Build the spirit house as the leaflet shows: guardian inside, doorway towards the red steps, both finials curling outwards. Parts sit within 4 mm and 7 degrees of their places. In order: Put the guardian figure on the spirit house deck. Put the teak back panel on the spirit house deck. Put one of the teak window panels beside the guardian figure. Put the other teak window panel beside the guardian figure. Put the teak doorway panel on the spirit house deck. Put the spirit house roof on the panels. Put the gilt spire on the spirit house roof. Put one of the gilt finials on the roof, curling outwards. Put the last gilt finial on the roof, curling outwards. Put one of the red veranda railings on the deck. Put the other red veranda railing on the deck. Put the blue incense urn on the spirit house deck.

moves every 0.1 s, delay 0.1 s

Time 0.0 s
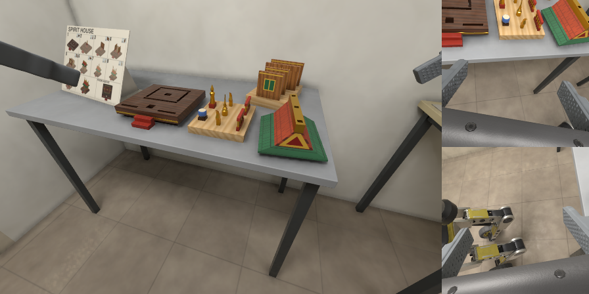C537 R556520292425566505516510598110e625535246 L440522320549559564580500439110e376548262 E498537

hold
R500499500 L500499500
R500495500e500495500 L500495500e500495500
R500489500e500488499 L500489500e500489500
R500484500e500482499 L500484500e500483499
R500479500e500479500 L500480500e500479499
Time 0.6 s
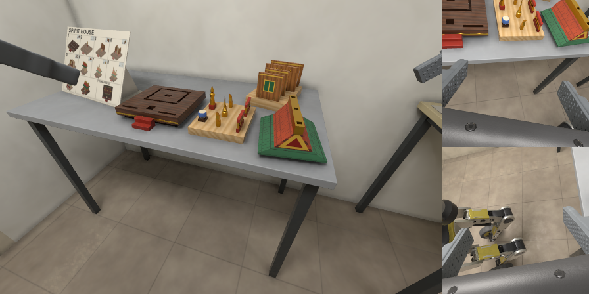C537 R556519292425566505516510598110e625534247 L440522320549559564580500439110e376547262 E498538

R500475500e500477502 L500475500e500476501
R500471500e498478507 L500471500e501474504
R500476500e499480504 L500476500e501477503
R500481500e500482500 L500481500e500481500
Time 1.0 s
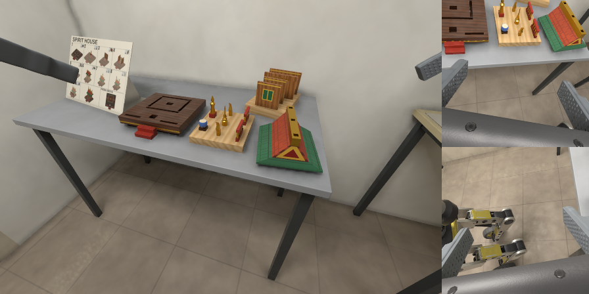C537 R556518292425566505516510598110e625534248 L440521320549559564580500439110e376547263 E498537

R500481500e500482500 L500481500e500482500
R500481500e500480500 L500480500e500481500
R500480500e500480500 L500480500e500480500
R500480500e500481500 L500481500e500481500
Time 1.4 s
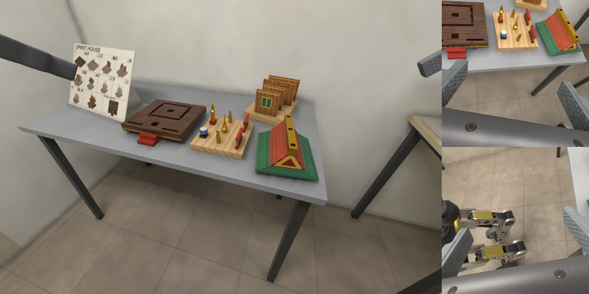C537 R556518292425566505516510598110e625534248 L440520320549559564580500439110e377546263 E498537

R500481500e500481500 L500481500e500481500
R500482500e500481500 L500481500e500481500
R500482500e500481499 L500481500e500481500
R500482500e500481500 L500482500e500482500
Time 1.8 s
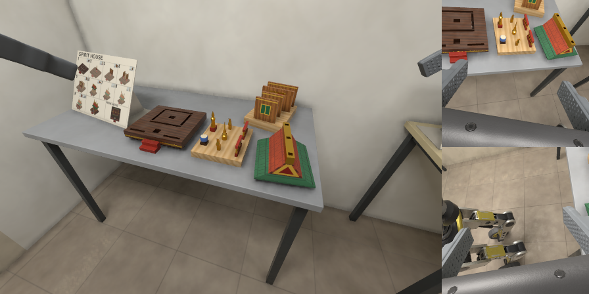C537 R556517292425566505516510598110e625534248 L440520320549559564580500439110e377546263 E498537

R500482500e500482500 L500482500e500482500
R500482500e500482500 L500483500e500482499
R500480500e500480500 L500481500e500480500
R500482500e500481500 L500481500e500482500
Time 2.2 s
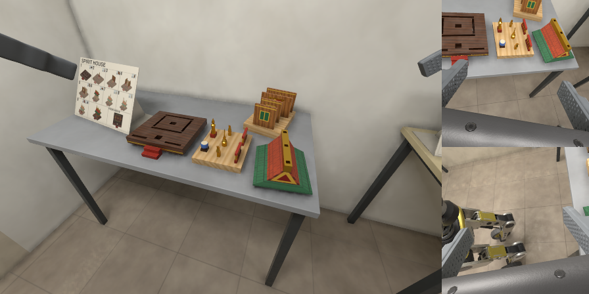C537 R556518292425566505516510598110e625535248 L440520320549559564580500439110e377546263 E498537

R500482500e500482500 L500481500e500481500
R500482500e500481499 L501482500e500481500
R500482500e500481499 L500483500e500482500
R500484500e500484499 L500484500e500484499
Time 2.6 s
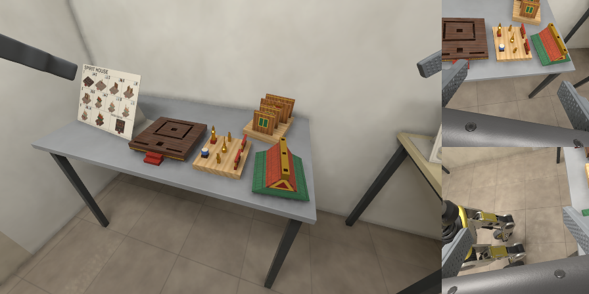C537 R556518292425566505516510598110e625534248 L440520320549559564580500439110e376546263 E498537

R500485500e501481496 L500485500e499483497
R500488500e502480493 L500487500e499485496
R500492500e501487495 L499492500e499490497
R500497500 L500497500
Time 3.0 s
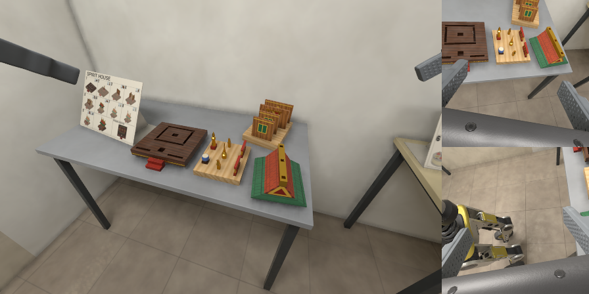C537 R556519292425566505516510598110e625535247 L440522320549559564580500439110e376548262 E498537

hold
hold
hold
hold
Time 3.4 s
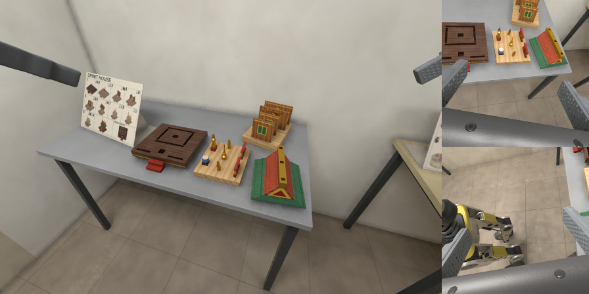C537 R556520292425566505516510598110e625534246 L440522320549559564580500439110e376548262 E498537

R500488500500500500460 L499495500500500500460
R500476500500501500460 L498492500499499500460
R500462501498505499460 L494497502497497501460
R500454502497510499478 L491504503494495503500
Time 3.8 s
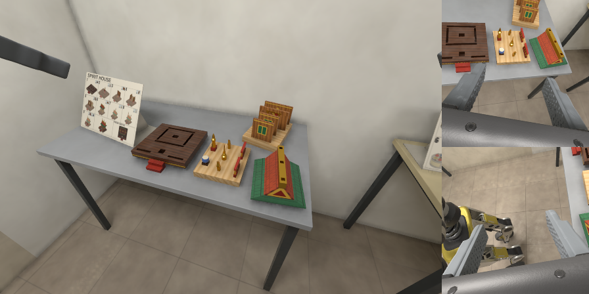C537 R556513292425566506517510598063e624534251 L439520320548560564580499440070e376546263 E498537

R499454502496514498500 L488508502491492504500
R500460502495517498500 L488509502489490505500e500486503
R501467502495518498500 L488509502488489505500e500484503
R502476503496517499500e493477503 L488508501487489505500e501482501
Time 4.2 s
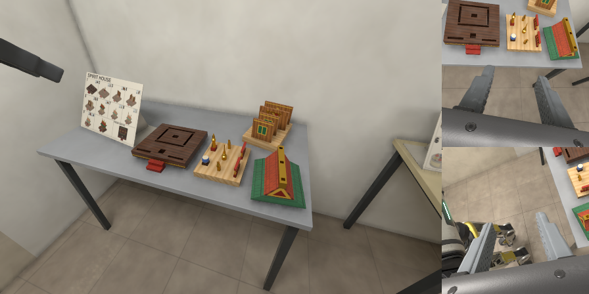C537 R556495293430569518538515591050e617525266 L434524321536571560587497451050e377543264 E498537

R503495505496516499500e503489490 L487509501487489505500e501482502
R504515507496516498500e510503483 L487508501488489505500e502483502
R505527508495517498500e512511481 L488508501488489506500e502484504
R505532508495517498500 L488508501488489506500e503484504
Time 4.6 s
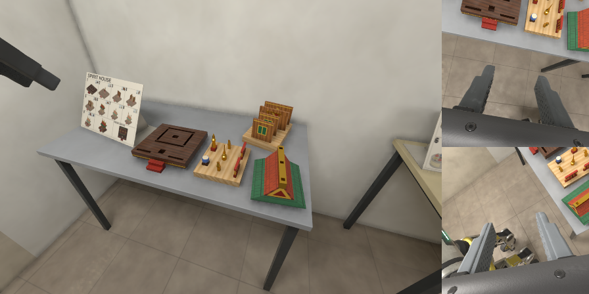C537 R557495295437572530559519578050e617520263 L429528321521584550594496466050e377535265 E498537

R505532507495518498500 L488508501488489505500e504486505
R505533507495518498500 L489508500488490504500e504489505
R505532507495518498500 L490507501491492504500e502491502
R505533507495518498500 L491506501494495503500e500494499
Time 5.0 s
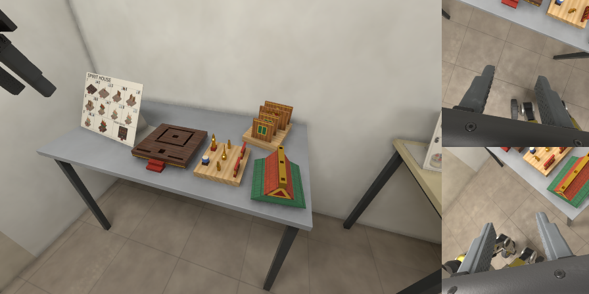C537 R559509298449576539578523558050e622525255 L424531322508593537598499481050e378529267 E498537

R505532506495518498500 L494504501
R505532506495518498500
R505533506495518498500
R506533506495517498500 L500500500
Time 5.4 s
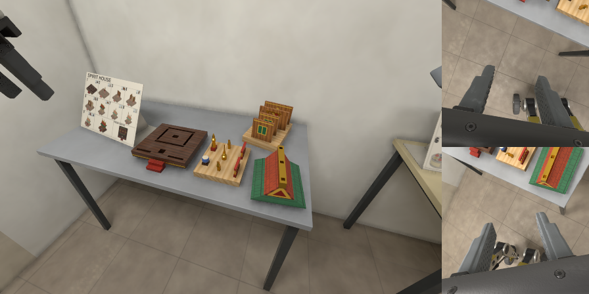C537 R561523301463581546591524533050e625529248 L422532322505594534599500484050e378528267 E498537

R506532506495517498500
R505532506495518498500
R505532505495518498500
R506533505495518498500
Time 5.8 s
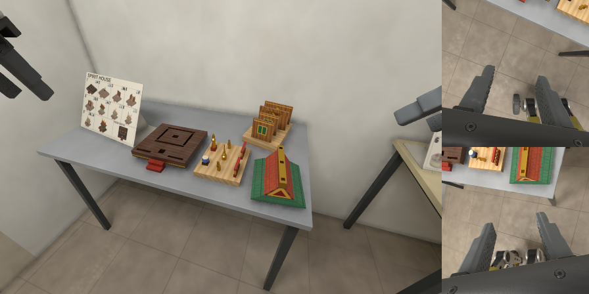C537 R564537303477585547597523506050e625531245 L422532322505594534599500484050e378528267 E498537

R506533505495518498500
R505532505495518498500
R505532505495518498500
R505532504495518498500
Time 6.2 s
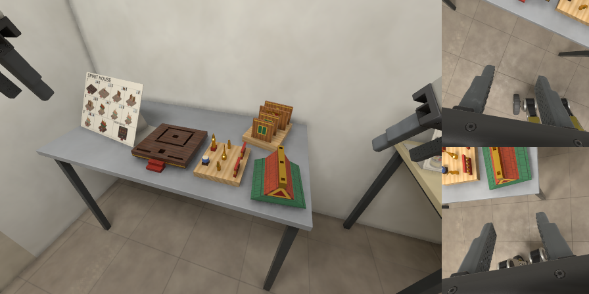C537 R566551306492589545596519479050e625533245 L422532322505594534599500484050e378528267 E498537

R505532504495518498500
R505532504495518498500
R505533504494518498500
R505532504494518498500
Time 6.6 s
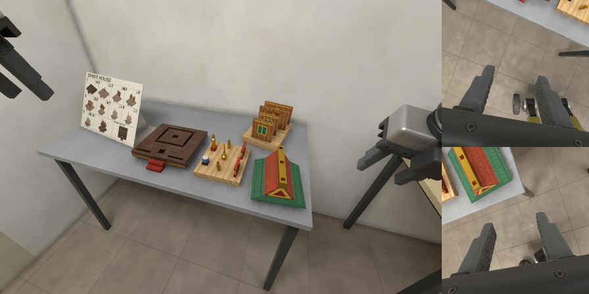C537 R568565307506592538587514452050e624535250 L422532322505594534599500484050e378528267 E498537

R505532504495518498500e496505515
R505532503495518497500
R504533503495518498500
R503536502495517498500
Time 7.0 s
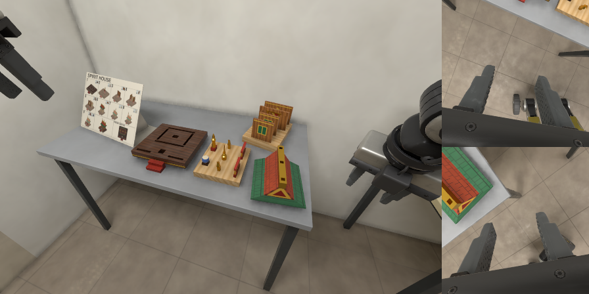C537 R570579309518594527571507430050e622538257 L422532322505594534599500484050e378528267 E498537

R503542501496516498500
R502545499496514498500
R501539499498508499500
R500528499499503500500
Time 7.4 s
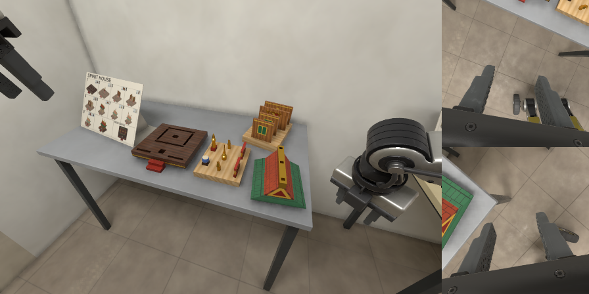C537 R572597309525595516554500416050e620544262 L422532322505594534599500484050e378528267 E498537

R500514499500501500500
hold
hold
hold
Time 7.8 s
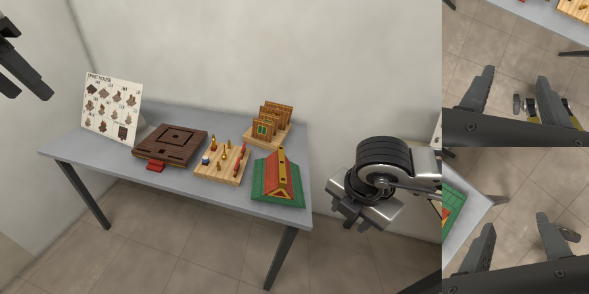C537 R571602309526595516553500415050e619546263 L422532322505594534599500484050e378528267 E498537

B501500500
B507500501
B520500502
B535500503
B547500503
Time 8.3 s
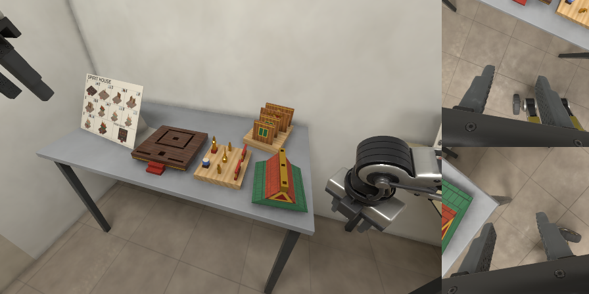C537 R571602309526595517553501415050e619546261 L422532322505594534599500484050e378528266 E498537

B556500504
B560500505
B561501505
B558501505
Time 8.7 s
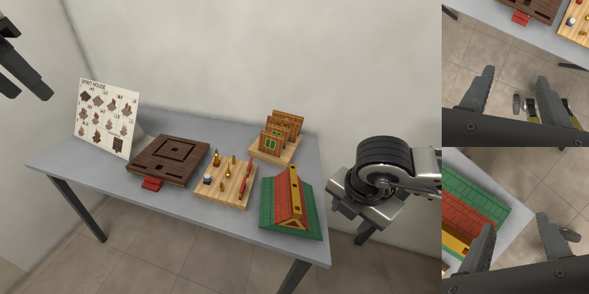C537 R572602309526595516553500415050e619546259 L422533322505594534599500484050e378528264 E498537

B551500504
B541500503
B528500502
B514500502
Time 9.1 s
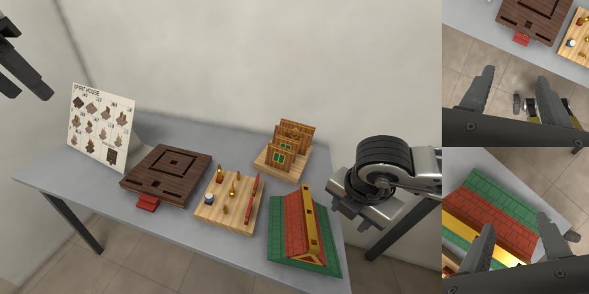C538 R571602309526595516553500415050e619546261 L422533322505594534599500484050e378528265 E498538

hold
hold
B501500500
B503500500
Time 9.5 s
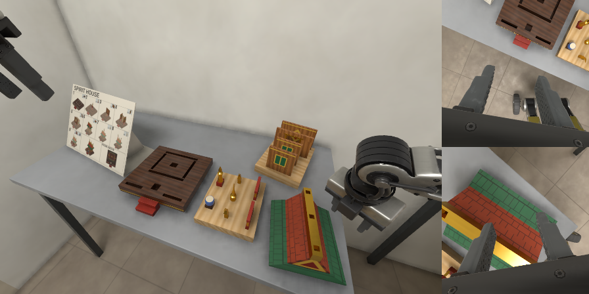C537 R571602309526595516553500415050e619546263 L422532322505594534599500484050e378528267 E498537

R500501501 B505500500
B505500500
B506500500
B507500501
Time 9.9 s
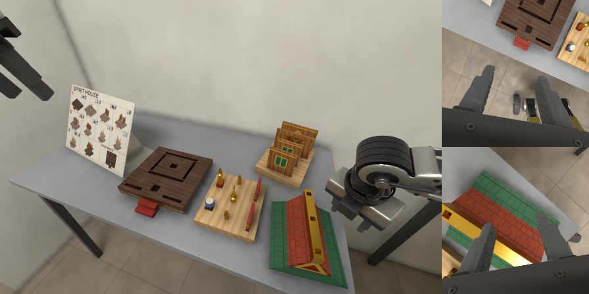C537 R572602309526595516553500415050e619546262 L422532322505594534599500484050e378528267 E498537

B508500501
B508500501
B508500500
B509500500
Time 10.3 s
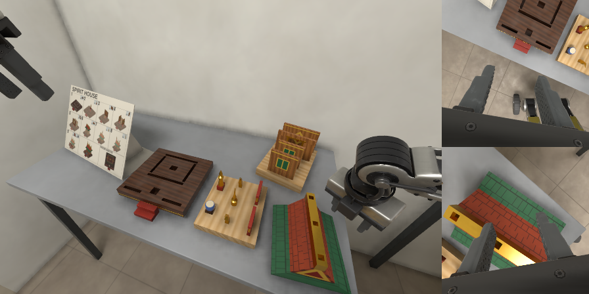C537 R572602309526595516553500415050e619546262 L422532322505594534599500484050e378528266 E498537

B510500501
B510500501
B510500501
B511500501
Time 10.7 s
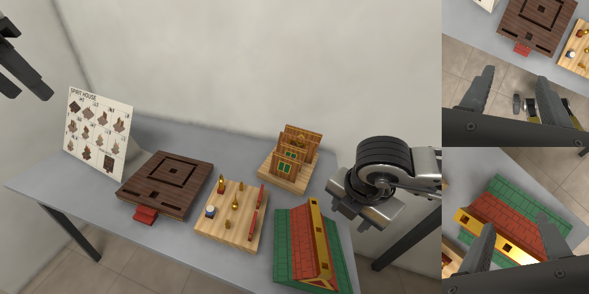C537 R572602309526595516553500415050e619546262 L422533322505594534599500484050e378528266 E498537

B511500501
B511500501
B511500501
B511500501
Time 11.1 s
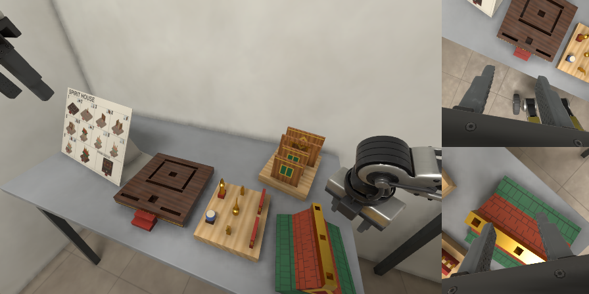C537 R572602309526595516553500415050e619546262 L422532322505594534599500484050e378528266 E498537

B511500501
B510500501
B510500501
B510500500
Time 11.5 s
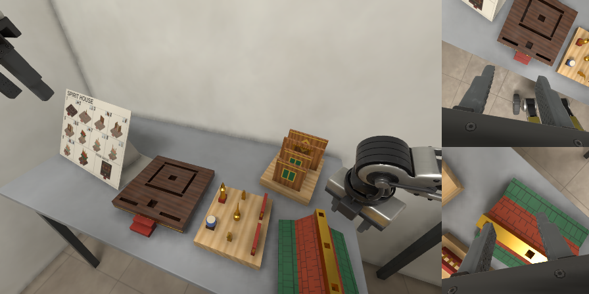C537 R572602309526595516553500415050e619546262 L422533322505594534599500484050e378528266 E498537

B510500500
L500500500 B509500501
B508500501
B507500501
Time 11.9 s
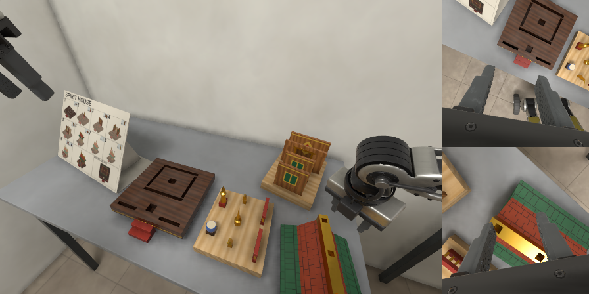C537 R572602309526595516553500415050e619546262 L422532322505594534599500484050e378528266 E498537

B507500500
B506500500
B505500500
B504500501
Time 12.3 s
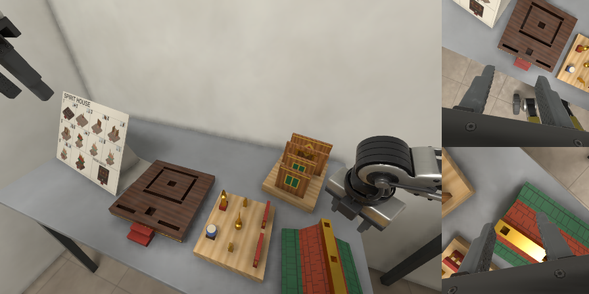C537 R572602309526595516553500415050e619546262 L422532322505594534599500484050e378528266 E498537

B503500501
B503500500
hold
hold
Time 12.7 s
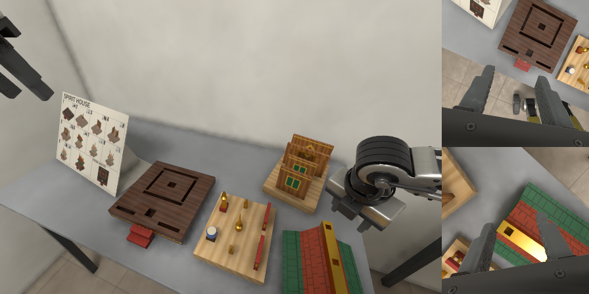C537 R572602309526595516553500415050e619546263 L422532322505594534599500484050e378528267 E498537

hold
hold
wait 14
L500498500
L501489500
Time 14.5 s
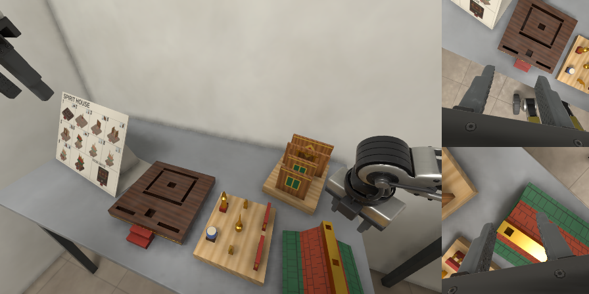C537 R572602309526595516553500415050e619546263 L422532322505594534599500484050e378528267 E498537

L503480501e505482503
L514480503e508476505
L525487506500501500500e511476508
L535505509500502500500e510483508
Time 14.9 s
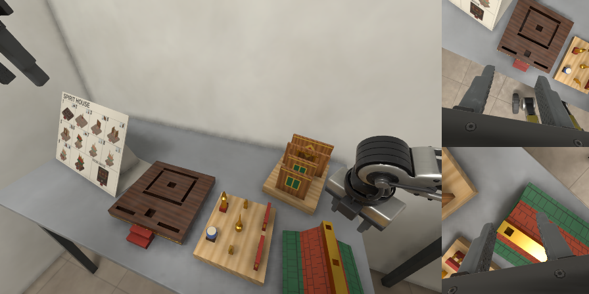C537 R572602309526595516553500415050e619546263 L424526323505594534599500484050e380522268 E498537

L541523511500503500500e509491509
L542534510500503500500e511499514
L541536510500503500500
L540538510501503499500
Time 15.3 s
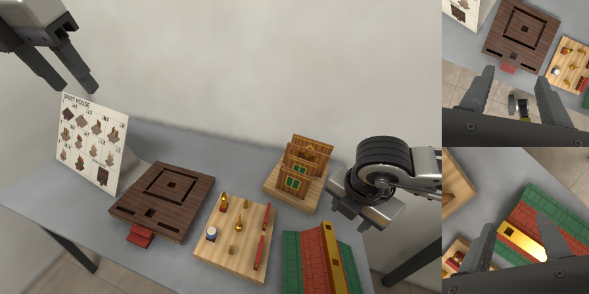C537 R572602309526595516553500415050e619546263 L441533326506594533598500481050e385517273 E498537

L539539510501504499500
L537540509500504500500
L537541509500503500500
L536542509500503500500
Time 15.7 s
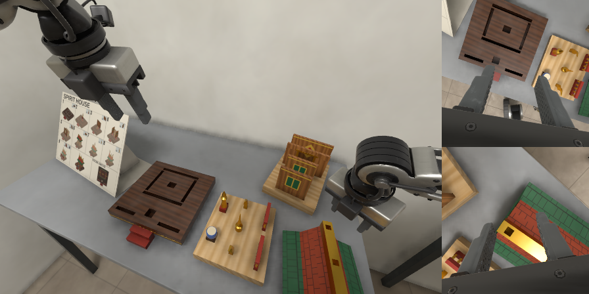C537 R572602309526595516553500415050e619546263 L457550331508594533597500476050e392522282 E498537

L535542508501503499500
L534542508501503499500
L534543508500504500500
L533543509500504500500
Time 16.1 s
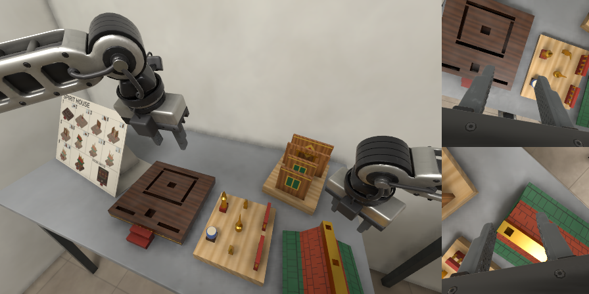C537 R572602309526595516553500415050e619546263 L473568334510594533596500472050e401529290 E498537

L533544508501503499500
L532544508501503499500
L531544508500503500500
L530544508500503500500
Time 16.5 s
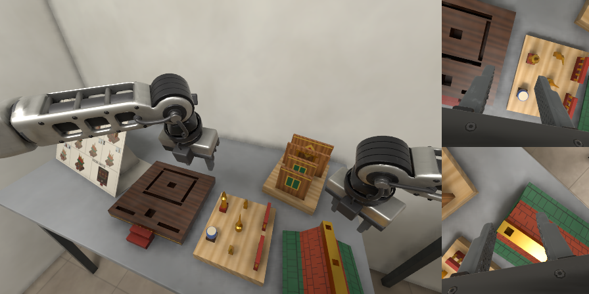C537 R572602309526595516553500415050e619546263 L487587337512594533594500467050e412538296 E498537

L529542507
L523534505
L516523504501501500500
L507511503
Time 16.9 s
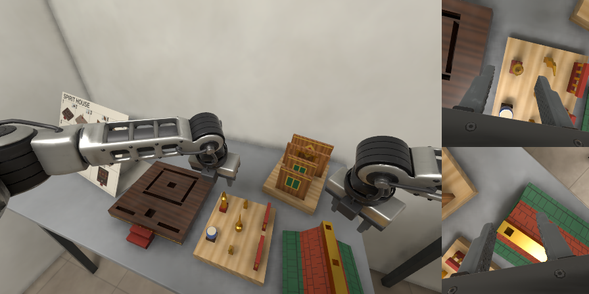C537 R572602309526595516553500415050e619546263 L499604340512594532593500464050e424547299 E498537

L502504501
hold
hold
L500509501
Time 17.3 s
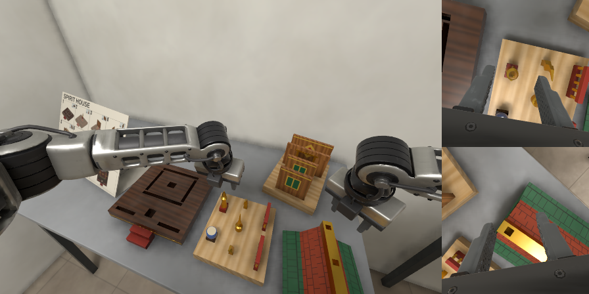C537 R572602309526595516553500415050e619546263 L501607340513594533593500463050e426549299 E498537

L500520501
L500532501
L500539501
L500540500
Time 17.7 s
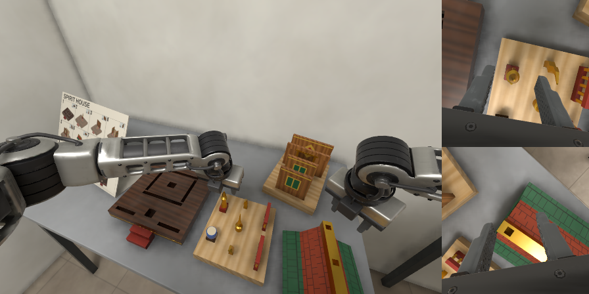C537 R572602309526595516553500415050e619546263 L501615341512594533593500463050e427553299 E498537

L500534500500500499500
L500526500
L500518500
L500509500
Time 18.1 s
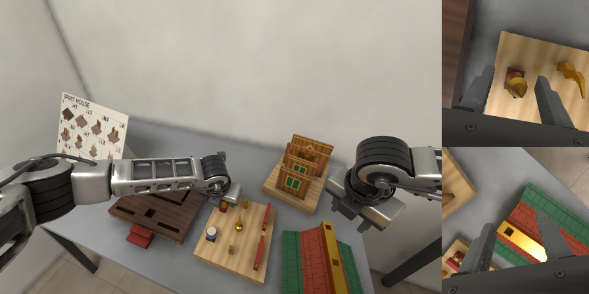C537 R572602309526595516553500415050e619546263 L501630341513594532593500464050e429561297 E498537

hold
L500500500
hold
L500500500500500500460
L500500500500500500460
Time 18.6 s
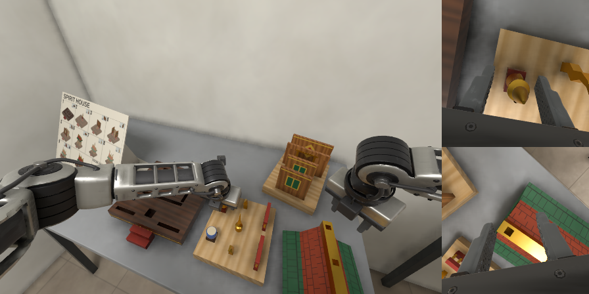C537 R572602309526595516553500415050e619546263 L501632341513594533593500463050e429562297 E498537

L500500500500500500460
L500500500500500500479
L500498500
L500491500
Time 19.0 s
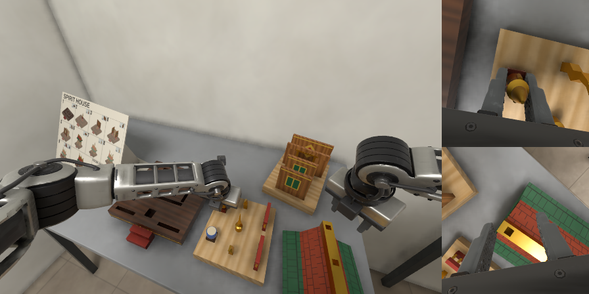C537 R572602309526595516553500415050e619546263 L501632341513594533593500463021e429562297 E498537

L500482500500499500500
L499471500500497500500
L498463501500493500500
L494466503500488500500
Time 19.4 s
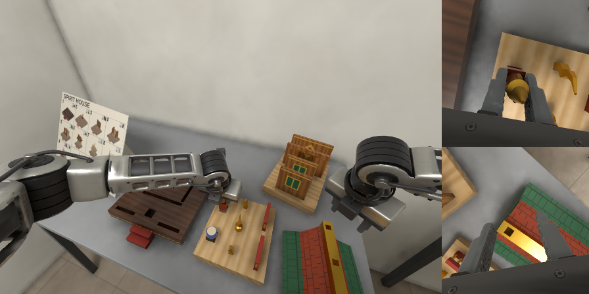C537 R572602309526595516553500415050e619546263 L501623341512593533594499466021e428559297 E498537

L489474505500484501500
L483483508500482501500
L480487509500481500500
L479492510500481500500
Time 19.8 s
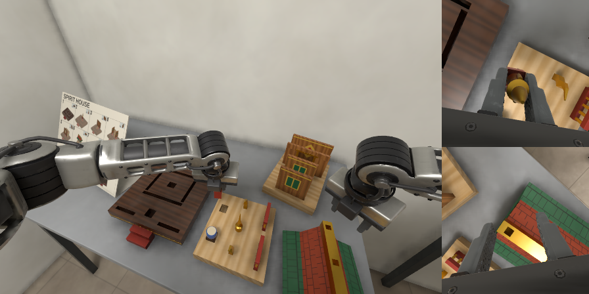C537 R572602309526595516553500415050e619546263 L495613343504594535599500490021e426553299 E498537

L478494510500482500500
L478495510500482500500
L478495510500482500500e495494500
L477495509500481500500
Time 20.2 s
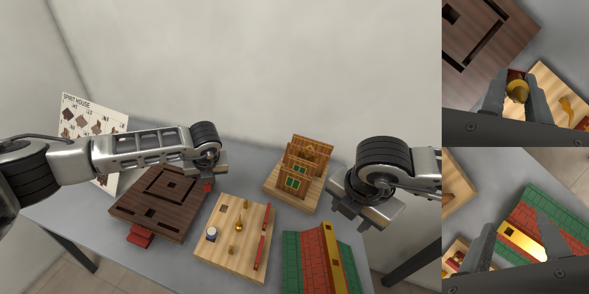C537 R572602309526595516553500415050e619546263 L486610348495594535599500517021e424552298 E498537

L477496509500481500500
L478496509500482501500
L478496509500482501500
L478495509500482500500
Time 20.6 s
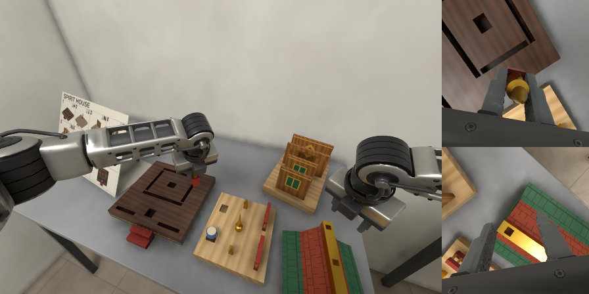C537 R572602309526595516553500415050e619546263 L476608352485594532590500543021e423551298 E498537

L478495509500481500500
L478495509500481500500
L478496509500482500500
L478496509500482500500
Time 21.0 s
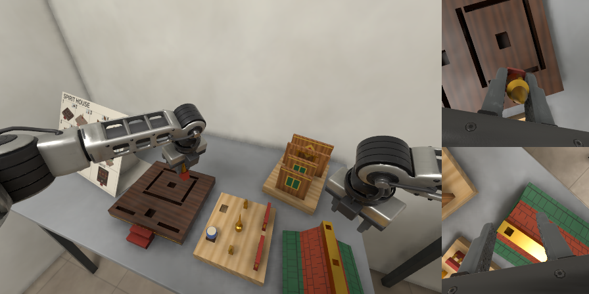C537 R572602309526595516553500415050e619546263 L467606356477594526575500566021e422550298 E498537

L478497509500482500500
L479500508500482501500
L480505508500482501500
L484515506500482500500
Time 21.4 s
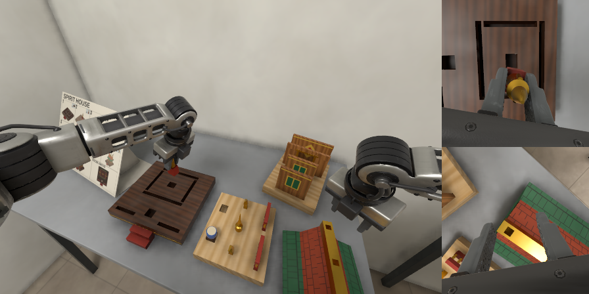C537 R572602309526595516553500415050e619546263 L458606359470594519554500584021e422549299 E498537

L489524504500484500500
L494526502500489500500
L498523500
L500514499501499500500
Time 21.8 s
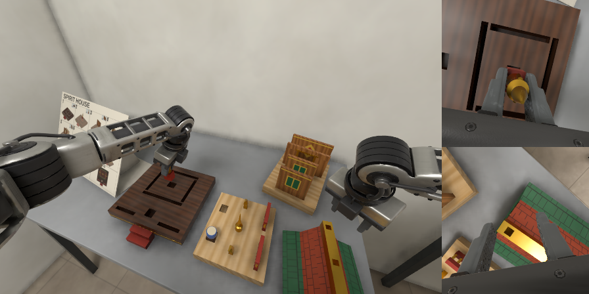C537 R572602309526595516553500415050e619546263 L453615361467594512536501593021e426553299 E498537

hold
hold
hold
L500506501
L500512501
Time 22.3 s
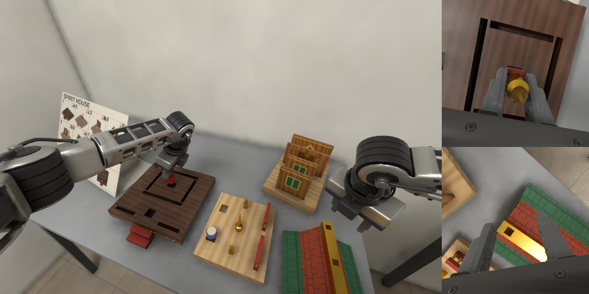C537 R572602309526595516553500415050e619546263 L454618361467594513536500593021e427555298 E498537

L500514501
L501512500
L501512500
L500514500
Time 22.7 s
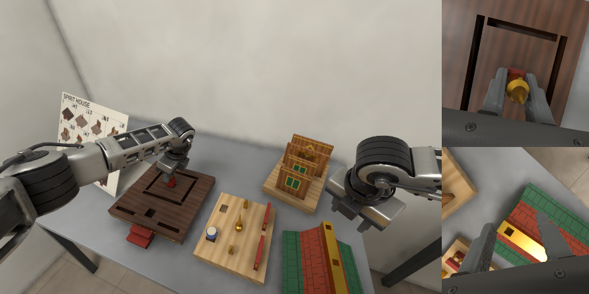C537 R572602309526595516553500415050e619546263 L454623361467594513536500593021e428557298 E498537

L500513500
L500511500
L500506500
hold
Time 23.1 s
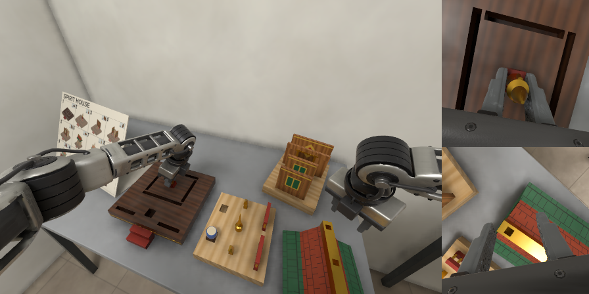C537 R572602309526595516553500415050e619546263 L454628361467594513536500593021e430560297 E498537

hold
L500501500499500500529
hold
L500501500500500500500
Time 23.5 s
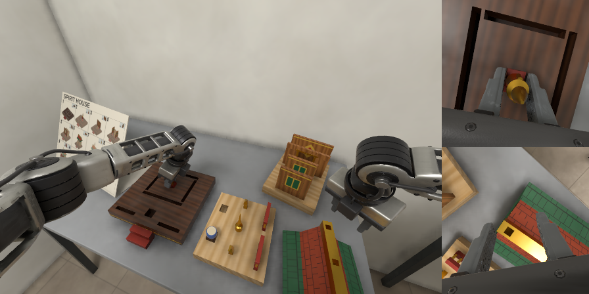C537 R572602309526595516553500415050e619546263 L454629361467594512537500593041e431560298 E498537

hold
L499495500
L500486500
L500472500
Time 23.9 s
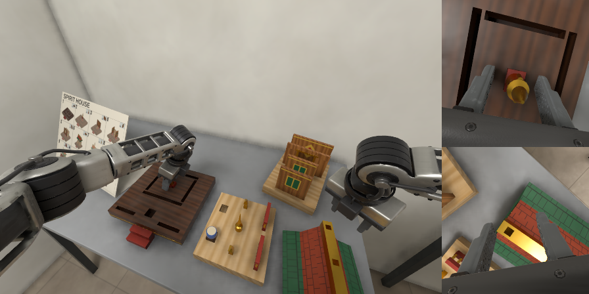C537 R572602309526595516553500415050e619546263 L453627361467594513536500593050e430560297 E498537

L500460500
L500454500
L500453500
L500459500
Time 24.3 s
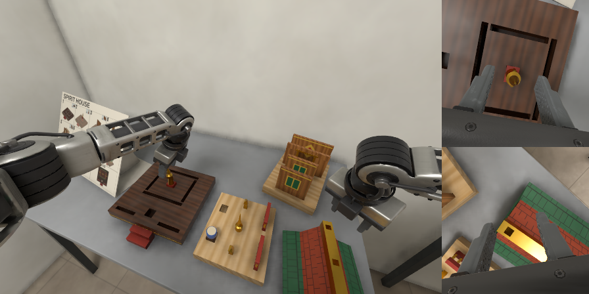C537 R572602309526595516553500415050e619546263 L454610361467594513537500593050e426553299 E498537

L500469500
L500481500
hold
hold
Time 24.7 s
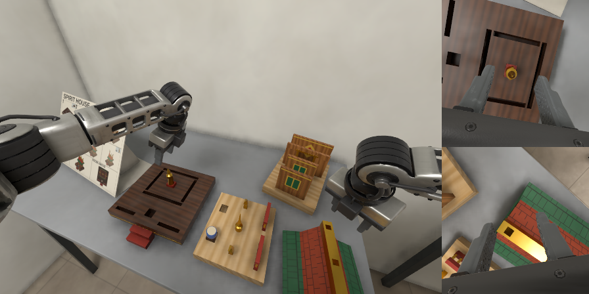C537 R572602309526595516553500415050e619546263 L454599361467594513536500593050e424546300 E498537

hold
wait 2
R500505500e500505500 L500505500e500504500
R500512500e500512500 L500512500e500511500
R500517500e500517500 L500516500e500516500
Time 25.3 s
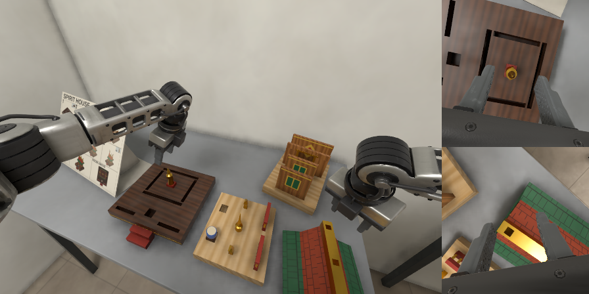C537 R572602309526595516553500415050e619546263 L454599361467594513536500593050e424546300 E498537

R500514500e500515500 L500514500e499514500
R500507500 L500507500e500508500
hold
hold
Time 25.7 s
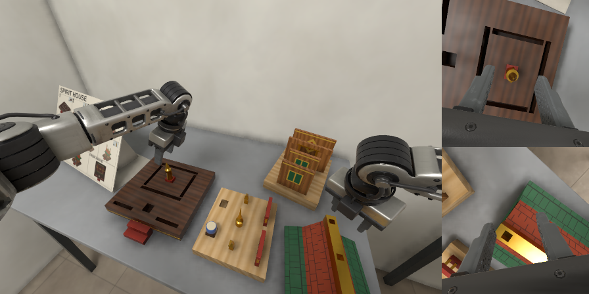C538 R571602309526595516553500415050e619546263 L454599361467594513536500593050e424546300 E498538

hold
hold
hold
B500500506
B501500517
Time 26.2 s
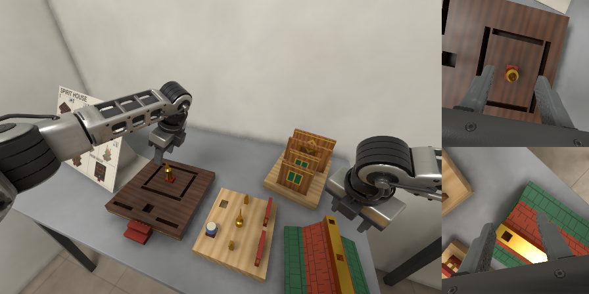C537 R572602309526595516553500415050e619546263 L454599361467594513536500593050e425546300 E498537

B502500530
R499500501 L498501500 B503500543
B503500554
B504500563
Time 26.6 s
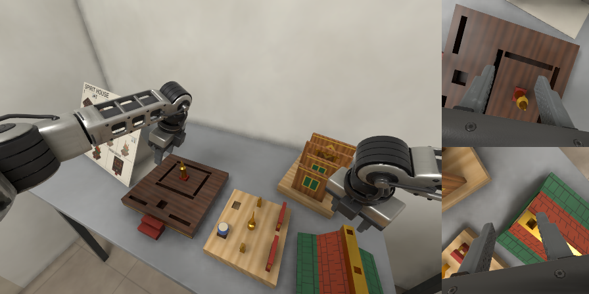C537 R571602309526595516553500415050e620546260 L453599361467594513536500593050e426546301 E498537

R499500500 L499500500 B504500569
B504501574
B504501577
B505500577
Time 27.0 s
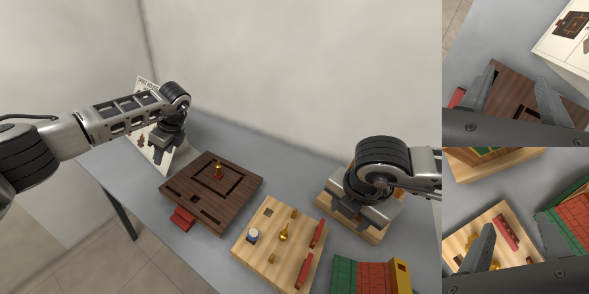C537 R571602309526595516553500415050e620546259 L453599361467594513536500593050e426546301 E498537

B505500574
B504500570
B503500563
B503500554
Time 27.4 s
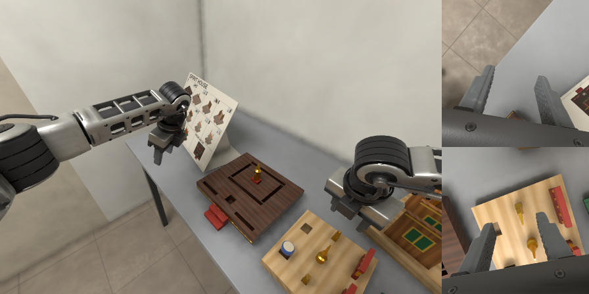C537 R571602309526595516553500415050e620546260 L453599361467594513537500593050e426546301 E498537

B503500543
L501500500 B502500531
B501500518
R501500499 L502499500
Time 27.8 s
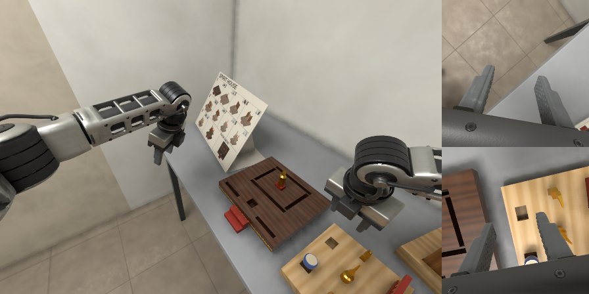C537 R571602309526595516553500415050e619546262 L453599361467594513537500593050e425546300 E498537

hold
hold
hold
hold
E495500
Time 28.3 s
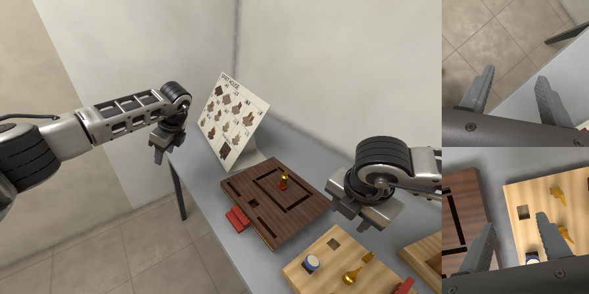C537 R571602309526595516553500415050e619546263 L454599361467594513536500593050e425546300 E498537

E475500
E443500
E409499
E385499
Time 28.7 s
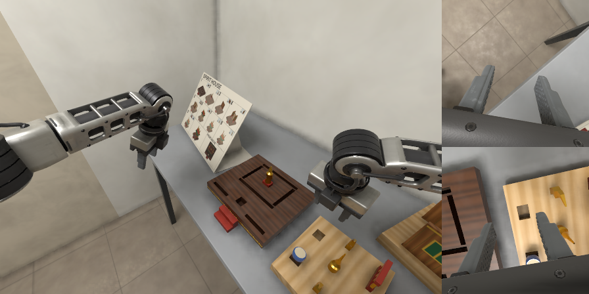C537 R560602318523595519564500423050e613546279 L436599354466594508524500597050e415546289 E490537

E377499
E387499
E414499
E449500
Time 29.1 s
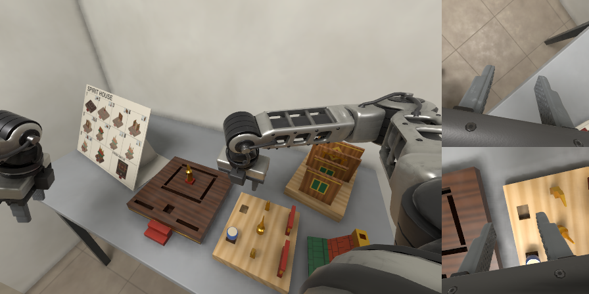C537 R509602337511595528593500463050e574546328 L383599310466594491474500597050e395546243 E461537

hold
hold
hold
hold
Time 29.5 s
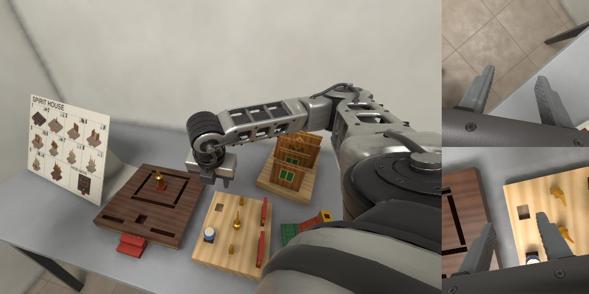C537 R495602338508595529597500475050e561546337 L373599295467594487463500593050e394546230 E454537

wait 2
R501489501500500500492
R503477503500499500500
R512468511500495500500
R523468520501491500500
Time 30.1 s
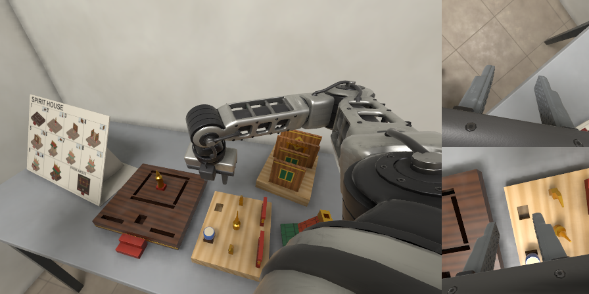C537 R495598338507595529597500475042e562545337 L373599295467594487463500593050e394546230 E454537

R532476527501486500500
R536487530501483500500
R538494532501481500500
R538498532501481499500
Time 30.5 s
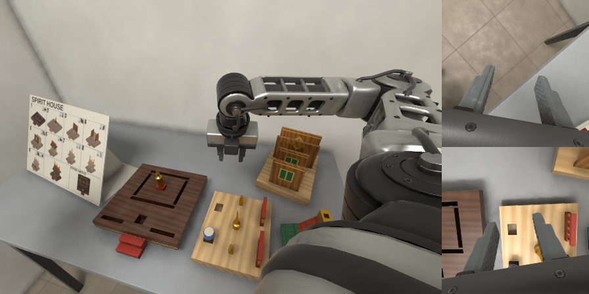C537 R507588348501595531600501494042e579538328 L373599295468594487463500593050e394546230 E454537

R538499532501481499500
R538499532501481500500
R538499532502480500500e521493473
R538499532502480500500
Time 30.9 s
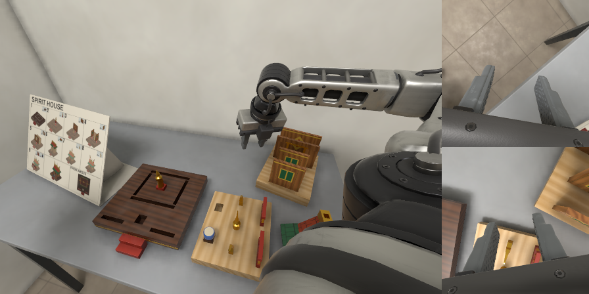C537 R524587362493595531598500521042e593532314 L373599295468594487463500593050e394546230 E454537

R538499532501481500500
R538500532501481500500
R538500531502480500500
R538500531502480500500
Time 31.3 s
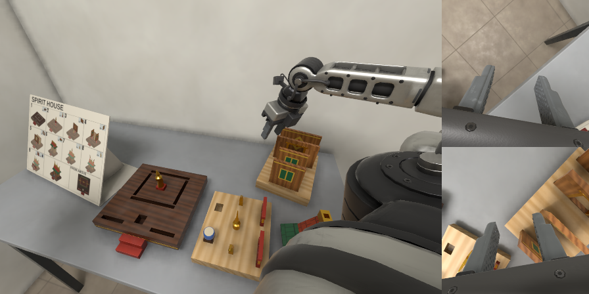C537 R540586375484594529588500548042e598530306 L373599295468594487463500593050e394546230 E454537

R538499531501481500500e497506506
R537499531501481501500e494509511
R537500531501480501500
R538501530501481500500
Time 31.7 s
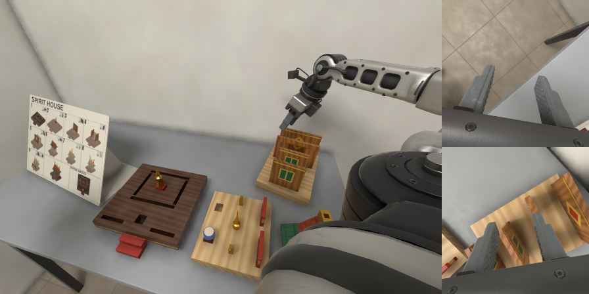C537 R556586388474593525571501571042e597532308 L373599295467594487463500593050e394546230 E454537

R535506528501484499500
R533511527501488500500
R526516520501492500500
R516520512501495499500
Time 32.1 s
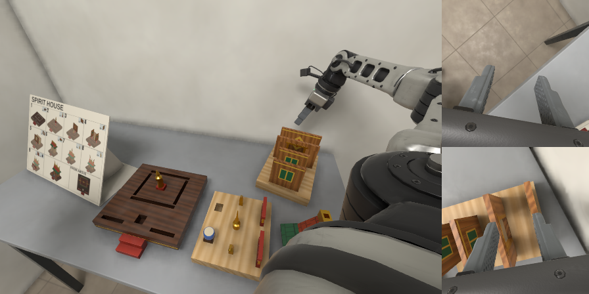C537 R571588400468593519552501585042e589535318 L373599295467594487463500593050e394546230 E454537

R507517505
R502508502
hold
hold
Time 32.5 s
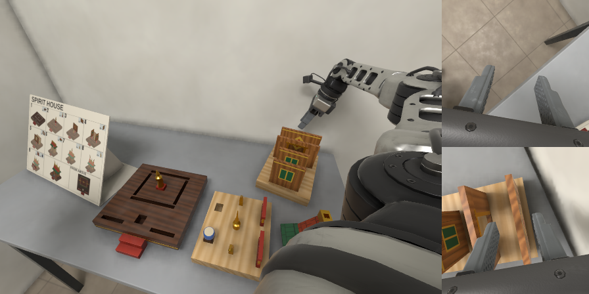C537 R576595404468593518548500588042e585536322 L373599295467594487463500593050e394546230 E454537

R500507501
R500516501
R500524501
R500528501
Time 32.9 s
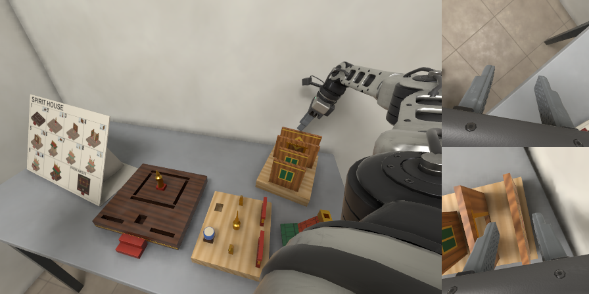C537 R575598404468593518548500588042e584537323 L373599295467594487463500593050e394546230 E454537

R500527500
R500523500
R501518500
R500514500
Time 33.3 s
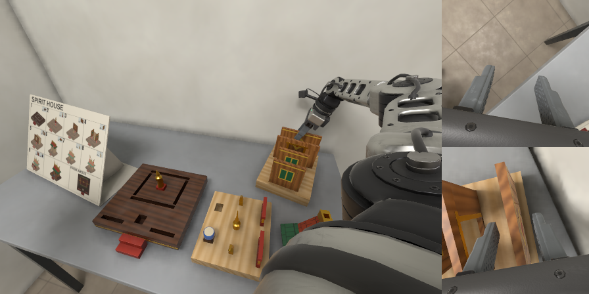C537 R575609404468593518549500587042e582539325 L373599295467594487463500593050e394546230 E454537

R500508500
hold
hold
hold
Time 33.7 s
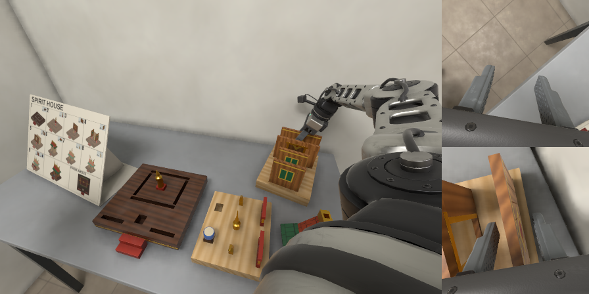C537 R576613404468593518549500587042e580541326 L373599295467594487463500593050e394546230 E454537

R500500500500500500460
R500500500500500500460
R500500500500500500475
hold
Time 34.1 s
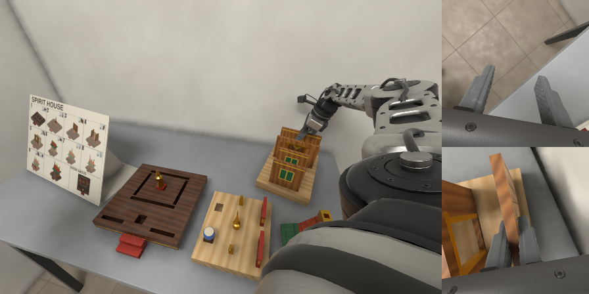C537 R575613404468593518548500587010e581540326 L373599295467594487463500593050e394546230 E454537

R500496500
R500489500
R500479500
R500471500
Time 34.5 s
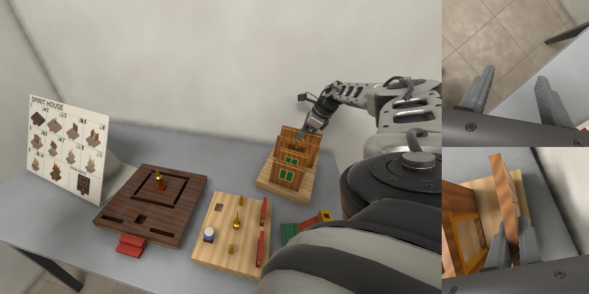C537 R575610404468593518548500588010e581540326 L373599295467594487463500593050e394546230 E454537

R500462500
R499453500
R492449498
R481452494
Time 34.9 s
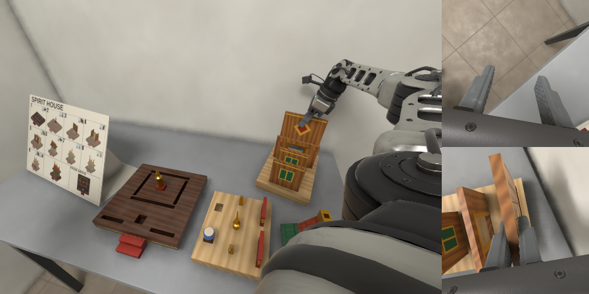C537 R575592404468593518549500587010e585536323 L373599295467594487463500593050e394546230 E454537

R468462491500498500500
R457474488500497501500
R450483486499497501500
R447488484499497501500
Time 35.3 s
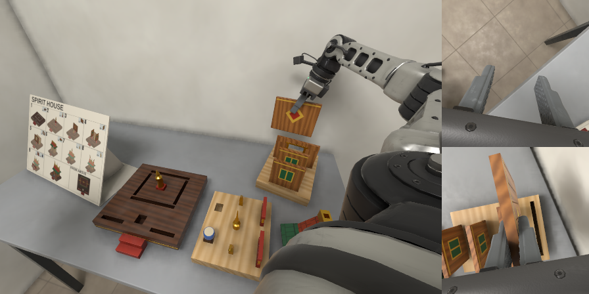C537 R560578400468593517546499589010e588534319 L373599295467594487463500593050e394546230 E454537

R446492484500497500500
R447493484500497500500
R447495484500497501500
R447496484500497501500
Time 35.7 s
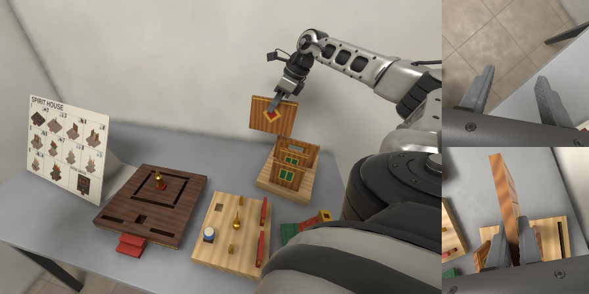C537 R538574393467593516543500590010e587534320 L373599295467594487463500593050e394546230 E454537

R446498484500496501500
R447499484500496500500
R447500484500497500500
R447502484500497500500e478500516 Le499500500
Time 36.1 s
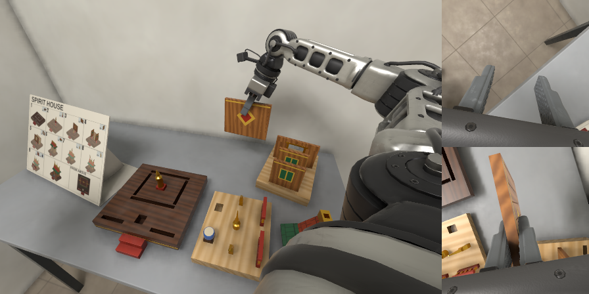C537 R515574387466593514538500592010e582536325 L373599295467594487463500593050e394546230 E454537

R447504484500497501500
R446503484500497501500
R447508483499497500500
R448508485500497500500
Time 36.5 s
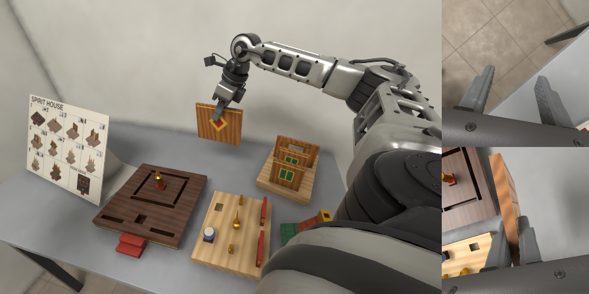C537 R492575380466593512534500594010e572536332 L373599295467594487463500593050e394546230 E454537

R448509485500497500500
R448511484500497500500
R449514484500497501500
R451517485500497501500
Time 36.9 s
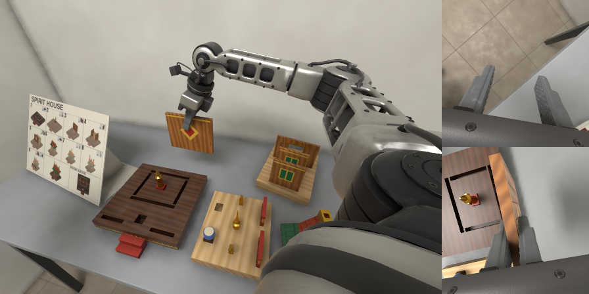C537 R470580374465593511530500595010e556537339 L373599295467594487463500593050e394546230 E454537

R457525487500497500500
R465535490
R478537493
R490531497
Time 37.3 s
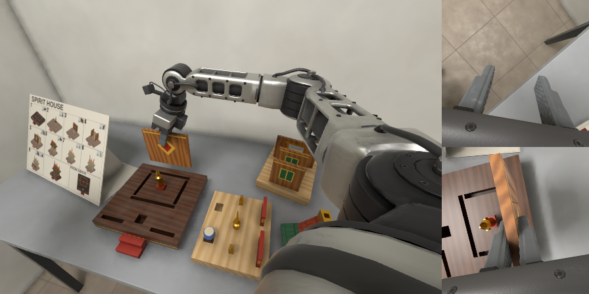C537 R452592369465593509527501596010e542542342 L373599295467594487463500593050e394546230 E454537

R498520499
hold
R501501500
hold
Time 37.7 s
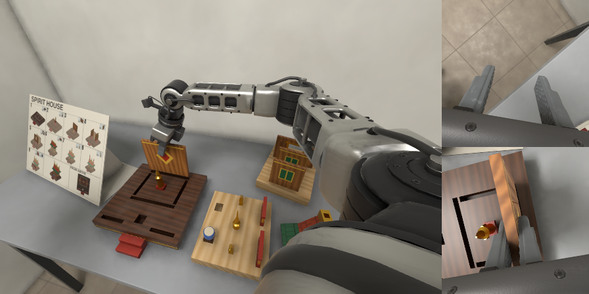C537 R451599368465593510527500596010e539545342 L373599295467594487463500593050e394546230 E454537

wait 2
R500503500
R499507499
R499510499
R500511500
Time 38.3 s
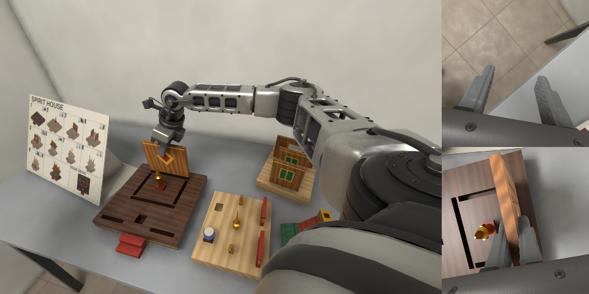C537 R451601368465593509527500596010e539546342 L373599295467594487463500593050e394546230 E454537

R501513500
R500514500
R500513500
R500511500
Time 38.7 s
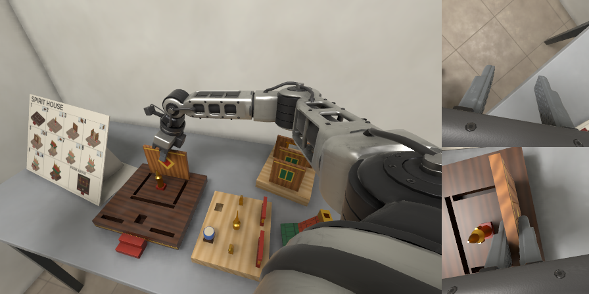C537 R451606368465593510527500596010e539548341 L373599295467594487463500593050e394546230 E454537

hold
hold
hold
R500501500500500500532
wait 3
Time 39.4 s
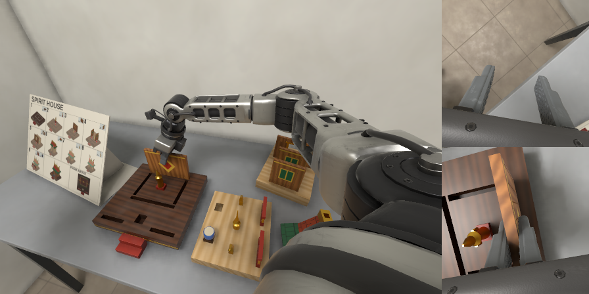C537 R451609368465593510527500596010e538549341 L373599295467594487463500593050e394546230 E454537

hold
R500500500
R500494500
R500484500
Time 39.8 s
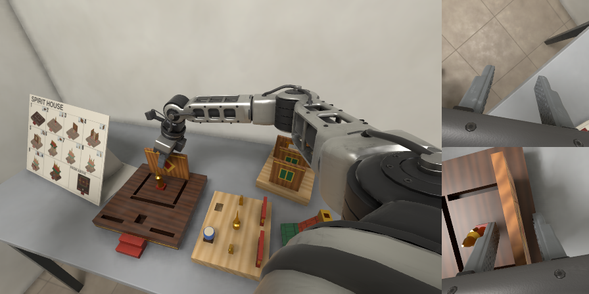C537 R451609368465593510527500596042e538549341 L373599295467594487463500593050e394546230 E454537

R503471500
R508461498
R519461496500501500500
R535472494500502499500
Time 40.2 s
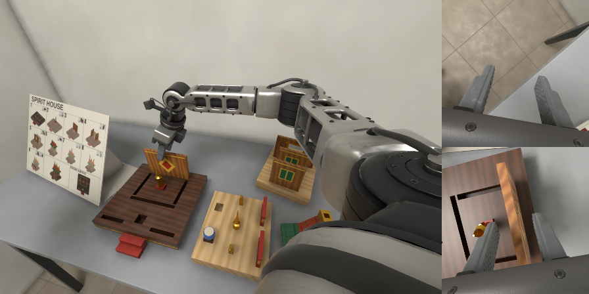C537 R452598368464593510527500596042e541545342 L373599295467594487463500593050e394546230 E454537

R547486493500503499500
R551497493499503499500
R553503493499504499500
R553505495499504499500
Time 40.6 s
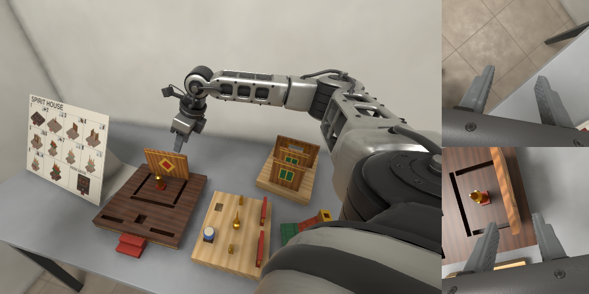C537 R470591365466593511531500595042e558541338 L373599295468594487463500593050e394546230 E454537

R553504497500503499500
R553504499500503499500
R554504501499504499500
R554504503499504499500
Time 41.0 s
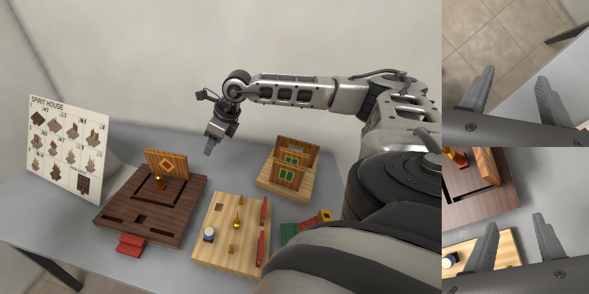C537 R493592363467594513536499593042e577538329 L373599295468594487463500593050e394546230 E454537

R553504504499504499500
R553504506500503500500
R553505507500503499500e525492471
R553505508499504499500
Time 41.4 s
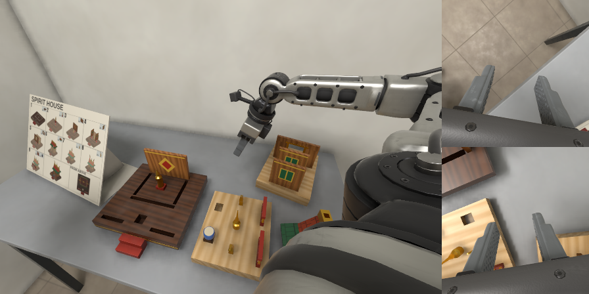C537 R516594365469594514541500591042e591533316 L373599295468594487463500593050e394546230 E454537

R552504510499504499500
R553504511500504499500
R552504511500503499500
R550503512500503499500e508499485
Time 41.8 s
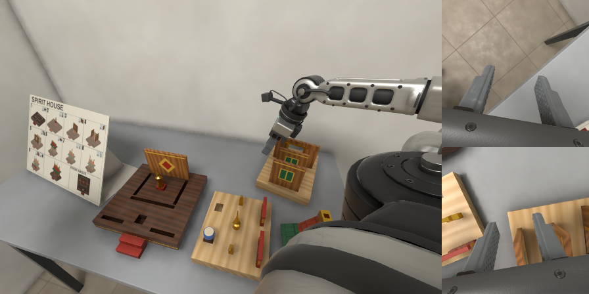C537 R538596368470594515546500589042e599531305 L373599295468594487463500593050e394546230 E454537

R543503511e506503489
R532502509
R520502506
hold
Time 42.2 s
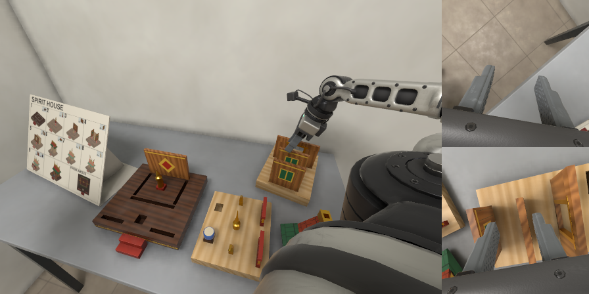C537 R556597373471594516548500588042e602531300 L373599295467594487463500593050e394546230 E454537

hold
hold
R500510500
R501520500
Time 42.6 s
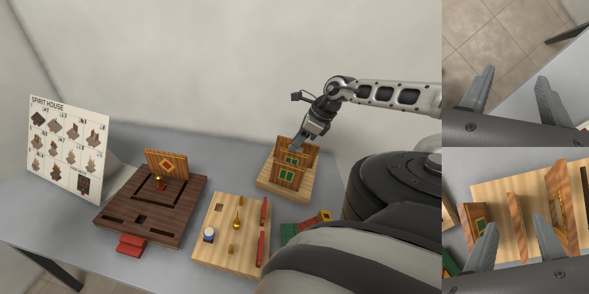C537 R559597373471594516548500588042e602531299 L373599295467594487463500593050e394546230 E454537

R501527500
R500529500
R499525499
R500518500
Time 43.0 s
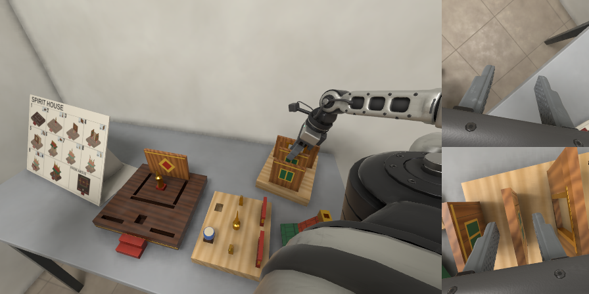C537 R559608373472595516548500588042e600531302 L373599295467594487463500593050e394546230 E454537

R500510500
hold
hold
hold
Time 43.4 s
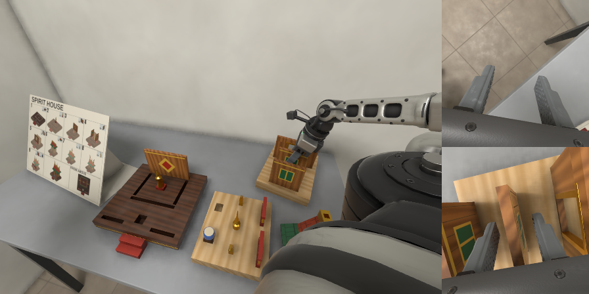C537 R559613373472594516548500588042e600532303 L373599295467594487463500593050e394546230 E454537

R501500500499500500460
R500500500499500500460
R500500500500500500469
hold
R500495500
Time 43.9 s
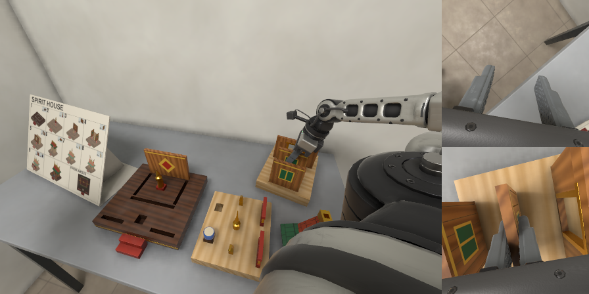C537 R559613373472595515548500588010e600532304 L373599295467594487463500593050e394546230 E454537

R500488500
R500479500
R500471500e505498490
R499462500e505499490
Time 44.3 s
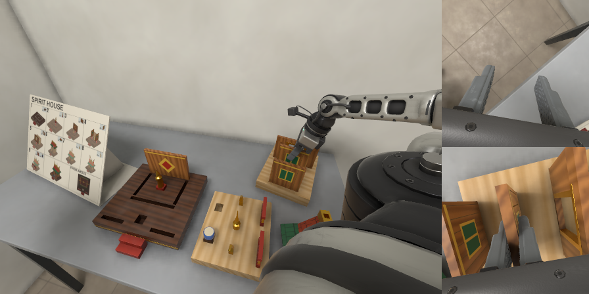C537 R559608373472595516548500588010e600531302 L373599295467594487463500593050e394546230 E454537

R499452499500501500500e505497489
R494448495500503500500e504497491
R487450489500507500500
R478457482500511501500
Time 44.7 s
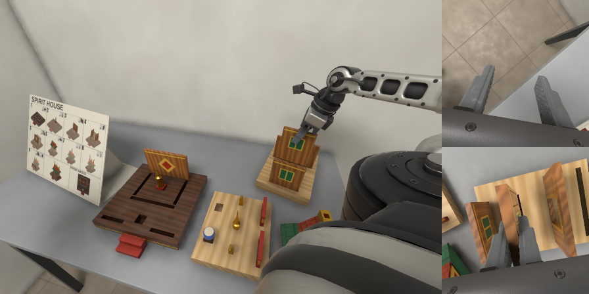C537 R558589372472595516550500587010e602530298 L373599295467594487463500593050e394546230 E454537

R471467475499515501500
R465475472499518500500
R462479471500519500500
R460482472500519501500e496500509
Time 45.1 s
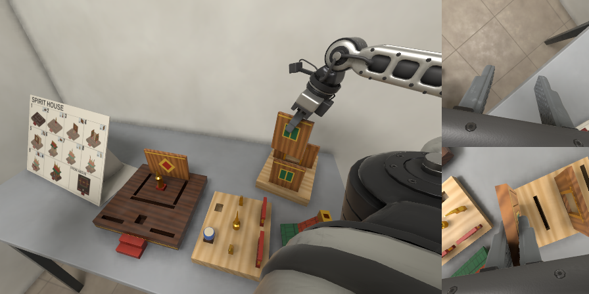C537 R546574363476595522567500574010e603527294 L373599295467594487463500593050e394546230 E454537

R459484474499519501500
R457485477499519501500
R455487480499520500500
R453489483500520500500
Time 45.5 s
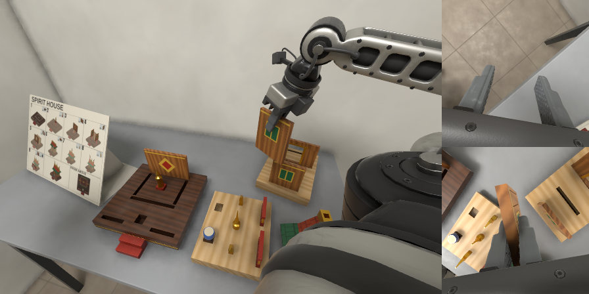C537 R529567352483595528585500553010e600527302 L373599295467594487463500593050e394546230 E454537

R451491486500519501500
R450494490500519501500
R450496493499520500500e430525554
R449498497499520500500e428515542
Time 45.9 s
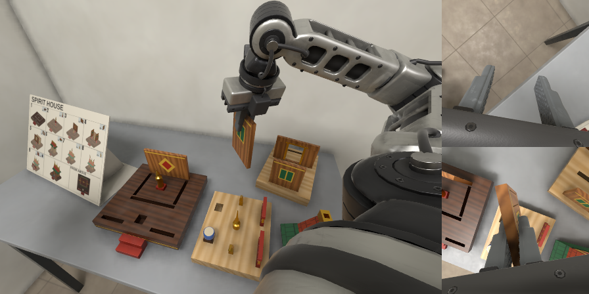C537 R508563346491594532596500527010e581535326 L373599295467594487463500593050e394546230 E454537

R448500501500519500500e434501530
R449503504501519500500e438493520
R450505507501519501500e443490513
R452513508500518501500e451489507 Le500498500
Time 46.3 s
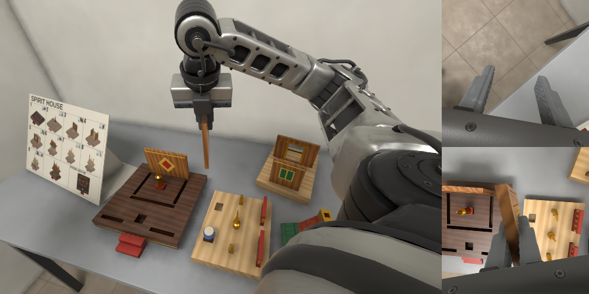C537 R487562346501595532600499498010e552537340 L373598295467594487463500593050e394546230 E454537

R456524509500515501500e459489503 Le500500500
R466536508500511501500e473492501 Le500501500
R481547505500506501500e486504500
R493554502500503501500e498515500
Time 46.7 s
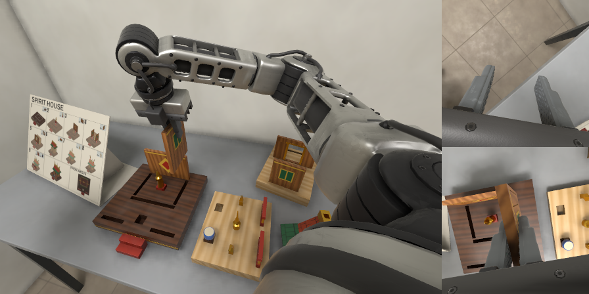C537 R469572350509594532597499476010e534533342 L373599295467594487463500593050e394546230 E454537

R499556500
R501548500
R501536499
R500522499
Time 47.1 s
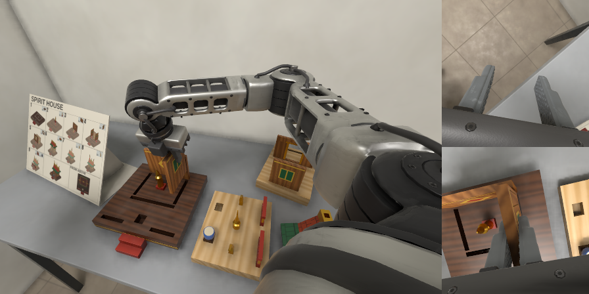C537 R467594351509594532596500473010e533540342 L373599295467594487463500593050e394546230 E454537

R500510499
hold
hold
hold
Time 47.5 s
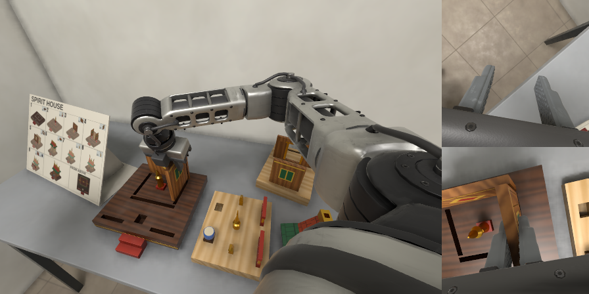C537 R467600350509595531596500473010e533543342 L373599295467594487463500593050e394546230 E454537

R500502500
R499505500501500500500
R499508499
R500510499
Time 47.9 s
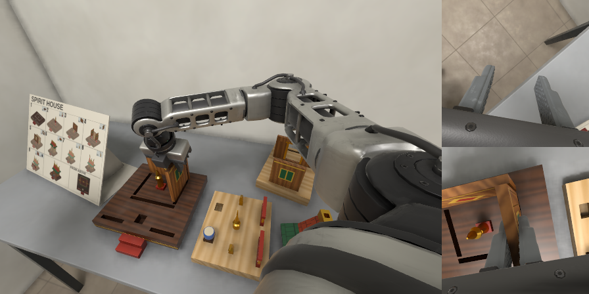C537 R466601350509594532596500473010e533543342 L373599295467594487463500593050e394546230 E454537

R500512500
R500514500
R500514500
R500511500
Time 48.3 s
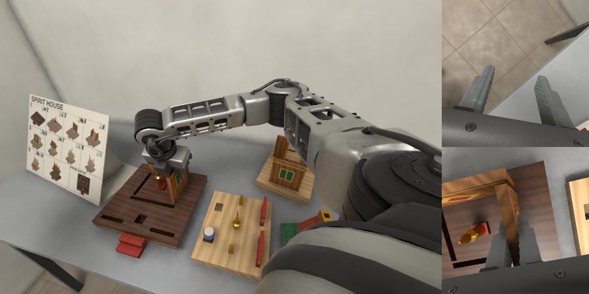C537 R467607350509594532596500473010e533545342 L373599295467594487463500593050e394546230 E454537

R500506500
hold
hold
hold
R500500500500500499532
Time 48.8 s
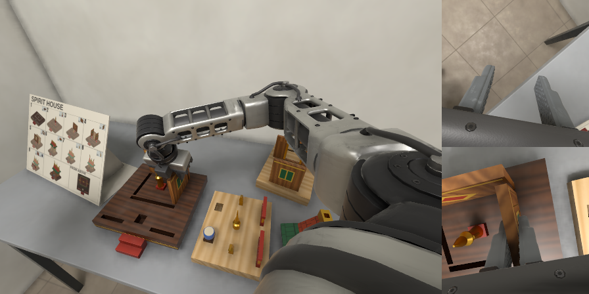C537 R467609350509594532596500473010e533547342 L373599295467594487463500593050e394546230 E454537

hold
R500500500500500500500
hold
R500494500
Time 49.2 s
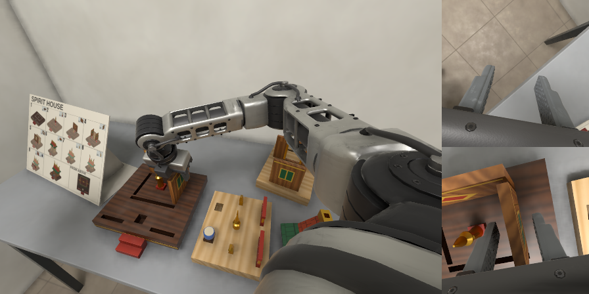C537 R467609350509594532596500473042e532547342 L373599295467594487463500593050e394546230 E454537

R500483500
R500470500500496500500
R501458500500491500500
R509457501500487500500
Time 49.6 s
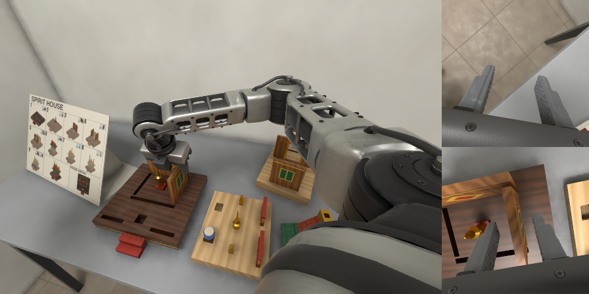C537 R467600350508594533597500477042e533544342 L373599295467594487463500593050e394546230 E454537

R521465502500484500500
R531478504499482500500
R537490505499482500500
R540499505499482500500
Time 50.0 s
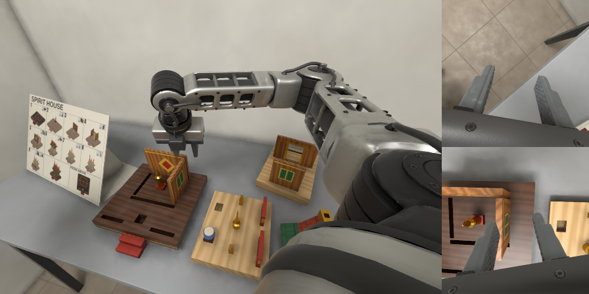C537 R476587351499594533600500501042e546538342 L373599295468594487463500593050e394546230 E454537

R541504504499481499500
R541506504500481499500
R540506505500481500500
R541506505499482500500
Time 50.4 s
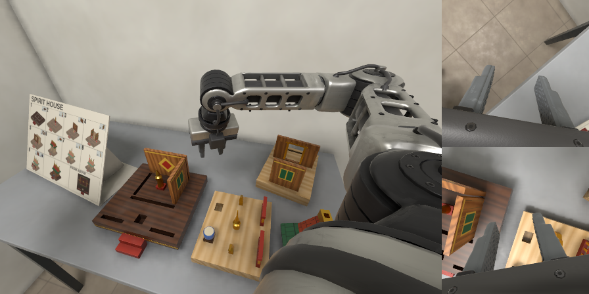C537 R494588353491595531596500529042e568538334 L373599295468594487463500593050e394546230 E454537

R541507504499482499500
R541507504500481499500
R541506504500481500500
R541506504500481500500
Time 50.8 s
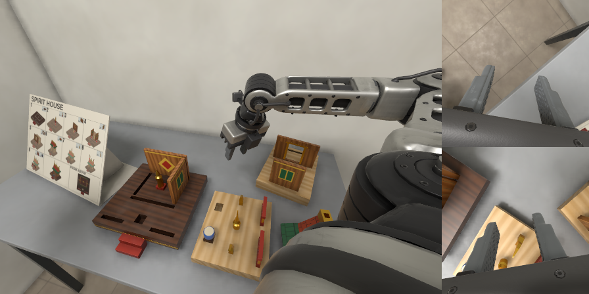C537 R511591355483595527585500553042e587536320 L373599295468594487463500593050e394546230 E454537

R541506504500481499500e527497465
R541507504499481499500
R541507504499481500500
R544507504500482499500
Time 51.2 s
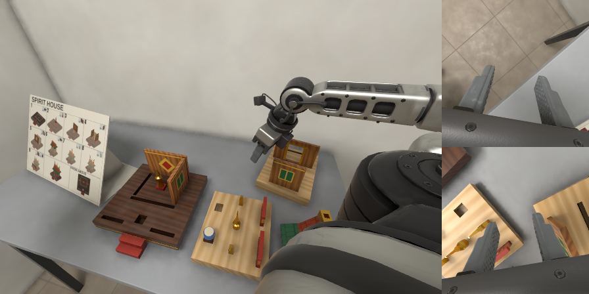C537 R529594356477595520567501575042e599534305 L373599295468594487463500593050e394546230 E454537

R546507504500483499500
R542506504500487499500e510501477
R533505503500493500500
R521503502
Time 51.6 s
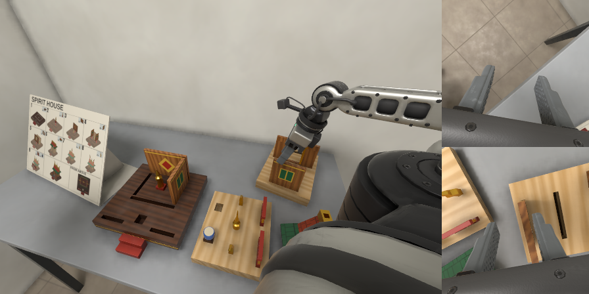C537 R547597357473595515549500587042e604533294 L373599295467594487463500593050e394546230 E454537

hold
R502501500500500499500
hold
hold
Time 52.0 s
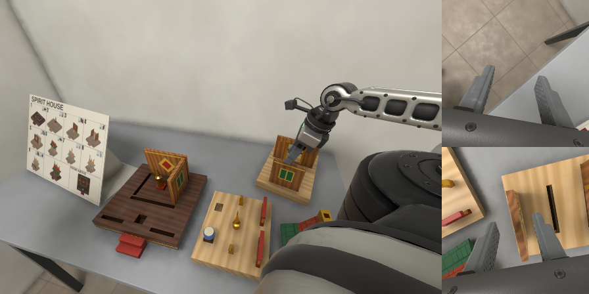C537 R551597358473595515549500587042e605533291 L373599295467594487463500593050e394546230 E454537

R500510500
R500521500
R500528501
R500529500
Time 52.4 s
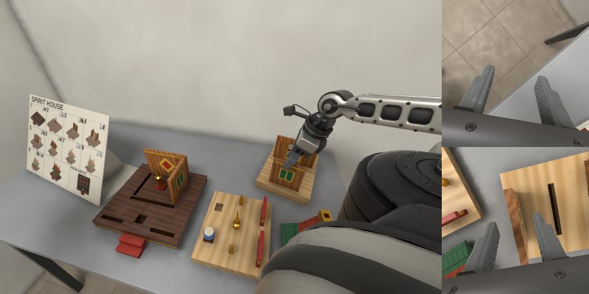C537 R551603358474595514549500587042e605533292 L373599295467594487463500593050e394546230 E454537

R500525500
R500518500e499504504
R500510500
hold
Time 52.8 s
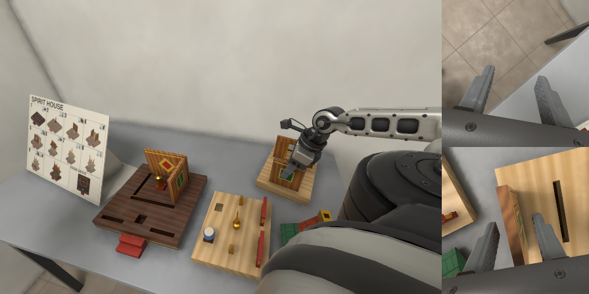C537 R550613358474595514549500587042e604534295 L373599295467594487463500593050e394546230 E454537

hold
hold
R500499500500500500460
R500500500500500500460
R500500500500500500472
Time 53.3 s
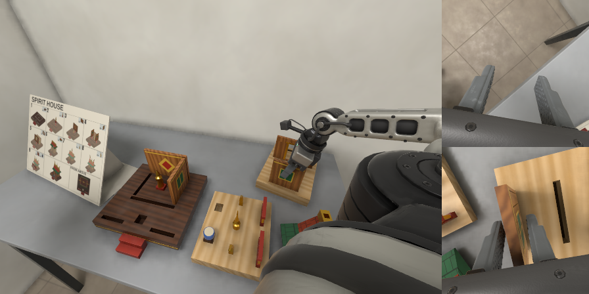C537 R550613358474595515549500587013e604534295 L373599295467594487463500593050e394546230 E454537

hold
R500496500
R500488500
R500479500
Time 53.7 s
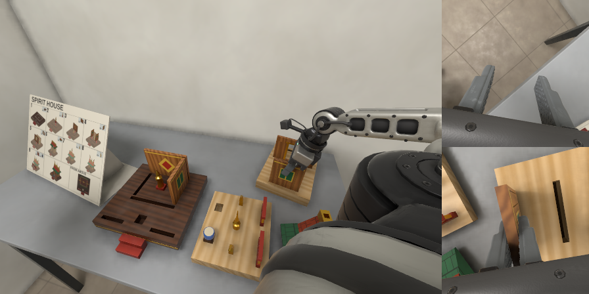C537 R551612358474595515549500587010e604534295 L373599295467594487463500593050e394546230 E454537

R500471500
R494463500500501500500
R486456500500504500500e501500498
R474456500500508500500e497502508
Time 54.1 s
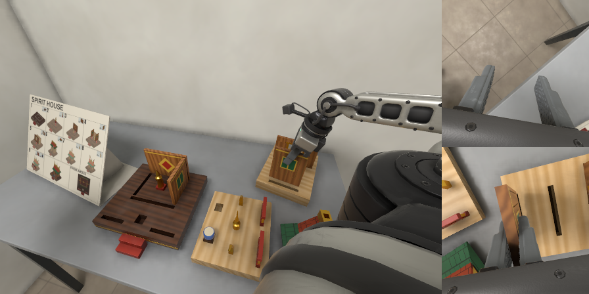C537 R549598358474595515550500587010e605533292 L373599295467594487463500593050e394546230 E454537

R463462501500512500500
R455470501500515500500
R450475501500517500500
R448478501500518501500
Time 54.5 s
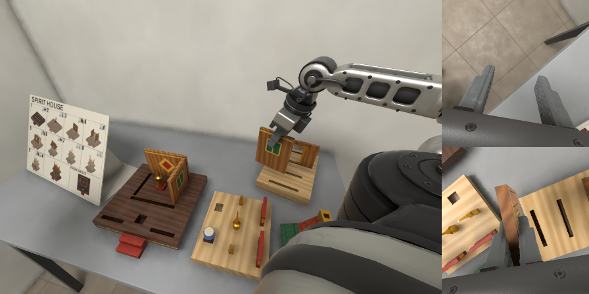C537 R533583358478595520565499576010e602533299 L373599295467594487463500593050e394546230 E454537

R448479501500518501500
R448481501500518501500
R447482500500519500500
R446484500500519500500
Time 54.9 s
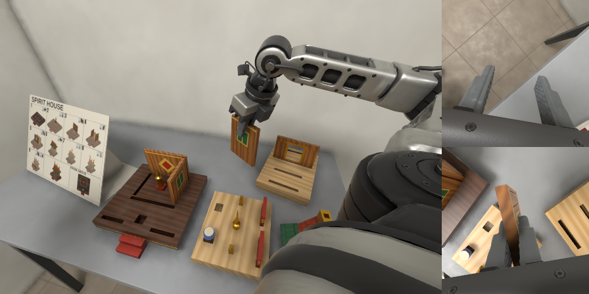C537 R511574359483595525583500556010e589534318 L373599295467594487463500593050e394546230 E454537

R446485501500518501500
R446487500500518501500e441498532 Le500500500
R446489500500518500500
R446490500500518500500
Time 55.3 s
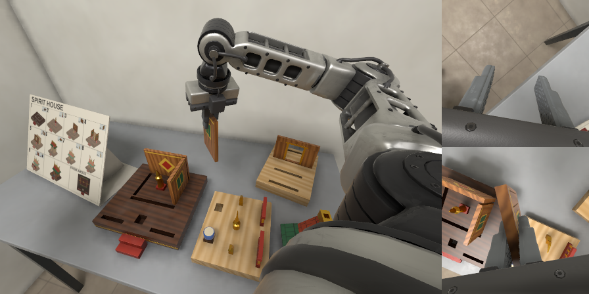C537 R488568359490595529595500532010e565536336 L373599295467594487463500593050e394546230 E454537

R445493500500518500500
R445495500500518500500
R445496499500518501500e438489501
R445498499501518501500e441485495
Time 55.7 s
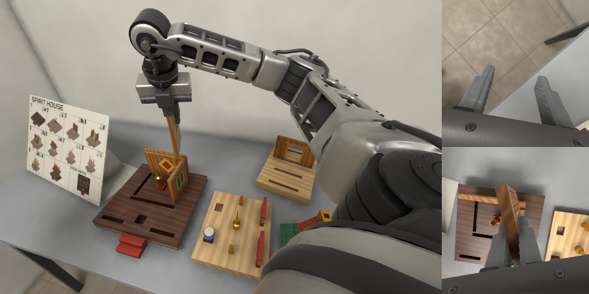C537 R464566360499596529600499505010e537534342 L373599295467594487463500593050e394546230 E454537

R445499499501518501500e438486489
R446507500501516500500
R450518500501513501500
R462532500500509501500
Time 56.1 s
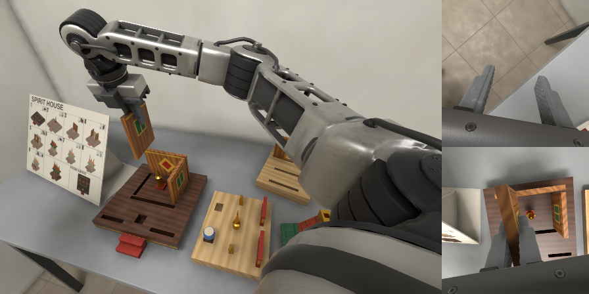C537 R441567360507595530598499480010e511529338 L373599295467594487463500593050e394546230 E454537

R478545500500505501500
R491554501
R498556501
R500549500
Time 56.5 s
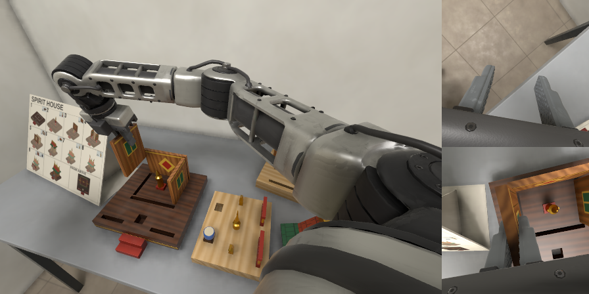C537 R433586360508595529596500473010e500536334 L373599295467594487463500593050e394546230 E454537

R500537500
R500522500
R501509500
hold
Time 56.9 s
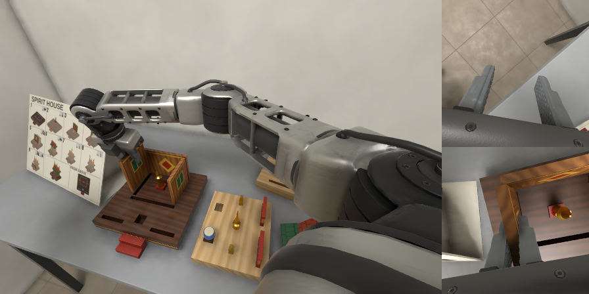C537 R433600360508595529596500473010e500544333 L373599295467594487463500593050e394546230 E454537

hold
R500500500
R500502500
R500505500
R500509500
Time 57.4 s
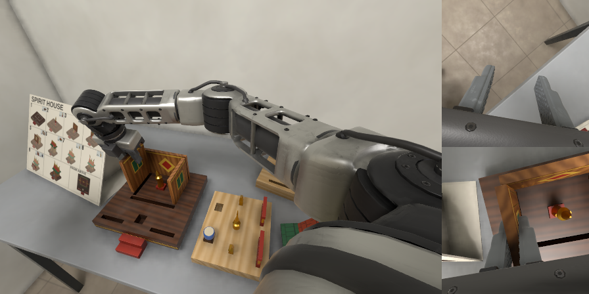C537 R433601360508595529596500473010e500544334 L373599295467594487463500593050e394546230 E454537

R500511500
R500512500
R500513500
R500513500
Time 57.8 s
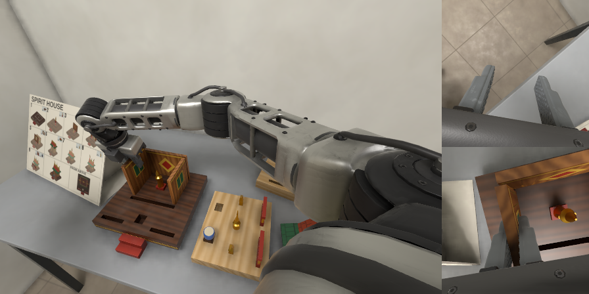C537 R433605360508595529596500473010e500546333 L373599295467594487463500593050e394546230 E454537

R500512500
R500508500
R500504500
hold
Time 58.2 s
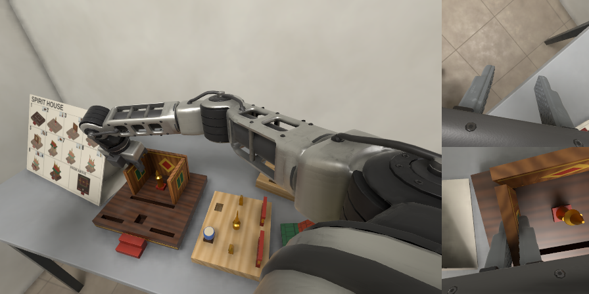C537 R433609360508595529596500473010e499549333 L373599295467594487463500593050e394546230 E454537

hold
R500503500500500500532
hold
hold
hold
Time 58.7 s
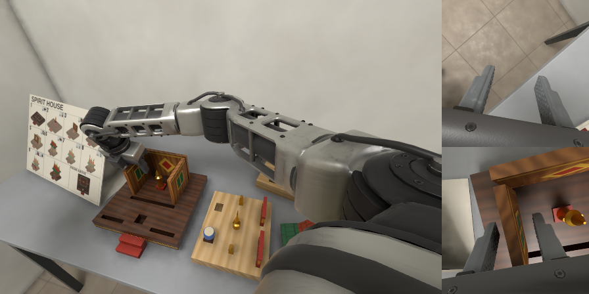C537 R433610360508595529596500473042e499549332 L373599295467594487463500593050e394546230 E454537

R500494500
R500484500
R500470500500499500500
R502457501500497500500
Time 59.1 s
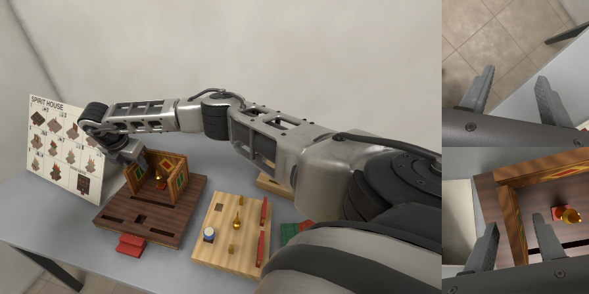C537 R433606360508595529596500474042e500548333 L373599295467594487463500593050e394546230 E454537

R511455503500493500500
R526462506500490499500
R539475510500487499500
R546488512500485500500
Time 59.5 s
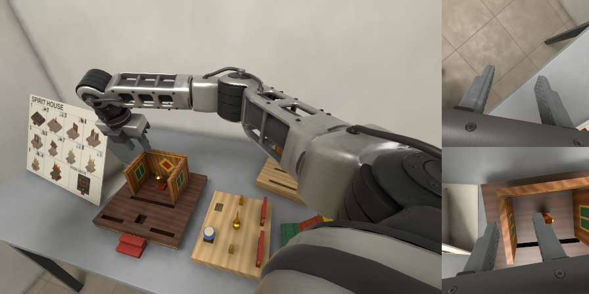C537 R440588361505595530599500485042e507540337 L373599295468594487463500593050e394546230 E454537

R550498512500485500500
R552504512500485500500
R552505512501485500500
R551505512501484499500
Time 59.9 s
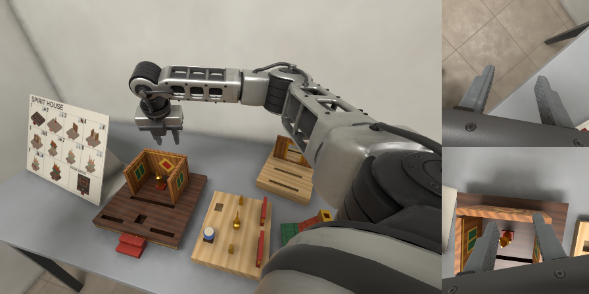C537 R462588366497595531600501508042e532539342 L373599295468594487463500593050e394546230 E454537

R551505512500484499500
R551505512500485500500
R551505512500485500500
R551505512500485500500
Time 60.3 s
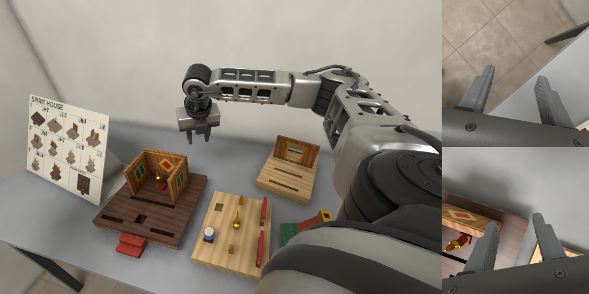C537 R484590371490595531595500530042e556539339 L373599295468594487463500593050e394546230 E454537

R551505512500485500500
R551505512501484500500
R551504512501484500500
R551504511500485500500
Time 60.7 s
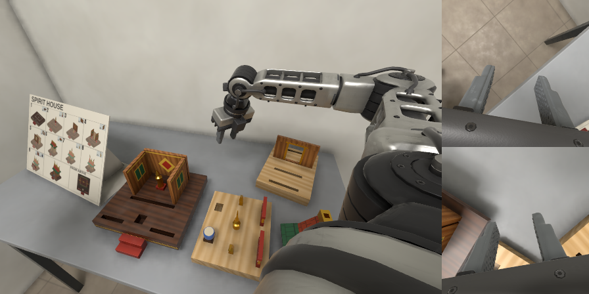C537 R505592376483594529586500551042e577538329 L373599295468594487463500593050e394546230 E454537

R551505511500485500500
R551505512501484500500
R551505512501484500500
R552505511500484500500e517498481
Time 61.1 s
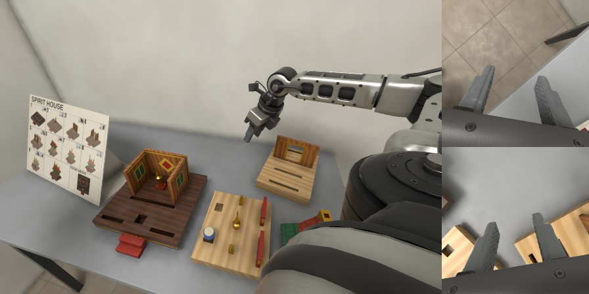C537 R527594381476594525572500569042e590535318 L373599295468594487463500593050e394546230 E454537

R552505511500485500500e513501484
R551505511500485500500
R550505511501487500500
R550504511501490500500
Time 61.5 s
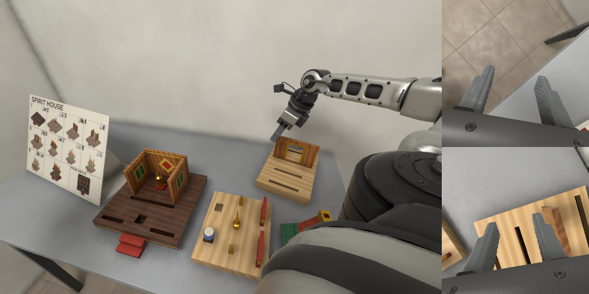C537 R549596385471594519555501583042e595534311 L373599295467594487463500593050e394546230 E454537

R544504509500494500500
R533503507500497499500
R520502505
hold
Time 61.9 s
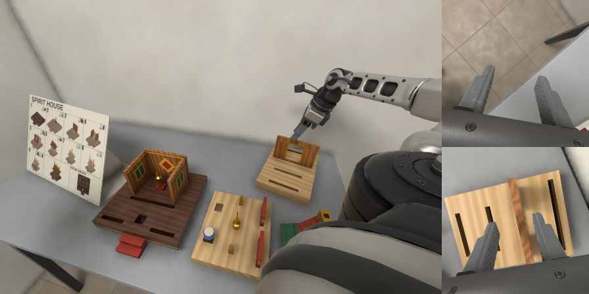C537 R566597389469594517549500587042e596534309 L373599295467594487463500593050e394546230 E454537

R502501500500500500500
R500500500
hold
R500505500
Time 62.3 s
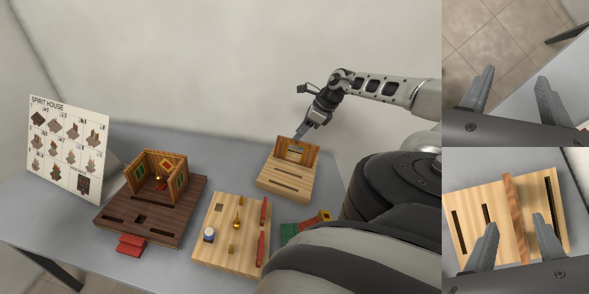C537 R567597389469594517549500587042e596534309 L373599295467594487463500593050e394546230 E454537

R499515500
R499524501
R500529501
R500527500
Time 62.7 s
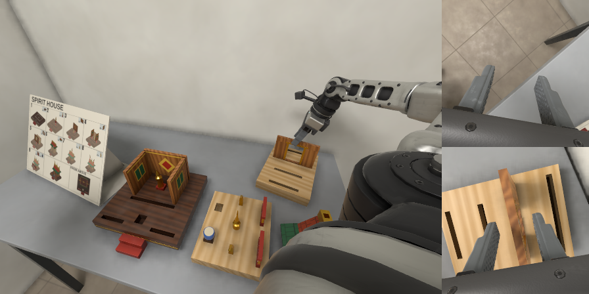C537 R567605389469594517549500587042e595534311 L373599295467594487463500593050e394546230 E454537

R500522500
R500514500
hold
hold
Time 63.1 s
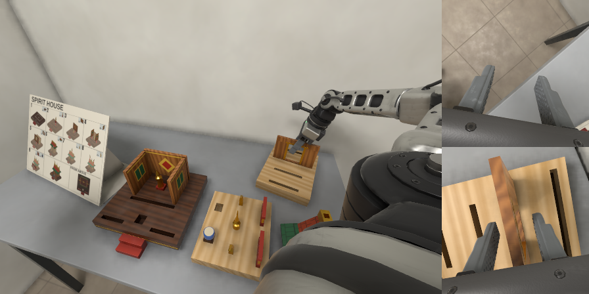C537 R567613389469594517549500587042e594535313 L373599295467594487463500593050e394546230 E454537

hold
R500500500
R500500500500500500460
R500500500500500500460
R500500500500500500472
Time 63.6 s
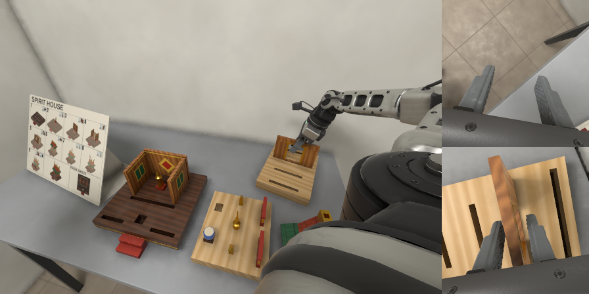C537 R567613389469594517549500587013e594535313 L373599295467594487463500593050e394546230 E454537

hold
R500499500
R500493500
R500485500e505501495
R500477500e505501493
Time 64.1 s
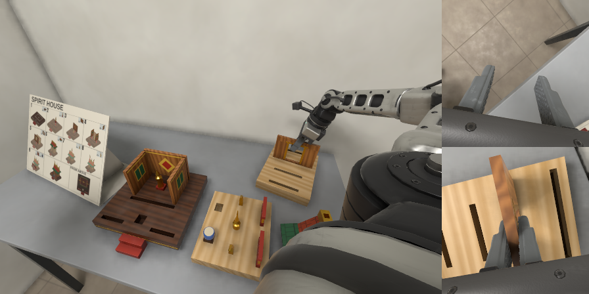C537 R567612389469594517549500587010e594535313 L373599295467594487463500593050e394546230 E454537

R499472499e505499493
R494464496e506497491
R487457492500499500500e506497491
R477459485
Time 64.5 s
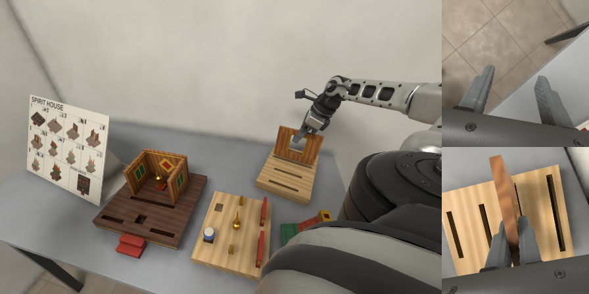C537 R566600388470594517549500587010e596535309 L373599295467594487463500593050e394546230 E454537

R468465480500498500500
R462472476500497500500
R458478474499497501500
R457481474499497501500
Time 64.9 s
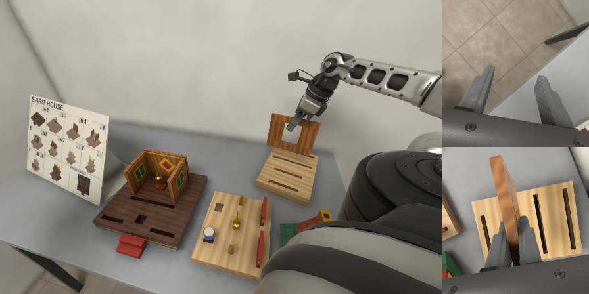C537 R553584381470594517546499589010e599533305 L373599295467594487463500593050e394546230 E454537

R456482474500497500500e498503504
R454483475500497500500
R454484476500497501500
R454485476499497501500
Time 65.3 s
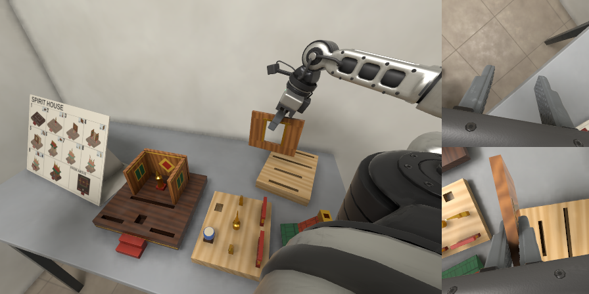C537 R535577370469594515543499590010e598533307 L373599295467594487463500593050e394546230 E454537

R453486477499497500500
R452487478500497500500
R451488479500497501500
R451489479500497501500
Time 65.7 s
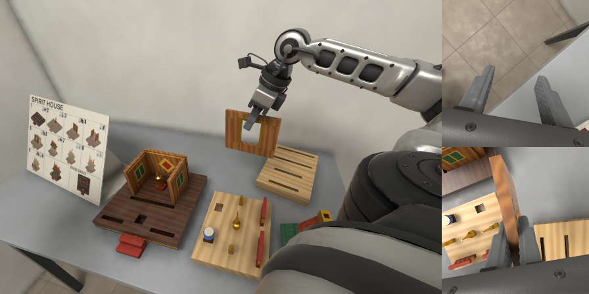C537 R514571360468594514539500592010e592534315 L373599295467594487463500593050e394546230 E454537

R450490480500497500500
R450492482500497500500
R449493483500497501500
R449495484500497501500e456499526 Le500500500
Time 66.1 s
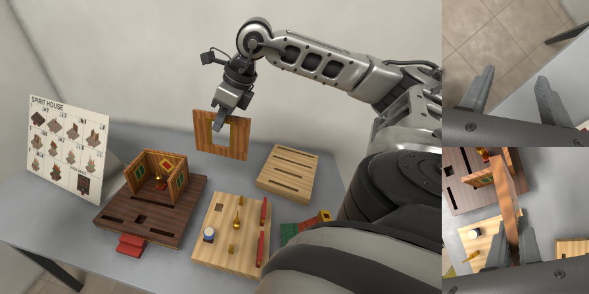C537 R493567352468594512535500594010e578535328 L373599295467594487463500593050e394546230 E454537

R448496484500497500500e453497523
R448497485500497500500e449498520
R448499486500497500500e448500516
R448501488e450498511
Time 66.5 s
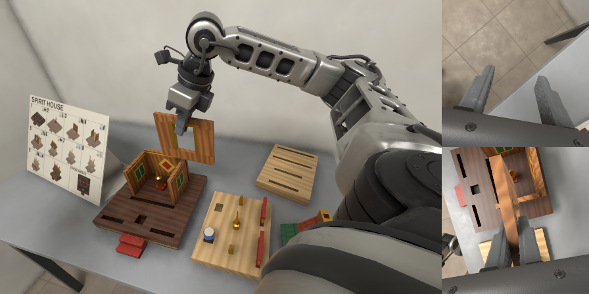C537 R471565345467594511531500595010e558535339 L373599295467594487463500593050e394546230 E454537

R449505489500498501500
R454515490500498501500
R461527492500498501500
R475541495
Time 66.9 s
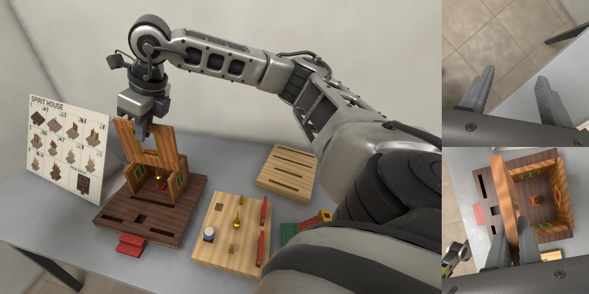C537 R450567341467594509528500596010e537535342 L373599295467594487463500593050e394546230 E454537

R489549498
R498552500
R501549500
R501540500
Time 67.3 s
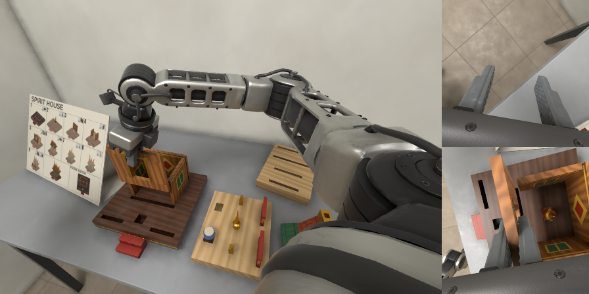C537 R442587339466594509527500596010e532543342 L373599295467594487463500593050e394546230 E454537

R501528500
R500514500
R500504500
hold
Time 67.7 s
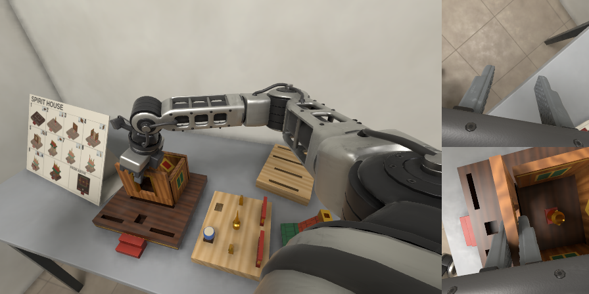C537 R443600339466594509527500596010e533548341 L373599295467594487463500593050e394546230 E454537

hold
R501503500
R501508500
R501511500
R500511501
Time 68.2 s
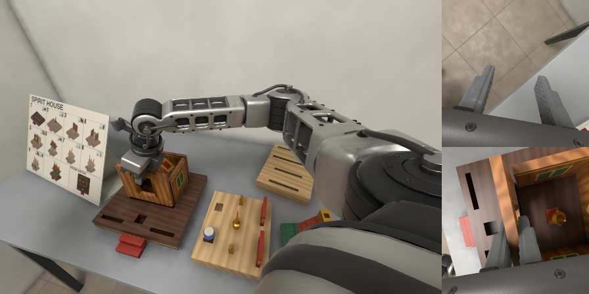C537 R443601339466594509527500596010e533549341 L373599295467594487463500593050e394546230 E454537

R500512500
R500514499
R500513499500500500500
R500511500
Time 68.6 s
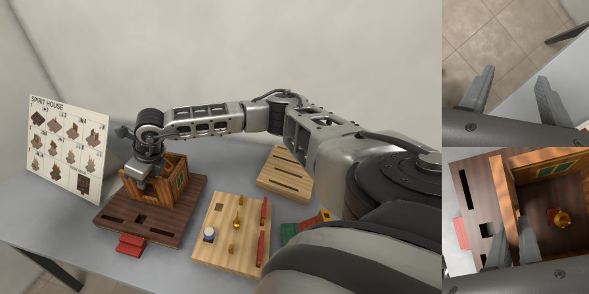C537 R443607340466594509527500596010e533551341 L373599295467594487463500593050e394546230 E454537

R500506500
hold
hold
R500502500500500499532 L501489500
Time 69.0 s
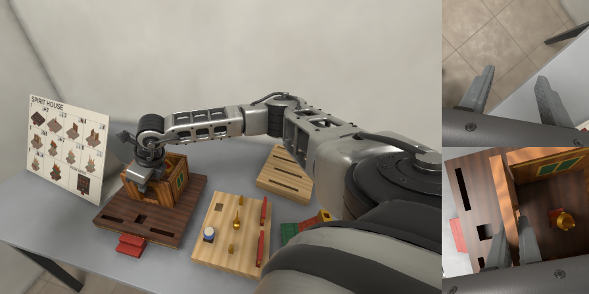C537 R443609340466594510527500596010e533552341 L373599295467594487463500593050e394546230 E454537

R500501500 L504478501500501500500
R501493500500500500500 L516470505500506500500
R501480500 L530470508500511500500
R501466500500503500500e501483503 L540478511500515500500
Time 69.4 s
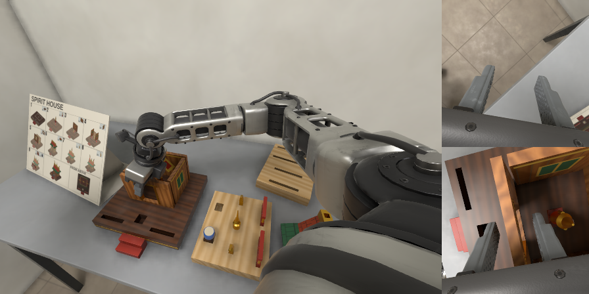C537 R443607340466594510527500596042e533552341 L378589296467594489468500595050e394542230 E454537

R503458501500506500500 L545490513500517500500
R515461505500509500500 L548497514500518500500e507494511
R530470510500510500500 L549500514500519500500e508493512
R541482513499511500500 L549502514500519500500e510495514
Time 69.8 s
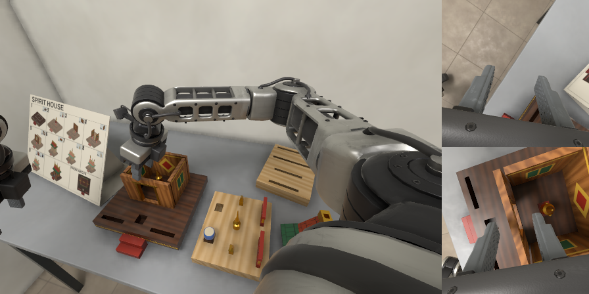C537 R447592341467594513536500593042e535545342 L397585301464593498493500600050e396540233 E454537

R546493514499512499500 L548503513499519499500
R548498514500512499500 L548502514500519499500
R549500514500512500500 L548501514500519500500
R550501515500512500500 L549502513500519500500
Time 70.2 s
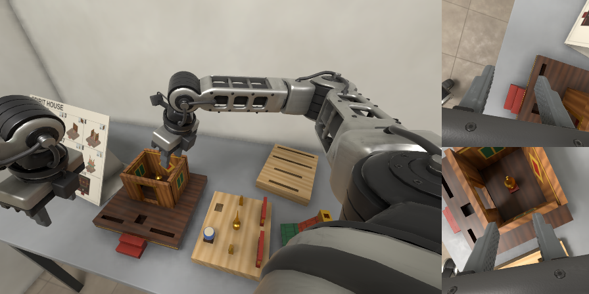C537 R467588346470594518552500586042e553542340 L418586307466594508521500598050e401538239 E454537

R550501515500512499500 L549502514500519500500
R549501514500511499500 L549502514500519499500
R549501514499511500500 L548503513500518500500
R548501514499510500500 L548508513500517500500
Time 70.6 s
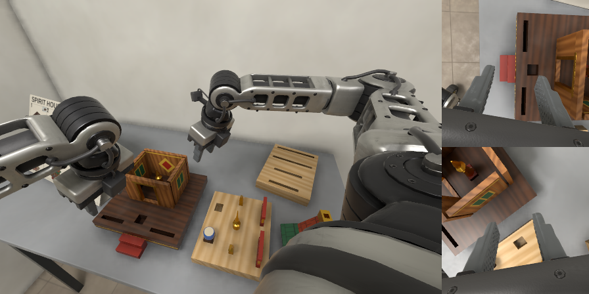C537 R488589352474594523566500575042e572539332 L439587312469594516548500588050e409539247 E454537

R545501513500509499500 L544515512500515500500
R535500511500506499500 L530520508500509499500
R524500507 L515521504501504499500
R512500504 L505513501
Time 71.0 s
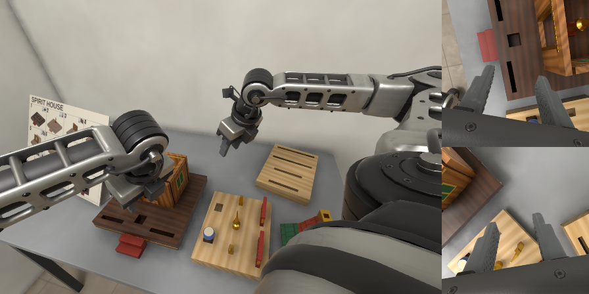C537 R505589357477594525574500568042e586535322 L454593316472594521562500578050e418541253 E454537

R504500501500500500500
R500500500 L500500500500500500500
hold
B500500499
B500500494
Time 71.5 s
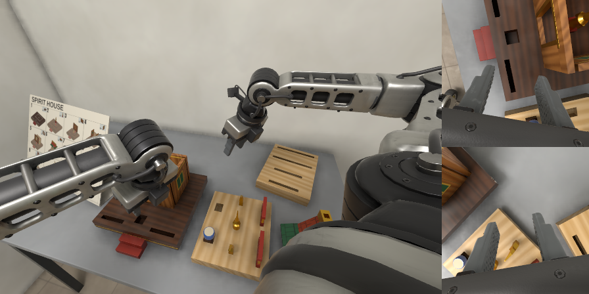C537 R507589358477594525574500568042e588534320 L455596317473594522563500578050e419543254 E454537

B500500485
B500500474
R501500500 B500500464
L501500500 B500500454
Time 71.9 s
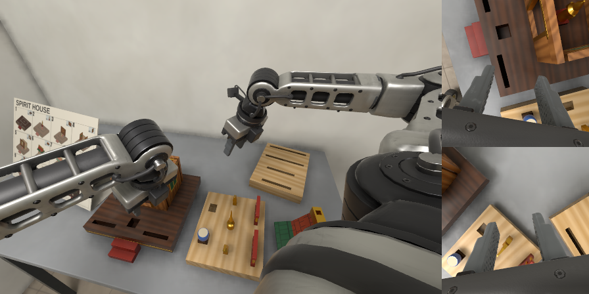C537 R507589358477594525574500568042e587534321 L455596317473594522563500578050e418543252 E454537

R501500500 B500500445
B500500437
L501500501 B500500431
B501500426
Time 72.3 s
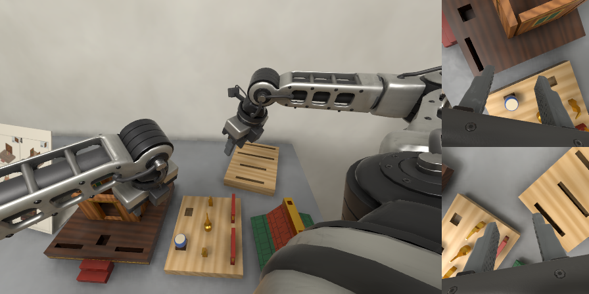C537 R508589358477594525574500568042e586534322 L455596317473594522563500578050e418543251 E454537

R501500500 B501500422
B500500419
B500500419
B500500420
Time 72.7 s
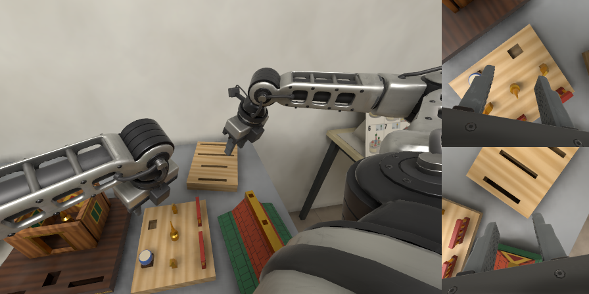C537 R508589358477594525574500568042e585534322 L456596317473594522563500578050e418543251 E454537

B500500422
B500500426
B500500431
B500500438
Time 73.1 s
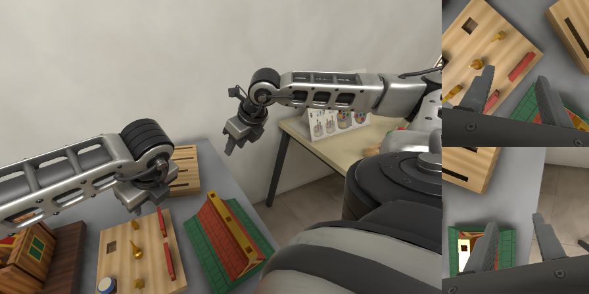C537 R508589358477594525574500568042e586534321 L456596317472594522563500578050e418543252 E454537

B500500445
R499500500 B501500454
L499500499 B501500464
B500500475
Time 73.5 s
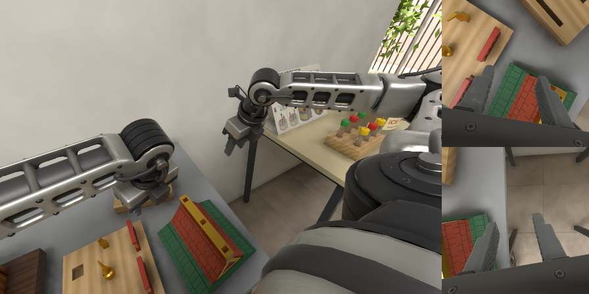C537 R508589358477594525574500568042e587534320 L456596317472594522563500578050e419543253 E454537

R499500500 B500500486
R499500499 B497500491
L499500500 B489500483
B476501467
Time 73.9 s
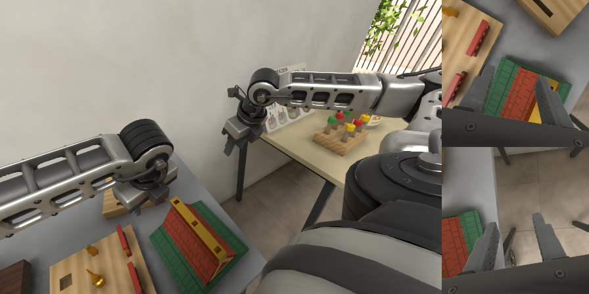C537 R508589358477594525574500568042e588534320 L455596316473594522563500578050e419543253 E454537

R503499499 L503499499 B467501454
B465501453
B473501463
B487501481
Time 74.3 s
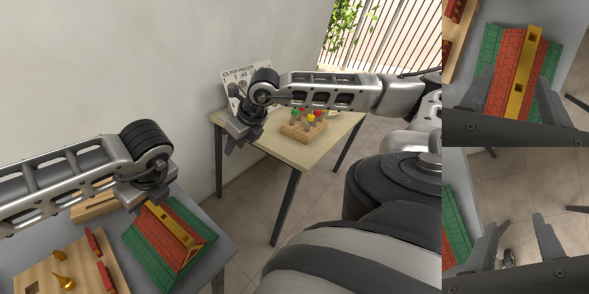C537 R507589358477594525574500568042e585534322 L455596317472593522563500578050e417543254 E454537

hold
R497501502 L497501501
hold
hold
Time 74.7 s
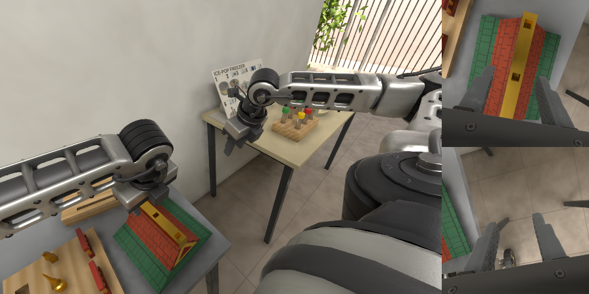C537 R507589358477594525574500568042e588534319 L455596316473594522563500578050e419543253 E454537

hold
hold
E506500
E525500
E556500
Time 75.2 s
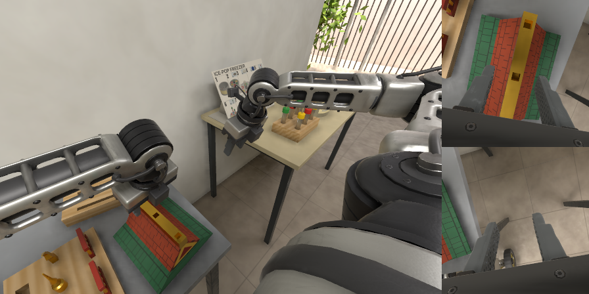C537 R508589358477594525574500567042e588534319 L456596317473594522563500577050e419543254 E454537

E590501
E619501
E638501
E643501
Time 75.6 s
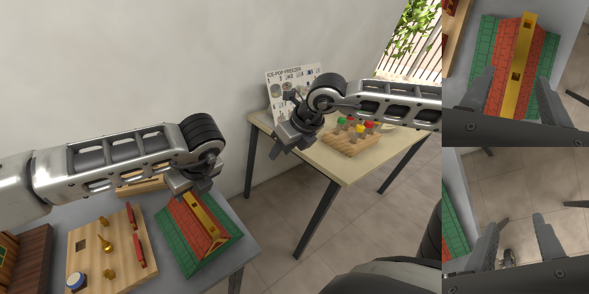C537 R548589348486594531591500541042e612534287 L485596325481594530584500554050e431543277 E472537

E634501
E613501
E581501
hold
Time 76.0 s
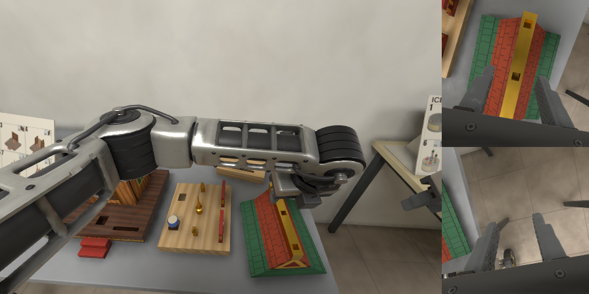C538 R606589300505594534599500484042e626534213 L541595315500594535600500499050e469543305 E506538

hold
hold
hold
hold
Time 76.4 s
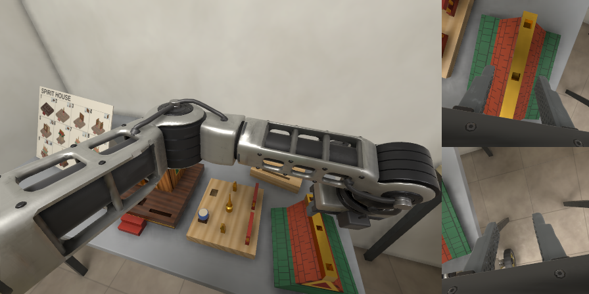C538 R616588282510594533595500469042e623534193 L554595307506594535599500483050e482543308 E515538

hold
hold
L501511499
L503522498500501500500
L503529498
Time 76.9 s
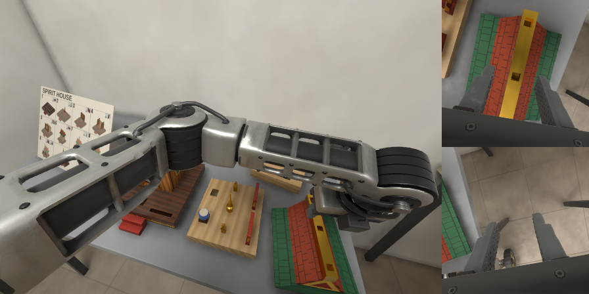C538 R616588282511594533595500469042e623534193 L555599307506594535599500483050e482543308 E515538

L503531498500501500500
L502527498
L501520499
L500510500
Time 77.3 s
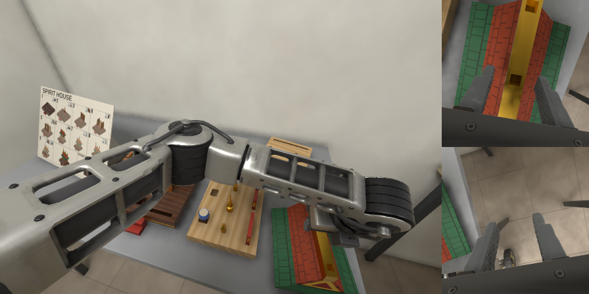C538 R616588282511594533595500469042e622534193 L556610306506594535598500482050e483550306 E515538

hold
hold
L500500500500500500460
L500500500500500500460
L500500500500500500460
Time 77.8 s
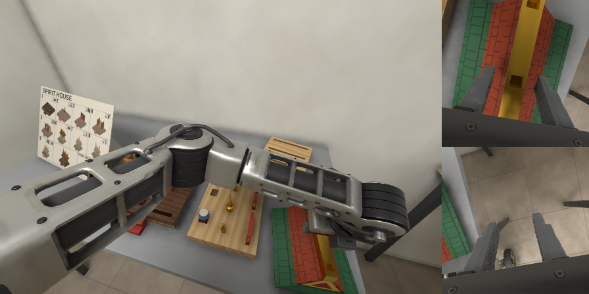C538 R616588282511594533595500469042e622534193 L556612306507594535598500482042e483551306 E515538

L500500500500500500490
L500498500500500500490
L500489500500500500490
L498476501
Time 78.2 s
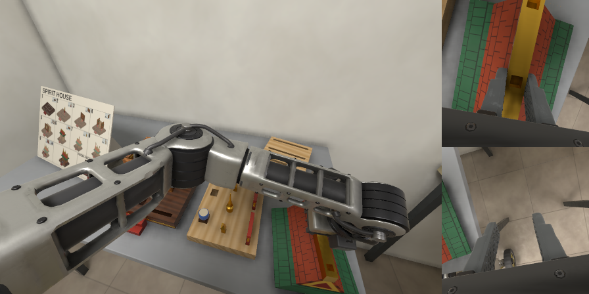C538 R616589282511594533595500469042e622534193 L556612306506594535598500482022e483551306 E515538

L492462505500497500500
L484454509500494500500
L474455514500490500500
L465462519501486500500
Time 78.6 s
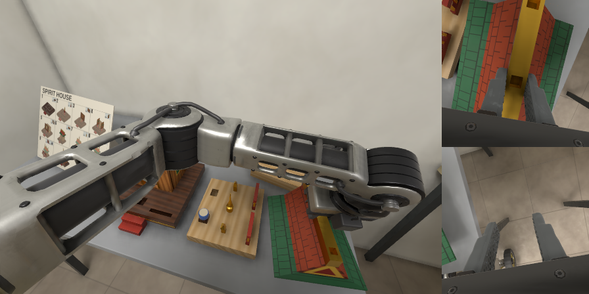C538 R616588282510594533595500469042e622534193 L551596309504594534599500488022e480544309 E515538

L459469523501483500500
Re500500499 L456472525500481500500e466477513
L454474525500481500500e463468511
L454476525500481500500e462468508
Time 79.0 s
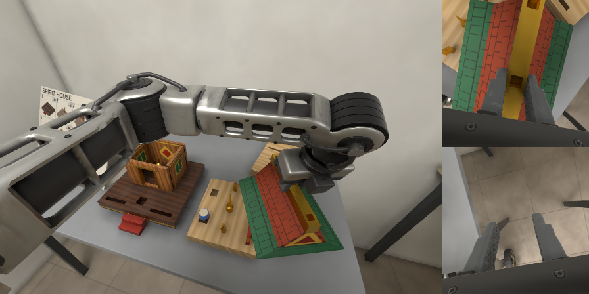C538 R616588282510594533595500469042e622534193 L534583319496594535599500513022e468536315 E515538

L454478525500481500500e463468504
L453478525500480500500e462475502
L452479525501481501500e463477499
L452481525501481501500e464479497
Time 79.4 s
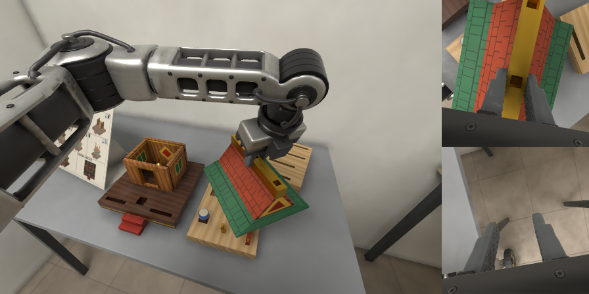C538 R616589282510594533595500469042e622534193 L514574329486594532592500540022e452524317 E515538

L453482525500481500500e466485496
L453483525500481500500e466490495
L452485525500481501500e468486492
L452486525501481501500e470486491
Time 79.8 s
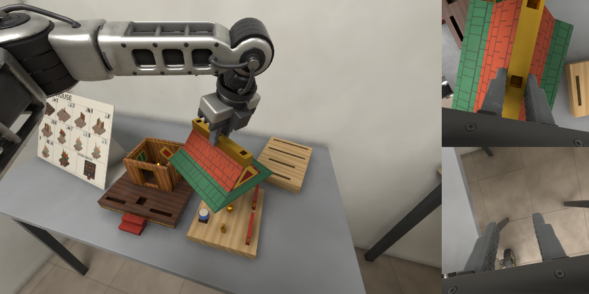C538 R616589282510594533595500469042e622534193 L494567340478594527577500564022e436517316 E515538

L452487525501481500500e472493492
L452489525500482500500e474499493
L452491526500482500500e477501493
L452492526500482500500e480501493
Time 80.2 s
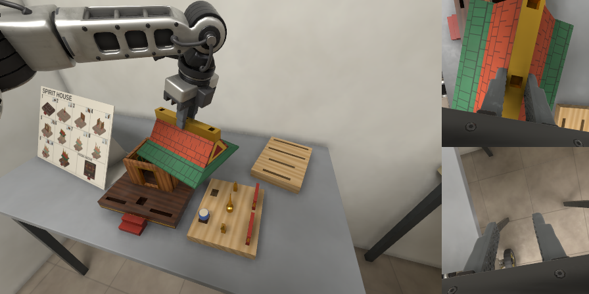C538 R616589282511594533595500469042e623534193 L473563351471594519557500582022e424514313 E515538

L452493525500482500500
L453496525500483501500
L457506523501487501500
L464517520501492501500
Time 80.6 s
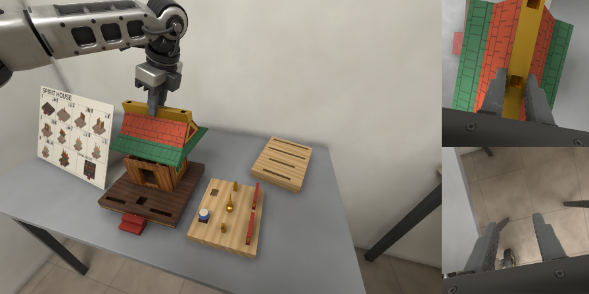C538 R616588282511594533595500469042e623534193 L453561363467594511534501594022e417515310 E515538

L478522512500496500500
L491522504
L499513500
hold
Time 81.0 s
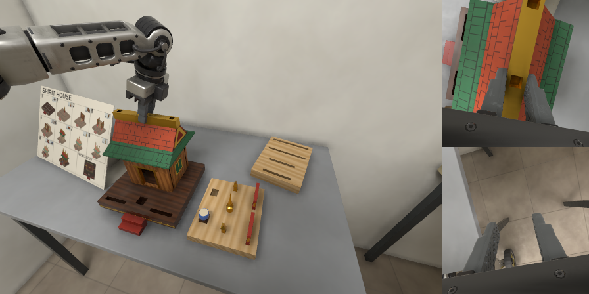C538 R616588282511594533595500469042e622534193 L445570367466594509528500596022e413520310 E515538

hold
hold
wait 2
L501502500
L501506500501500500500
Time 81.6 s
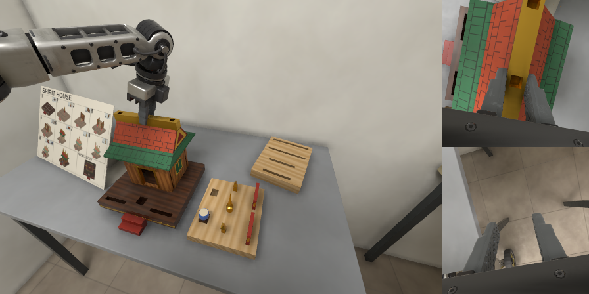C538 R616588282511594533595500469042e623534193 L445571367466594510529500596022e413520310 E515538

L501509500
L500510500
L500511500
L500511500
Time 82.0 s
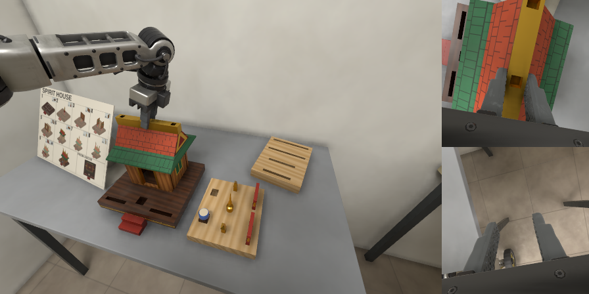C538 R616588282511594533595500469042e623534193 L445575367467594510529500596022e413522310 E515538

L500506500
hold
L500501500
hold
L500502500500500500528
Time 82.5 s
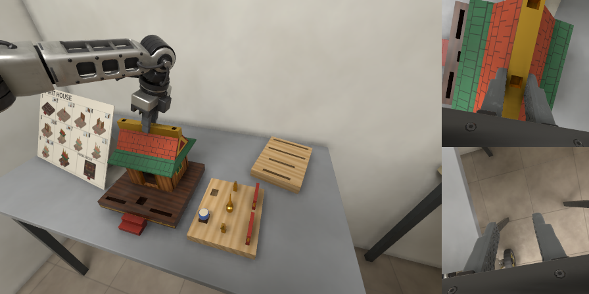C538 R616588282511594533595500469042e622534193 L445577367466594510529500596022e413523311 E515538

hold
hold
hold
L500498500
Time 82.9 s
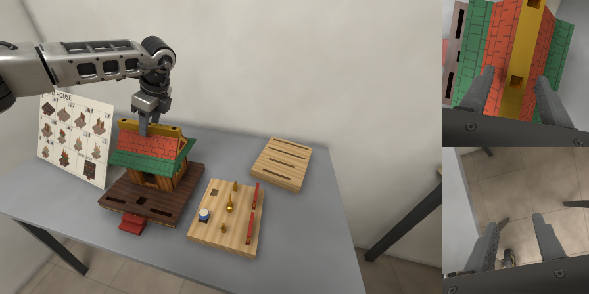C538 R616588282511594533595500469042e622534193 L445578367466594510529500596050e413523311 E515538

L501488499500501500500
L503478498500502500500
L513472493500507500500
L523473488500513500500
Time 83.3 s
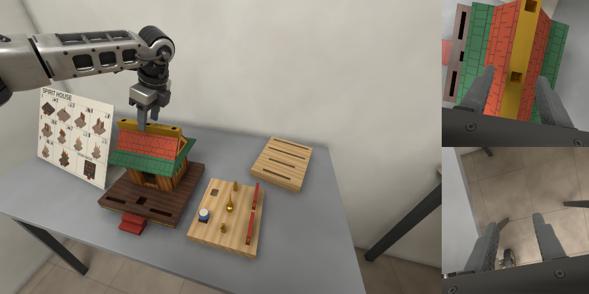C538 R616588282511594533595500469042e622534193 L446572367467594511531500595050e413521310 E515538

L529483484500517500500e502489498
L529494484500519500500e503491499
L529501485499520500500
L529504485499519500500
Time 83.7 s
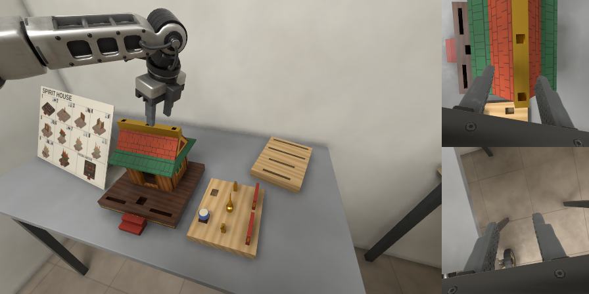C538 R616588282511594533595500469042e622534193 L458566360470594520554499584050e414517310 E515538

L529506484499519499500
L528508484500519499500
L528510485500519500500
L528512485499519500500
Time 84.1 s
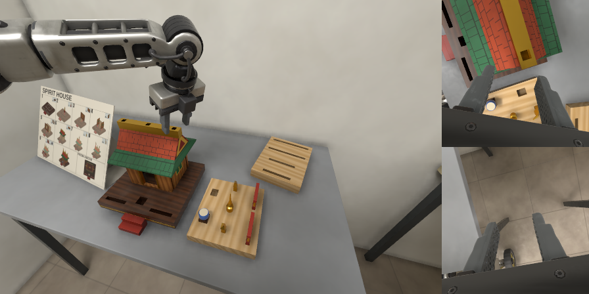C538 R616588282511594533595500469042e623534193 L470569353478594527576500565050e416517310 E515538

L528514486499519499500
L527515485500519499500
L526516485500519500500
L526517486499519500500
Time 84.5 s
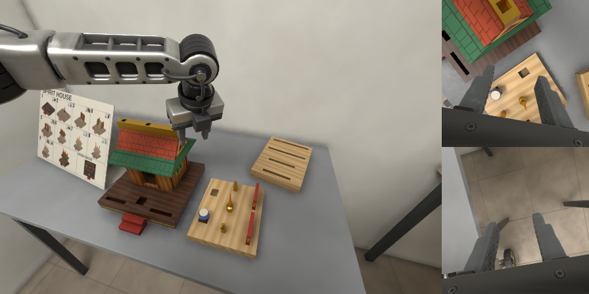C538 R616588282511594533595500469042e623534193 L482574347486594531591500542050e419519312 E515538

L525518487499520500500
L524519487500520500500
L524520486500519500500e509505504
L524520487499519499500
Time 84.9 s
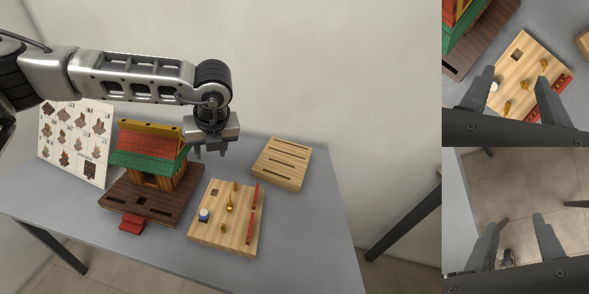C538 R616588282511594533595500469042e623534193 L493582341495594533599500514050e423522314 E515538

L523521487499519500500
L521524488500519500500
L518530489500518500500
L514534491499517500500
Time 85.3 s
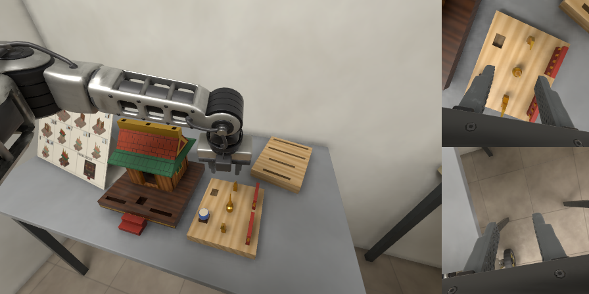C538 R616588282511594533595500469042e622534193 L502592335504594533599500485050e428526316 E515538

L508533495499512500500
L503527499500506499500
L500515500
hold
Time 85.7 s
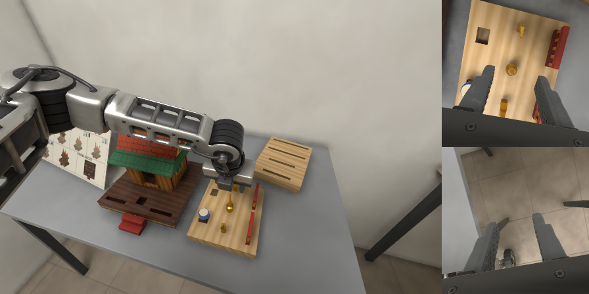C538 R616588282511594533595500469042e622534193 L505605334509595531596500471050e430533317 E515538

hold
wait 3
L500499501
hold
hold
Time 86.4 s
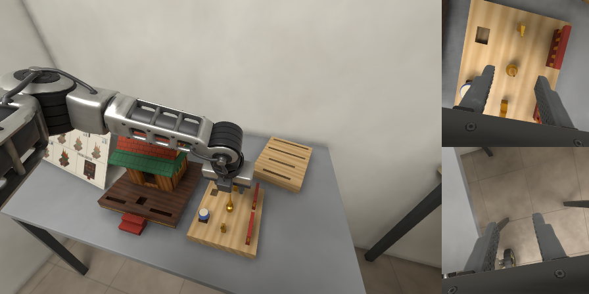C538 R616588282511594533595500469042e622534193 L505605334510595531596500471050e430534317 E515538

hold
L500509500500500500497
L500520500500500500497e505507501
L500531499
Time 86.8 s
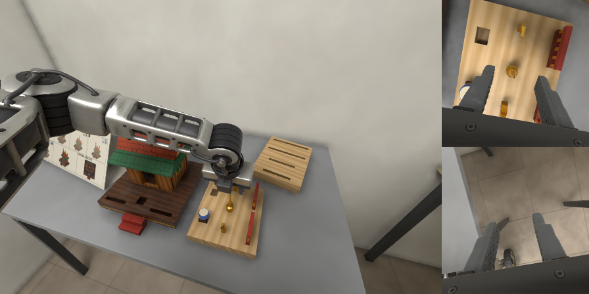C538 R616588282511594533595500469042e622534193 L505607334510595531596500471046e430534317 E515538

L500537499
L500536500
L500531500
L500523500
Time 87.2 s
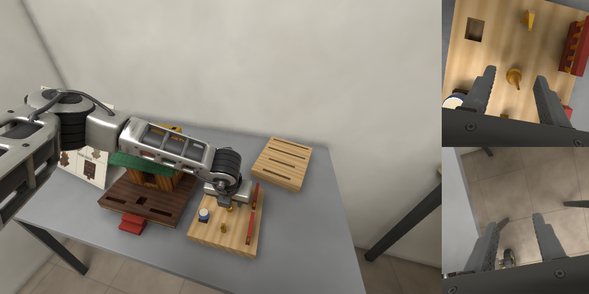C538 R616588282511594533595500469042e622534193 L505622334509595531596500471047e433542318 E515538

L500517500
L500509500
hold
hold
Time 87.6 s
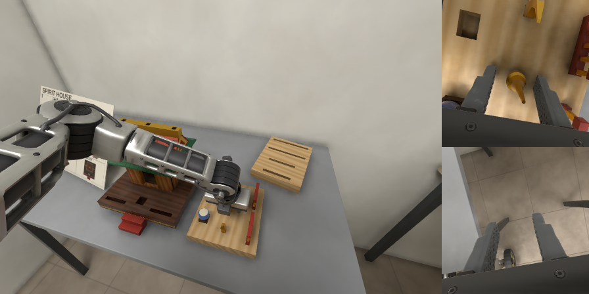C538 R616588282511594533595500469042e622534193 L505628334510595531596500471047e434546317 E515538

hold
L500499500500500500460
L500500500500500500460
L500500500500500500461
hold
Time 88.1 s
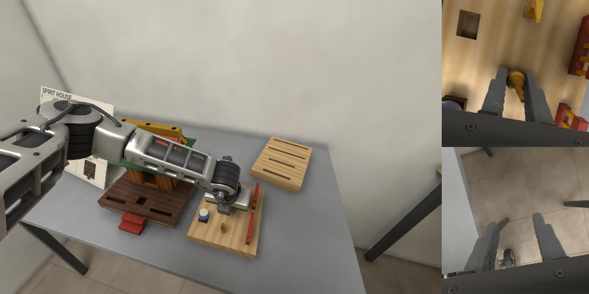C538 R616588282511594533595500469042e622534193 L505628334510595531596500471020e434546317 E515538

L500495500
L500487500
L500475500e497484501
L500463500e495477501
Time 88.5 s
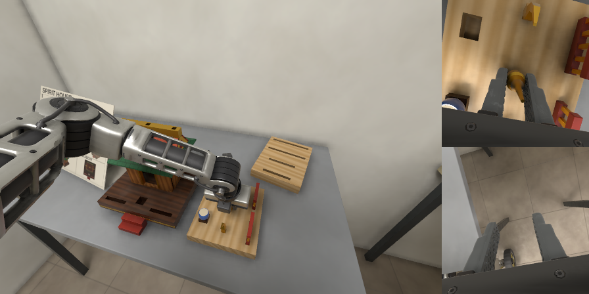C538 R616588282511594533595500469042e622534193 L505624334510595531596500471020e433545317 E515538

L495455501e489472500
L485453502
L474455504
L465461507
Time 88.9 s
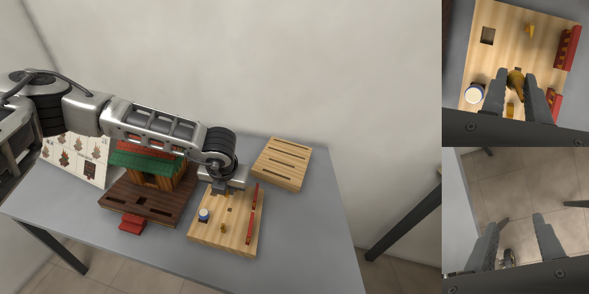C538 R616588282510594533595500469042e622534193 L501605334510594531596500471020e428534317 E515538

L459465509
L457467511
L457468514
L459468517
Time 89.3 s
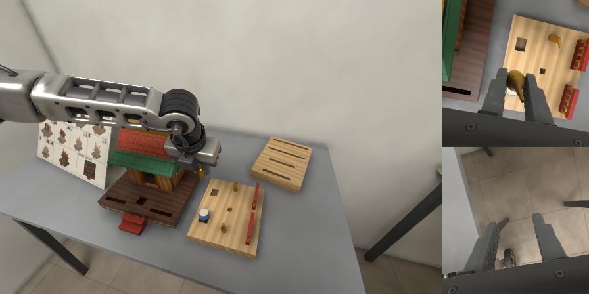C538 R616588282510594533595500469042e622534193 L483590339510594531596500471020e410527310 E515538

L460468519e472489478
L461468522
L463467525
L465467527
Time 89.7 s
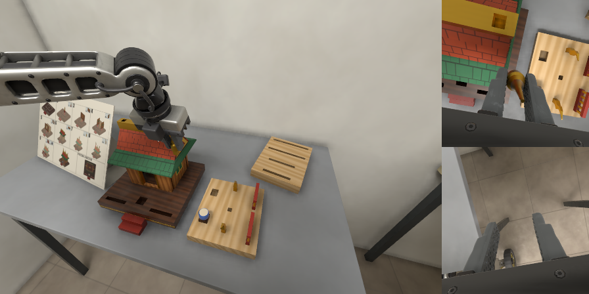C538 R616588282510594533595500469042e622534193 L467576348510595531596500471020e397523301 E515538

L466468529
L467468530
L471473531
L474483529
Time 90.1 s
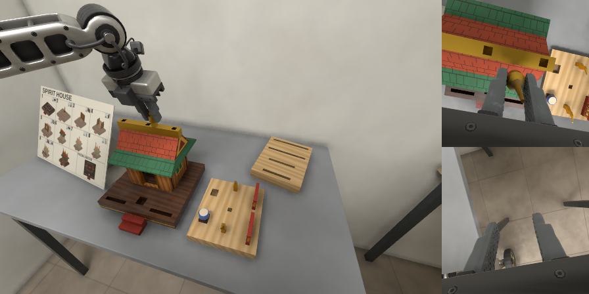C538 R616588282511594533595500469042e622534193 L452563360510595531596499471020e393522297 E515538

L481497522
L490512511
L497516504
hold
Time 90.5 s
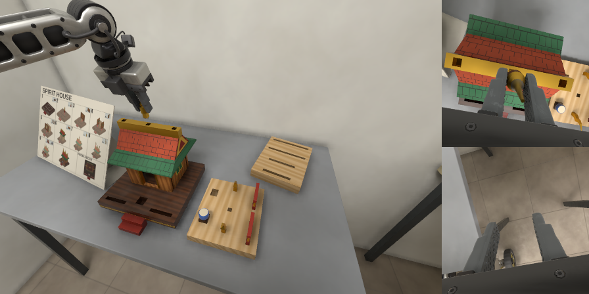C538 R616588282511594533595500469042e622534193 L446563368510595531596500471020e394522297 E515538

hold
hold
L500500500
hold
L500501500
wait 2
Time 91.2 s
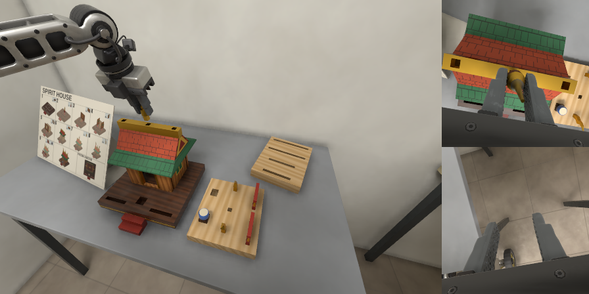C538 R616588282511594533595500469042e622534193 L446564368510595531596500471020e393523297 E515538

hold
L500504499
L500507499
L500510499
L500511500
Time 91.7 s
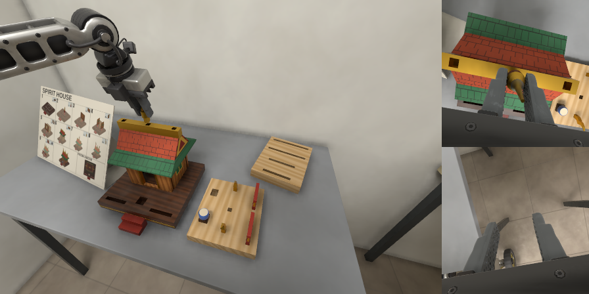C538 R616588282511594533595500469042e622534193 L446566368509595531596500471020e393524297 E515538

L500513500
L500514500
L500510500e500499500
hold
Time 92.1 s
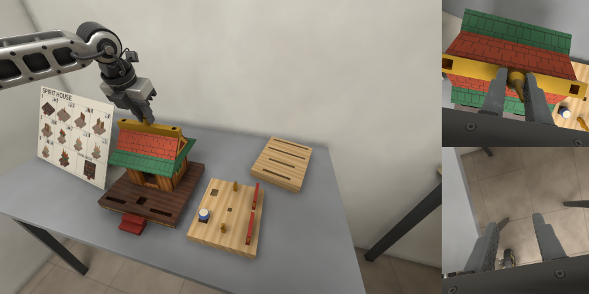C538 R616588282511594533595500469042e622534193 L446571368510595531596500471020e392525297 E515538

hold
hold
L500503500500500501527
hold
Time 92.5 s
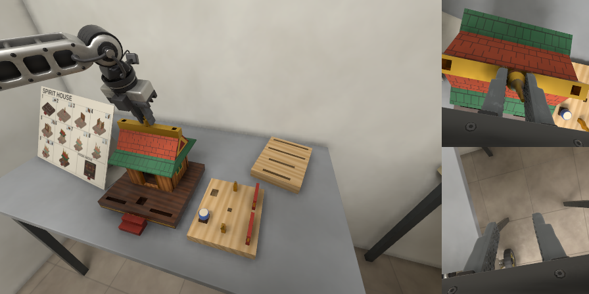C538 R616589282511594533595500469042e622534193 L446572368510594532596500471020e392525297 E515538

hold
hold
L500498500
L500489500
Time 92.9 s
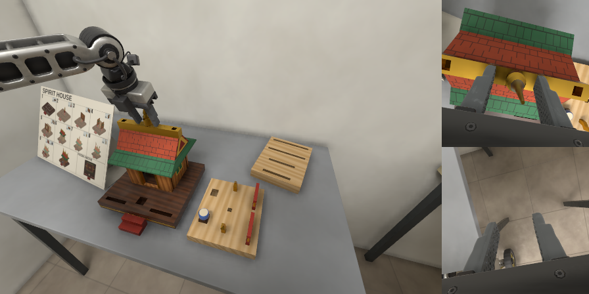C538 R616589282511594533595500469042e622534193 L446572368509594532596501471047e392525297 E515538

L500478500
L500464500
L501455500
L508455501
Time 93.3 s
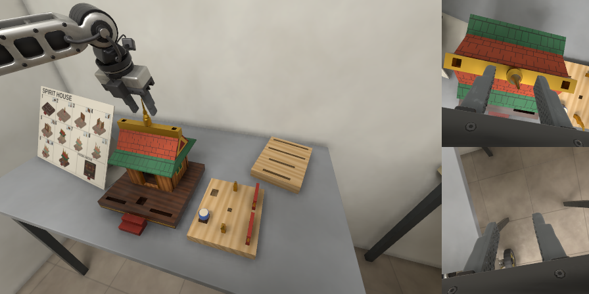C538 R616588282511594533595500469042e622534193 L446561368509594532596501471047e393522297 E515538

L517463502
L531482504
L543501506
L548516504e527495517
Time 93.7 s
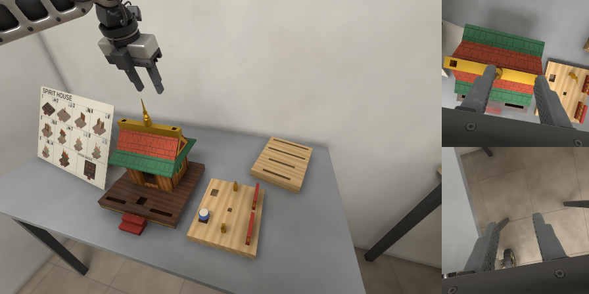C538 R616588282511594533595500469042e623534193 L456549369509594532596501471047e400516301 E515538

L547522502e526499516
L545526497501500499500e523502514
L544529494
L541532492
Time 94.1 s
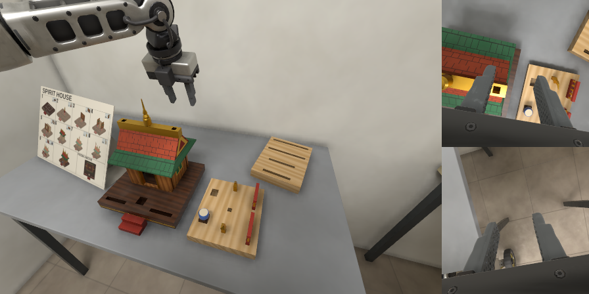C538 R616588282511594533595500469042e622534193 L475559368509594532596501471047e411515308 E515538

L539534490
L537536488
L535536486501500499500
L534537484
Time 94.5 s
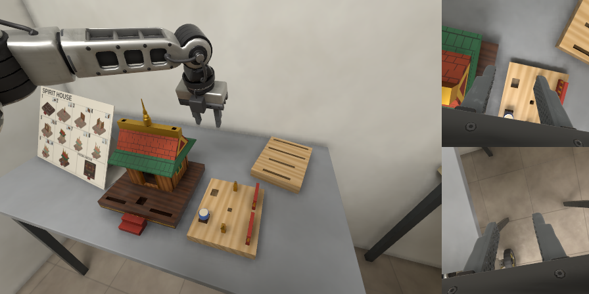C538 R616588282511594533595500469042e622534193 L492574364509594532596500471047e421519313 E515538

L532538483
L531539483
L528540484
L522543487501500500500e521516505
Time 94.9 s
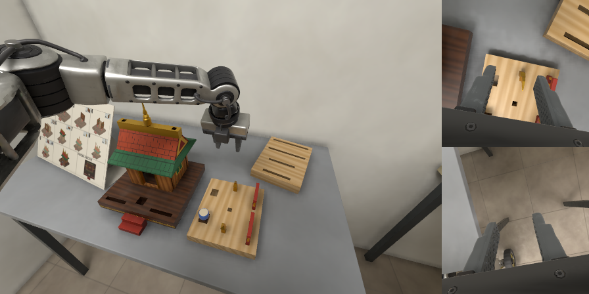C538 R616588282511594533595500469042e622534193 L505590356510594533596500471047e431525317 E515538

L514544490e518518504
L507536495e509517502
L502526498e504514501
L500514500e501506500
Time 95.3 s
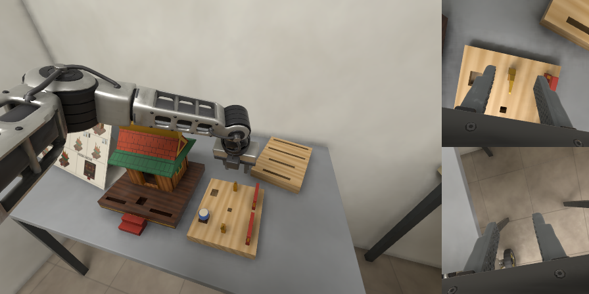C538 R616588282511594533595500469042e622534193 L511607353510594534596500471047e438533318 E515538

L500504500
hold
hold
hold
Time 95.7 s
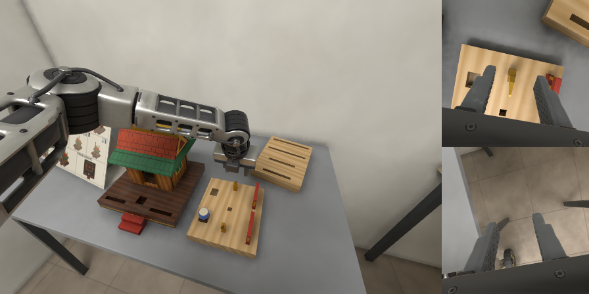C538 R616588282511594533595500469042e622534193 L511608353510594534596500471047e439534319 E515538

hold
L500508500500500500494
L500517500
L500525500
L500529500
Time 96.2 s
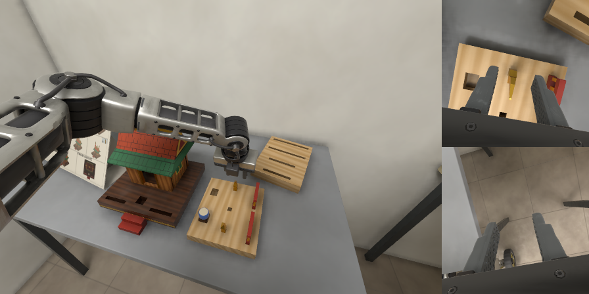C538 R616588282511594533595500469042e622534193 L511613353510594534596500471041e439536319 E515538

L500529500
L500526500
L500520500
L500515500
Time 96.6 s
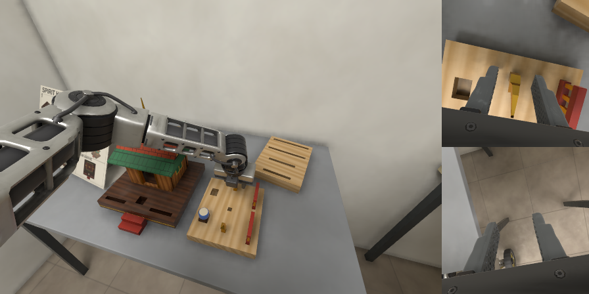C538 R616588282511594533595500469042e622534193 L511625353510594534596501471041e442543318 E515538

L500508500
hold
hold
hold
L500500500500500500460
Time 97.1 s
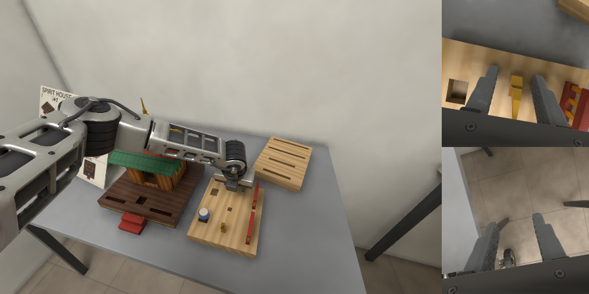C538 R616588282511594533595500469042e622534193 L511628353510594534596500471041e442545318 E515538

L500500500500500500460
L500500500500500500466
hold
L500498500
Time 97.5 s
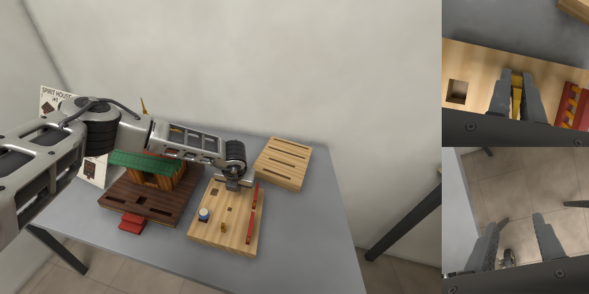C538 R616588282511594533595500469042e622534193 L511628353510594534596500471011e442545318 E515538

L500491500
L500481501
L498470501500498500500
L495462501500494500500e493477501
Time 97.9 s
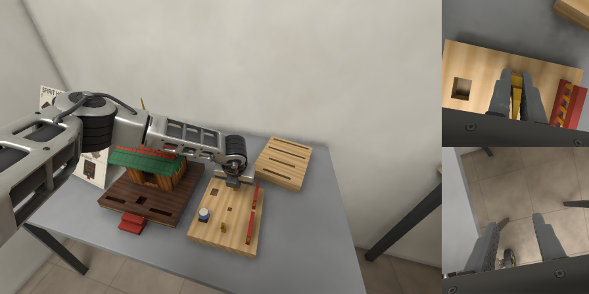C538 R616588282511594533595500469042e622534193 L511622353510594534596500472011e441543318 E515538

L492462502500488500500e492477500
L488466503499484500500e493480499
L486471503499481500500
L485474503500481500500
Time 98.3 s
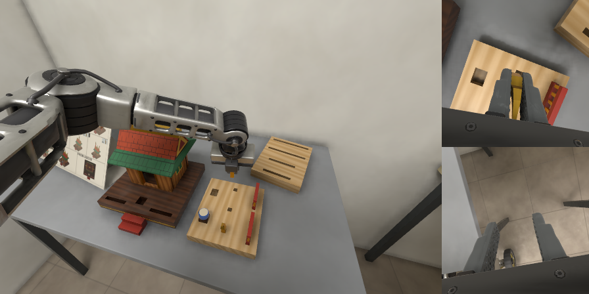C538 R616588282511594533595500469042e622534193 L507606354504594535599500490011e438534318 E515538

L485474503500481500500
L485475503500481500500
L485475503500481501500
L485476502500481501500
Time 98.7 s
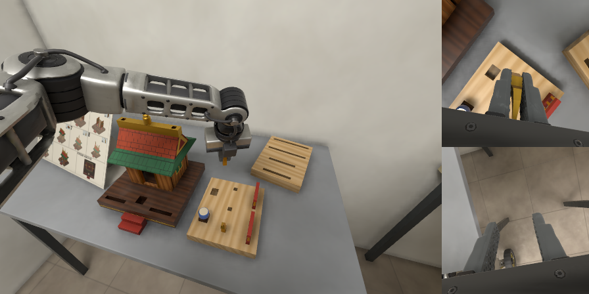C538 R616587282511594533595500469042e622534193 L500595355494594535598500518011e436528318 E515538

L484475503500481500500
L483476503500481500500
L483476503500481500500
L483477503500481501500
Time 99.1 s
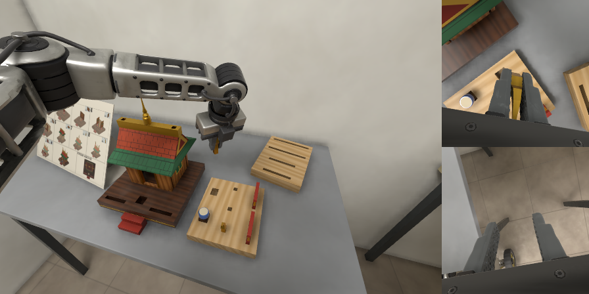C538 R616587282511594533595500469042e622534193 L493585356484594532589500545011e434523317 E515538

L483477503500481501500
L482477503500481500500
L482477503500481500500
L481478502500481500500
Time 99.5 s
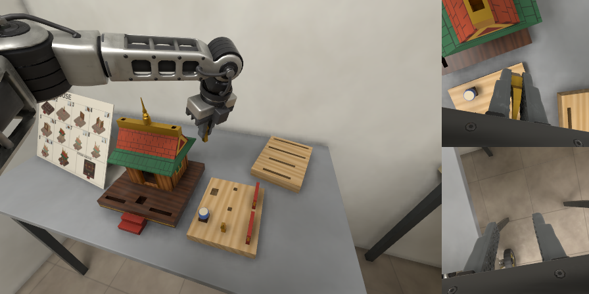C538 R616587282511594533595500469042e622534193 L486575358476594526573500568011e433519316 E515538

L481479503500481500500
L480480503500481500500e496488497
L479480503500481500500
L477481503500481501500
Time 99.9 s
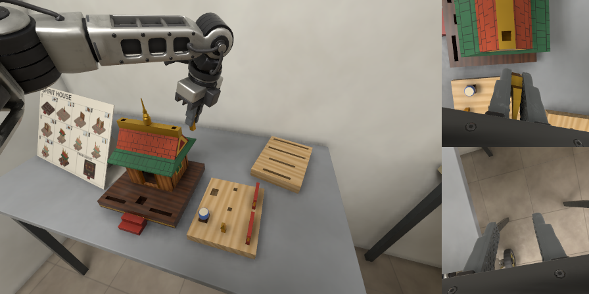C538 R616588282511594533595500469042e622535193 L477567359470594518551500586011e431516315 E515538

L473484505499483501500
L472488506500486500500e490489494
L480500504500492500500e491493495
L490511501500497500500e494501499
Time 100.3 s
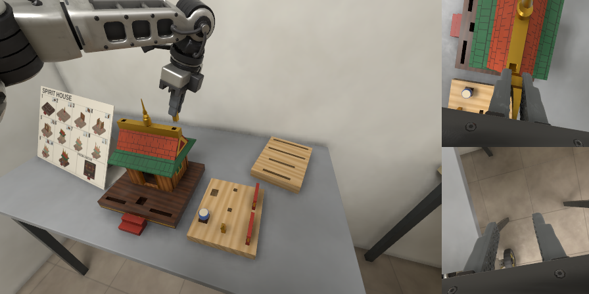C538 R616588282511594533595500469042e623534193 L466561361466594511530500595011e428512313 E515538

L497512500
hold
hold
hold
L501504501
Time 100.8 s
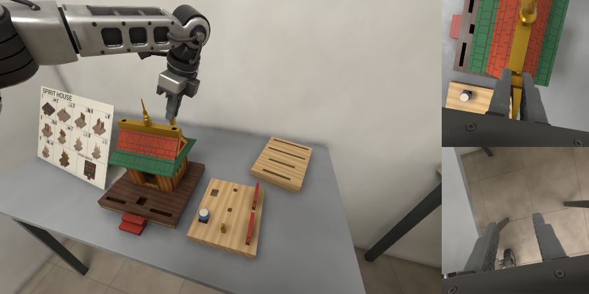C538 R616589282511594533595500469042e622534193 L465564361466594510529500596011e426513313 E515538

L501508501
L500510500
L500511500
L500514500
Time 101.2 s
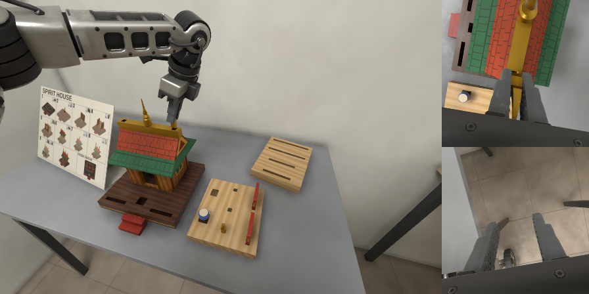C538 R616589282511594533595500469042e622534193 L465567361466594510529500596011e426514313 E515538

L500515500
L500510500
hold
hold
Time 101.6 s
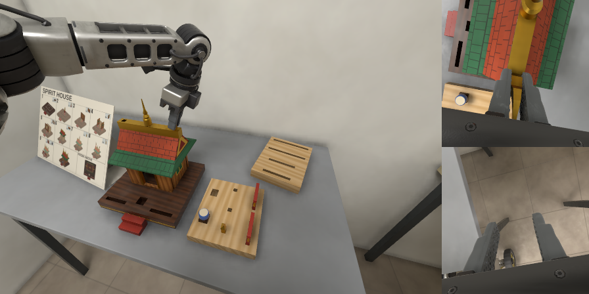C538 R616589282511594533595500469042e622534193 L465572362466594510529500596011e426516314 E515538

L500502500500499500530
hold
hold
hold
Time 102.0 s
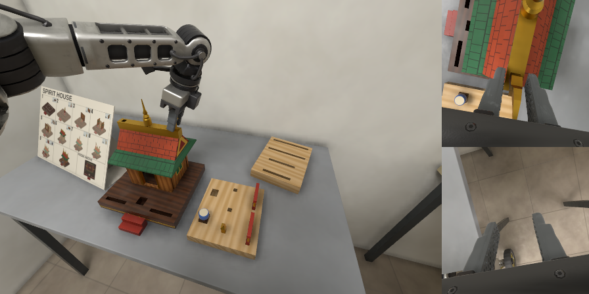C538 R616589282511594533595500469042e622534193 L465572361466593510528500596040e426516314 E515538

L500498500
L500490500500501500500
L500478500500502500500
L500465500500506500500
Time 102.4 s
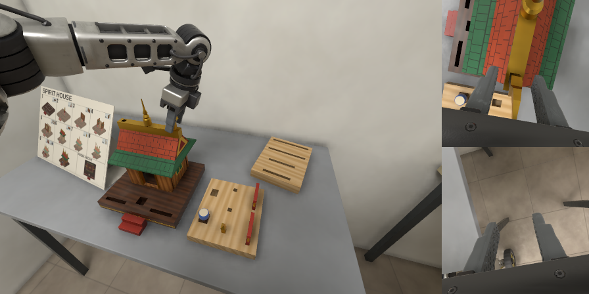C538 R616589282511594533595500469042e622534193 L465571361466593510528500596041e426515313 E515538

L501457500500511500500
L503459498500515499500
L506468494499517499500
L511486486499517500500
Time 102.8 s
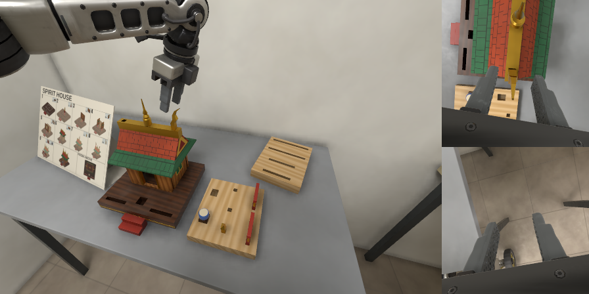C538 R616589282511594533595500469042e622534193 L466555361468594515542500591041e425509311 E515538

L517502479500517500500
L518514477500518500500
L518519478499518499500
L517522479499518499500
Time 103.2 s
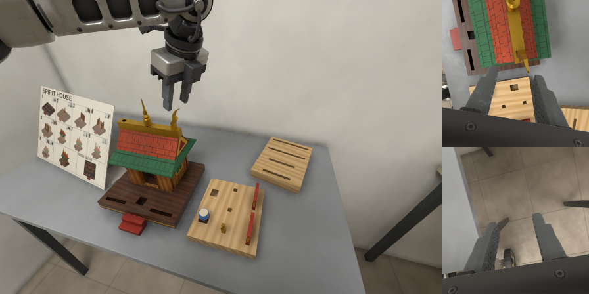C538 R616589282511594533595500469042e622534193 L472553354473594522564500577041e422508310 E515538

L516523480499518499500e496505500
L516524480499518500500
L516525481499518500500
L515526482499518499500
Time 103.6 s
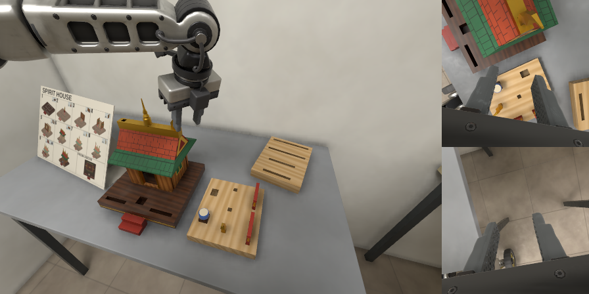C538 R616588282511594533595500469042e622534193 L479563345481594527582500557041e420510310 E515538

L514526482499518499500
L514526482499518499500
L514527483500518500500
L514528483500518500500
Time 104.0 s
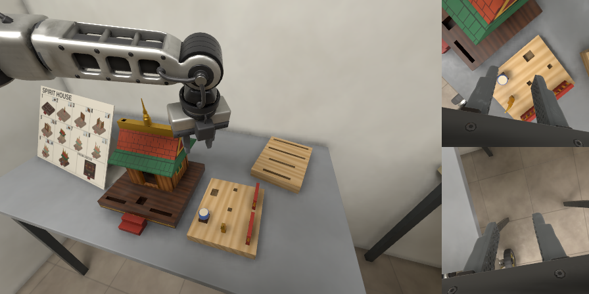C538 R616588282511594533595500469042e622534193 L485574337489595530594500533041e420514311 E515538

L514528483499518499500
L513528484499518499500
L513528484499518500500e505511505
L513528483499518500500e507511505
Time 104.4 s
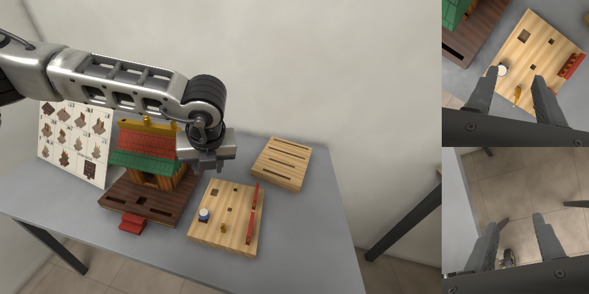C538 R616588282511594533595500469042e622534193 L491586330498595532600500507041e421520313 E515538

L513529483499518500500e508513505
L514533483499517500500e511514505
L514535482500515500500
L512530484500509500500
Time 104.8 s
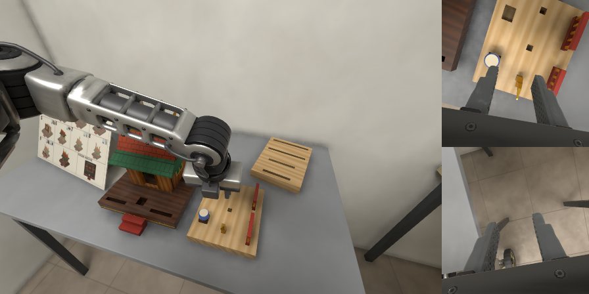C538 R616589282511594533595500469042e623534193 L496599322506595530598500480041e425525315 E515538

L508521488500504499500
L504512494
hold
hold
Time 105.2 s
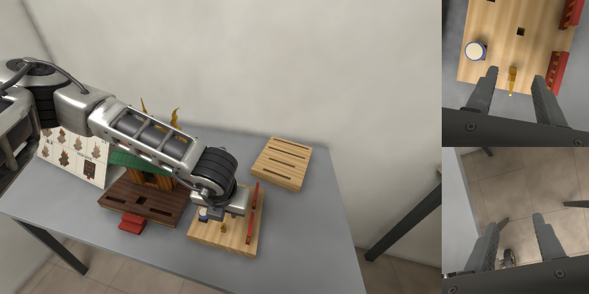C538 R616588282511594533595500469042e622534193 L500608317509595529596500472041e430531317 E515538

hold
hold
L500508500
L500517500
L500525500
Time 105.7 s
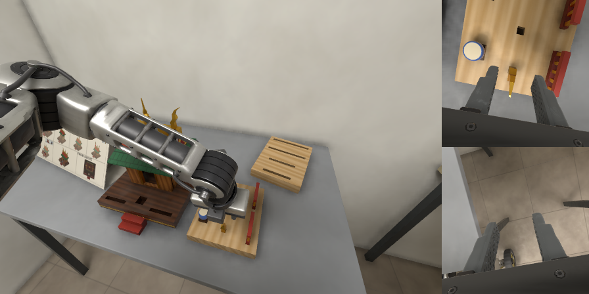C538 R616588282511594533595500469042e622534193 L500611317509595529596500472041e430531317 E515538

L500528500
L499529499
L500526500e507514500
L500520500
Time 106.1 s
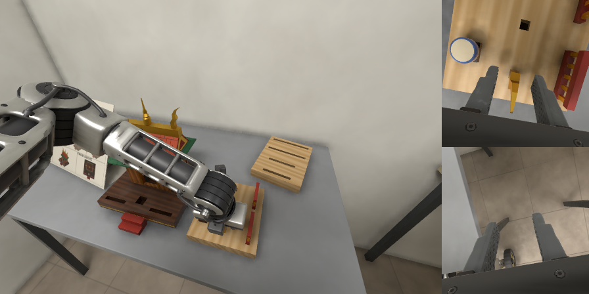C538 R616588282511594533595500469042e622534193 L500622317509595529596500472041e432539318 E515538

L500515500
L499509500
hold
L500500500
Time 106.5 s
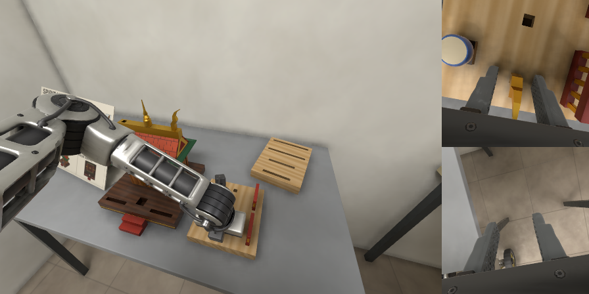C538 R616589282511594533595500469042e622534193 L500629317509595529596500472041e433544317 E515538

hold
L500500499500501500460
L500500500500501500460
L500500500500500500463
hold
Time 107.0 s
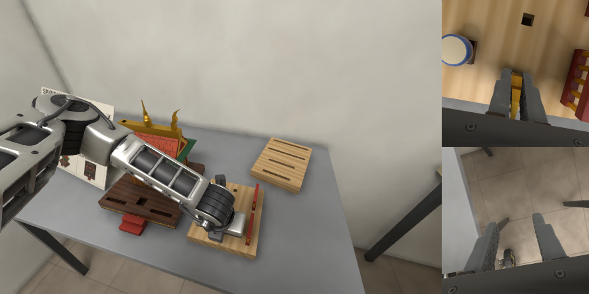C538 R616589282511594533595500469042e622534193 L500629317509595529596500471011e433544317 E515538

L500498500
L500491500
L500483500
L500472500
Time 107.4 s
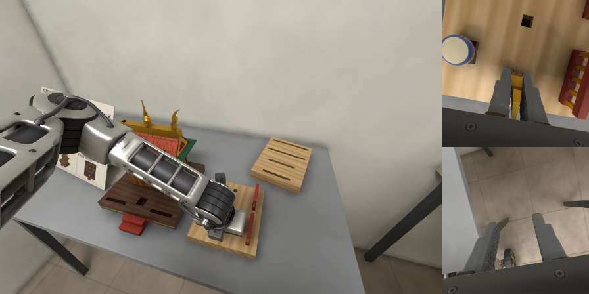C538 R616589282511594533595500469042e622534193 L500627317509595529596500471011e433543317 E515538

Re500501500 L499463501500502500500e493475499
L494456503500507500500e484468496
L488453505499512500500
L480458509499515500500
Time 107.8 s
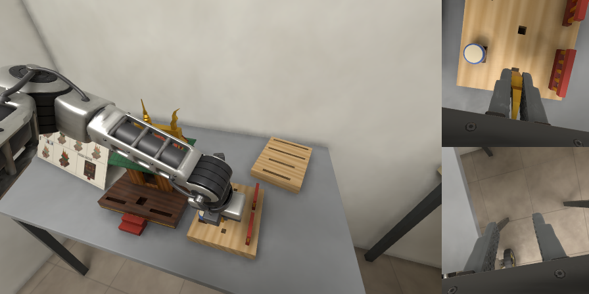C538 R616588282510594533595500469042e622534193 L498609318511595529594500465011e428532317 E515538

L473466512500517501500
L468474514500519500500
L466478515500519500500
L465480516500519500500
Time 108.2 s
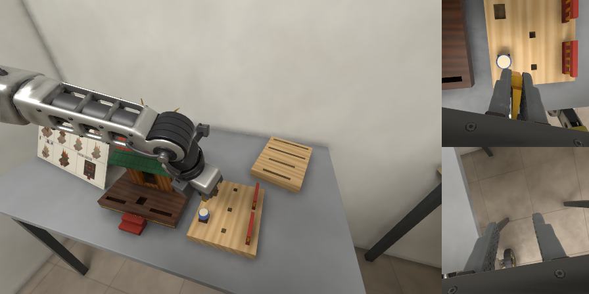C538 R616588282510594533595500469042e622534193 L486595323518595524581499442011e410524309 E515538

L466480517500519501500e464497472
L466480518500519501500
L467479519500519500500
L467479521501519500500
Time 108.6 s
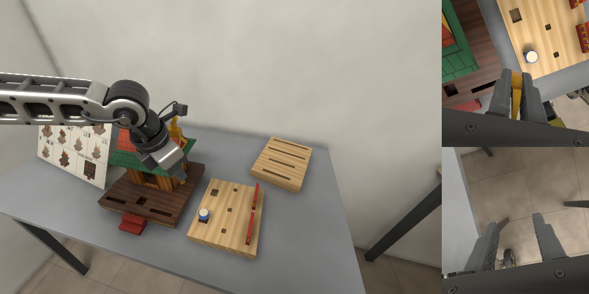C538 R616588282510594533595500469042e622534193 L472587330524595519563499422011e393523297 E515538

L468480521501519500500
L469480522500519501500
L469479523500520501500
L470479524500520500500
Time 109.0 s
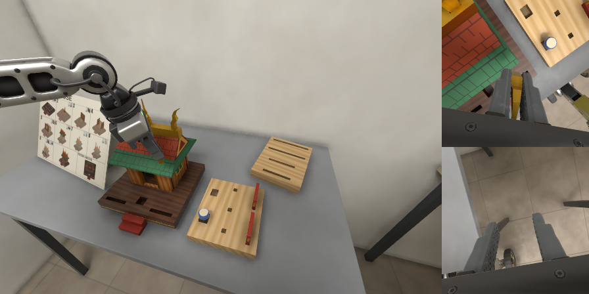C538 R616588282511594533595500469042e622534193 L458578340528595512539500408011e386526290 E515538

L471480525500519500500
L471480526500519501500
L472480526501519501500e509491509
L473480527501519500500
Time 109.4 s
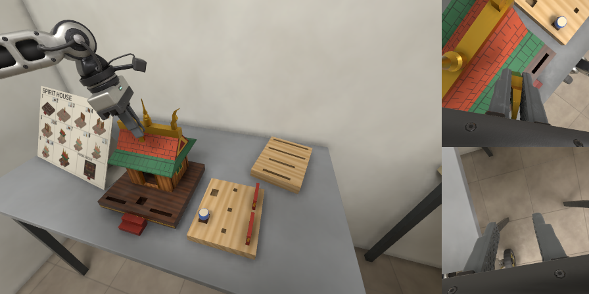C538 R616588282511594533595500469042e622534193 L446569351531595503511499401011e387525290 E515538

L473480528500519500500
L473479530500519501500
L473481532501518501500
L474490531501514501500
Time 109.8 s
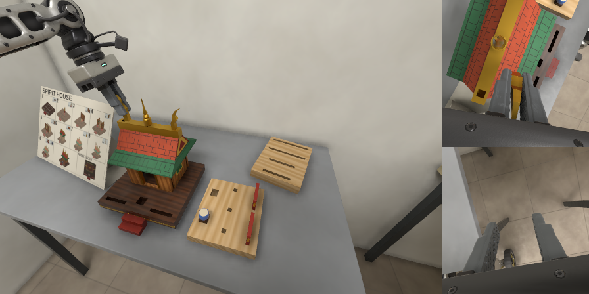C538 R616589282511594533595500469042e622534193 L434560363530595494484500401011e394521297 E515538

L477502528500509501500
L485514518500505501500
L493520508
L497514502
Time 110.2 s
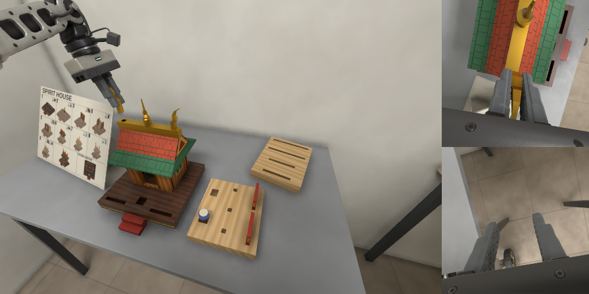C538 R616589282511594533595500469042e622534193 L427562372529595491471499404011e406520306 E515538

hold
L500501501
hold
hold
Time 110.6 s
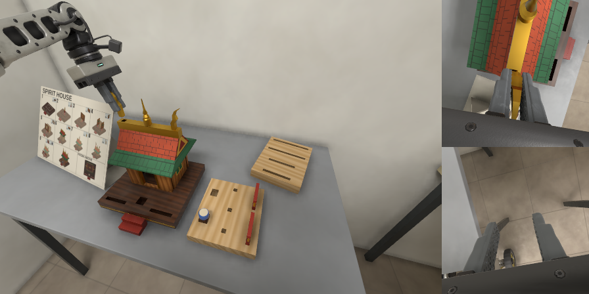C538 R616589282511594533595500469042e622534193 L426564373529595491472500404011e405522306 E515538

L500504500
L500507500
L499510500500500499500
L500511500
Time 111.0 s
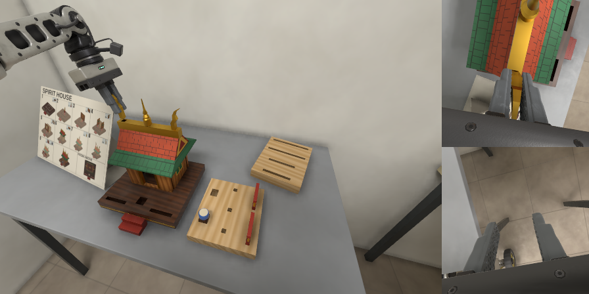C538 R616589282511594533595500469042e622534193 L426566373529595491472500404011e405522306 E515538

L500514500
L500514500
L500510500
hold
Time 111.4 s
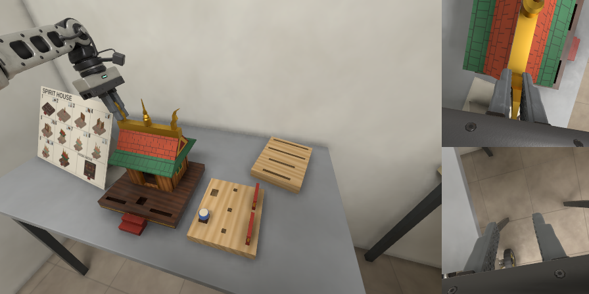C538 R616589282511594533595500469042e622534193 L426572373530595491472500404011e404525306 E515538

hold
hold
L500502500500500500540
L500502500500500500540
L500501500500500500540
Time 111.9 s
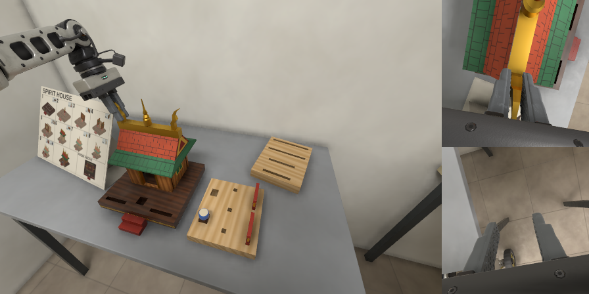C538 R616589282511594533595500469042e622534193 L426572373530595491472500404028e404525306 E515538

L500499500500500500540
L500499500500500500532
hold
L501494500
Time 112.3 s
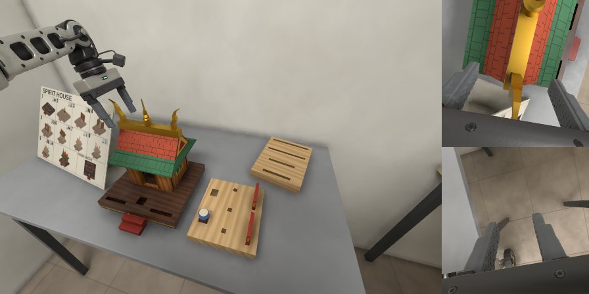C538 R616589282511594533595500469042e622534193 L426572373530595491472500404085e404525306 E515538

L501483500
L509472498
L522466493
L536470489e501483496
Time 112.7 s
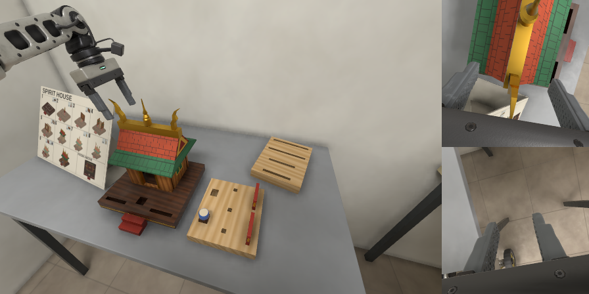C538 R616588282511594533595500469042e623534193 L429564372530595491472500404085e405523306 E515538

L546483486
L552495484
L554501484499500499500
L554505484
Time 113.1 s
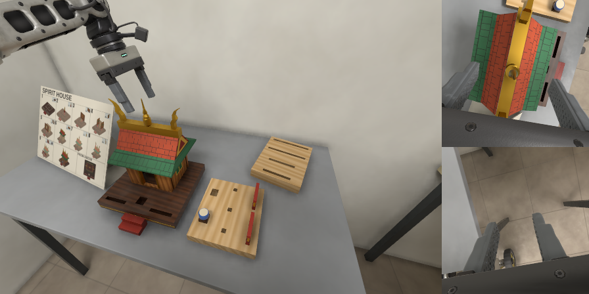C538 R616588282511594533595500469042e622534193 L449557366529595491472500404085e405518305 E515538

L553508484500500498500
L553511483e511499507
L552513484e515497508
L552515484499500499500e519499510
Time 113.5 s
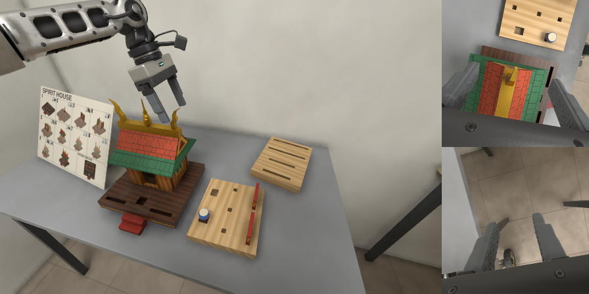C538 R616588282511594533595500469042e623534193 L471561359531595491472500404085e409518307 E515538

L552516484e521501510
L551519484
L550520485500500499500
L549522486
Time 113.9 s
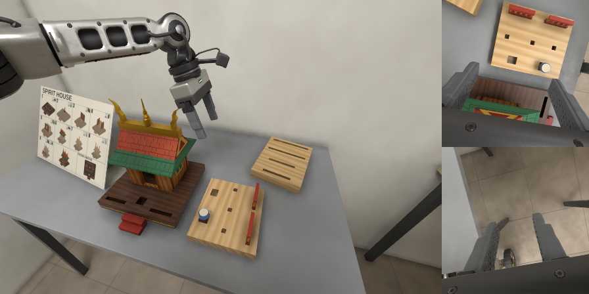C538 R616588282511594533595500469042e622534193 L493569352531594490472499404085e418518312 E515538

L549523485
L549525485500500499500
L547527486500500498500e533508508
L542532487
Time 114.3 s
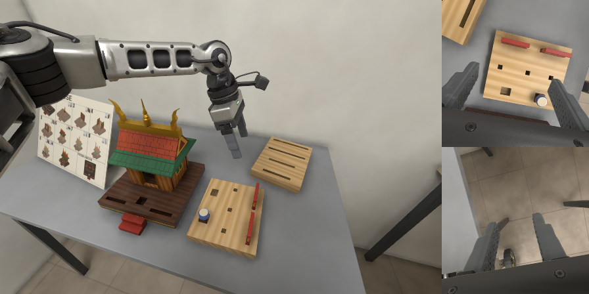C538 R616588282511594533595500469042e622534193 L514579345532594490472499404085e431521316 E515538

L535539489
L523546493
L510551497
L502547500
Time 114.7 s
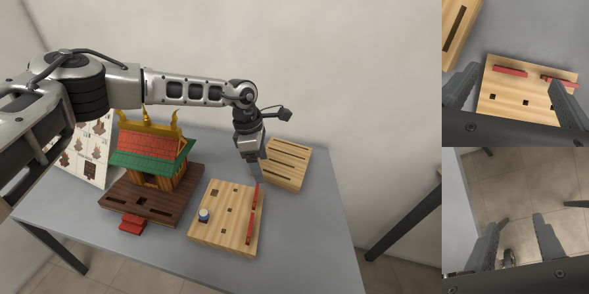C538 R616589282511594533595500469042e622534193 L527597341533594490472499404085e444528318 E515538

L499537501
L499522500
L500509500
hold
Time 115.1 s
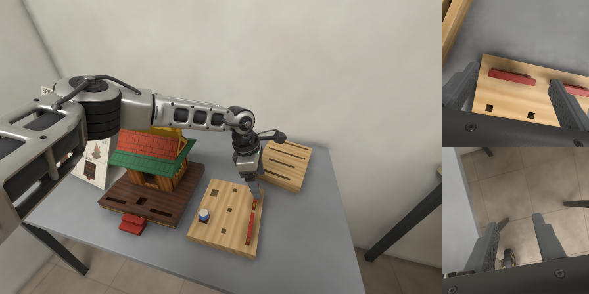C538 R616589282511594533595500469042e622534193 L527610341533594490472500404085e446537319 E515538

hold
hold
L499509500
L500518500
L500525500500501500500
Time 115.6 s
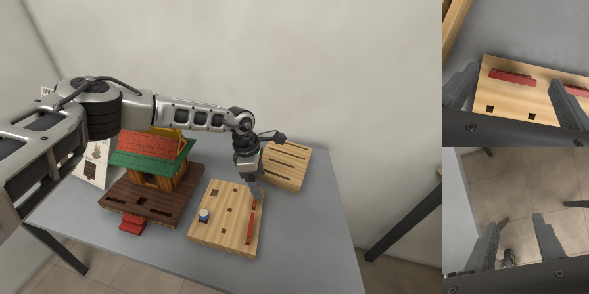C538 R616589282511594533595500469042e622534193 L527612341534594490472500404085e446538319 E515538

L500525500
L500522500
L500517500
L500509500
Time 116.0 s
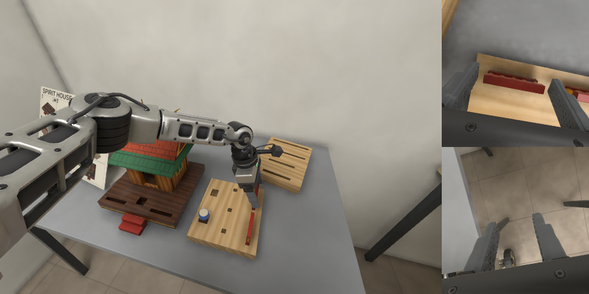C538 R616589282511594533595500469042e622534193 L527622341533594490471500404085e448544318 E515538

hold
hold
hold
L500500500500500500460
L500500500500500500460
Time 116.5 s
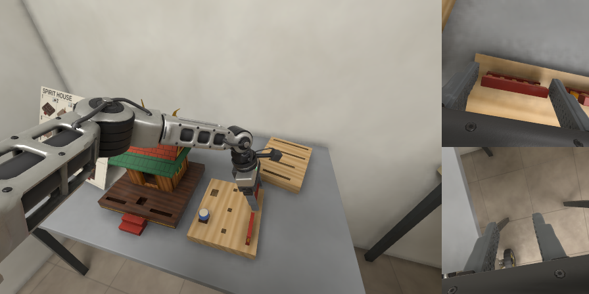C538 R616589282511594533595500469042e622534193 L527624341533594490471500404085e448545318 E515538

L500500500500500500460
L500500500500500500490
L500495500500500500490
L500486500500500500490
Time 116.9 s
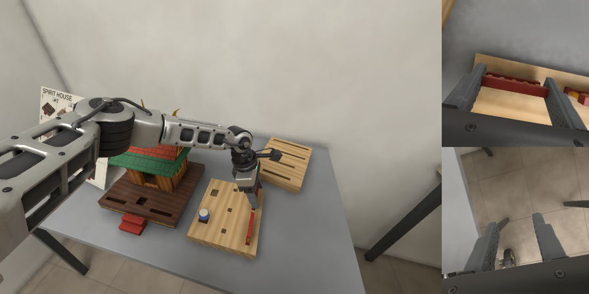C538 R616589282511594533595500469042e622534193 L527624341533594490471500404069e448545318 E515538

L499474500500498500500e494481502
L496463498500496500500e488473502
L490459494500492500500e482469501
L483464491500487500500
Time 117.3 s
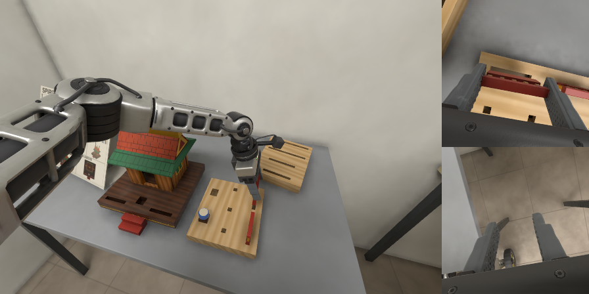C538 R616588282510594533595500469042e622534193 L526611340534594492475500403069e445538319 E515538

L478473488499483500500
L476480487499481500500
L475484487500481500500
L474486487500481500500
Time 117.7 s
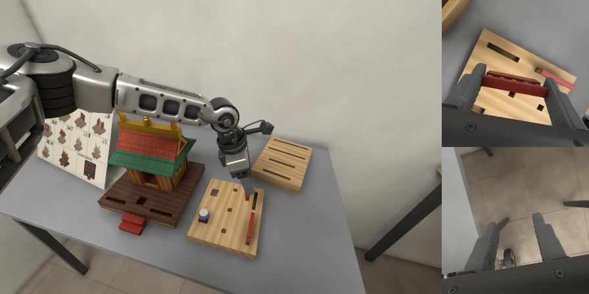C538 R616589282511594533595500469042e622534193 L517600335535594500500500400069e433526317 E515538

L472488488499481500500
L471490489499481500500
L470491490500481501500
L470492491500481501500e475485486
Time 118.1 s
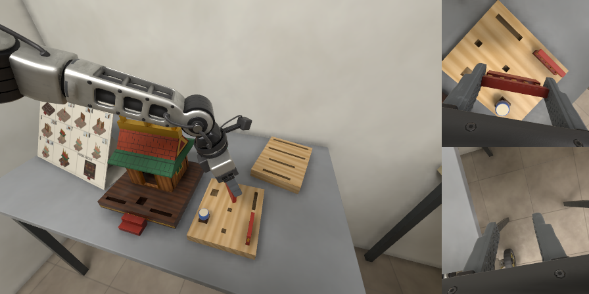C538 R616589282510594533595500469042e622534193 L504595330534593510528500404069e421518313 E515538

L469494492499481500500e475488485
L468496494499481500500e472496485
L466498495500481501500e470508486
L466499497500481501500e469512485
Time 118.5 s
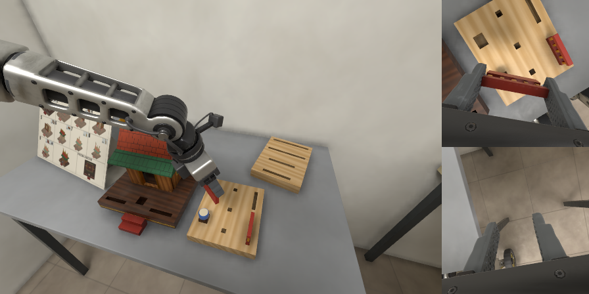C538 R616588282510594533595500469042e622534193 L491593328530594519554500416069e410514307 E515538

L466501498500481500500e472514484
L466503499500481500500e473516483
L466505500500481500500e474515482
L466507502500481501500
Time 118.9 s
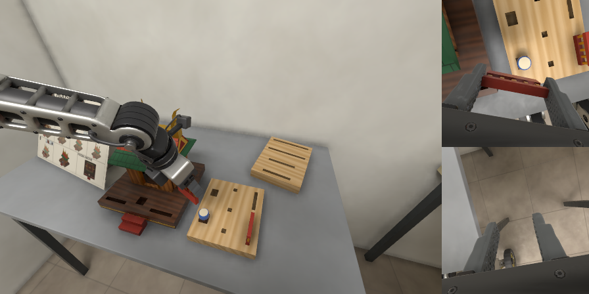C538 R616589282510594533595500469042e622534193 L476594327524594527575500434069e397520300 E515538

L467509503500481501500
L468511504500481500500e482518483
L469518504500482500500
L471528504500484500500
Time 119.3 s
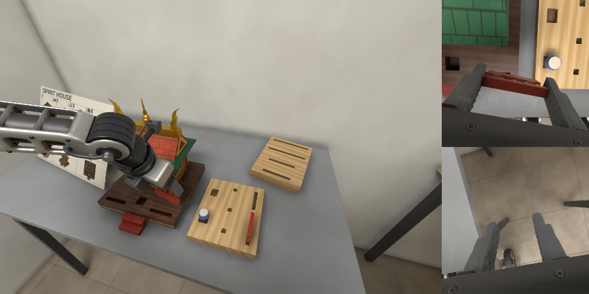C538 R616588282510594533595500469042e622534193 L462598328515593532591500458069e388526292 E515538

L478532503500488500500e493517493
L489529501500494500500e500516500
L497520500500498500500
hold
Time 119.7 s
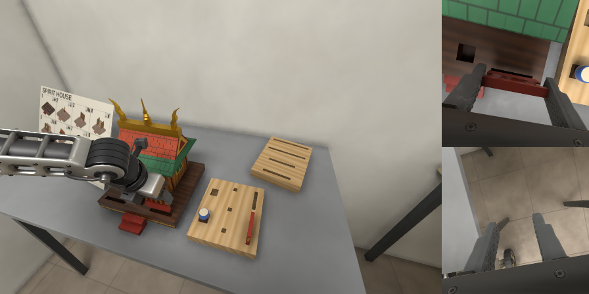C538 R616588282511594533595500469042e623534193 L455610329510594534596500471069e385533289 E515538

hold
L500500500
hold
L500502500
L500504500
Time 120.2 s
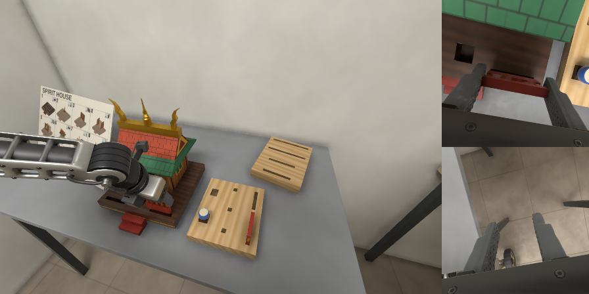C538 R616588282511594533595500469042e622534193 L455611329510594534596500471069e385534290 E515538

L500508500
L500510500
L500512500
L500513500
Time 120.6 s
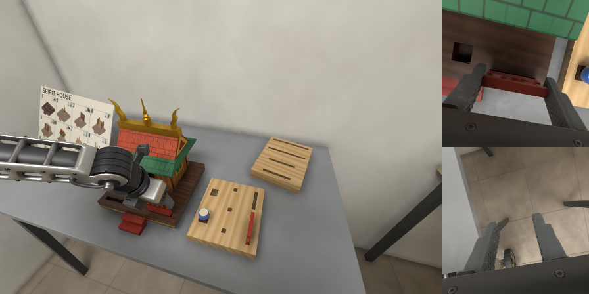C538 R616588282511594533595500469042e622534193 L455614329510594534596500471069e386535291 E515538

L500514500
L500512500
L500509500
hold
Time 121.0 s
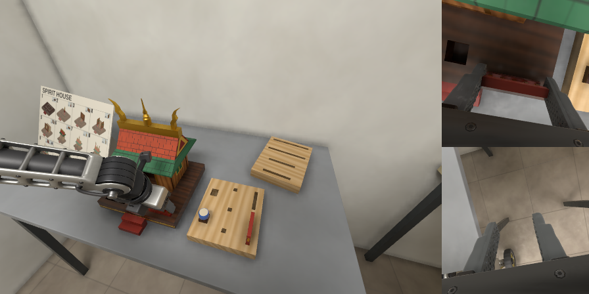C538 R616588282511594533595500469042e622534193 L455620330510594534596500471069e387537292 E515538

hold
hold
L500502499500500500516
hold
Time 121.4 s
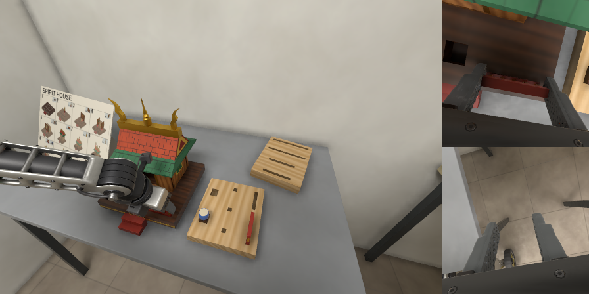C538 R616588282511594533595500469042e622534193 L455620330510593534596500471069e387537292 E515538

hold
hold
L500494500
L500483500500501500500
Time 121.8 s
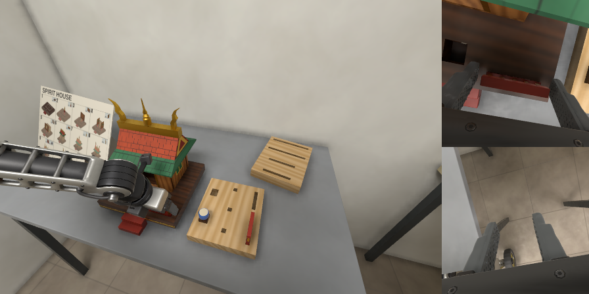C538 R616588282511594533595500469042e622534193 L455621329510593534596500471085e387537292 E515538

L501472500500505500500
L501464500500511500500e491487486
L505464497499516500500
L510470494499518501500
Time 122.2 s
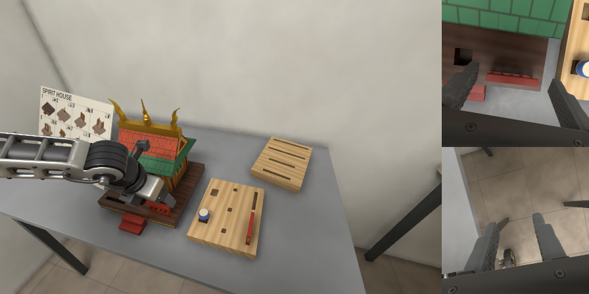C538 R616588282511594533595500469042e622534193 L455608329514593533592500461085e384534288 E515538

L517480490499519501500
L523490487500519500500
L526498485500519500500
L526503485499519500500
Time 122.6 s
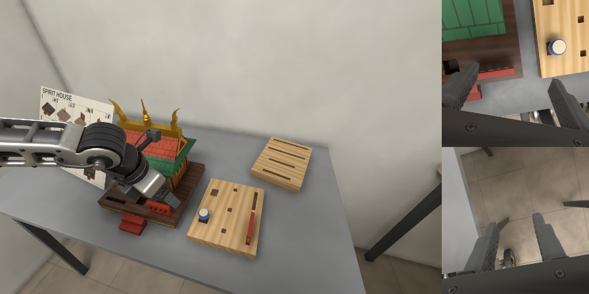C538 R616588282511594533595500469042e622534193 L463601324522594527578500437085e384531288 E515538

L527504486499519500500
L527505487500519500500e518495519
L528505488500519500500
L528505490500519500500
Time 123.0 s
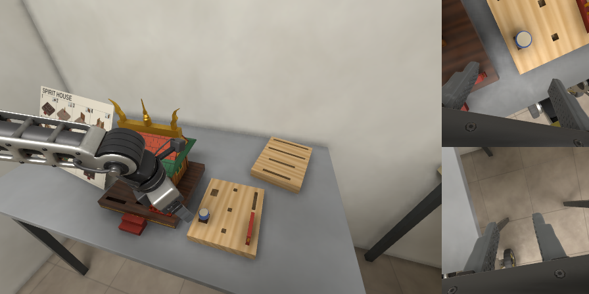C538 R616588282511594533595500469042e622534193 L474603318528594520557500418085e390530295 E515538

L528505492499519500500
L529504493499519500500
L529504494500519500500
L529505495500518500500e528497518
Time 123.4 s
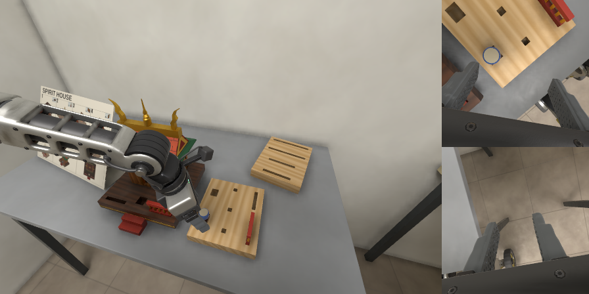C538 R616588282511594533595500469042e622534193 L487605315532594510531500405085e400529304 E515538

L529505497500518501500
L529505498500519500500
L529505499500519500500
L528505500500519500500
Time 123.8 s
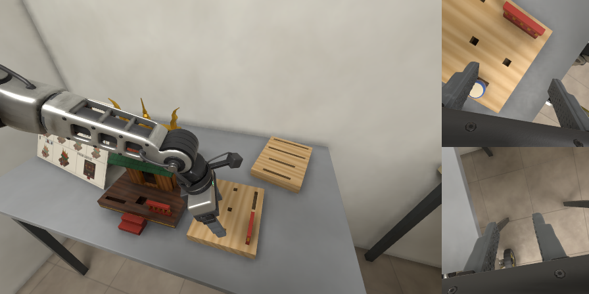C538 R616588282511594533595500469042e622534193 L499607313532595501504500400085e413528311 E515538

L530504501500519500500
L533505502500518500500
L533505503500515500500
L528505504500509500500
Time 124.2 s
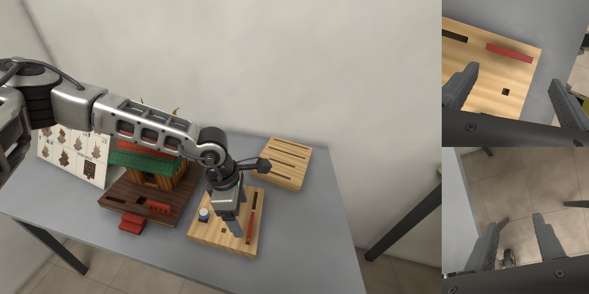C538 R616588282511594533595500469042e622534193 L512609314531595492477500403085e426530316 E515538

L519503503501504500500
L509501501
hold
hold
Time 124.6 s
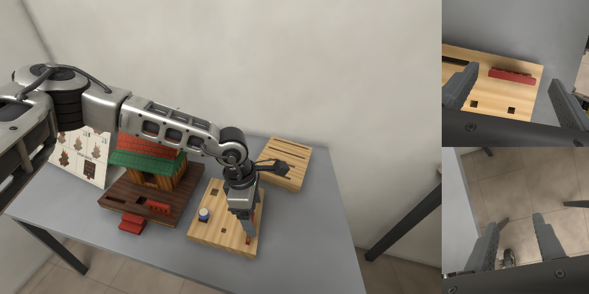C538 R616588282511594533595500469042e622534193 L519610315530595491471500404085e435532318 E515538

hold
hold
L500509501e501500500
Re500498500 L500518501
L500524500
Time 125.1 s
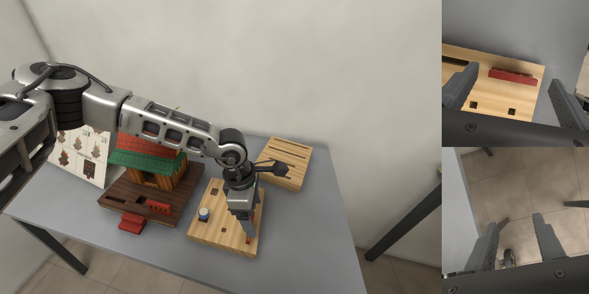C538 R616587282510594533595500469042e623534193 L519611315530595491471500404085e435531318 E515538

L500525500
L499524500
L500516500
L500509500
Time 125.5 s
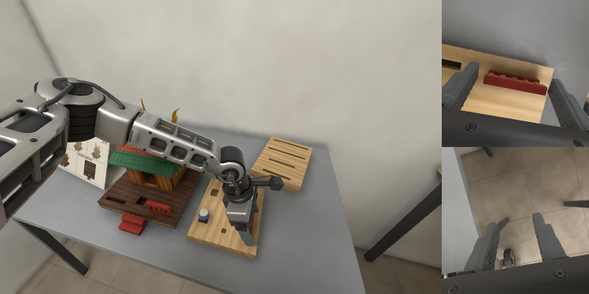C538 R616589282511594533595500469042e622534193 L519623315530595491471500404085e438537318 E515538

hold
hold
hold
L500499500500500500460
L500500500500500500460
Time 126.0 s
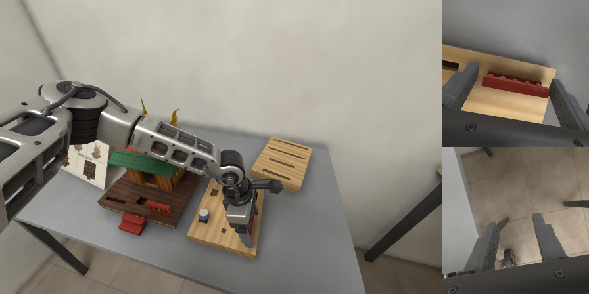C538 R616588282511594533595500469042e622534193 L519624315530595491471500404085e438539318 E515538

L500500500500500500460
L500500500500500500490
L500496500500500500490
L500488500500500500490
L500477500500499500500
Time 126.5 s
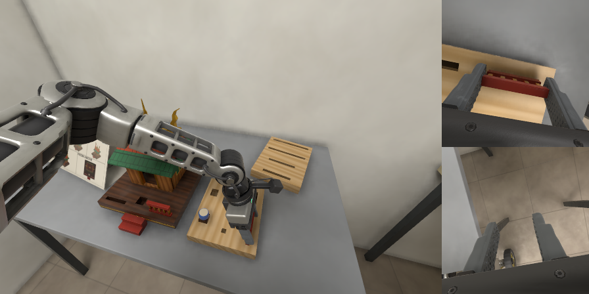C538 R616588282511594533595500469042e622534193 L519623315530595491471500404069e438538318 E515538

L500468500
L495461500500496500500
L486457500500491500500
L476462500499486500500
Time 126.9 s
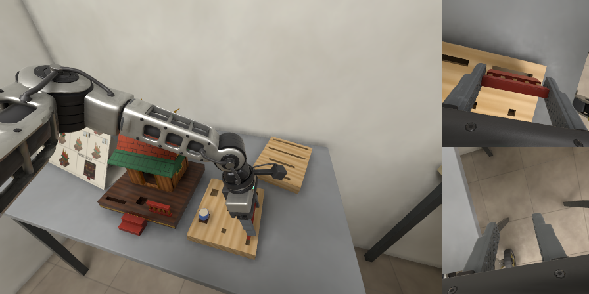C538 R616588282511594533595500469042e622534193 L518611315531595492474500403069e434531318 E515538

L466475500499484500500
L460488501500482500500
L458495501500482500500
L457498502500482501500
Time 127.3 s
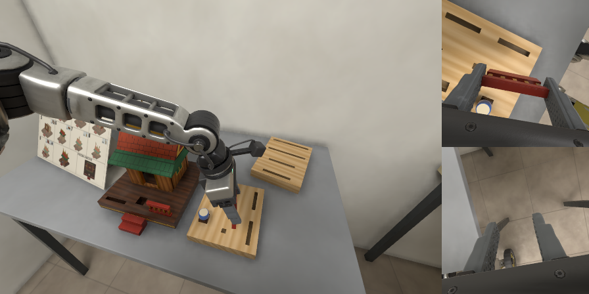C538 R616588282510594533595500469042e622534193 L505599315532595499497500400069e419524313 E515538

L457499503500482501500
L457500504499481500500e461501475
L456499505499481500500e463502472
L456499507500482501500
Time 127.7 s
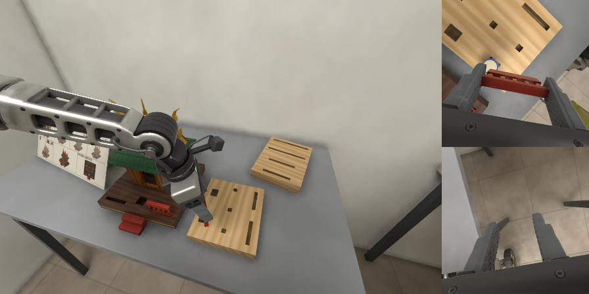C538 R616588282510594533595500469042e622534193 L487598317531595508524500403069e401524304 E515538

L457499508500482501500
L457500509500482500500
L457499510500481500500
L457499511500481501500
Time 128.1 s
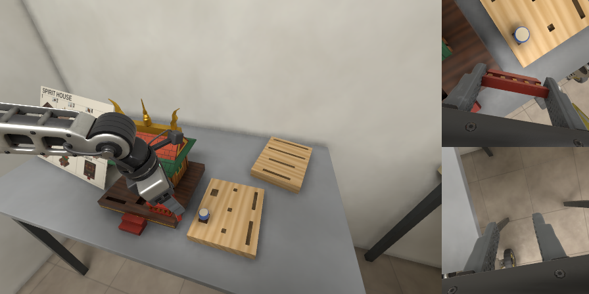C538 R616588282510594533595500469042e622534193 L468598320528595516550500413069e386528290 E515538

L457499513500482501500
L458499515500482500500
L458499515500482500500
L458499516500481501500
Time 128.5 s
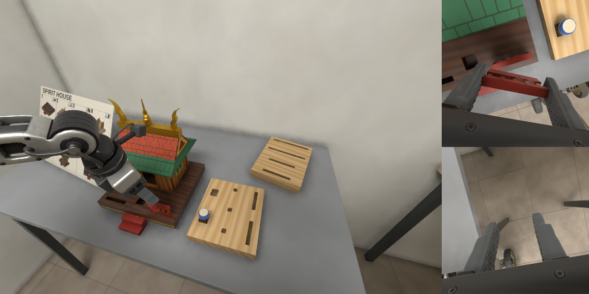C538 R616588282510594533595500469042e622534193 L450597326523595523571500430069e377534276 E515538

L459499517500481501500
L459500519500482500500
L458503520500482500500
L461512518500483501500
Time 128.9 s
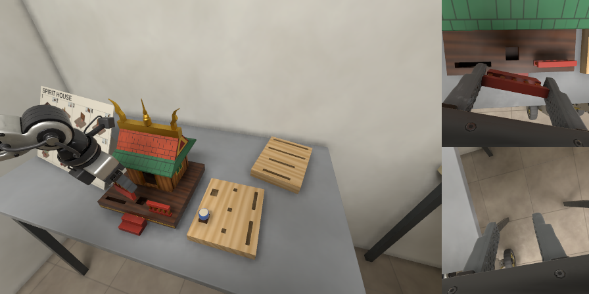C538 R616588282511594533595500469042e622534193 L432597333516595528588499452069e373537267 E515538

L466525516500486501500
L476531511500491500500
L488529506
L497519502
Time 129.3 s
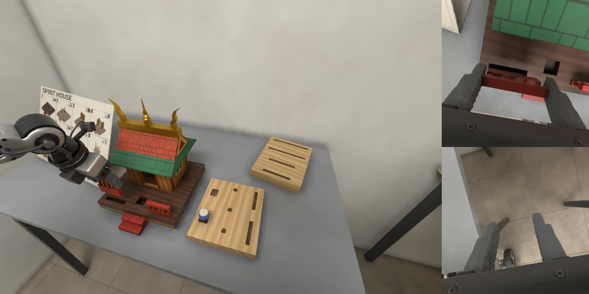C538 R616588282511594533595500469042e622534193 L418606340510595530596499471069e373538266 E515538

L500508500
hold
hold
hold
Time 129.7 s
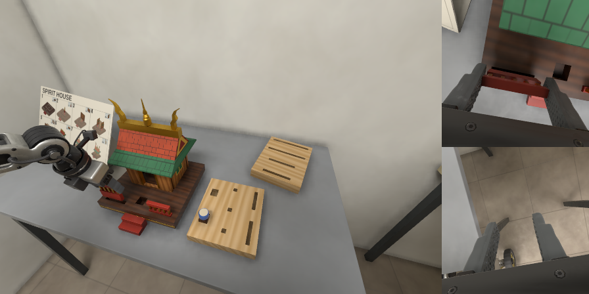C538 R616588282511594533595500469042e622534193 L417611340510595530596500471069e373538267 E515538

L501504500501500500500
L501508500
L501510500
L500511501
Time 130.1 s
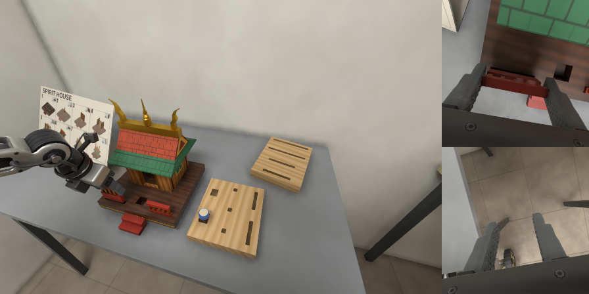C538 R616588282511594533595500469042e622534193 L417613340510595531596500471069e373538267 E515538

L500513500
L500514500
L500513500
L500511500
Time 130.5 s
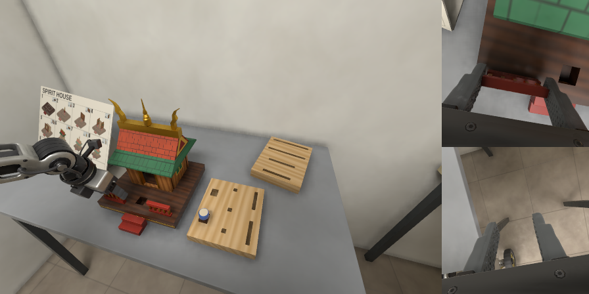C538 R616588282511594533595500469042e622534193 L417619340510595531596500471069e374538269 E515538

L500506500
hold
hold
L500502499500500500516
hold
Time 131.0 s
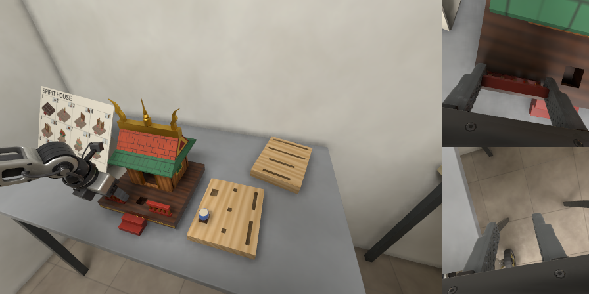C538 R616588282511594533595500469042e622534193 L417621341509595531596500471069e374538271 E515538

hold
hold
L500498500
L500489500
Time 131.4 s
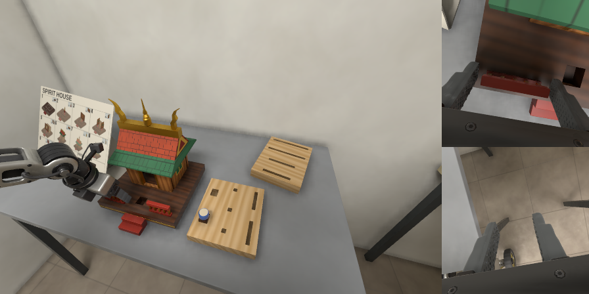C538 R616588282511594533595500469042e622534193 L417621340509595531596500471085e374538270 E515538

L501477500
L502464500
L506456499
L521462496
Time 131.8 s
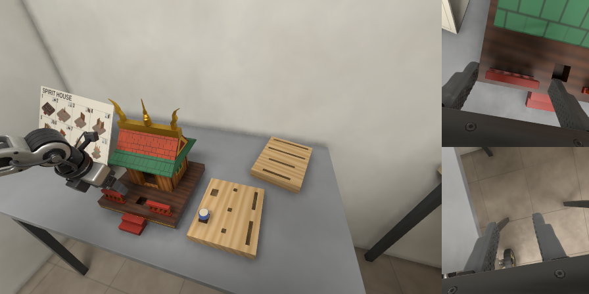C538 R616588282511594533595500469042e622534193 L418609340509594532596500471085e373538267 E515538

L537474493499500500500
L548489492
L553499491
L554504490499500500500
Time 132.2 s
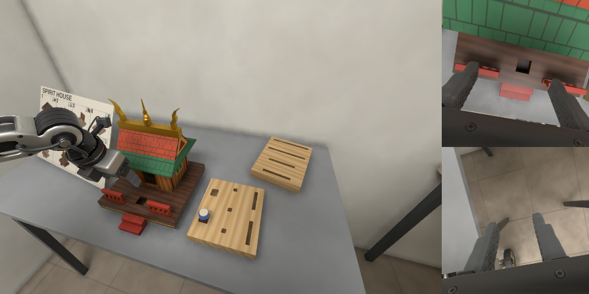C538 R616588282511594533595500469042e622534193 L434600337509595531596500471085e375536272 E515538

L554505489e524491542
L554505489e528490543
L554505490
L554505490499499500500
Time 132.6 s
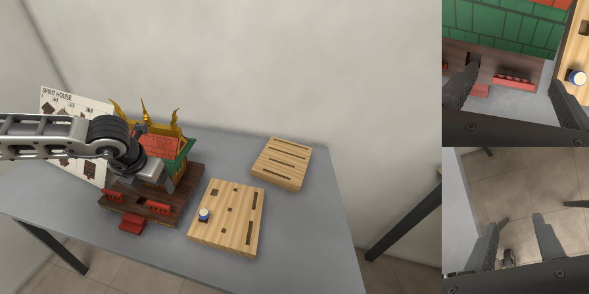C538 R616588282511594533595500469042e622534193 L457602332509595530596500471085e385532289 E515538

L553506490
L551509490
L547514491e544504530
L532518494e534506520
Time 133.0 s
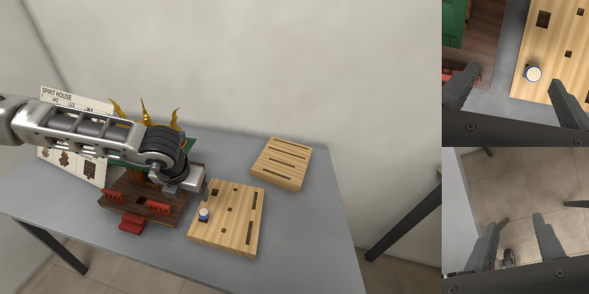C538 R616588282511594533595500469042e622534193 L479605328508595530596500472085e403532306 E515538

L516519497
L505513499
hold
hold
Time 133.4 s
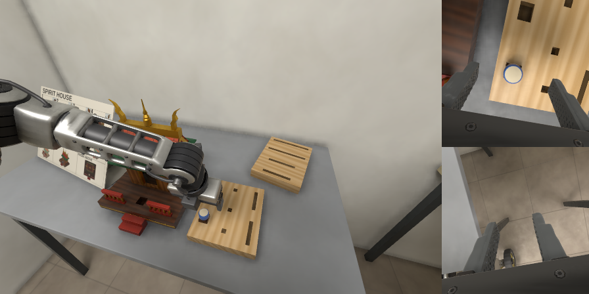C538 R616589282511594533595500469042e623534193 L486612327508595530596500472085e414536312 E515538

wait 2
L500505500500500500460
L500511499
L499514499
L499515500
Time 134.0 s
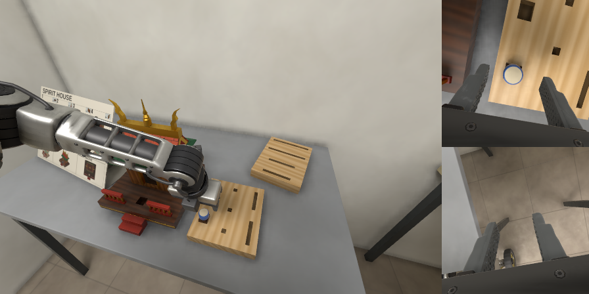C538 R616589282511594533595500469042e622534193 L486614327508595530596500472047e414537312 E515538

L500518500
L500520500
L500519500
L500515500
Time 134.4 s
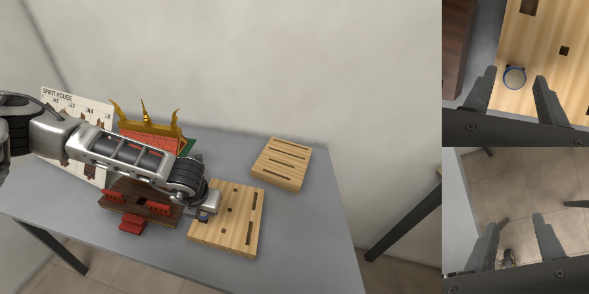C538 R616589282511594533595500469042e622534193 L486622327508595529596500472045e415541313 E515538

L500508500
L500503500
hold
hold
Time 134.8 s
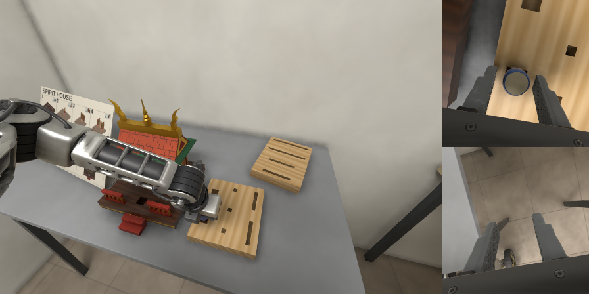C538 R616589282511594533595500469042e622534193 L486626327508595530596500472045e416544313 E515538

L500500500500500500460
L500500500500500500460
L500500500500500500466
hold
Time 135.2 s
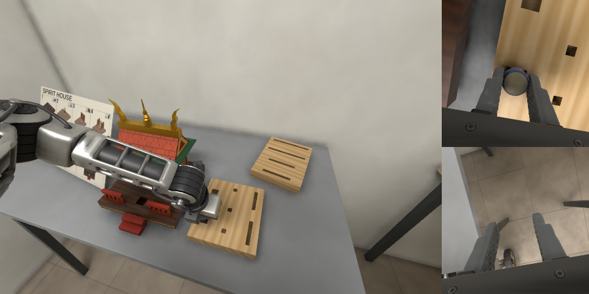C538 R616589282511594533595500469042e622534193 L486626327508595530596500472028e416544313 E515538

L500498500
L500491500e498493500
L499481500e497485500
L496469499
L491461498
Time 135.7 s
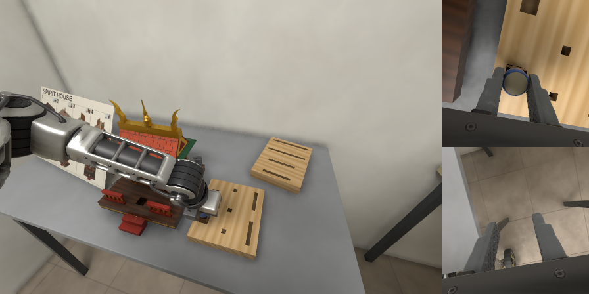C538 R616589282511594533595500469042e622534193 L485621327508595530596500472028e415541313 E515538

L478460496
L465464494
L456470494
L452476498
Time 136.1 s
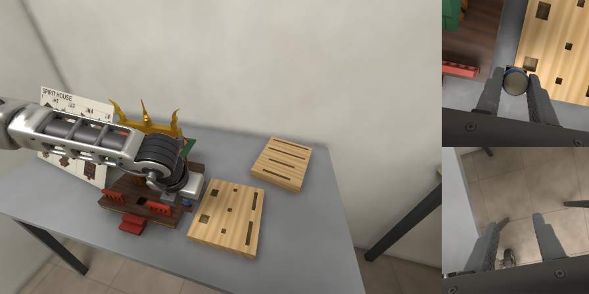C538 R616589282510594533595500469042e622534193 L474604325509595530596500472028e403533306 E515538

L450484505
L449491512
L450501520
L454510525
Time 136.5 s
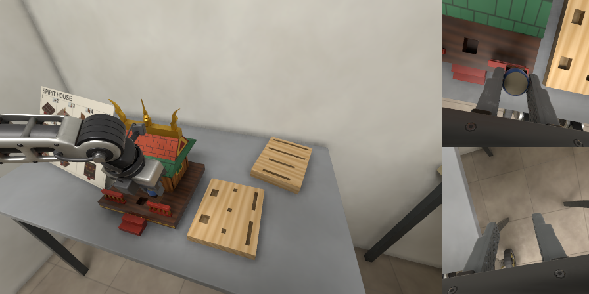C538 R616589282510594533595500469042e623534193 L453598328509595530596500472028e384533288 E515538

L461521526
L469529524
L481530515500501500500
L493525506
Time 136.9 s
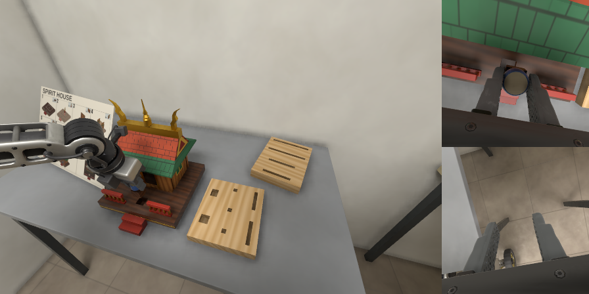C538 R616589282511594533595500469042e622534193 L438608338509595529596500472028e378536279 E515538

L499514501
hold
hold
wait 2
L500504500
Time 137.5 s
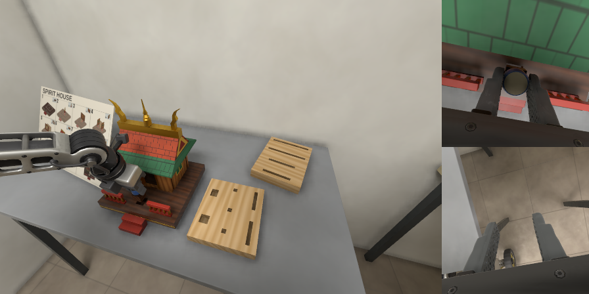C538 R616589282511594533595500469042e622534193 L437613339509595529596500471028e379537280 E515538

Re500501500 L501508500e503498505
L501510500
L501510500
L499514499
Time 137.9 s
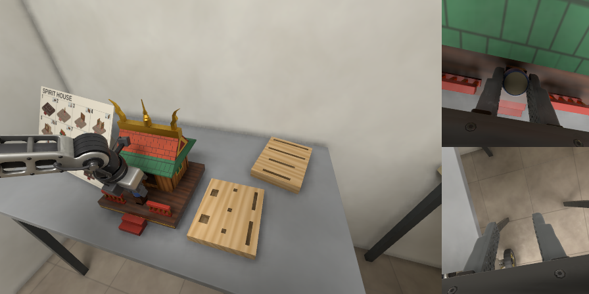C538 R616589282511594533595500469042e622534193 L437616339509595529596500471028e380536282 E515538

L500515500
L500513500
L500510500
L500506500
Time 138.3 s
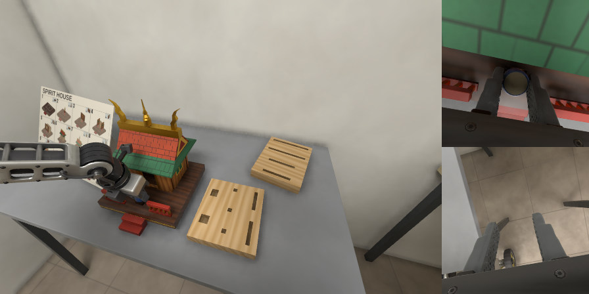C538 R616589282511594533595500469042e622534193 L437622339509595529596500471028e381538284 E515538

hold
L500502500
hold
L500502500500500500517
hold
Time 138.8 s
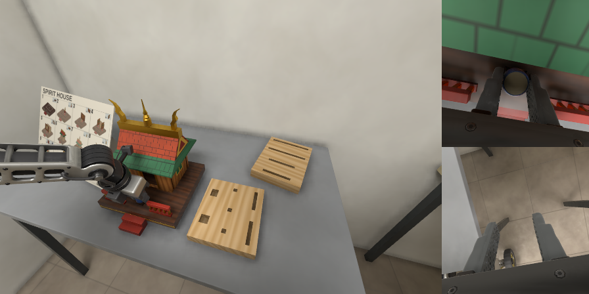C538 R616589282511594533595500469042e622534193 L437623339509595529596500471030e381538284 E515538

hold
hold
L500498500
L500490499
L499480497
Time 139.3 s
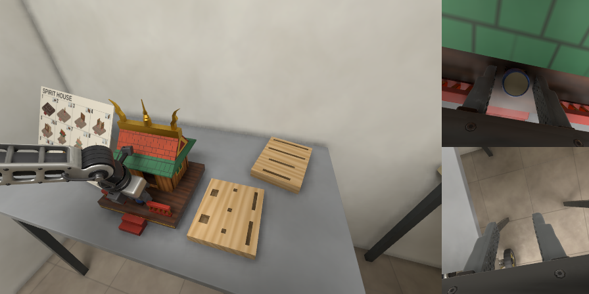C538 R616589282511594533595500469042e622534193 L437623339509595529596500471045e381538284 E515538

L497469490
L495462482
L493459476
L492459473
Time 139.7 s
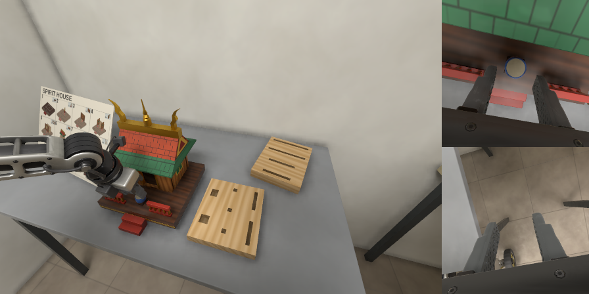C538 R616589282511594533595500469042e622534193 L436611335509595530596500471045e377537276 E515538

L492460472
L493462474
L494470480e496508478
L496480486
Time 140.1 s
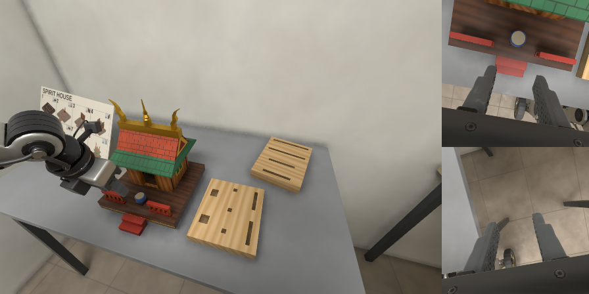C538 R616589282511594533595500469042e622534193 L433594324509595530596500471045e372538262 E515538

L498490493
hold
hold
hold
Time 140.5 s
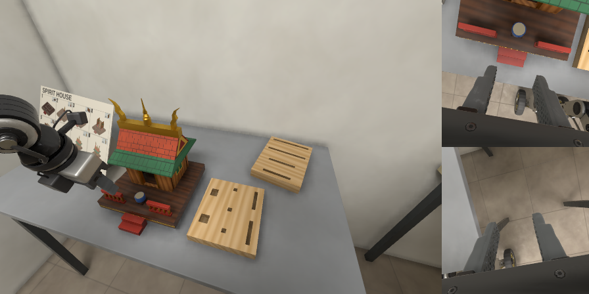C538 R616588282511594533595500469042e622534193 L432587320509595530596500471045e371539258 E515538

hold
hold
hold
hold
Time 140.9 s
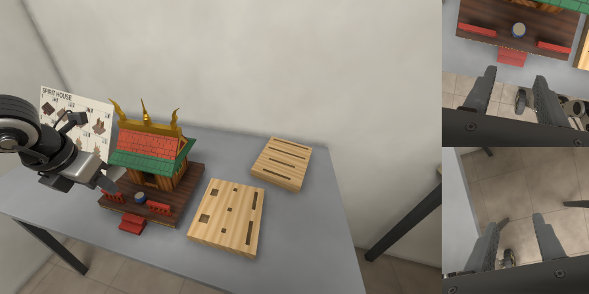C538 R616588282511594533595500469042e622534193 L432588320509595529596500471045e371539258 E515538

hold
hold
hold
hold
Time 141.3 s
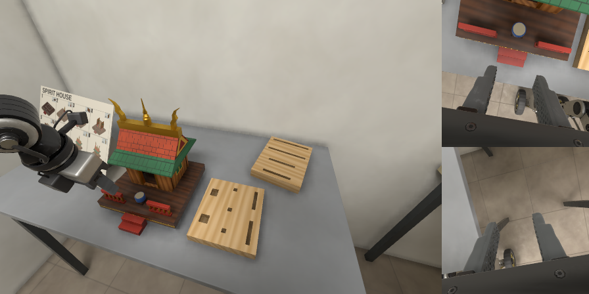C538 R616588282511594533595500469042e622534193 L432588320509595529596500471045e371539258 E515538

done
